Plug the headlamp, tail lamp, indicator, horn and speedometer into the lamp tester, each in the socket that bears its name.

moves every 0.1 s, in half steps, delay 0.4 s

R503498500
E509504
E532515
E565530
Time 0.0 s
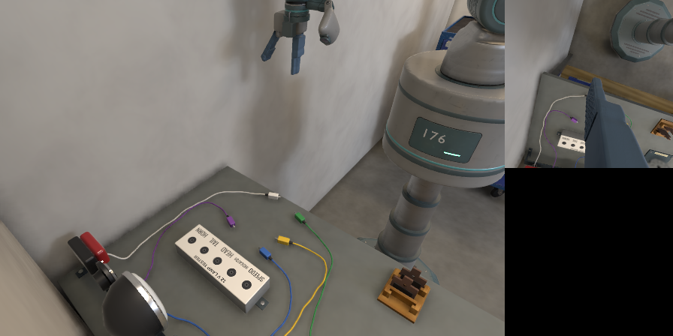C539 R528584473501600500579500439090e586446457

E599546
E626558
E640565
E641565
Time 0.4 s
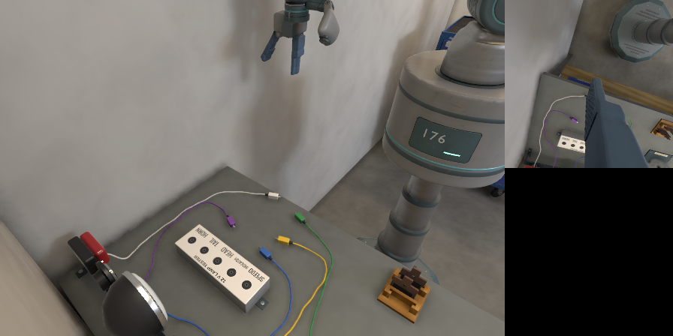C539 R527585473501600500579499439090e586446457

E628559
E602547
E566530
hold
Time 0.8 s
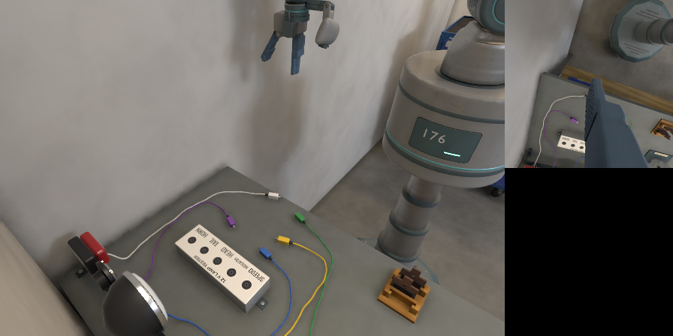C539 R527585473501600500579499439090e586446457

hold
hold
hold
hold
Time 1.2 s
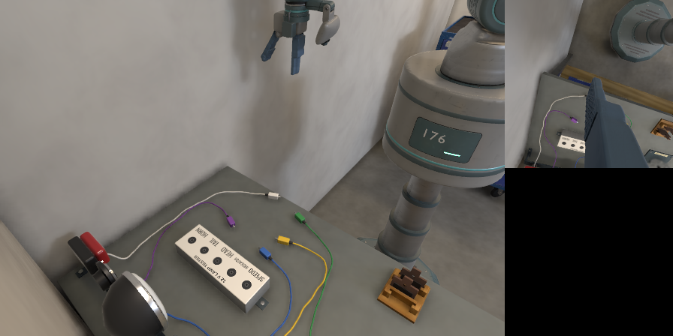C539 R527585473501600500579499439090e586446457

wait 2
R503504500e498508501
R503516500e498520501
R504532499e498536501
R503546500e494546502
R503554500e490550503
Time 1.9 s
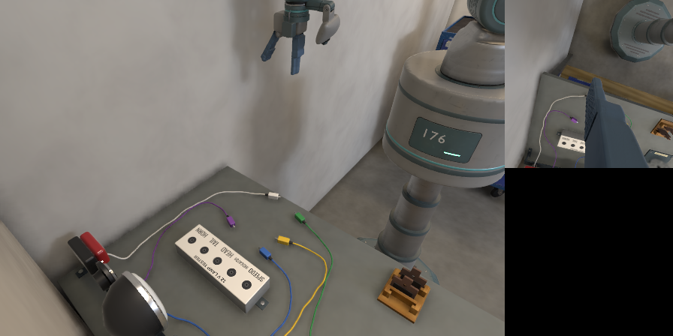C539 R527585473501600500579499439090e586446457

R503546500e494546502
R504538502e500542500
R506536501e500542500
R503538500e498542501
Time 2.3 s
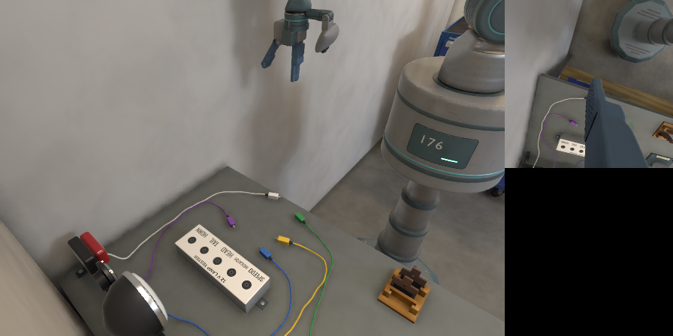C539 R528591473501600500579499439090e585453457

R502538499e498542501
R503536500e500542500
R503528500e506538498
R503514500e506524498
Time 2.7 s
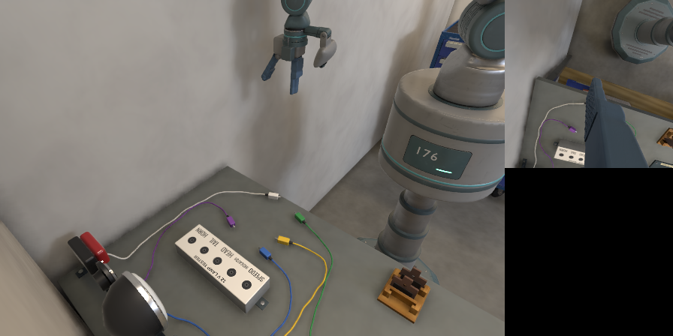C539 R528601473501600500579499439090e585462458

hold
R503496500
hold
hold
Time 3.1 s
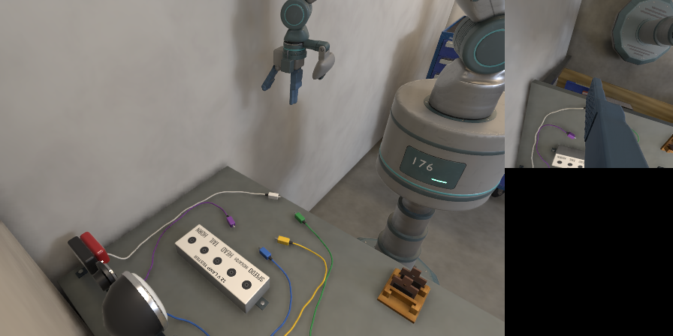C539 R528609473501600500579499439090e585470457

R502502493502496499460
R501504484505488496460
R496508468510480493460
R494512453513474491500
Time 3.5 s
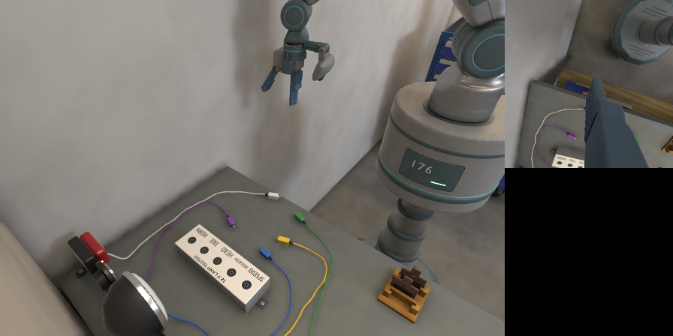C539 R528609473501600500579499439090e586471457

R493518441515468490464
R492520433514466492500
R489520428514466493500
R488522425513466495500
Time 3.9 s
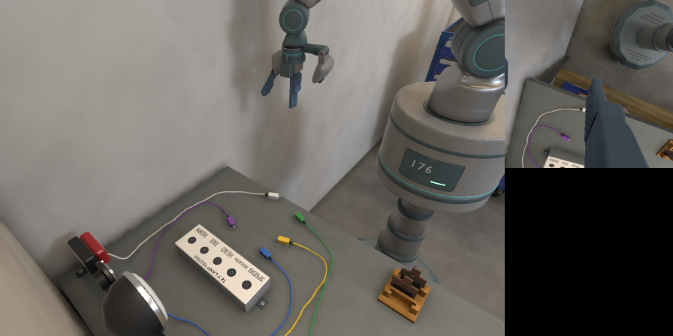C539 R527610469503600504584499446076e584472455

R488524422513466495500
R488524418514466496500
R485524415514466497500
R486526413514466498500
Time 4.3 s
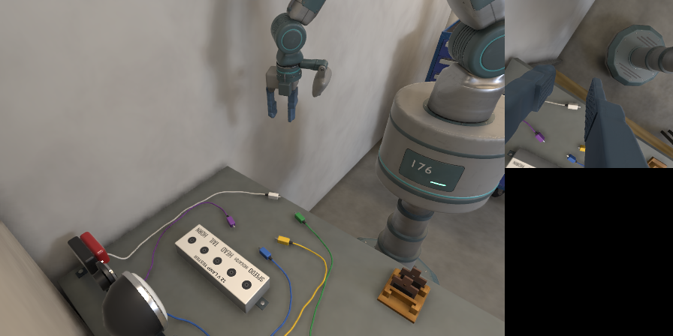C539 R524615456508598516594498467040e578476445

R485528413512466501500
R485530410512466502500
R485530409512466503500
R484532406514464504500
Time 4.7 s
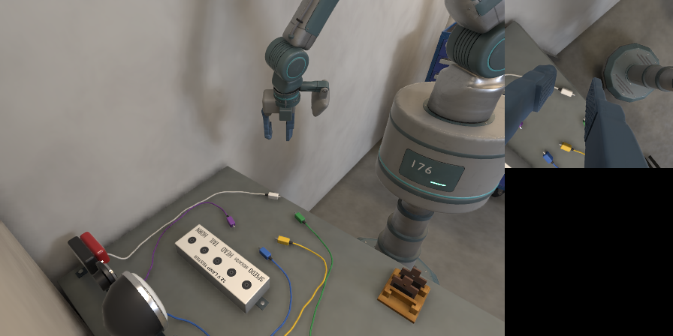C539 R521620439505596528600497491040e572481431

R482532405513466506500
R482534405512466509500
R483536407514466510500
R485538409513466511500
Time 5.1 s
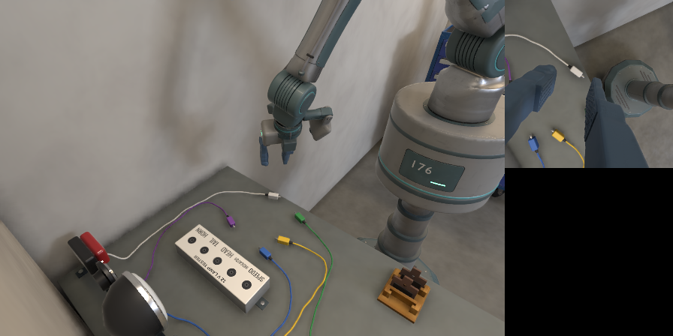C539 R517627420497593538599497516040e569488416

R484538417514468513500
R486538426514468512500
R490538441514470512500
R494536458514474512500
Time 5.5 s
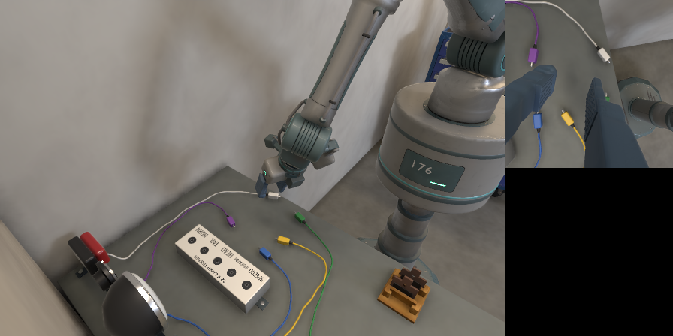C539 R513635400482588545592499539040e569498399

R498528479509484509500
R499516492503492505500
R500506500502496501500
hold
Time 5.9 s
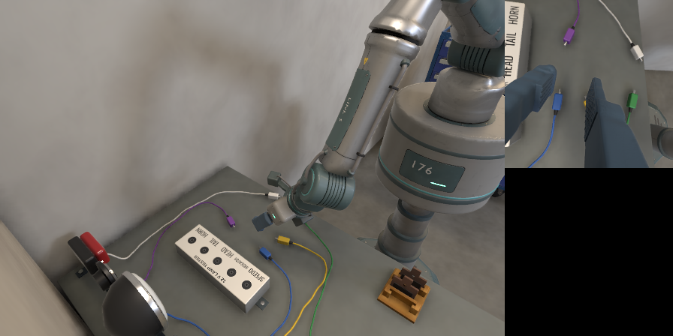C539 R510643384465581548581500559040e570509385

hold
hold
hold
hold
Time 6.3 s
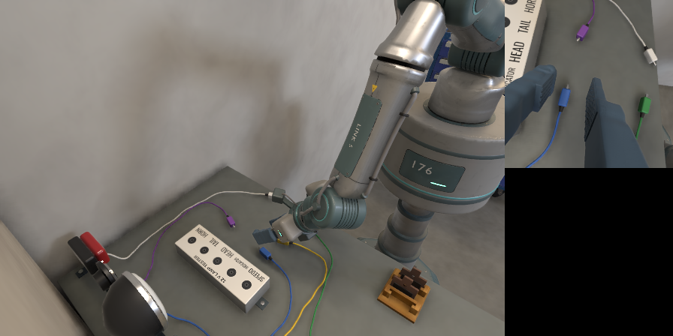C539 R509648381458577548575500566040e570515381

R505494504
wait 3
R500512494500500500486
R496528489
R493546481
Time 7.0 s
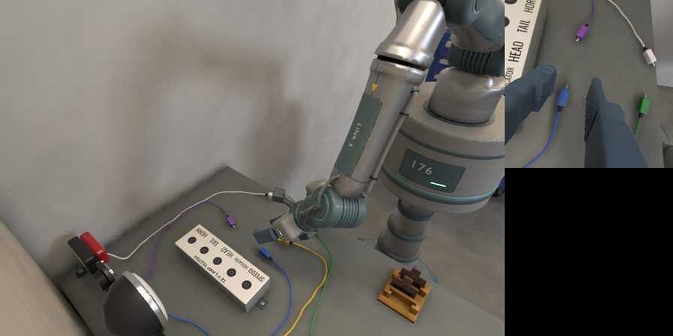C539 R509648381458577548575500566040e570514381

R488556477500498503500
R492556482
R496546489
R500530494
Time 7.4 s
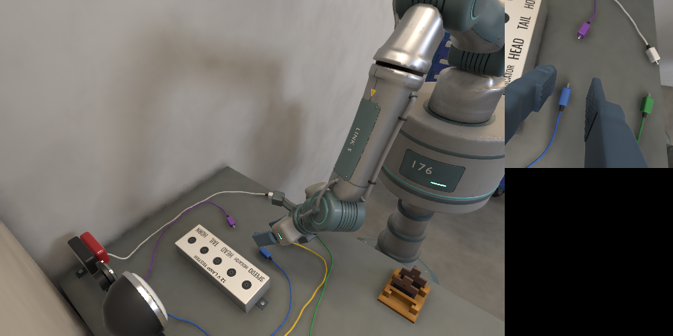C539 R509651380458577548575500566040e569517380

R500516497
R500504500
R502500501
hold
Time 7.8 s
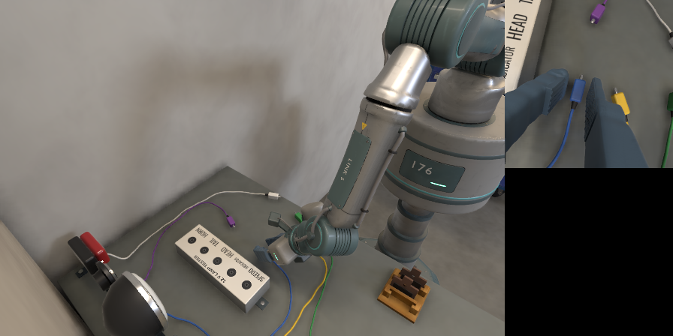C539 R506662376457576549575500566026e567529376

R503498500500500500474
hold
hold
R502496501
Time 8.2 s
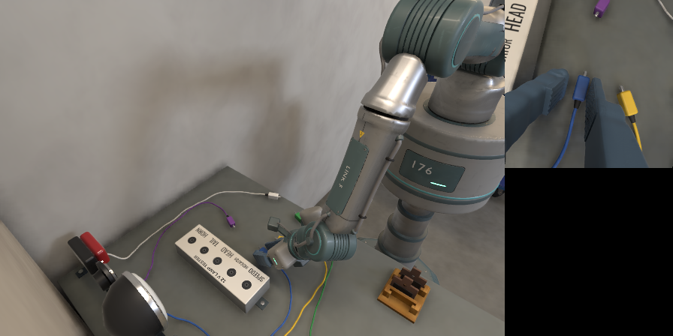C539 R506665376457576548575500566026e567531376

hold
hold
hold
hold
R502492501497500500500
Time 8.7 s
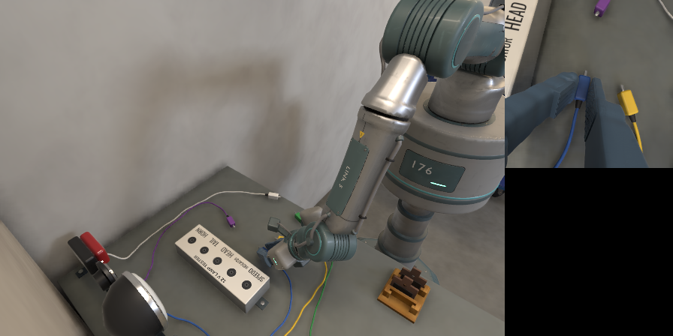C539 R506665376457576548575500566014e567531376

R502484501494502500500
R502474501489508501500
R502466501480512502500
R500464500472516501500
R497464501467518502500
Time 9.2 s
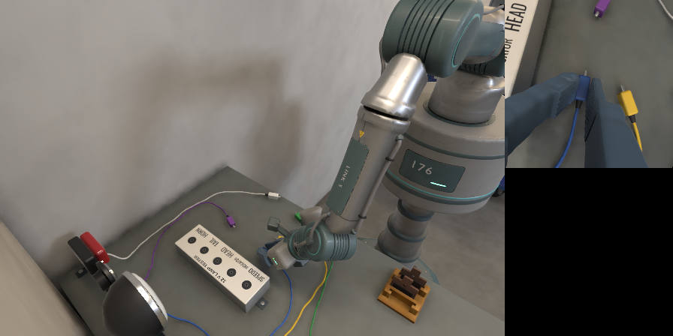C539 R506664376457577548575501566014e567530376

R495466501466520503500
R493468501465520503500
R492470499467520501500
R490470499468522501500
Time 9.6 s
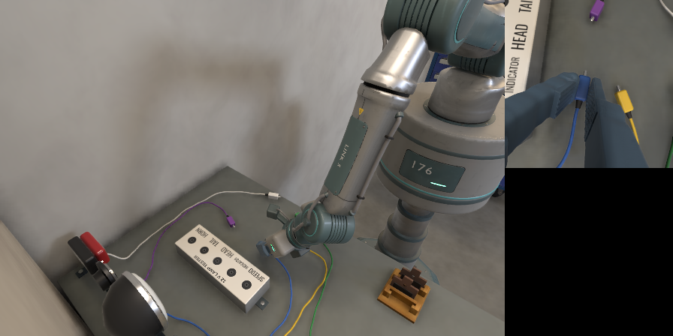C539 R506659376460582540580510560014e567522380

R489472497468522503500
R488474497467522502500
R486476497467522502500
R486478498467522501500
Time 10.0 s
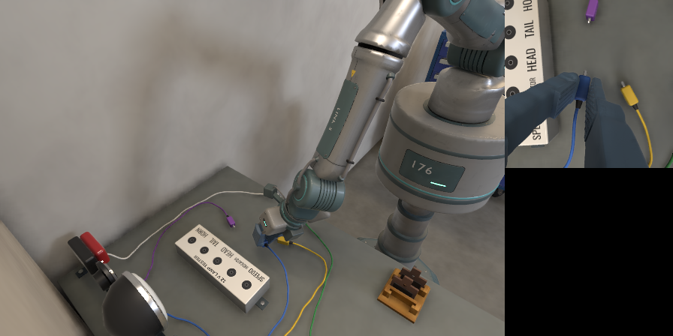C539 R504652376463589525587524543014e566512388

R484480497468522501500
R484482495468522502500
R482482494468520502500
R482484493468520501500
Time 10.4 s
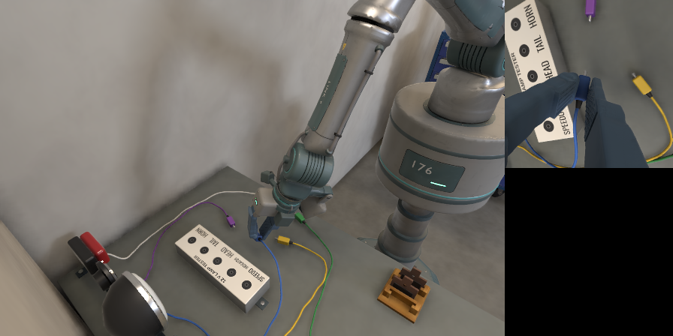C539 R501647375464593509592533521014e565505396

R479486493466522500500
R479488492466522500500
R478488491466520501500
R480490490467520500500
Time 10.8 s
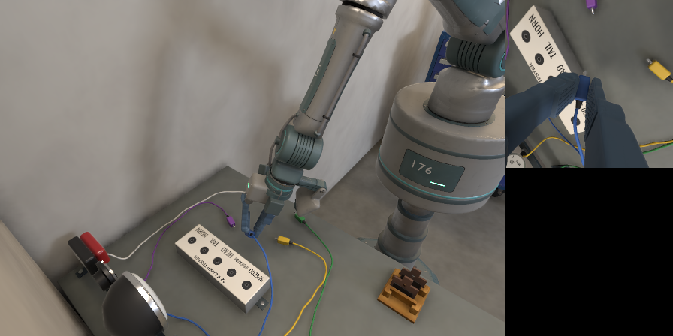C539 R497644374464593493593536498014e563502402

R479492488467520499500
R478494487466520499500
R477496486466520498500
R476498486465518498500
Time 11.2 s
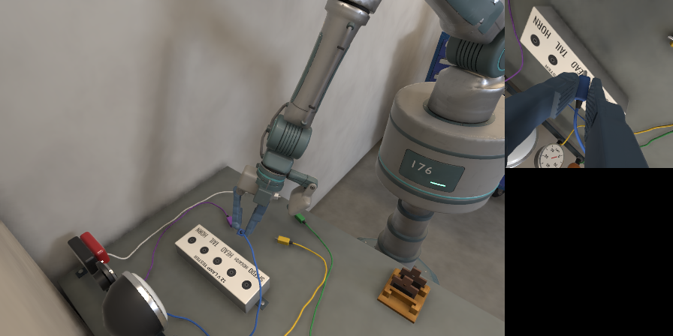C539 R492642372462590477591533475014e561502407

R477500481464518498500
R478502482465518497500
R478504480464516497500
R480506479466514497500
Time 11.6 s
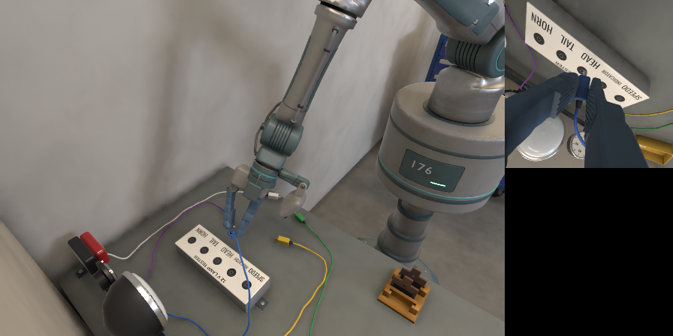C539 R486641369458583463586523455014e557504411

R484510484472512497500
R489508488479508499500
R496508493489504499500
R503506497
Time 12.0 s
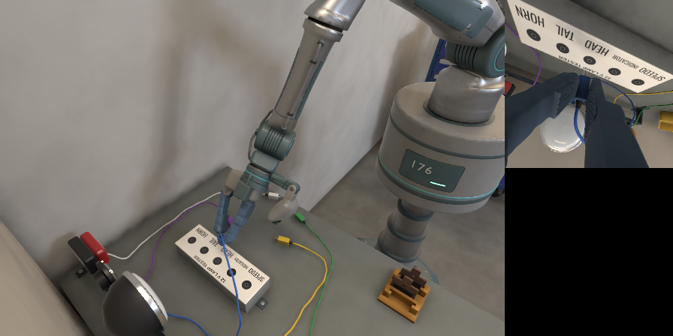C539 R482642366455574450581509442014e553511414

hold
R503498500
hold
hold
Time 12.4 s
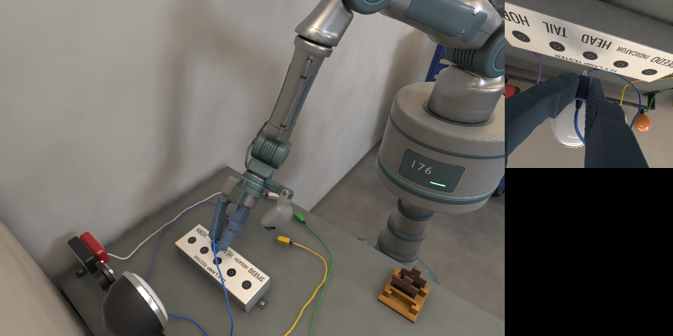C539 R478645362453565440576496435014e549517414

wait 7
R503500500
R503506500
R501514499
R503518497499502501500
R503518497
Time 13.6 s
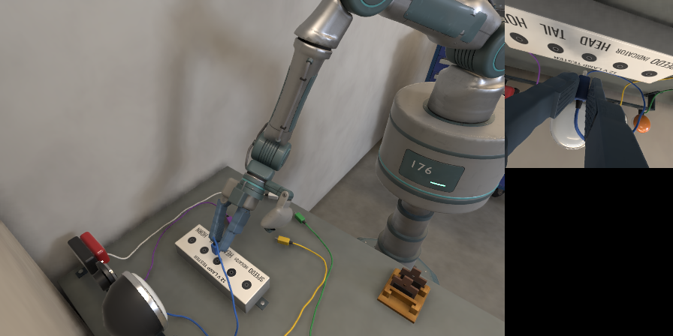C539 R478645362453565441576496435014e549518414

R501514499
R503514500
R503518500
R503526500
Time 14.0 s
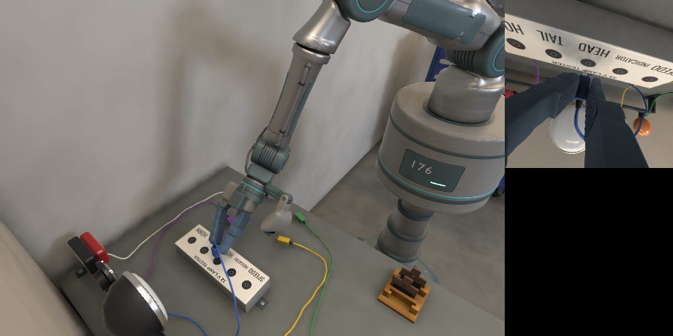C539 R478648362452565441576496435014e548520414

R501534501
R501536501
R504540502
R504542502
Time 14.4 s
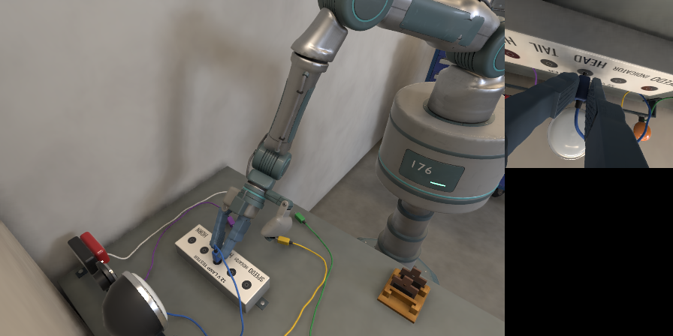C539 R478652361452564440576496435014e547524413

hold
R499502499500500500500
hold
hold
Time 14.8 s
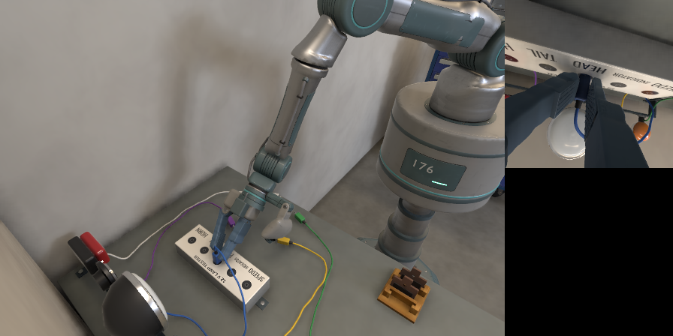C539 R478653361450562439576496435014e546527413

hold
hold
hold
R500500500
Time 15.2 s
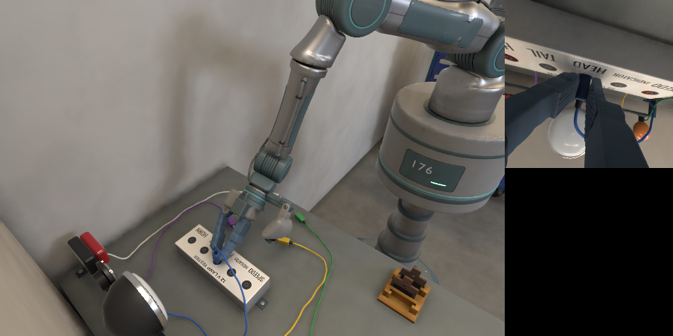C539 R478653361450561439576496435014e546526413

R500498500
R503496500
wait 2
R503494500503500497500
R503494500503502494500
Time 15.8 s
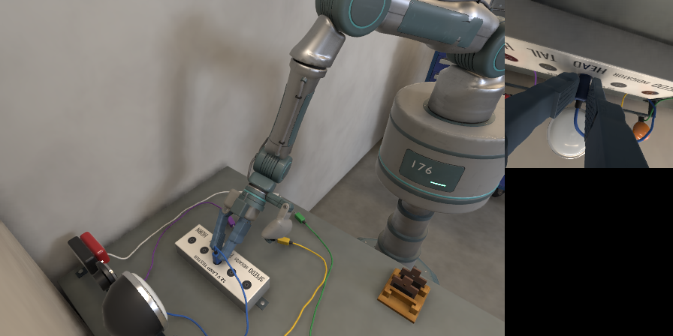C539 R478653361450561439576497435014e546526413

R503494500503502494500
R504496499503500497500
R506496500501500499500
hold
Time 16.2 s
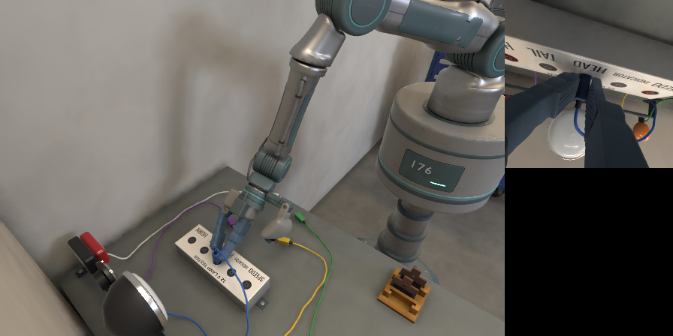C539 R478653361451563440576496435014e546525413

hold
hold
R506496500500500500510
R506496500500500500507
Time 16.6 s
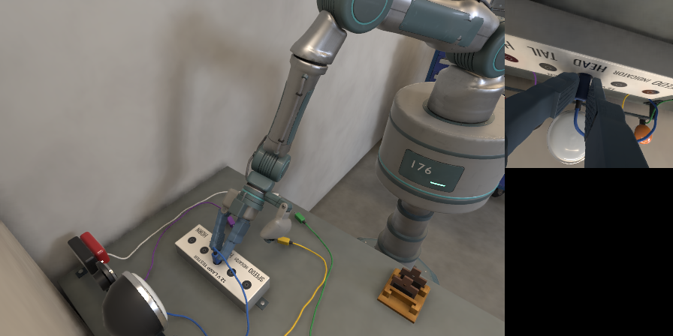C539 R478653361452565441575496434014e547524413

hold
R501498501
R503496503
R508492506
R517488512501498499512
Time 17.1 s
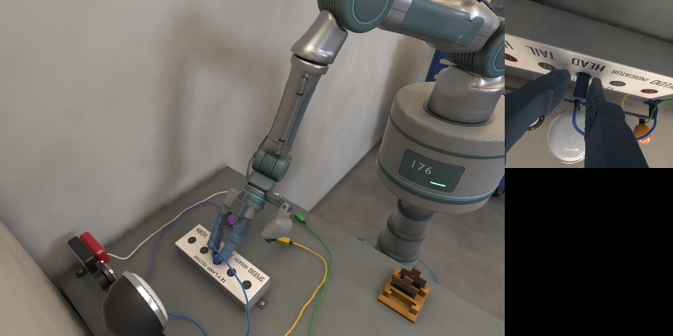C539 R478653361452565441575496434024e547524412

R528482524504496499500
R534480531511494498500
R535482530521488497500
R534486526530482498500
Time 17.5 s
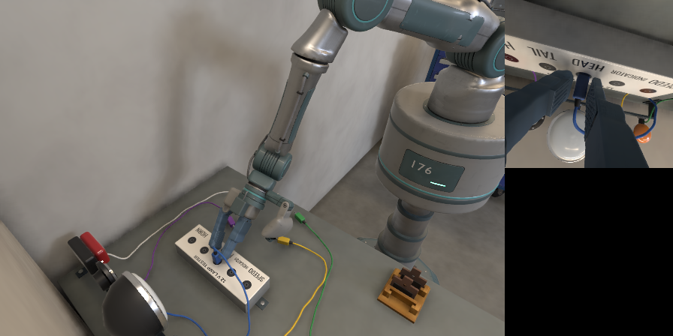C539 R479653362452565441575496434021e547524413

R533490525531478501500
R535492525531476502500
R535494523532476502500
R534492520533474503500
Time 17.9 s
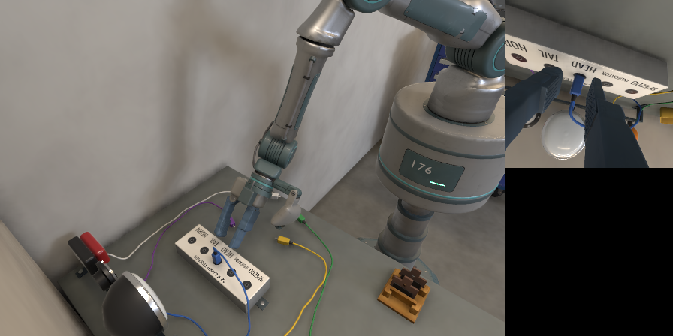C539 R485649368457572446579501439033e549516415

R533494520532474503500
R534494521531474503500
R534496520531476505500
R534496518530474504500
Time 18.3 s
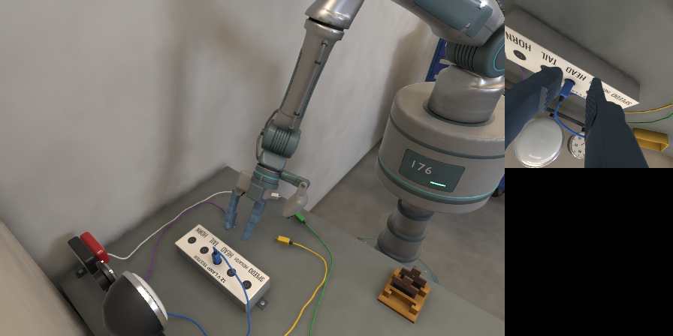C539 R492648373464583456588515456033e553509415

R534498515529474504500
R531496515529474505500
R534500516529474507500
R531502516526476506500
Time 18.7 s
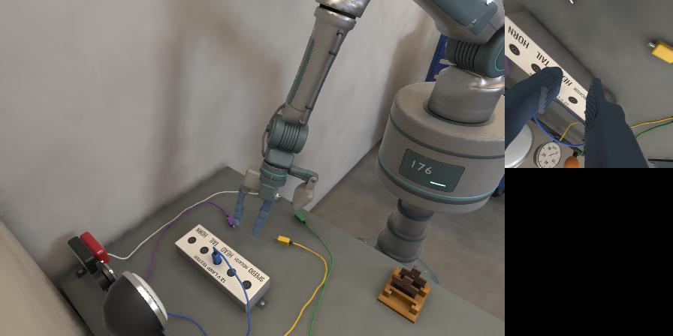C539 R498647377469590470594525478033e557504413

R524500512520480506500
R520500509516484502500
R519500509516486503500
R519502508516486501500
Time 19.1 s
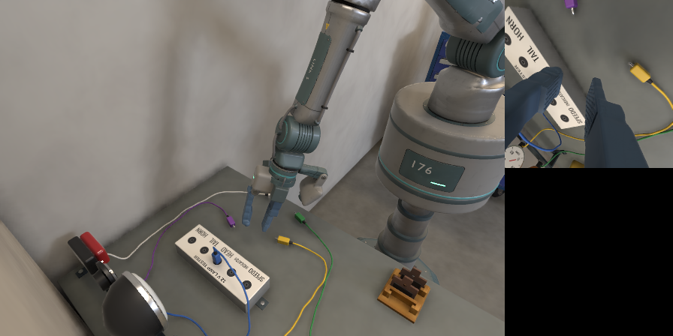C539 R503647380470594483595531502033e561501409

R523502509520482504500
R527502512525476506500
R527502511527472507500
R524502512527472506500
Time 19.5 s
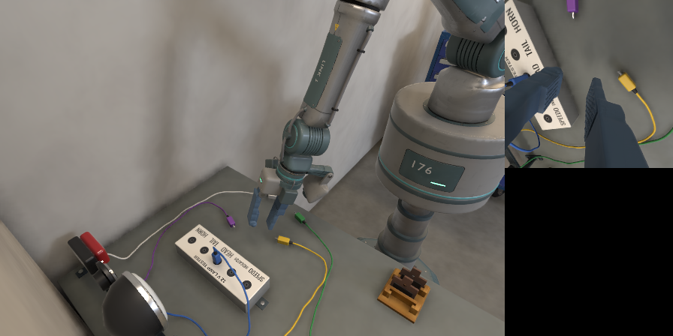C539 R506647382469595491593532517033e563500406

R522504510527472506500
R521504512527472507500
R522506509527470507500
R520504509527470508500
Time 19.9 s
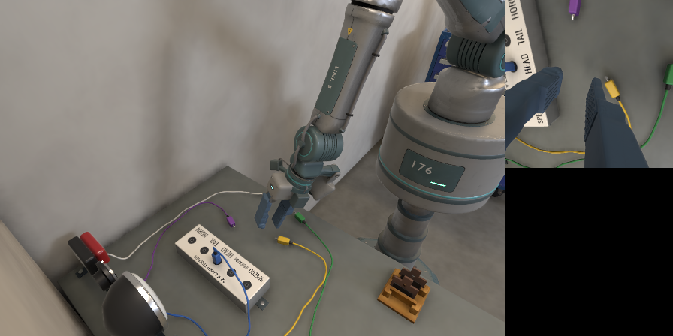C539 R511648383466594502587531539033e565499402

R517504507527472508500
R515506507525472509500
R514508505526470509500
R512508505525470508500
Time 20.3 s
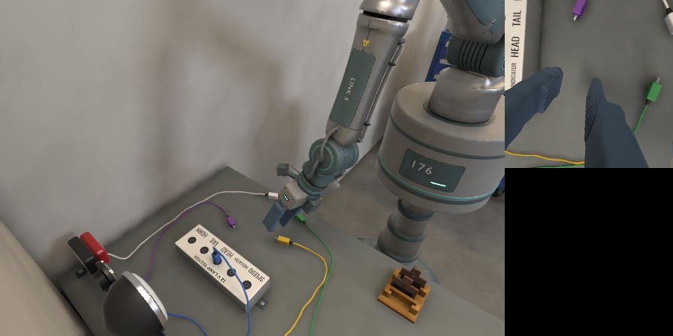C539 R515649385460591512574524562033e568500397

R510508504526470508500
R510510505524472509500
R507514502522472509500
R504514502519476507500
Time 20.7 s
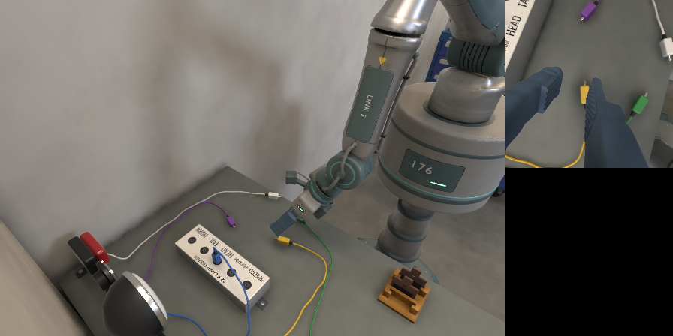C539 R517651386451585519558515580033e569503391

R504512503513484507500
R501506502506492504500
R501502502
hold
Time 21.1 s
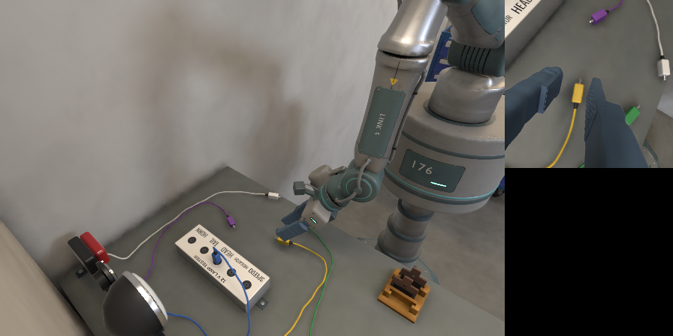C539 R518654387443579521539503592033e570508386

R503498501500500500500
hold
R503502501500500500494
R502514499
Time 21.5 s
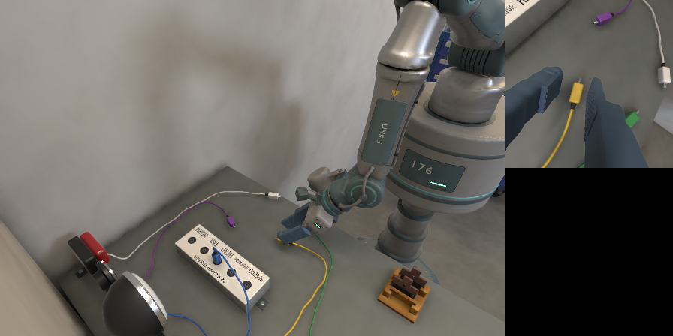C539 R518655387440577522534500594033e569512384

R502526499501498502500
R501536497
R501534497
R502524499
R502512499
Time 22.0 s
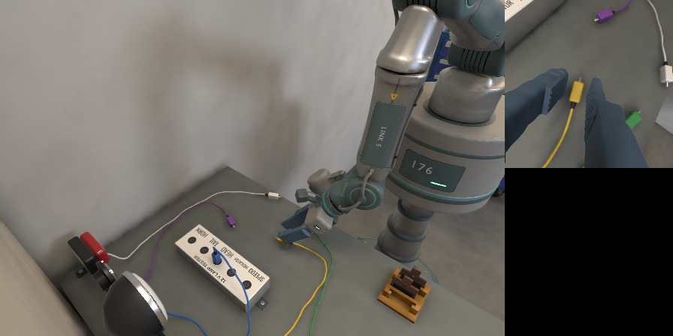C539 R518657387440577522534500594027e569513383

hold
hold
R502498499500500500473
hold
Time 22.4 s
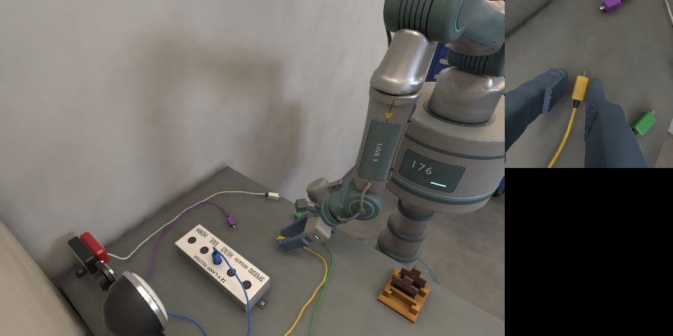C539 R518664387439576522533500594027e567520381

hold
hold
hold
hold
hold
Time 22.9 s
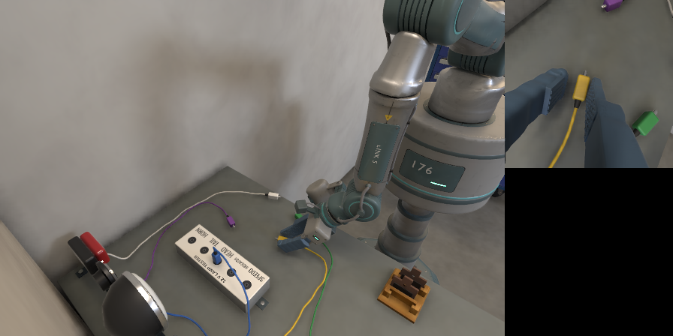C539 R518665386439576522533500594023e567521381

hold
R503490501498502501500
R503484501496504499500
R502478499490512497500
R502474499487520494500
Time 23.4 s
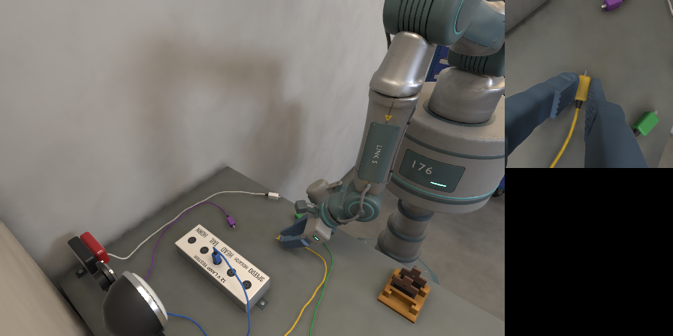C539 R518665386439576522533500594014e567521381

R501474497482526493500
R501474493478528491500
R499478491475530490500
R500478490476530491500
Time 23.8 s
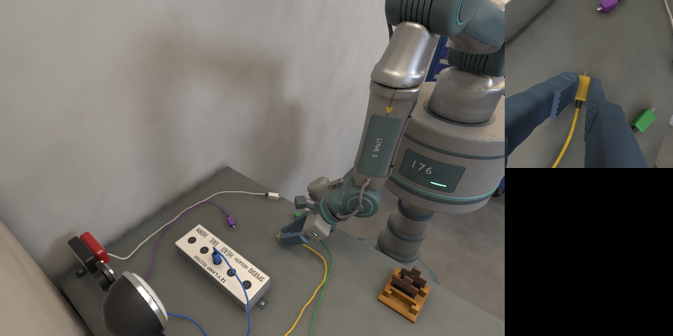C539 R518662386441578521538504592014e567518382

R498480489477530491500
R499480484475530492500
R497482482474528491500
R498482483473528490500
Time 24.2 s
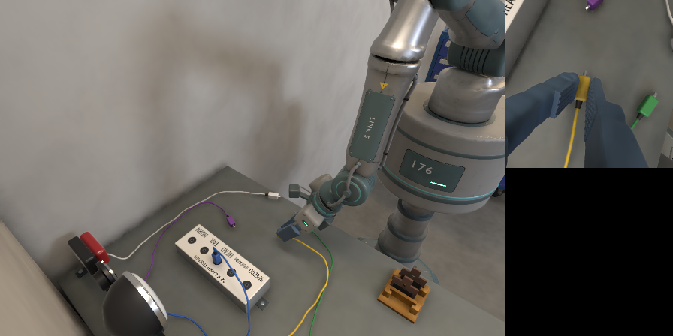C539 R518658385450584520555513583014e568511386

R495484482472528491500
R495484481472528493500
R495486479472526493500
R493486480473526493500
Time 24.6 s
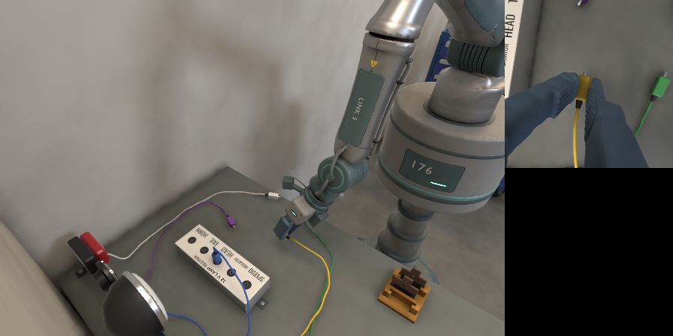C539 R517654381460591513574523563014e568505391

R493488478471526491500
R493490477471526493500
R492490475471526492500
R491492476471526494500
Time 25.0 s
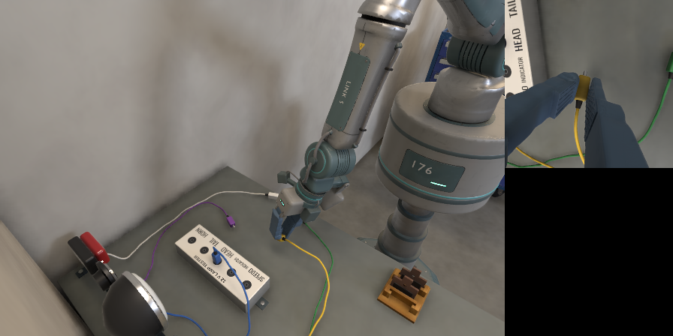C539 R515651377467595502586529541014e567502396

R490492474471526493500
R491494473471526493500
R490494473470526494500
R488494474470524494500
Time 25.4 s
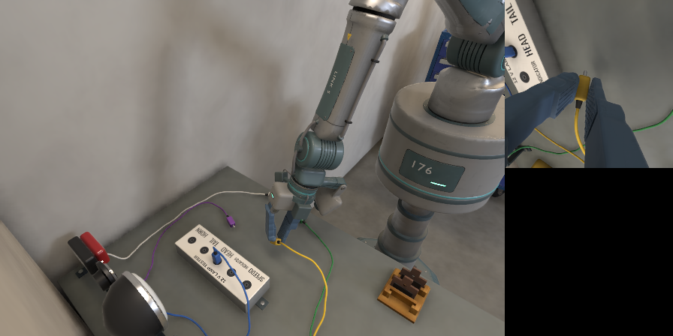C539 R513649372472595488594530517014e566501400

R487494472470524495500
R486496471469526494500
R484496470469526496500
R485496470469524495500
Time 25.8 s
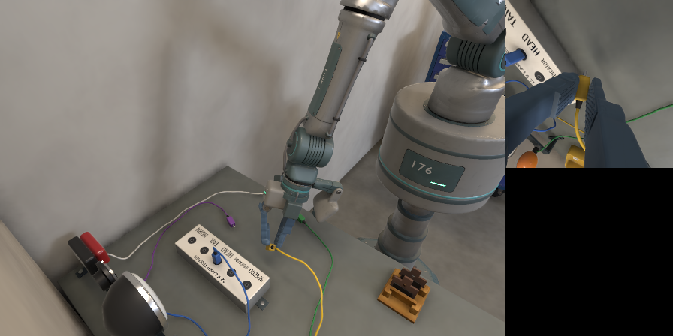C539 R510648366473593474596526493014e563502402

R485498471469524497500
R483498470470526498500
R481498470470526500500
R481498469470526500500
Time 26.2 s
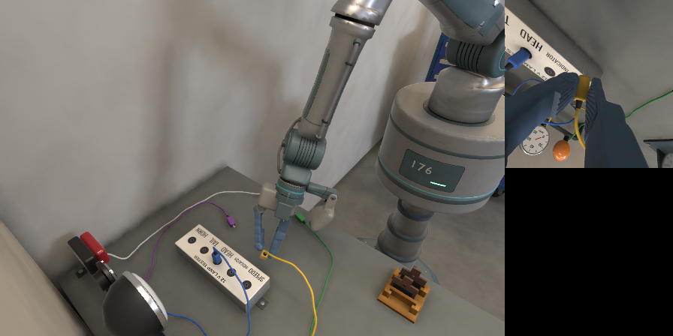C539 R506648360470587460594518470014e561505404

R479498470469526500500
R482500471470526501500
R482500473478520503500
R486500478484514502500
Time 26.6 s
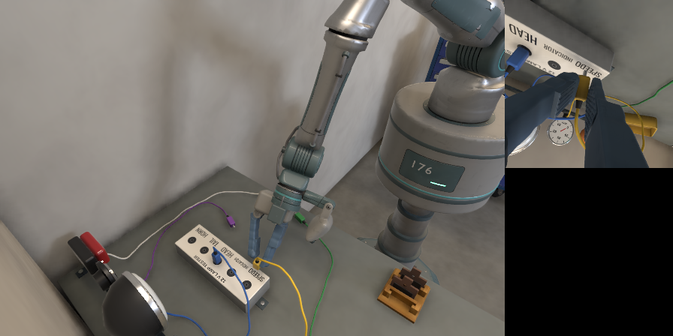C539 R502648353463577448586508450014e558509403

R490498485490508500500
R496498493496504501500
hold
R501496499
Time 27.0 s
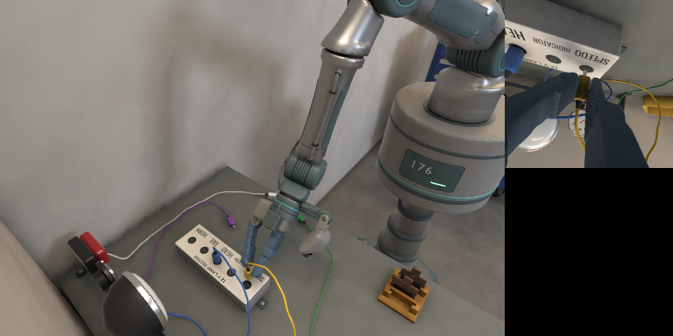C539 R497649347454567442577498436014e556515401

hold
hold
R504500502
R506504503
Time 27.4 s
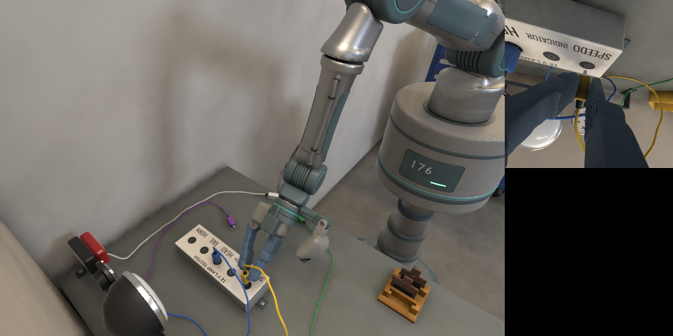C539 R496649346452565441575496434014e556517399

R506506503499500499500
R503508503
R501514501
R503520500
R504528502
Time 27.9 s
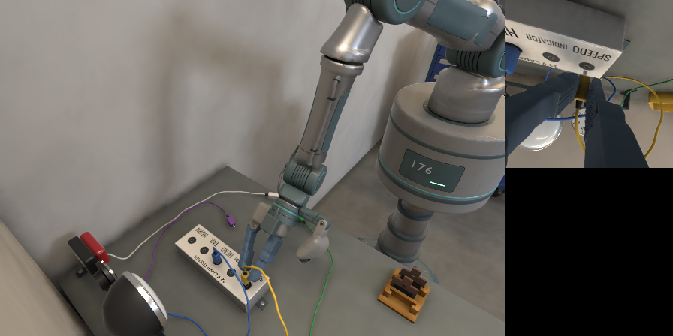C539 R496650346452565441575496434014e555518399

R503534500
R503536500
R504542502
R504542502504500496500
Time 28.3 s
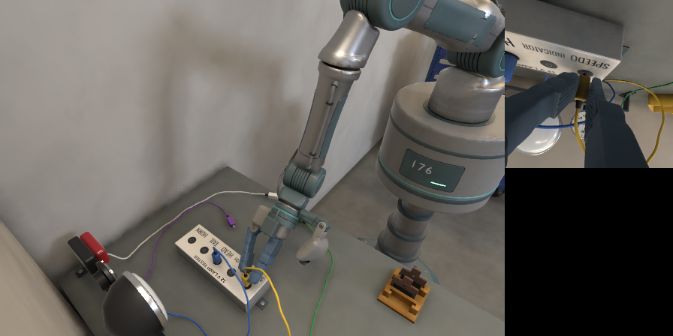C539 R496652346452564440575495434014e554520399

hold
hold
hold
R504542502
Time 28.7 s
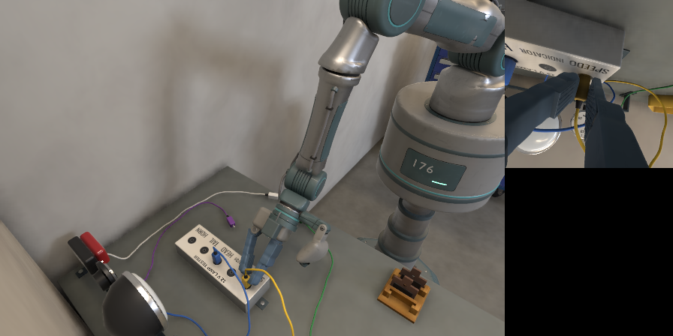C539 R496653346451562439576496435014e553523399

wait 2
R504534502
R504522502
R504510502
R504498502
R504496502
hold
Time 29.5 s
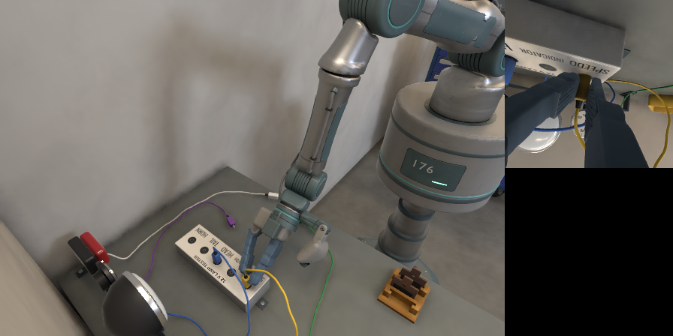C539 R496653346450561439576496435014e553523399

hold
hold
hold
hold
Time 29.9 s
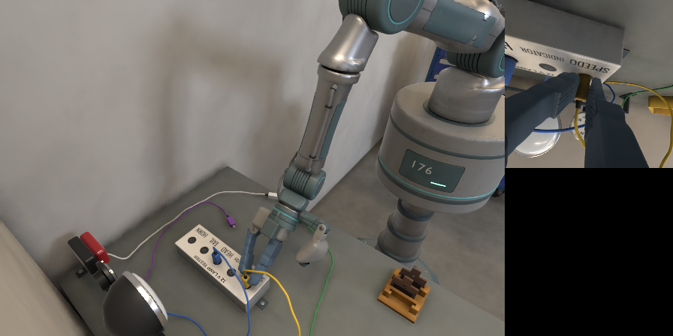C539 R496653346452564440575496434014e554521399

hold
hold
hold
hold
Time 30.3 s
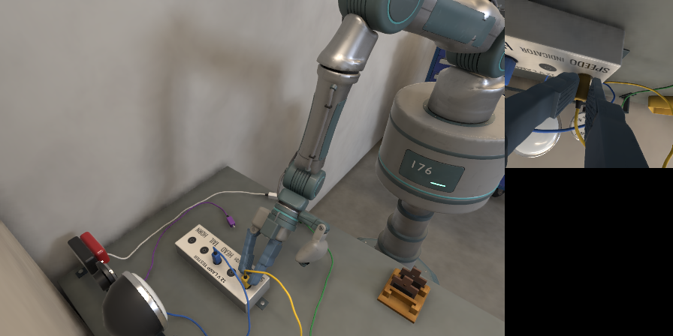C539 R496653346452564440575496434014e554521399

hold
hold
hold
hold
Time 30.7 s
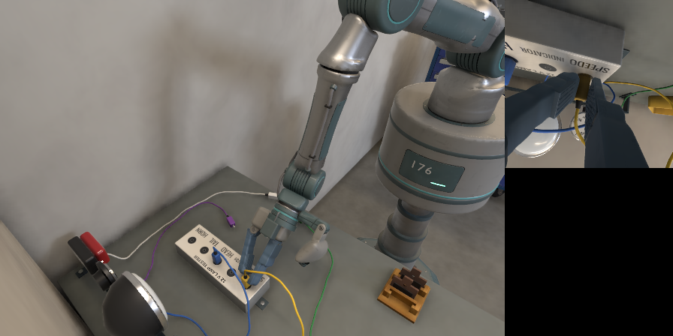C539 R496653346452564440575495434014e554521399

hold
R506496503501500499510
R506496503501500499507
hold
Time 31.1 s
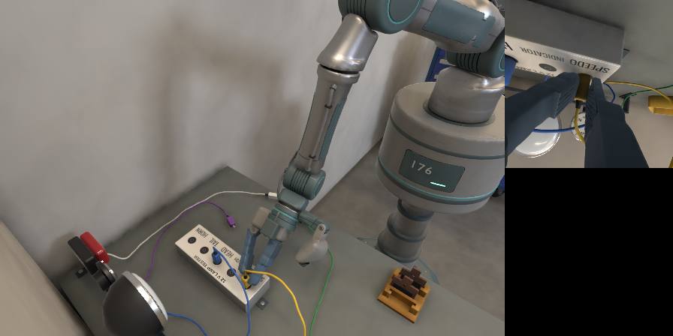C539 R496653346452564440575495434014e554521399

R506496503500500500500
hold
hold
R503496500
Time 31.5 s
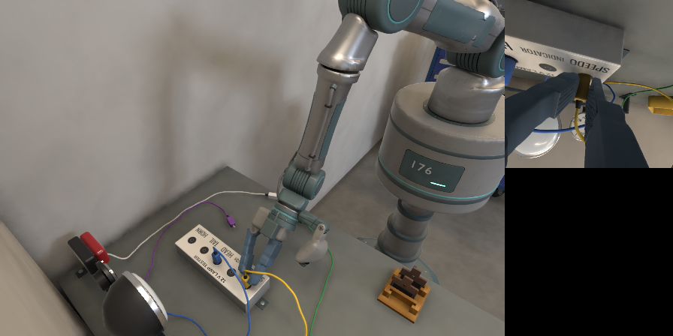C539 R496653346452565441575495435014e554521399

R507492504
R518486513501500499512
R529480525506498497500
R536480535513494496500
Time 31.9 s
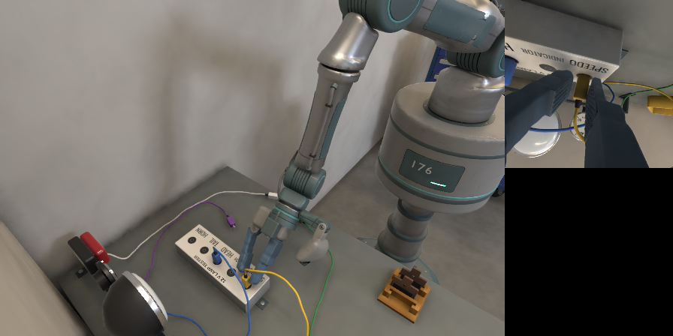C539 R496653346452565441575495435021e554521399

R535484541521490494500
R535488546527486492500
R536488550532484492500
R537490552532482493500
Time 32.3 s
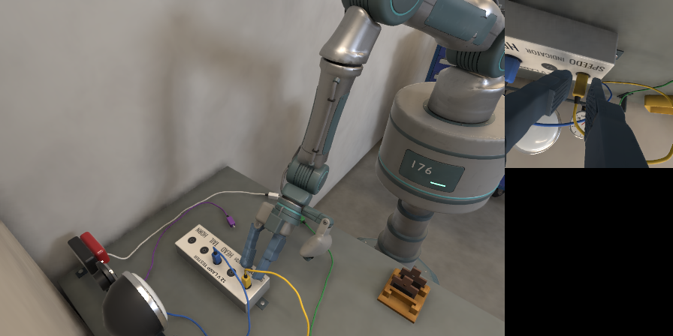C539 R499651349453566441576496435029e555517400

R538490554534482493500
R537492555535482495500
R538494554535482496500
R537496555534480496500
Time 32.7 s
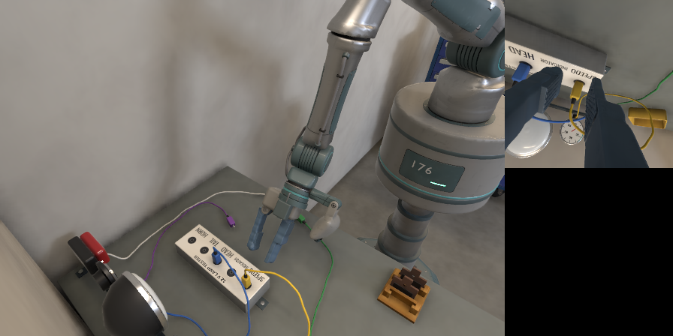C539 R506648358462578450581503442033e559508404

R536496554533480495500
R534498555534482494500
R534500551535482496500
R532500551533480497500
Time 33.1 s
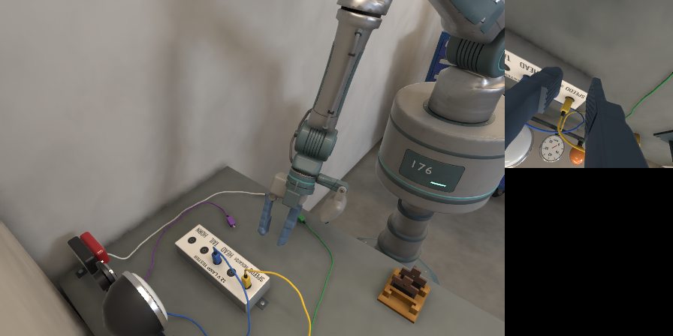C539 R513647368469588464588511453033e563500406

R533502549532480497500
R531502548534480495500
R530504545534478495500
R528504542532478496500
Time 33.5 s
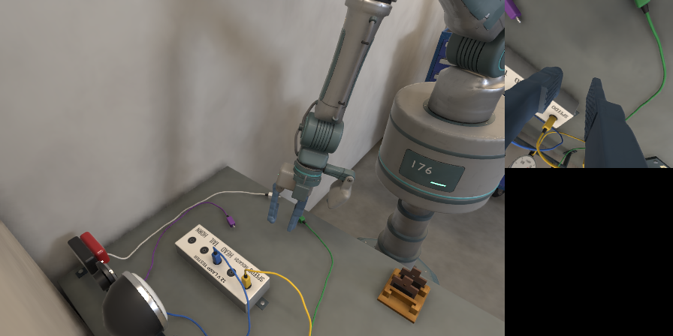C539 R519646379476595482594518470033e566496407

R525504539532478498500
R521504536532478497500
R520506533532478498500
R518508530530478498500
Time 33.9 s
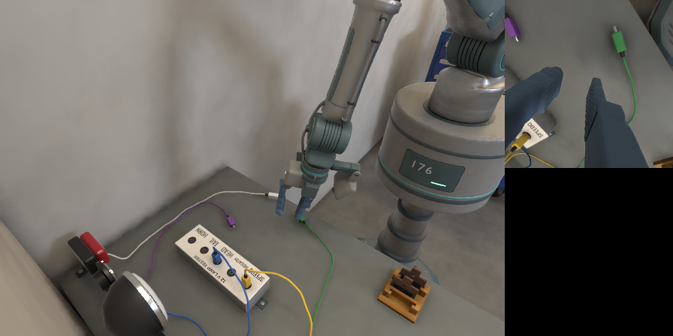C539 R525647390480598504598520492033e568495405

R517508529530478497500
R514506525530478498500
R513508522530476500500
R511510516531476499500
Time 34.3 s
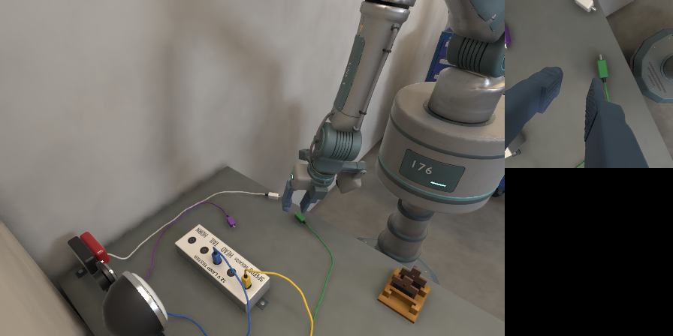C539 R529648397480596520598518510033e569497400

R509510514531476499500
R507510511529476500500
R505512508525478501500
R504512506520484500500
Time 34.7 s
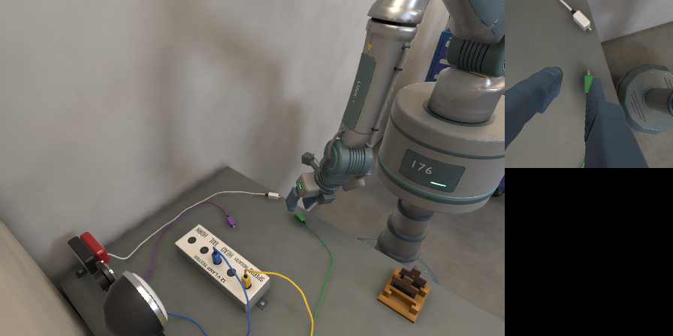C539 R532651403476589539594512532033e569501394

R503510504513490500500
R503506502506494501500
R502502501
hold
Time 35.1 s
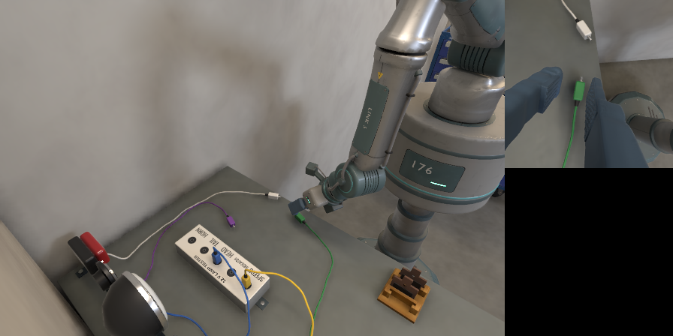C539 R533653406469580551587503549033e570509386

hold
hold
R502510501500500500494
R499524502
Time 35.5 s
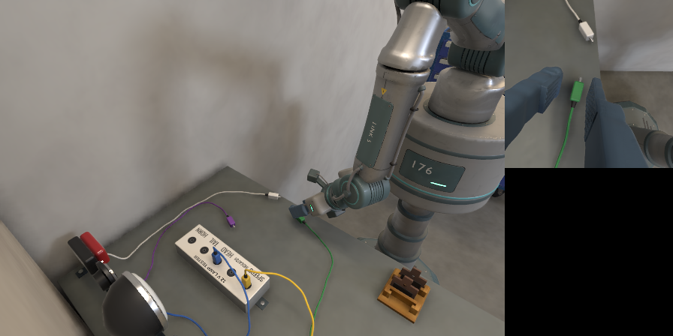C539 R533655406466577554584500554033e570512383

R498536503
R499536502
R500528500
R500514500
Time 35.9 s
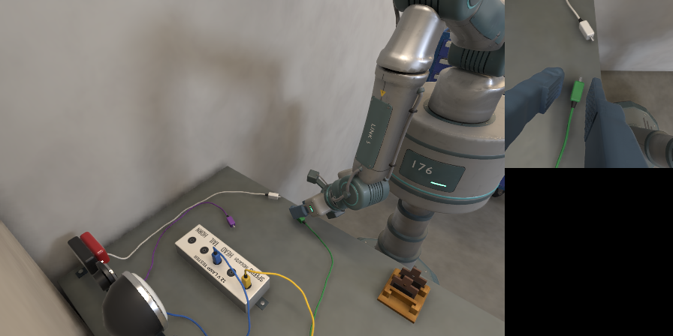C539 R533656406466577554584500554031e569513383

R502504501
R502500501
hold
R503498499499500502473
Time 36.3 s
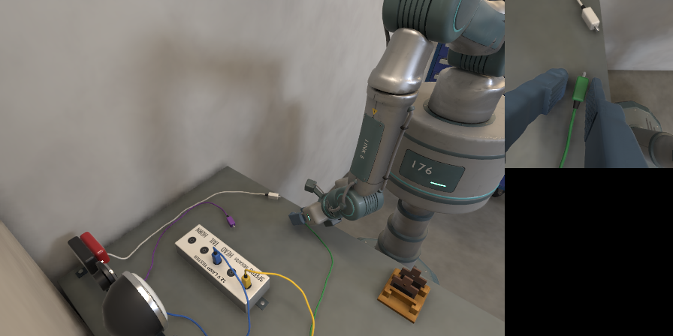C539 R532664406466576555584500554027e567520381

hold
R502496501500500500500
hold
R502498501
hold
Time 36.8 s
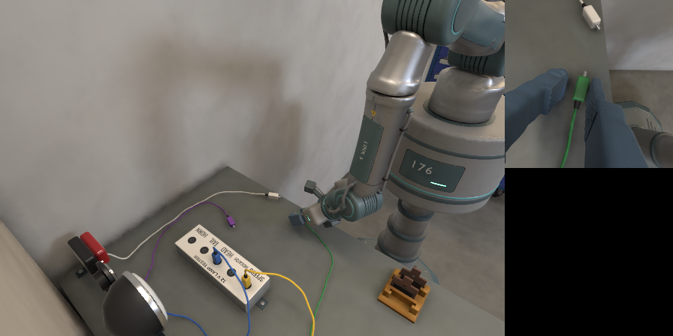C539 R532664406465577554584500554027e566521381

hold
hold
hold
hold
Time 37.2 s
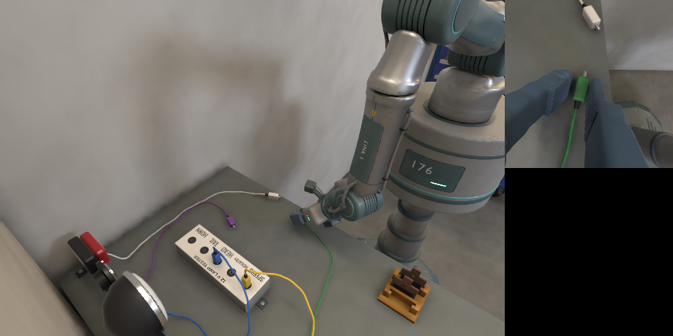C539 R532664406466577554584500554015e566521381

R502492501
R502488501496502500500
R501480498490510501500
R499474497483516501500
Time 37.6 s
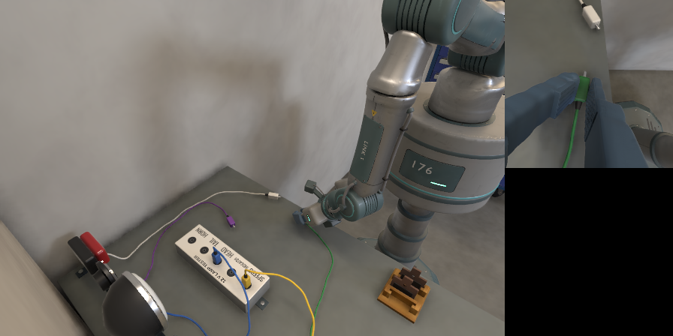C539 R532664406466577554584500554013e566521381

R497472494477520501500
R494474490472522502500
R490476487471524503500
R487478483470524502500
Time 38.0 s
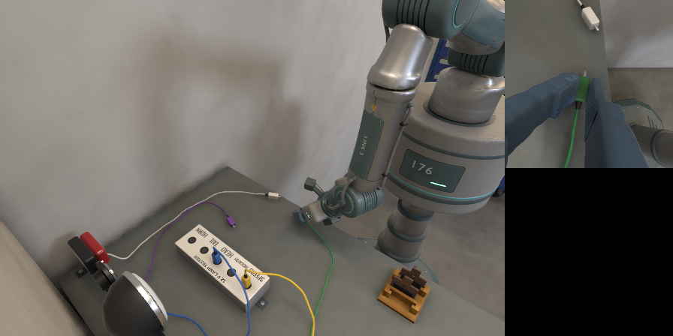C539 R532662406467578553586502551013e566518383

R483478479470524502500
R481480475471524502500
R478480472469522503500
R477482471467522505500
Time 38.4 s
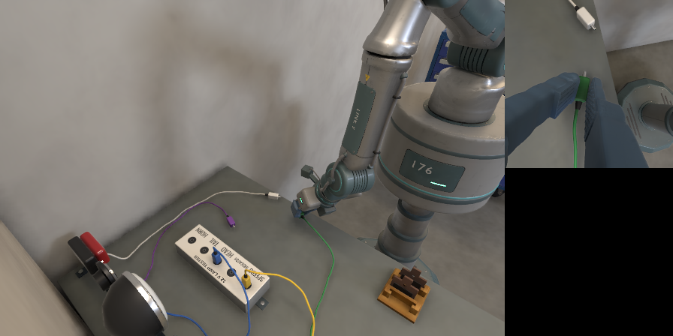C539 R531657404473587542593511536013e566509390

R476482469468520504500
R472484466468520506500
R469484463468520505500
R469486462468520504500
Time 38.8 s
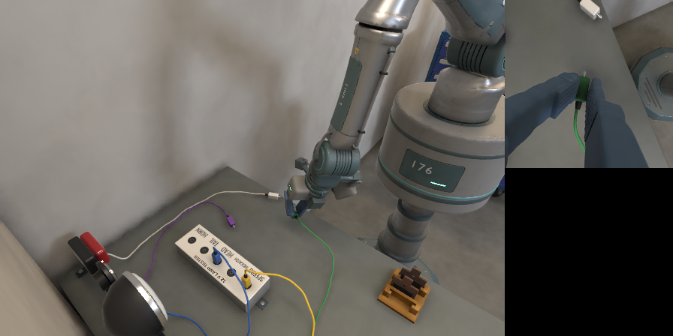C539 R526654399478594527597518516013e566503397

R467488459468520505500
R465488456466520505500
R465490456467518506500
R464490457466518505500
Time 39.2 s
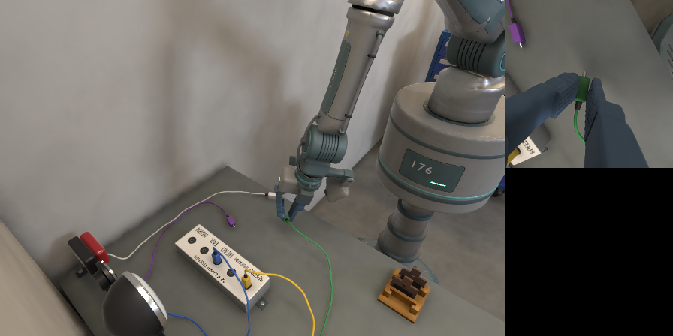C539 R520651391477597508597523496013e565499403

R462492456466518505500
R462492455466518504500
R463494453468518504500
R464496454465518504500
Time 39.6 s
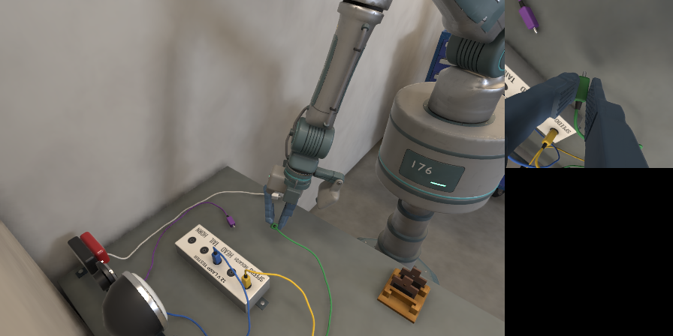C539 R512649382474596489595523477013e563499406

R464498454466516506500
R463496458465516505500
R466498459466516504500
R466498459466518505500
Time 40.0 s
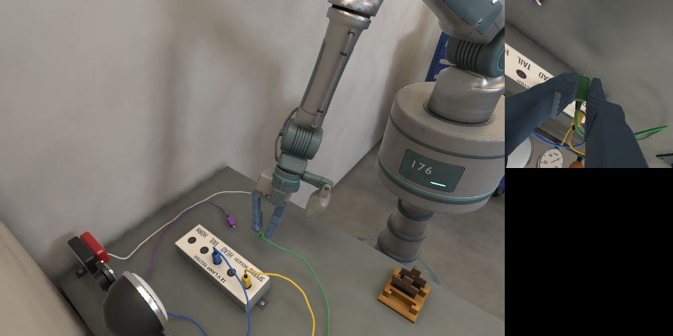C539 R504648373469591471590518459013e560503408

R469500460466516506500
R473500463467516505500
R477500472474512505500
R482498478481508502500
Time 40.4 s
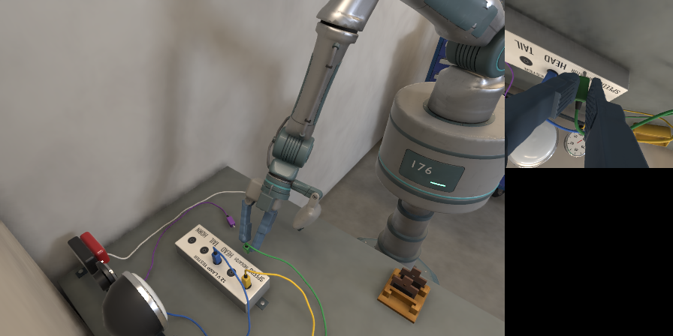C539 R496648363462580454583508445013e556509408

R490498485490504501500
R495496491496502501500
hold
R503498500
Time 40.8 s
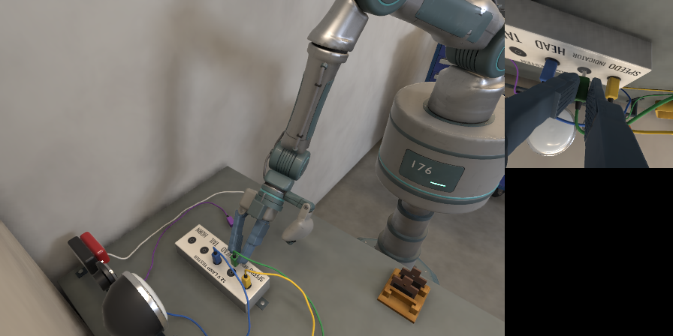C539 R489649356454568443576497436013e552517407

hold
hold
hold
hold
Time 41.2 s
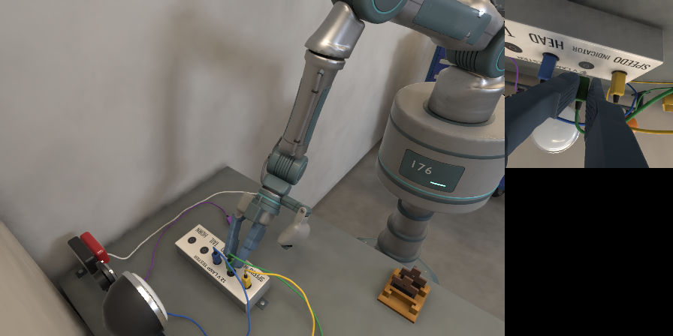C539 R487649354452565440575495434013e551519407

R504496499
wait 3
R501500501
R501504501
R503508503
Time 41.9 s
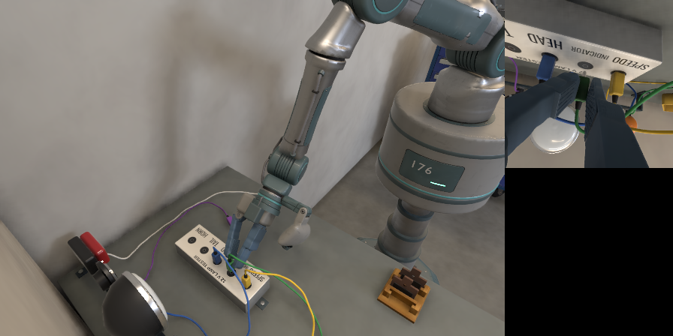C539 R487649353452565440575495434013e551519406

R504510502
R504514502
R503518500
R503528500
R503536500
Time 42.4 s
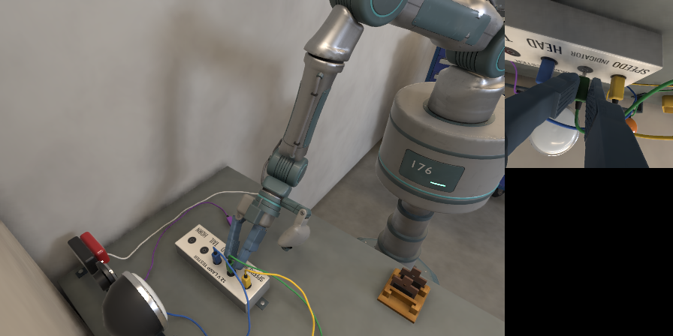C539 R487651354453565440575495434013e551520406

R504536502
R504542502503500494500
hold
hold
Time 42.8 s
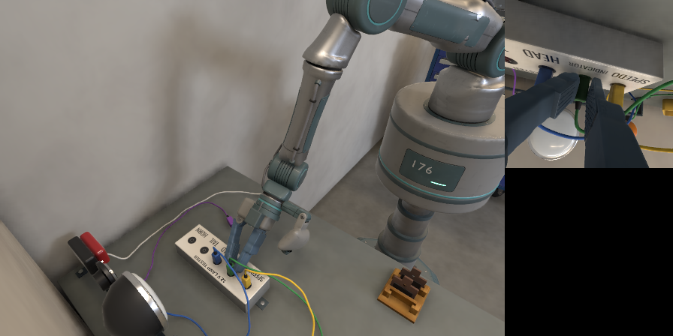C539 R487653354452564440575495434013e550523406

R506532500
R504520502
R504508502
R504498502
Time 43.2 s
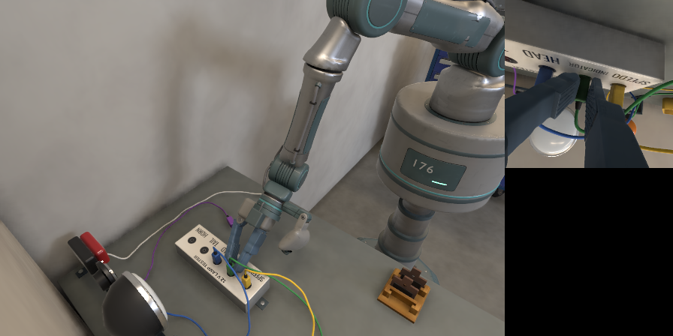C539 R487653354451561438576496435013e549525406

R504496502
hold
R504496502
hold
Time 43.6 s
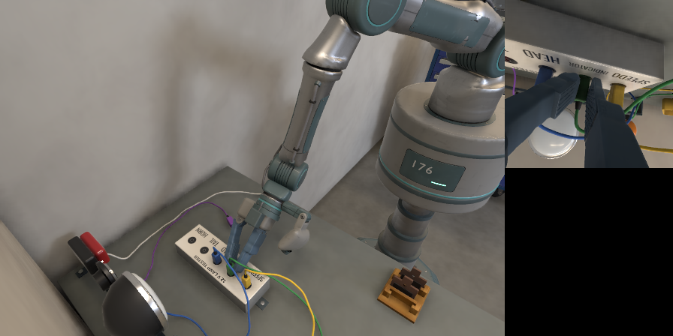C539 R487653354452563439576495435013e549524406

R504496502500500500510
R504496502500500500508
hold
hold
R503496500
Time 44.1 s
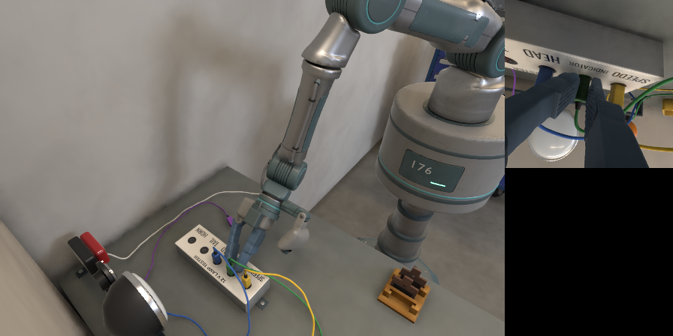C539 R487653354453564440575495434013e550523406

R507494504
R514488509500500500511
R522482520503504497500
R528480529504508493500
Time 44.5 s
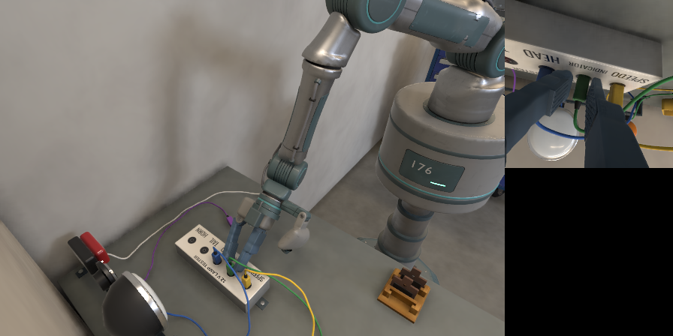C539 R487653354453564440575494435021e550523406

R524482530509514486500
R519486530513522482500
R512488528515528478500
R510490532515530479500
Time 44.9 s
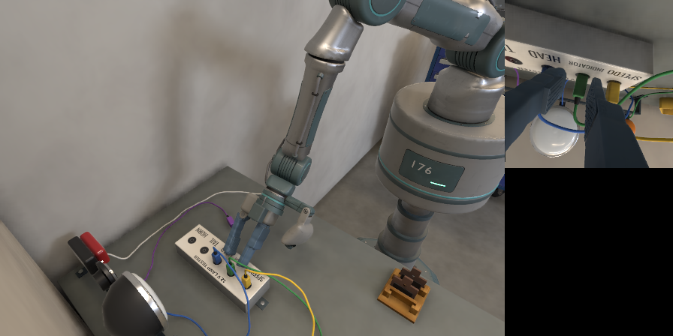C539 R490651357452566442574494433032e551520407

R503490532513532480500
R501490534512532479500
R499490534509532480500
R496492534510534480500
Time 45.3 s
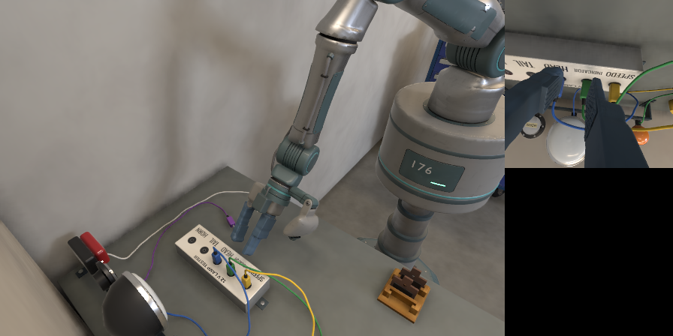C539 R493649363454577456561491421032e555511407

R497494533509534480500
R493494531505534480500
R491494533504534480500
R488494534502534480500
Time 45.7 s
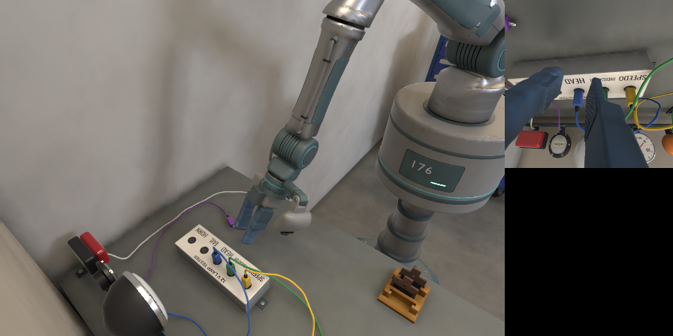C539 R493647370457586472539490409032e558506406

R489496535501534480500
R489496533498534482500
R487496530496534482500
R487498528497534480500
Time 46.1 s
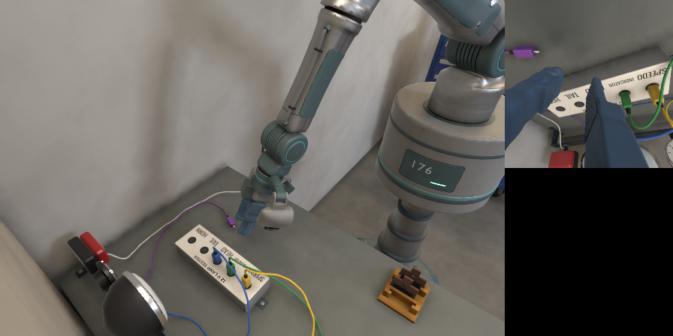C539 R491647377465593485514490402032e559505407

R487500527496534478500
R488500528494534479500
R488500527491532479500
R489500526492532479500
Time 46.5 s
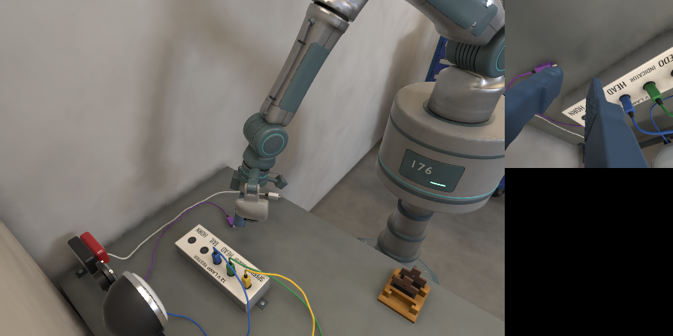C539 R488646383476597491487488402032e557507410

R488502526491532480500
R488502523489530479500
R488504521487530478500
R489504520487530477500
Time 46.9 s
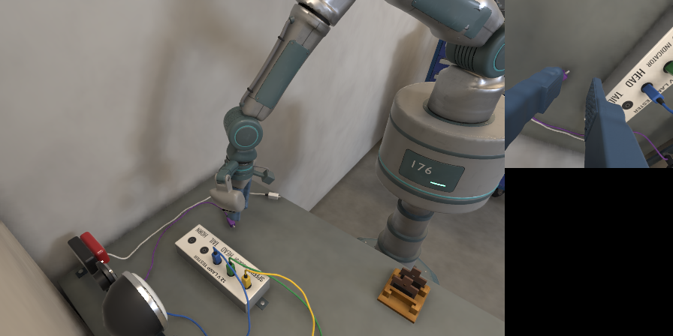C539 R485647388488599491465488407032e552511414

R490506518486528478500
R491506519485528479500
R493508516484528477500
R492508515481526476500
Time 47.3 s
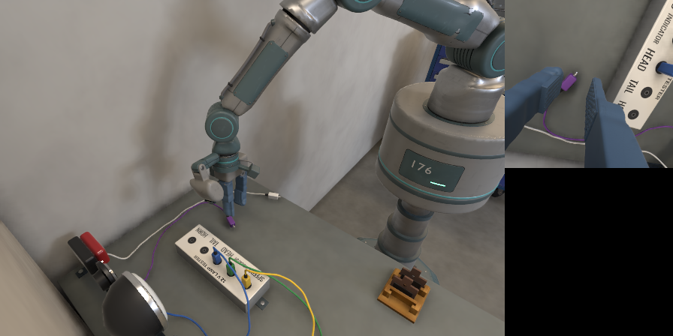C539 R482648394503599484440489421032e548517420

R494510511480524475500
R496512510479522476500
R499514507479520478500
R500514507481518482500
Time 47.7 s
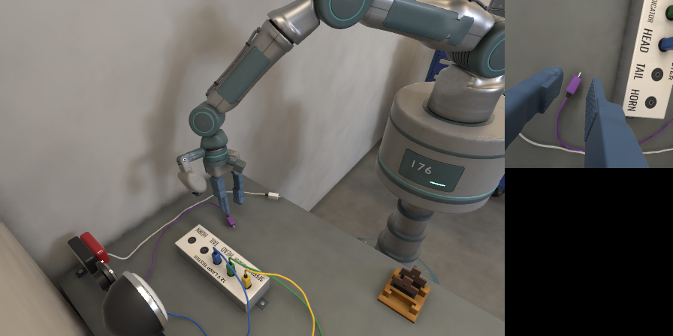C539 R479650397515595471424492436032e543526427

R501512503485512486500
R503510502492508490500
hold
R503498499
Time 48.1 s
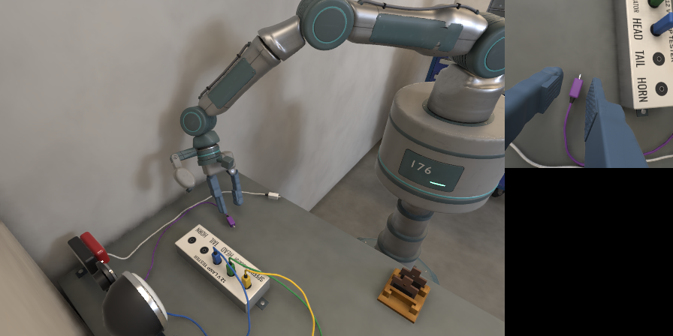C539 R478653399524586455414498449032e539538434

hold
hold
R504512500499500502494
R506526501
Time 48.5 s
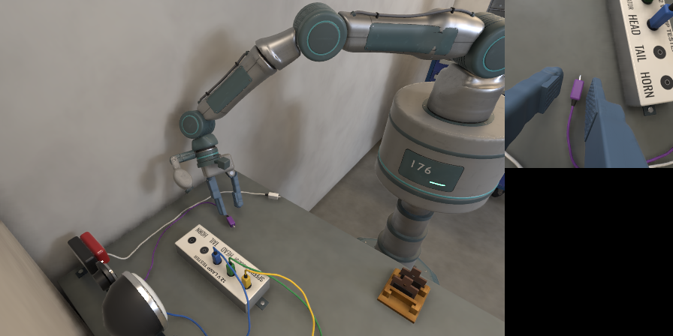C539 R478656399527582450411501454032e537546437

R508536502
R505536503
R505526503
R506516501
hold
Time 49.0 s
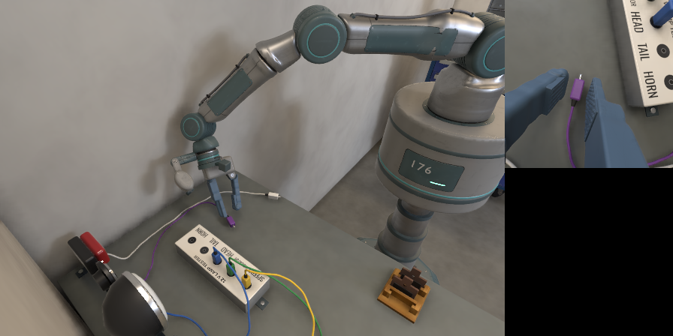C539 R478658399527582449411500454026e537548437

hold
hold
R504496502500498500474
hold
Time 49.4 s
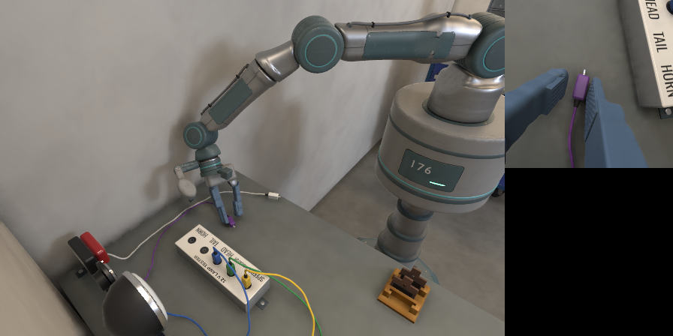C539 R479665400527582449411500454026e537553437

hold
hold
hold
hold
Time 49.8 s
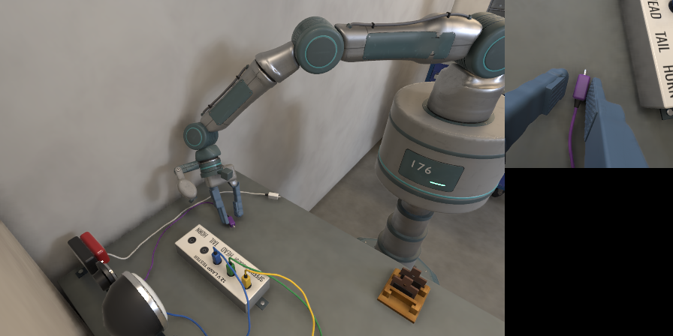C539 R479665400527582449412500453026e537553437

hold
hold
hold
hold
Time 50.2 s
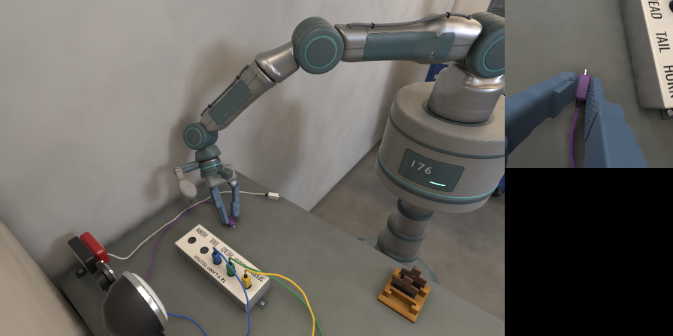C539 R479665400527582449412500453014e537553437

R503492499499500502500
R503486499500498504500
R503476499501492512500
R505470498504484518500
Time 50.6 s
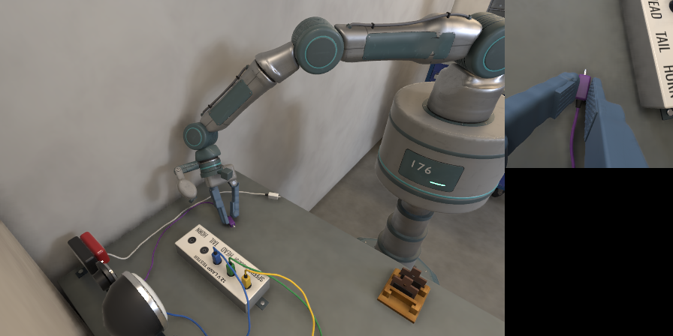C539 R479665400527582449412500453013e537553437

R504468498504480524500
R502470497503476527500
R500472497502476530500
R500472497504476531500
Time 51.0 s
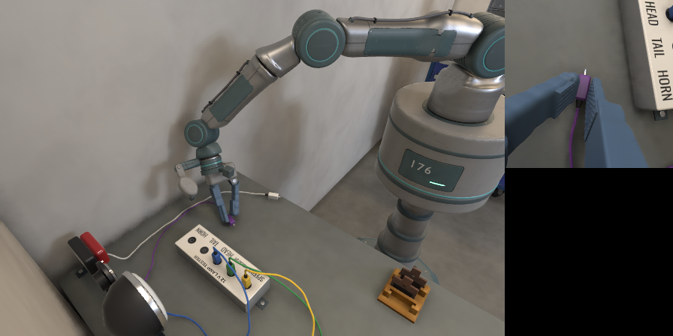C539 R479662399524583450414495450013e537549437

R500474494504476529500
R499476493505476529500
R498478494503476529500
R496478493503476531500
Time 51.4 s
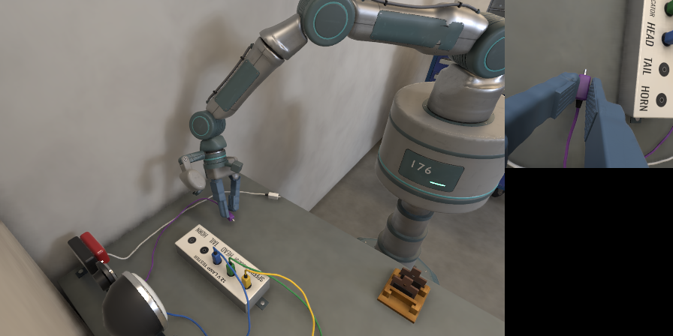C539 R479657399515588455426480436013e539537435

R496480493503476530500
R498482490503476530500
R495482489503476529500
R494484489504476528500
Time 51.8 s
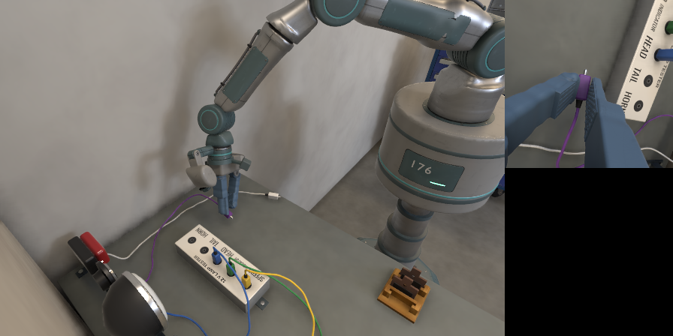C539 R478653397503591459444468424013e542526432

R493486490505476530500
R493488489503476530500
R493488487502476530500
R492490487503476530500
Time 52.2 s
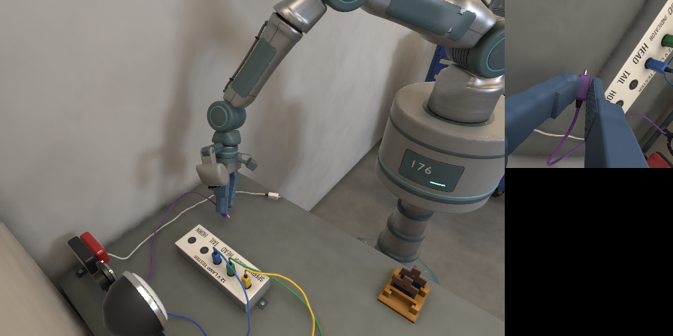C539 R476649395490591461467460415013e545519430

R492492487503474530500
R491492485502474530500
R490494484503476530500
R488494484503476530500
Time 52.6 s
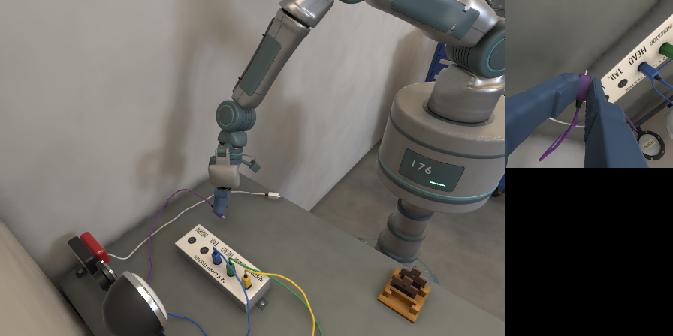C539 R474648393478589460491457410013e547515429

R489496483504476532500
R488496482502474532500
R488498484503474531500
R485498482504476529500
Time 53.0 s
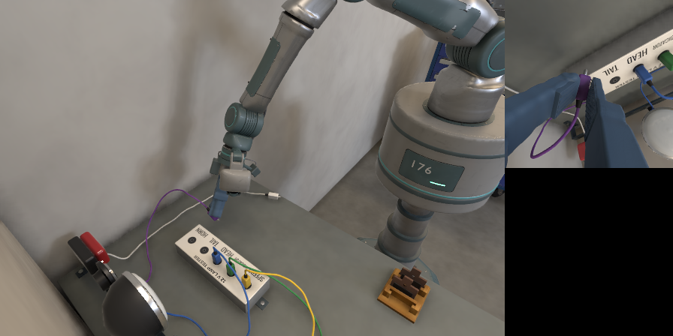C539 R472647389467584457516460410013e547514428

R486500482502476530500
R485500480503476530500
R486500482503474531500
R487500481503474532500
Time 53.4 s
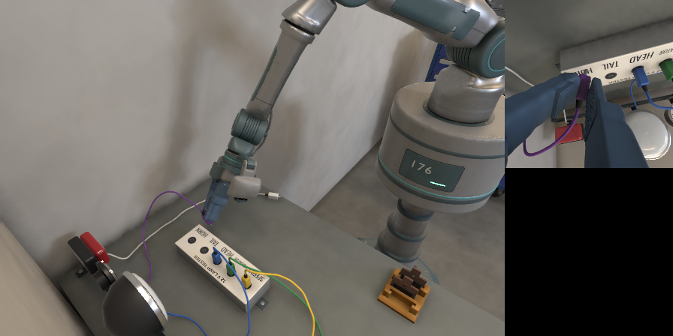C539 R468647386458577452540468414013e547516427

R485500481502476530500
R486502481502478530500
R486500482502482524500
R489500485501488517500
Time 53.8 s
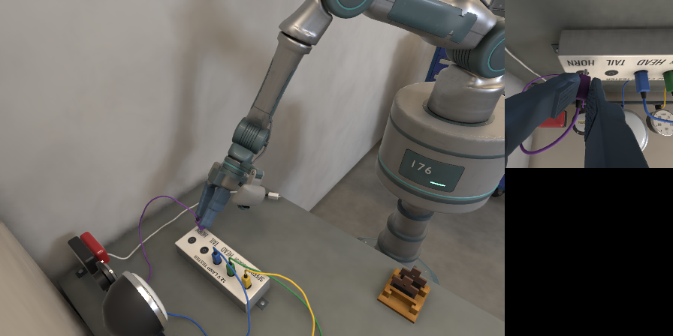C539 R465648382451568445561481423013e545521426

R493498487500492508500
R499498493
R500496497
hold
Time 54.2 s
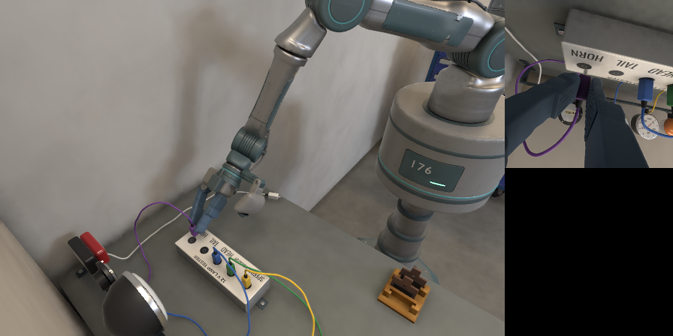C539 R461649378448559438574495433013e542527426

hold
hold
hold
R501500501
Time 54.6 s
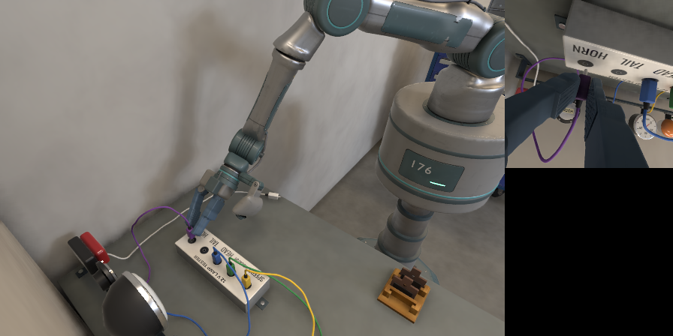C539 R460649376448558437575496434013e542529426

R500504503
R500506503
R500508503
R501514501
R504520502
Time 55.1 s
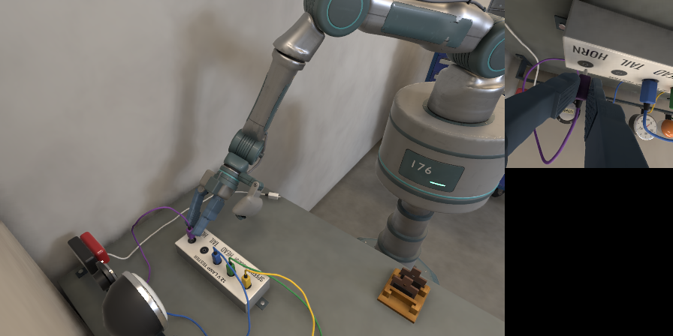C539 R460649376448558437575496434013e542529426

R504526502
R503534503
R503536503
R503542500
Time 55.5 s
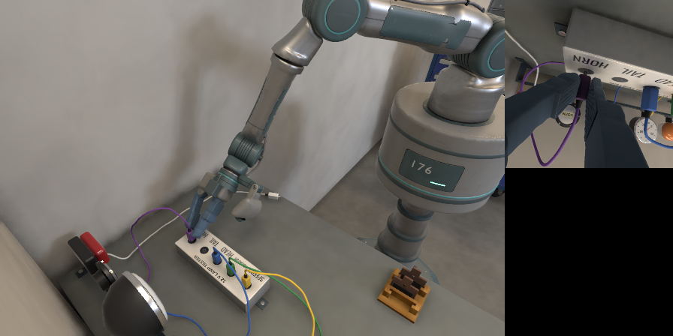C539 R460652377448558437575496435013e541532426

R503544500
hold
hold
R504532502
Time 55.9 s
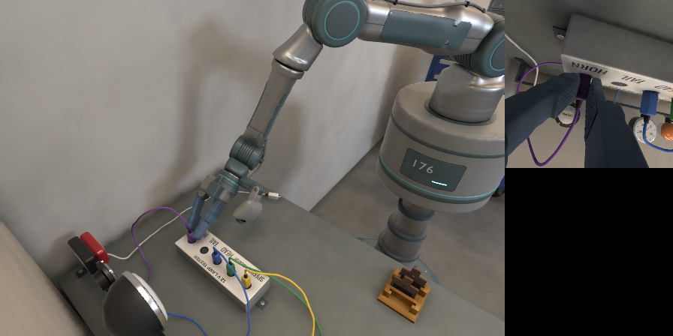C539 R460653377447555435576496435013e540535427

R504520502
R504508502
R504498502
R504496502
hold
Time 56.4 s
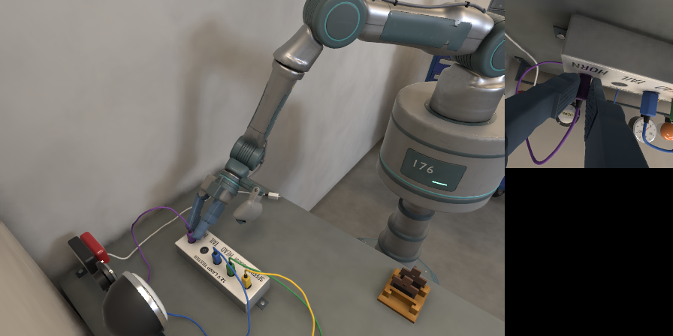C539 R460653377447555435576497435013e540536427

hold
R506496503500502500510
R506496503500500500508
hold
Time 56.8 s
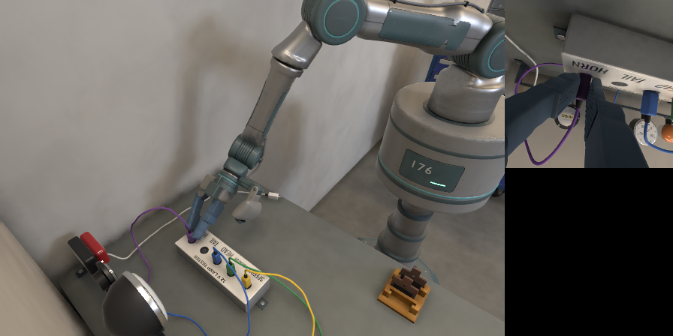C539 R459653377448558437576496435013e541533426

hold
hold
hold
R504494502
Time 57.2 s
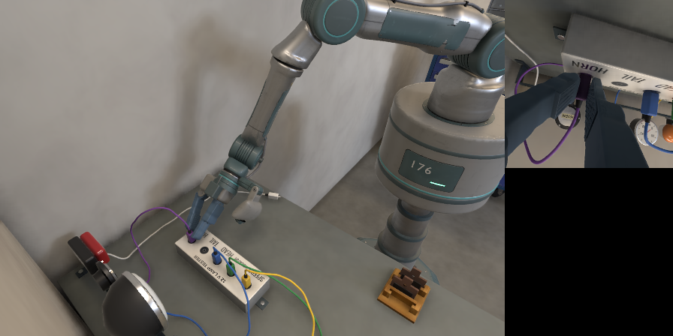C539 R459653377448557437575496434013e541533426

R508490506
R519486515500502497511
R530480527502504493500
R537478534505508487500
R538480536509512477500
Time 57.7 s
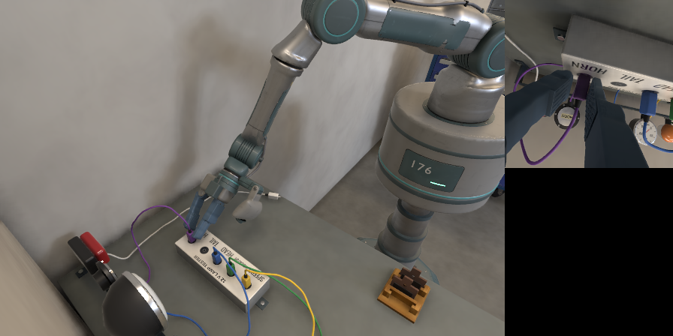C539 R460653377448558437576496435021e541533427

R540486536511514469500
R542488537511516467500
R544490538511516465500
R546490539512516464500
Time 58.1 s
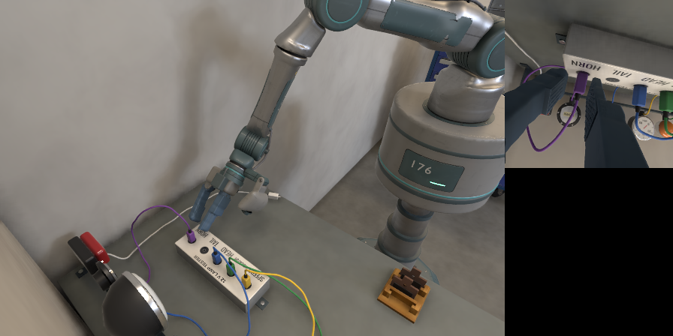C539 R465650382449561439573494432032e543526429

R545492540512516465500
R546492540511516467500
R546494540512516468500
R547494539512514468500
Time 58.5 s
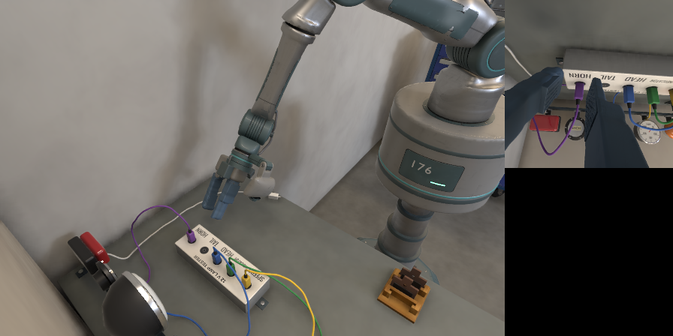C539 R473647390459576449562483424032e546515430

R546496538511514468500
R548498540511516466500
R548500540513518464500
R548498538512516464500
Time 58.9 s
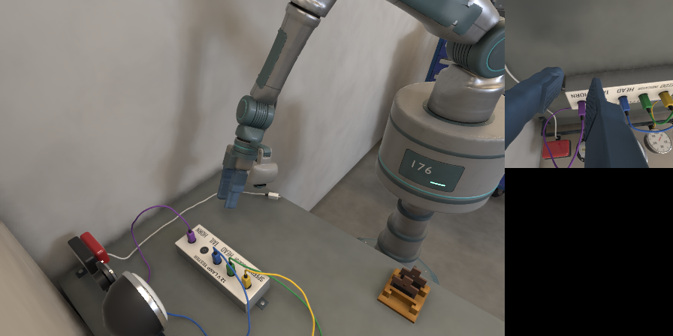C539 R482646398473588460548476416032e550509431

R546500537512516466500
R545502537513516466500
R544504535512516464500
R541504533511516464500
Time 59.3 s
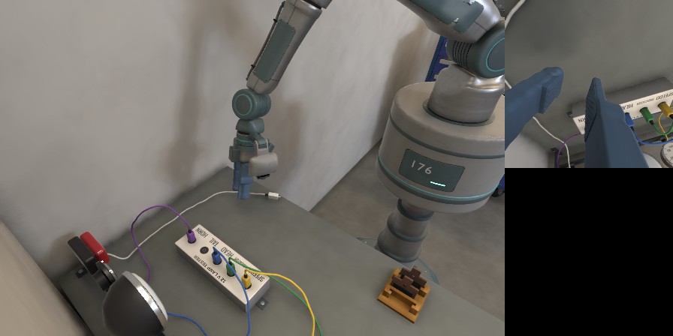C539 R491646406491595469531474409032e551506433

R538506531512518466500
R536506527513518466500
R533508523511516465500
R530510521510516465500
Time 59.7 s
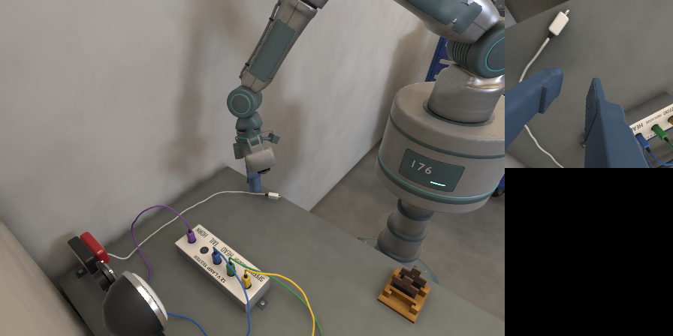C539 R500646413512597477514476404032e550508434

R525514520510516467500
R522514517511516466500
R516516512512516468500
R512518507510514469500
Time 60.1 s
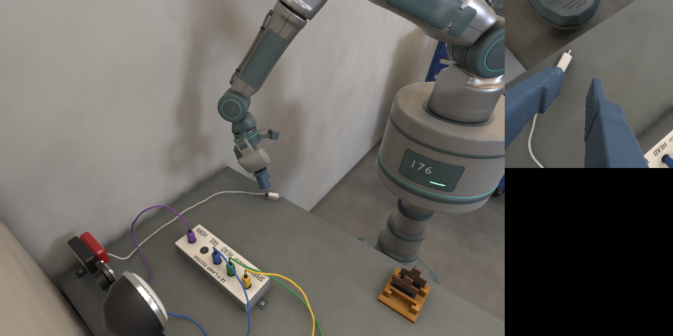C539 R507648419533593483496483402032e546515436

R509518505507512475500
R507514503505508485500
R504506501503504493500
R504500499
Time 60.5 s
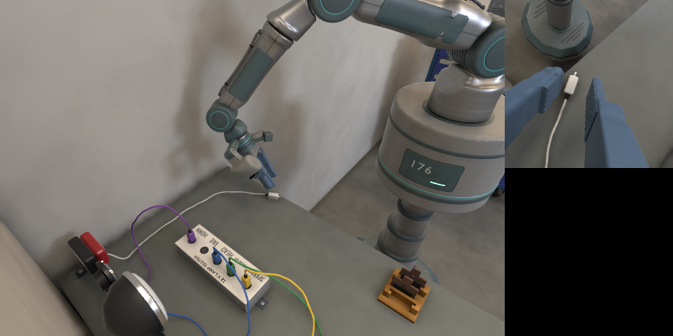C539 R511652423553583484481493402032e541527437

hold
hold
R503510503500500500494
R503524505498498501500
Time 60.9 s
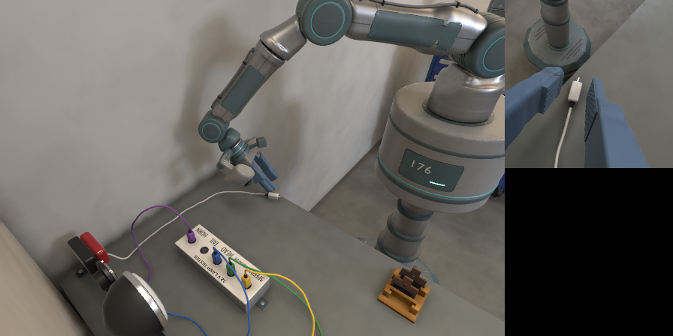C539 R512655424562577484475501403032e539537438

R506534507
R506536507
R505526505
R503514503
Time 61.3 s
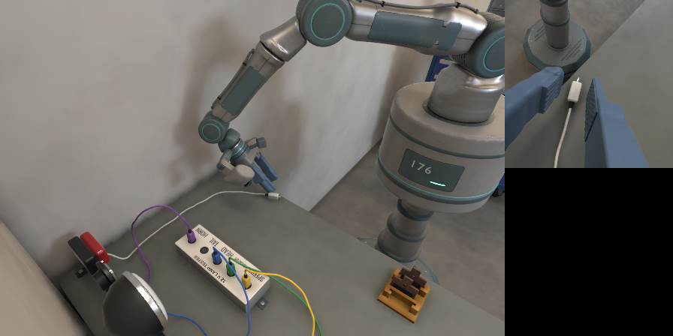C539 R512656424562577484475501403032e538538438

R502504501
hold
hold
R502496500500500502474
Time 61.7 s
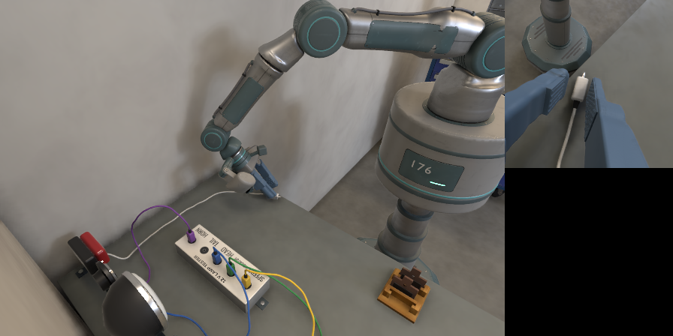C539 R512663425563576484476500403026e537545439

hold
R504498501500500500500
R504498501
hold
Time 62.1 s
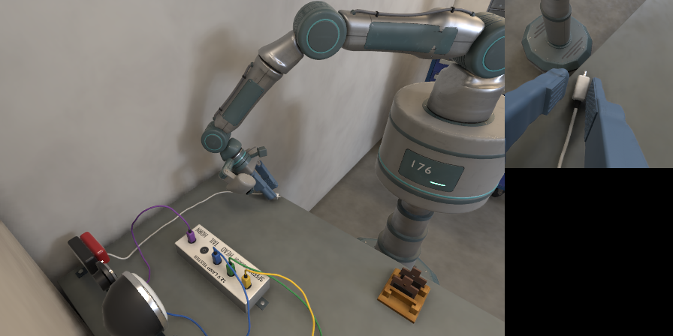C539 R512664425562576484476500403026e537545439

hold
hold
hold
R502492501500500502500
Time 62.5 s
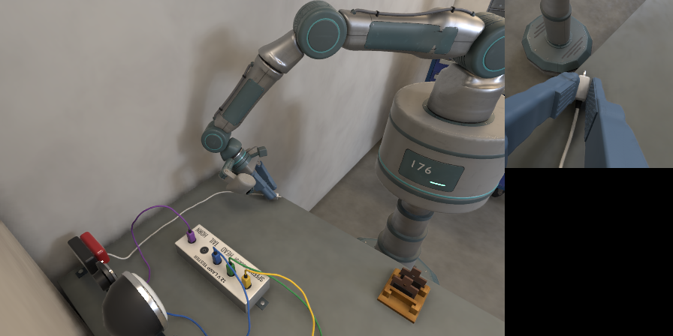C539 R512664425562577484476500403013e537545439

R502486500499498504500
R501476496497494511500
R500468492494490520500
R493464487491486526500
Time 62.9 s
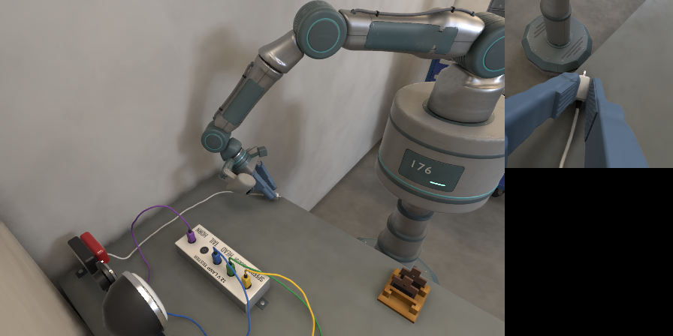C539 R512664425562577484476500403013e537545439

R489466482489482530500
R483468474489482533500
R481470469489484534500
R476472464490484532500
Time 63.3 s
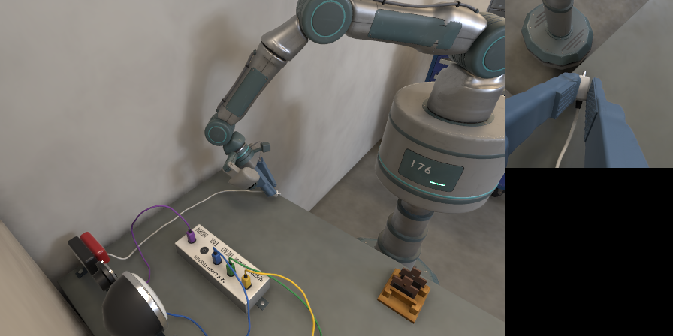C539 R512659424555582485481494402012e539536438

R472474459489482532500
R468476453487482533500
R466480453488484533500
R466482451488484532500
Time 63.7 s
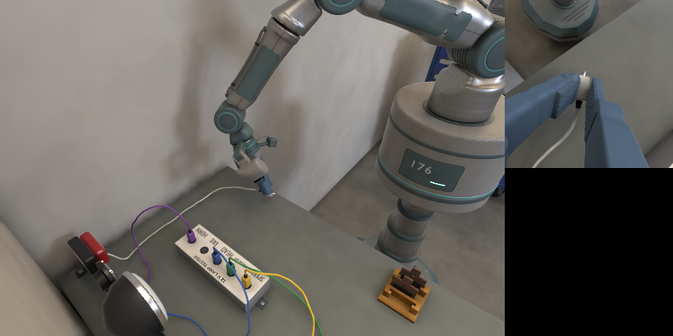C539 R508654418536592484496484401012e543521435

R464484448489484534500
R463484448490484535500
R462486448489482534500
R461490448488482532500
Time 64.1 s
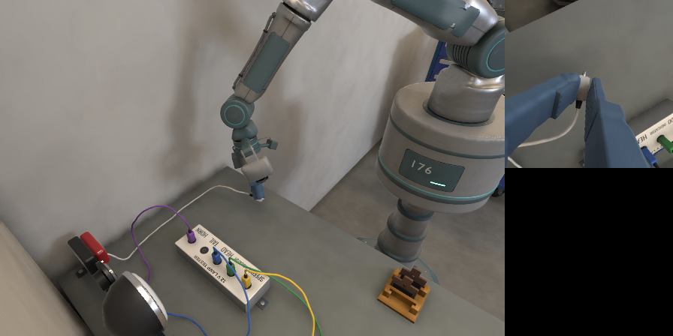C539 R500650409517596479513477404012e548513431

R461492448486484533500
R464494448487484534500
R466496451489484532500
R467496457489484530500
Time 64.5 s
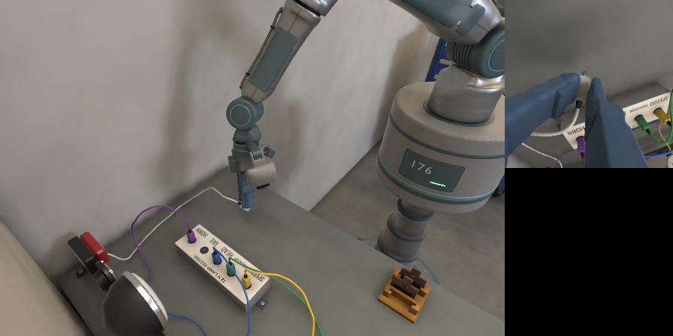C539 R493648399499596473529475408012e550509427

R468498460490484531500
R470500462489484530500
R472500461489484531500
R471498463487484532500
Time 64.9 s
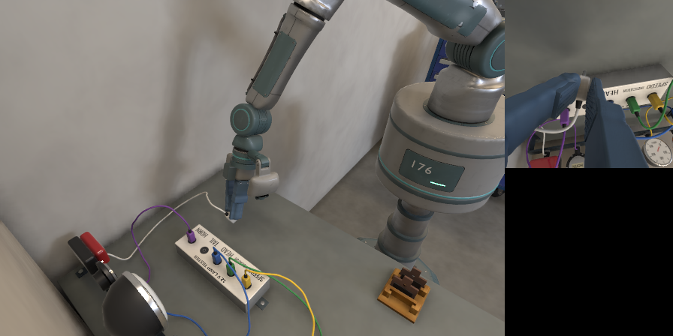C539 R484647387479591463547476415012e551509423

R473500465488484533500
R472500468488484534500
R474502468490484533500
R478500474491486526500
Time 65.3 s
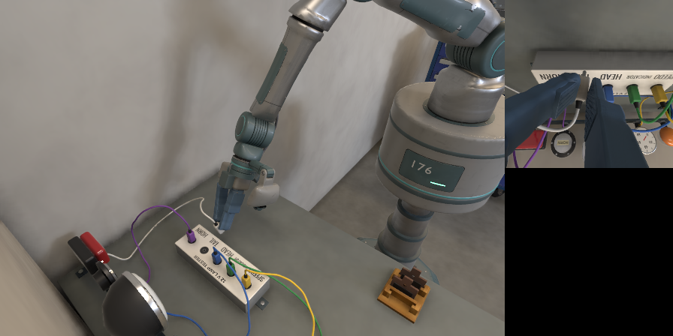C539 R477648378466582454561482423012e549513421

R485500481494490519500
R490498487496496510500
R497498491
hold
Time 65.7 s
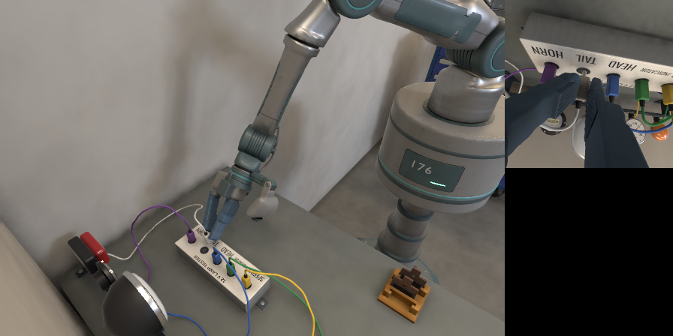C539 R471649372455569443573491432012e546520420

hold
hold
hold
hold
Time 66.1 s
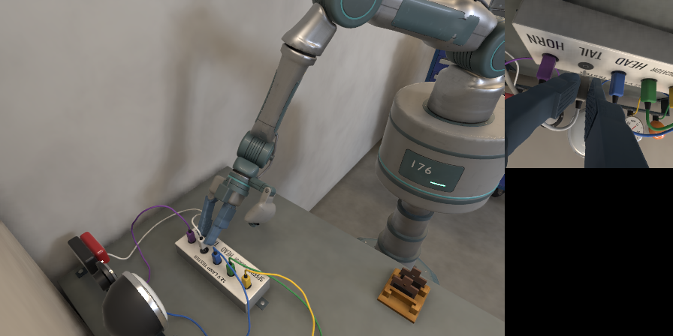C539 R469649369453565440575494434012e545524420

hold
hold
hold
hold
hold
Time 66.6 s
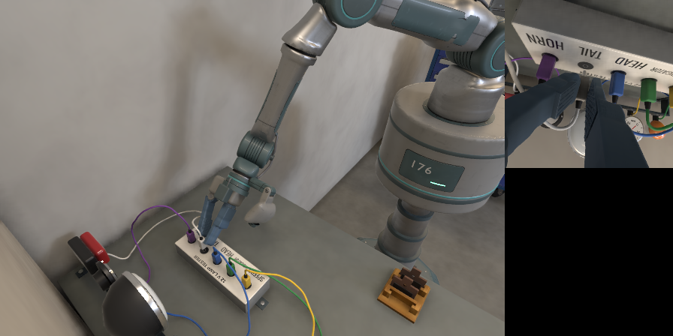C539 R469649369453565440575494434012e545524420

R501500501
R503504503499498501500
R503506503
R504508502
R504514502
R504520502
R503526503
R503534503
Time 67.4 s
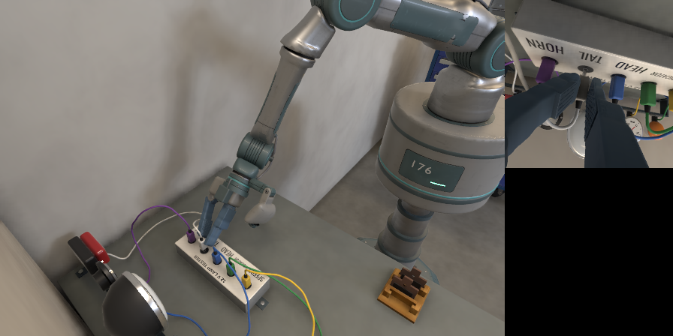C539 R469650369453564440576494435012e545525420

R501536501
R503542500
hold
hold
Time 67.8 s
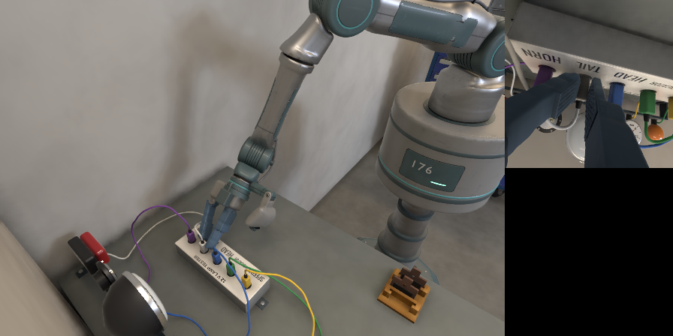C539 R469653369452563438576494435012e543528420

R504532502
R504520502
R504508502
R504498502
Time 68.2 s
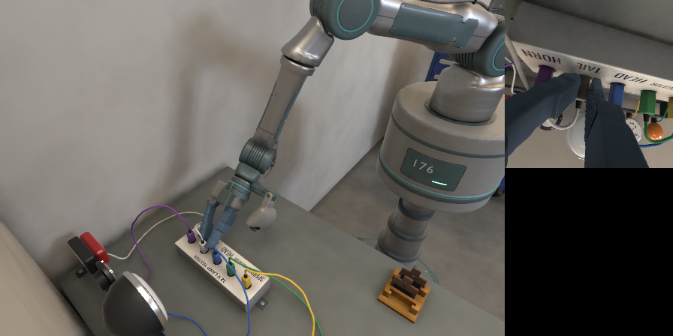C539 R469653369451561437576494435012e543530420

R504496502
R504496502
hold
hold
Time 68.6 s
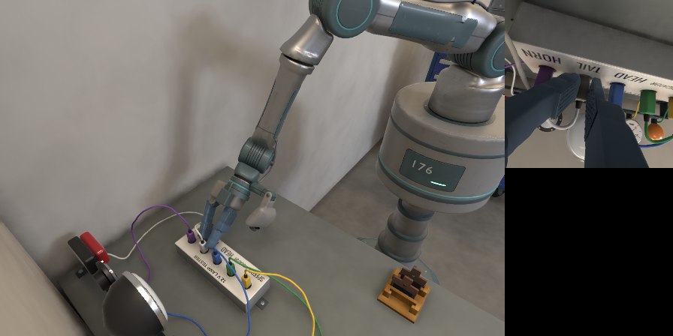C539 R469653369452563439576494435012e543529420

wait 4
R504496502500500500510
R504496502500500500509
hold
hold
R504494502
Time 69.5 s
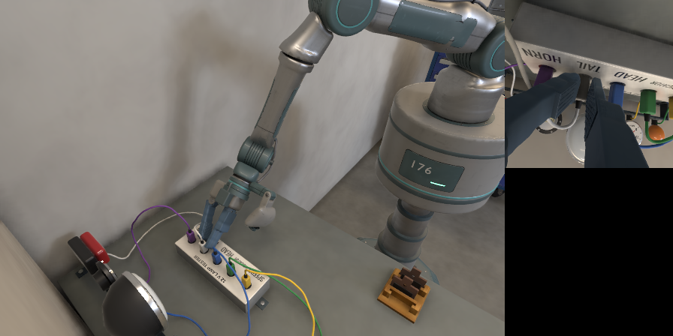C539 R469653369453564439576494435012e544527420

R507492504
R515486513
R525478523
R534464536500500500519
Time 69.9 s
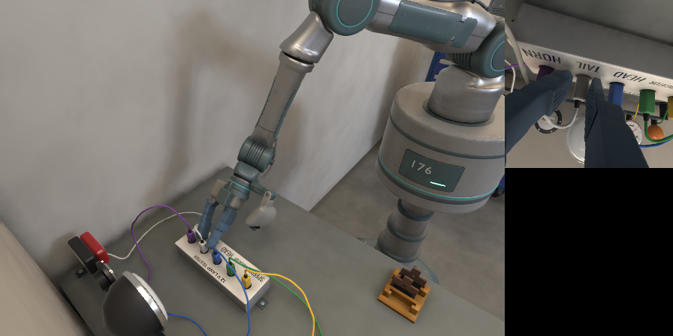C539 R469653370453564439576494435022e544527420

R541450544
R544436549
R544428549
R541426546
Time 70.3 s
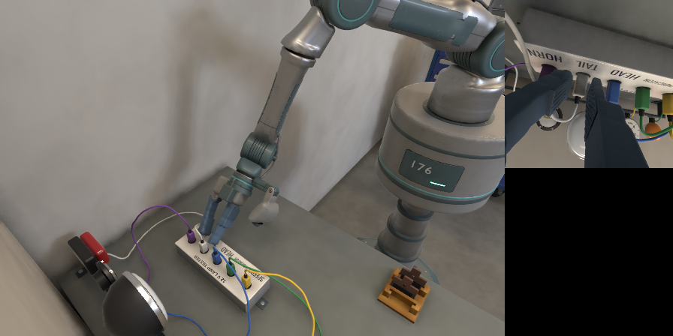C539 R472651372453564440576494435022e545524422

R539428543
R534438536
R526454525
R515472513
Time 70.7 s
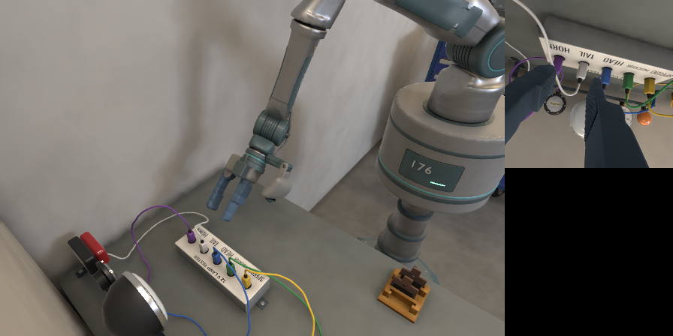C539 R480639382453564440575494435041e549510428

hold
R504496502
hold
hold
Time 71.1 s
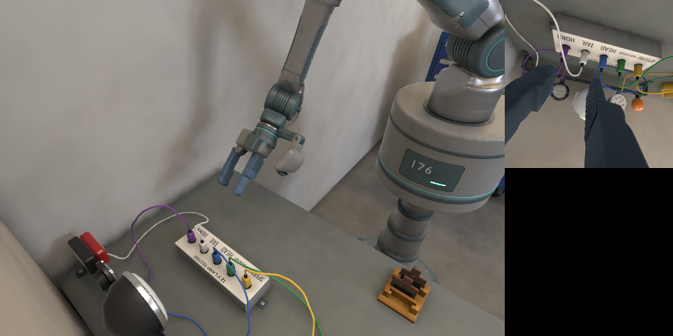C539 R486627389453564440575494435041e556498434

R503498497503498497489
R502500496507496490500
R503502492516494482500
R502506487525492480500
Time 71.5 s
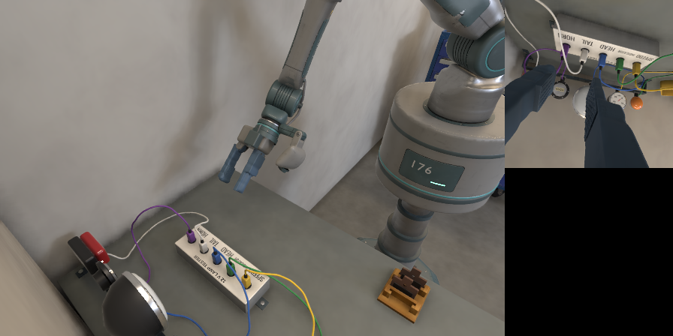C539 R487625390453564440576494435041e557497434

R501510483533494483500
R500512479538496488500
R501514476537498495500
R500516474537500501500
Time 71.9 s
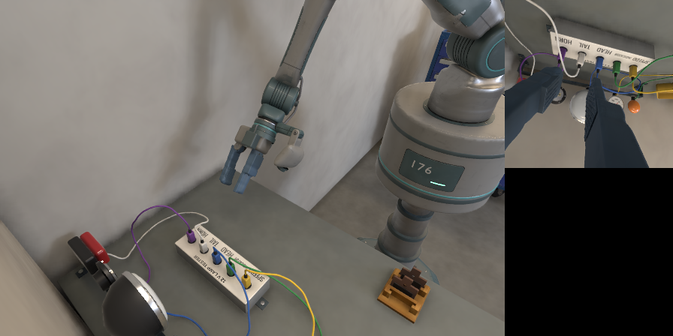C539 R487626389459571442577492436030e558496433

R499516476531502507500
R499514476526502511500
R501514482520502513500
R503514480513500515500
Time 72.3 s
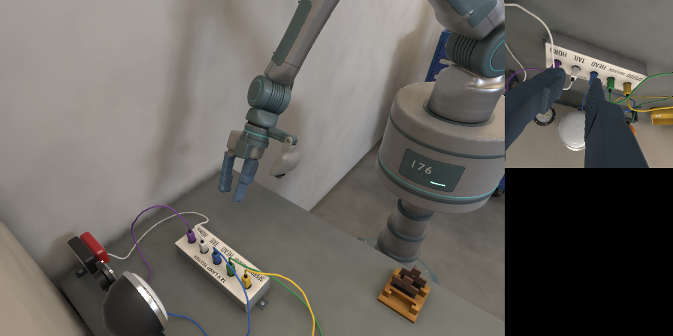C539 R487629385468586460579500438030e560495424

R503516483511500515500
R502516482508500514500
R500516483503500515500
R501516480497500517500
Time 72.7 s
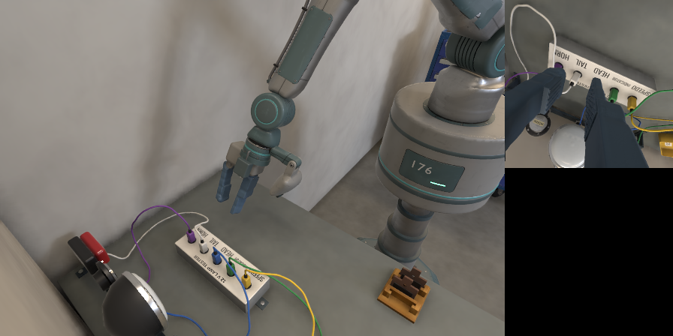C539 R486633380462590478577518439030e562496414

R501518477488498518500
R500520476480498516500
R500522476472498512500
R499522477465496509500
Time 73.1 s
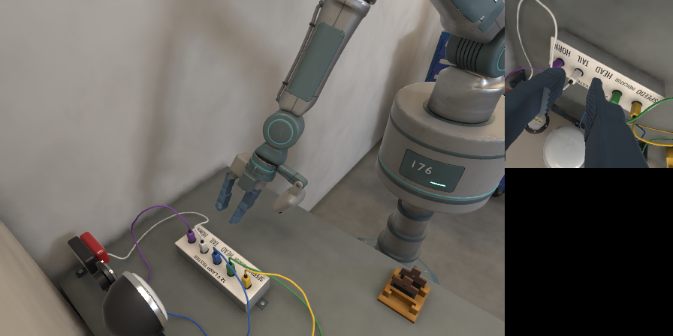C539 R485636376453587484575529441030e562499408

R501520480461496502500
R503518486461496495500
R503516493463496492500
R503514498467496492500
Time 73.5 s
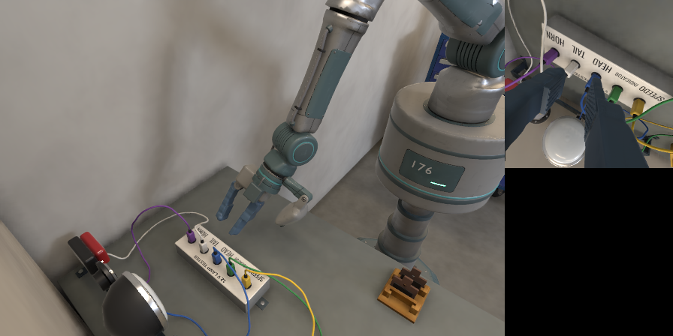C539 R484641371444578473572529437030e559505407

R502510499477496493500
R503508500486498496500
hold
hold
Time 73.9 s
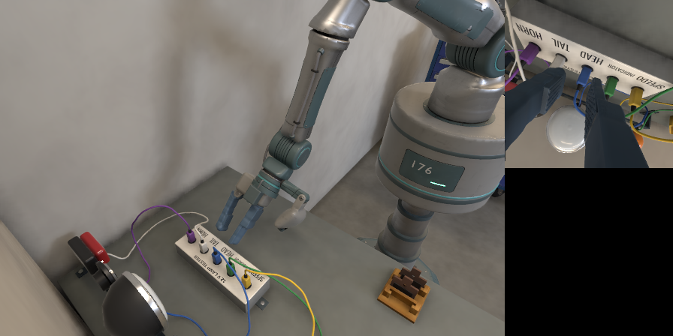C539 R484646367447569451574511434030e553512412

hold
R503498500
R502498499500500500494
R496500495
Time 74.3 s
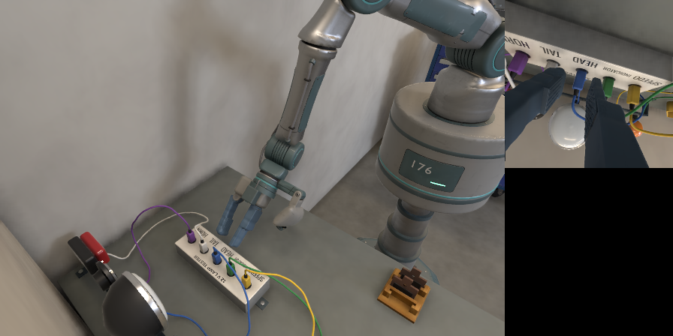C539 R485648367450565442575500434030e549517415

R491504492
R485508486
R484510482
R484510482
R487506485
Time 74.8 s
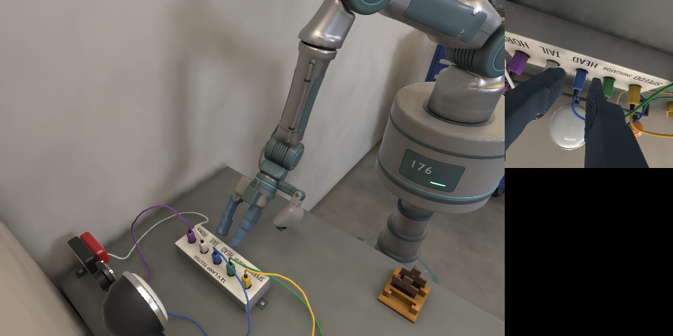C539 R484648367450565442575500434029e549517415

R488502486
R491500489
R492500494
R495498497498500501500
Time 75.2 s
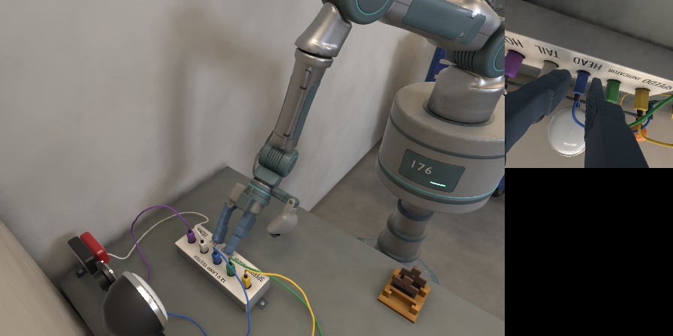C539 R480651363450565442575500434024e548521413

hold
hold
R500496500500500500476
hold
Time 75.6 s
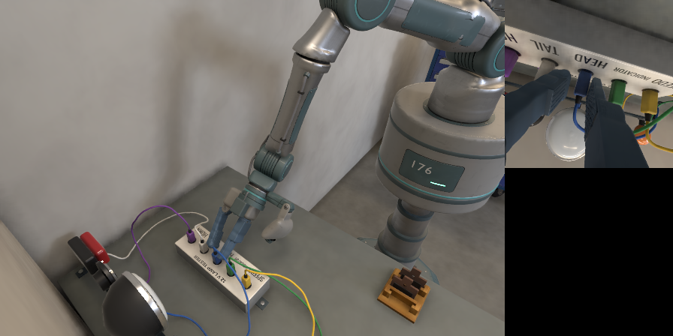C539 R478652361450565442575500434024e548523412

hold
hold
hold
hold
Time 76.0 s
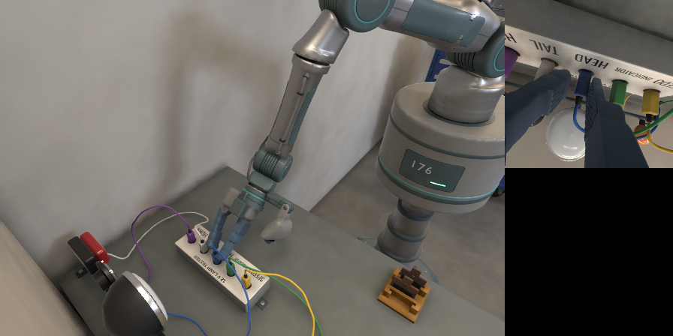C539 R477652361450564442576500434023e547524412

hold
R501500502
R501508502
R501518502
R501530502
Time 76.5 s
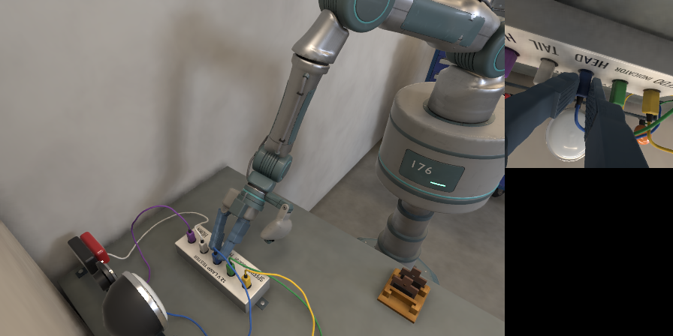C539 R477652361450564442576499435014e547524412

R501536502
R501540502
R500542500
hold
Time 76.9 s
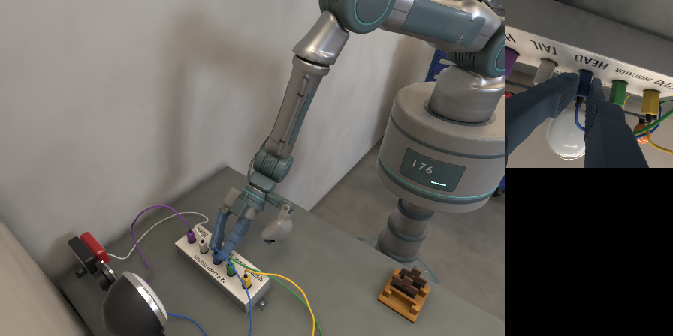C539 R477652361450563441576500435014e547525412

hold
R500530500
R500518500
R500506500
R500498500
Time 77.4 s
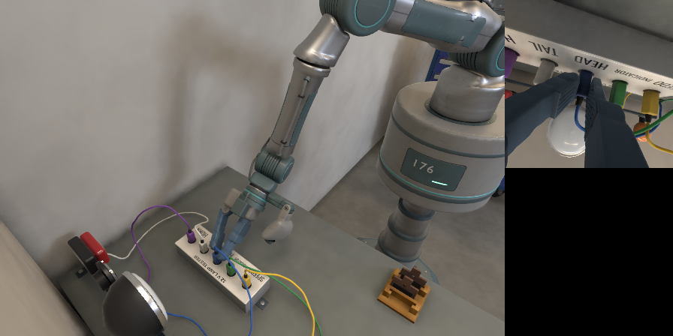C539 R477652361449561440576500435013e546526412

R501496502
hold
R501496502
hold
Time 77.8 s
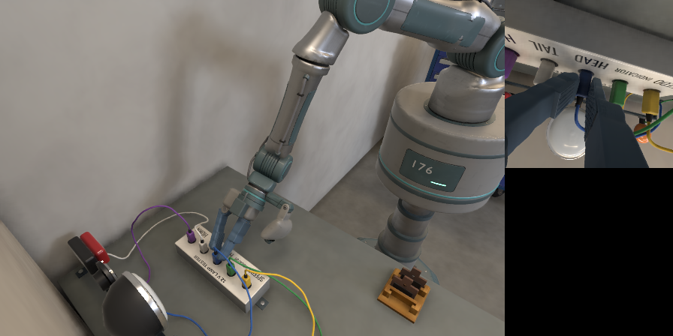C539 R477652361450564441576499435014e547525412

R501496502501500502510
R501496502501500502508
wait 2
R501496502
R505494503
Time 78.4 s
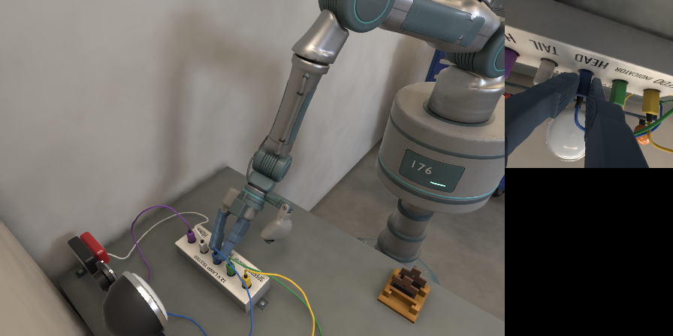C539 R477652361450564442576499435014e547524412

R509490508
R521480519
R531472529498500501519
R538458541
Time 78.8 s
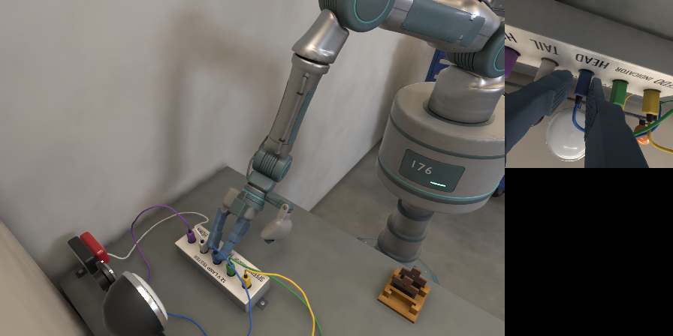C539 R477652361450565442576500435022e547524412

R541444547500500500500
R543432550
R543428547
R541426544
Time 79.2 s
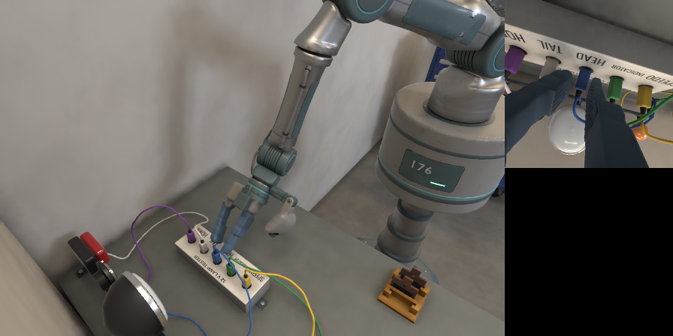C539 R480649363450564442576500435022e548519414

R538430541
R530446532
R520464520
R509482508
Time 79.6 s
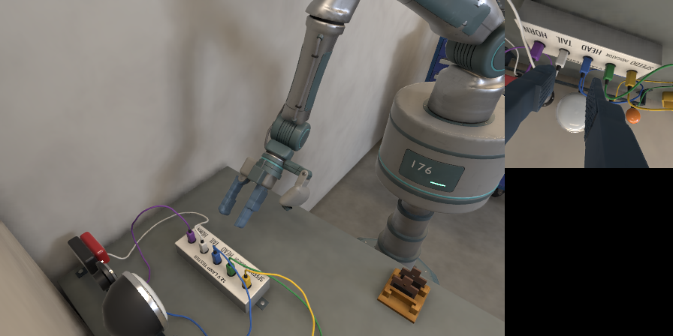C539 R489636374450564442575500434041e554505421

hold
hold
hold
hold
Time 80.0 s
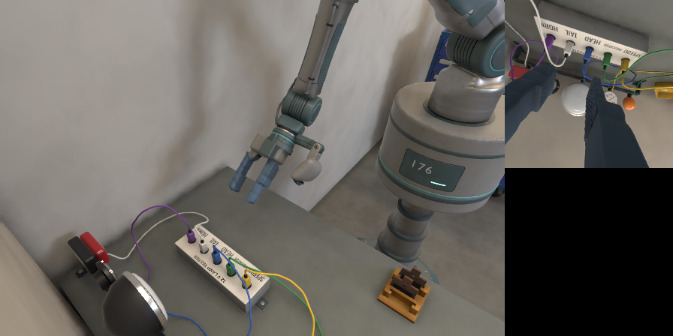C539 R495625381450564442575500434041e560494426

hold
hold
hold
hold
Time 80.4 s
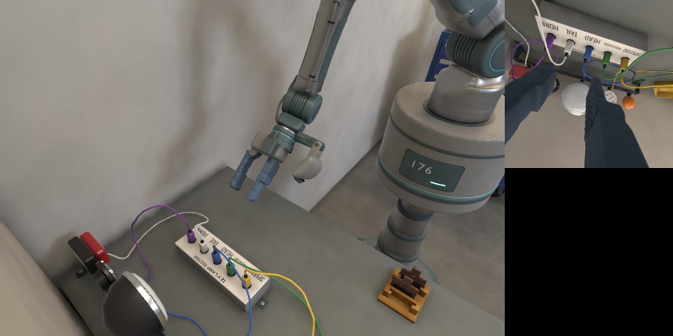C539 R495624381450564442576500435041e561494427

hold
hold
hold
hold
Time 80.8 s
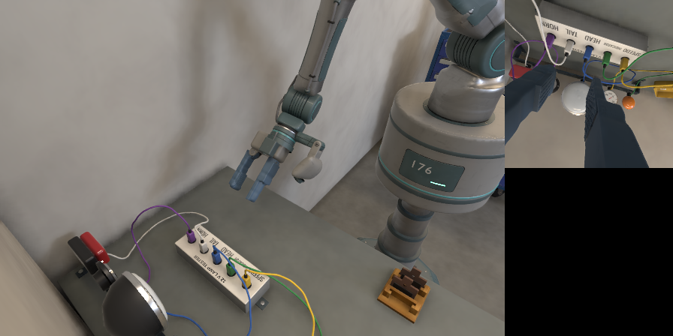C539 R495624381450564442576500435041e561494427

done
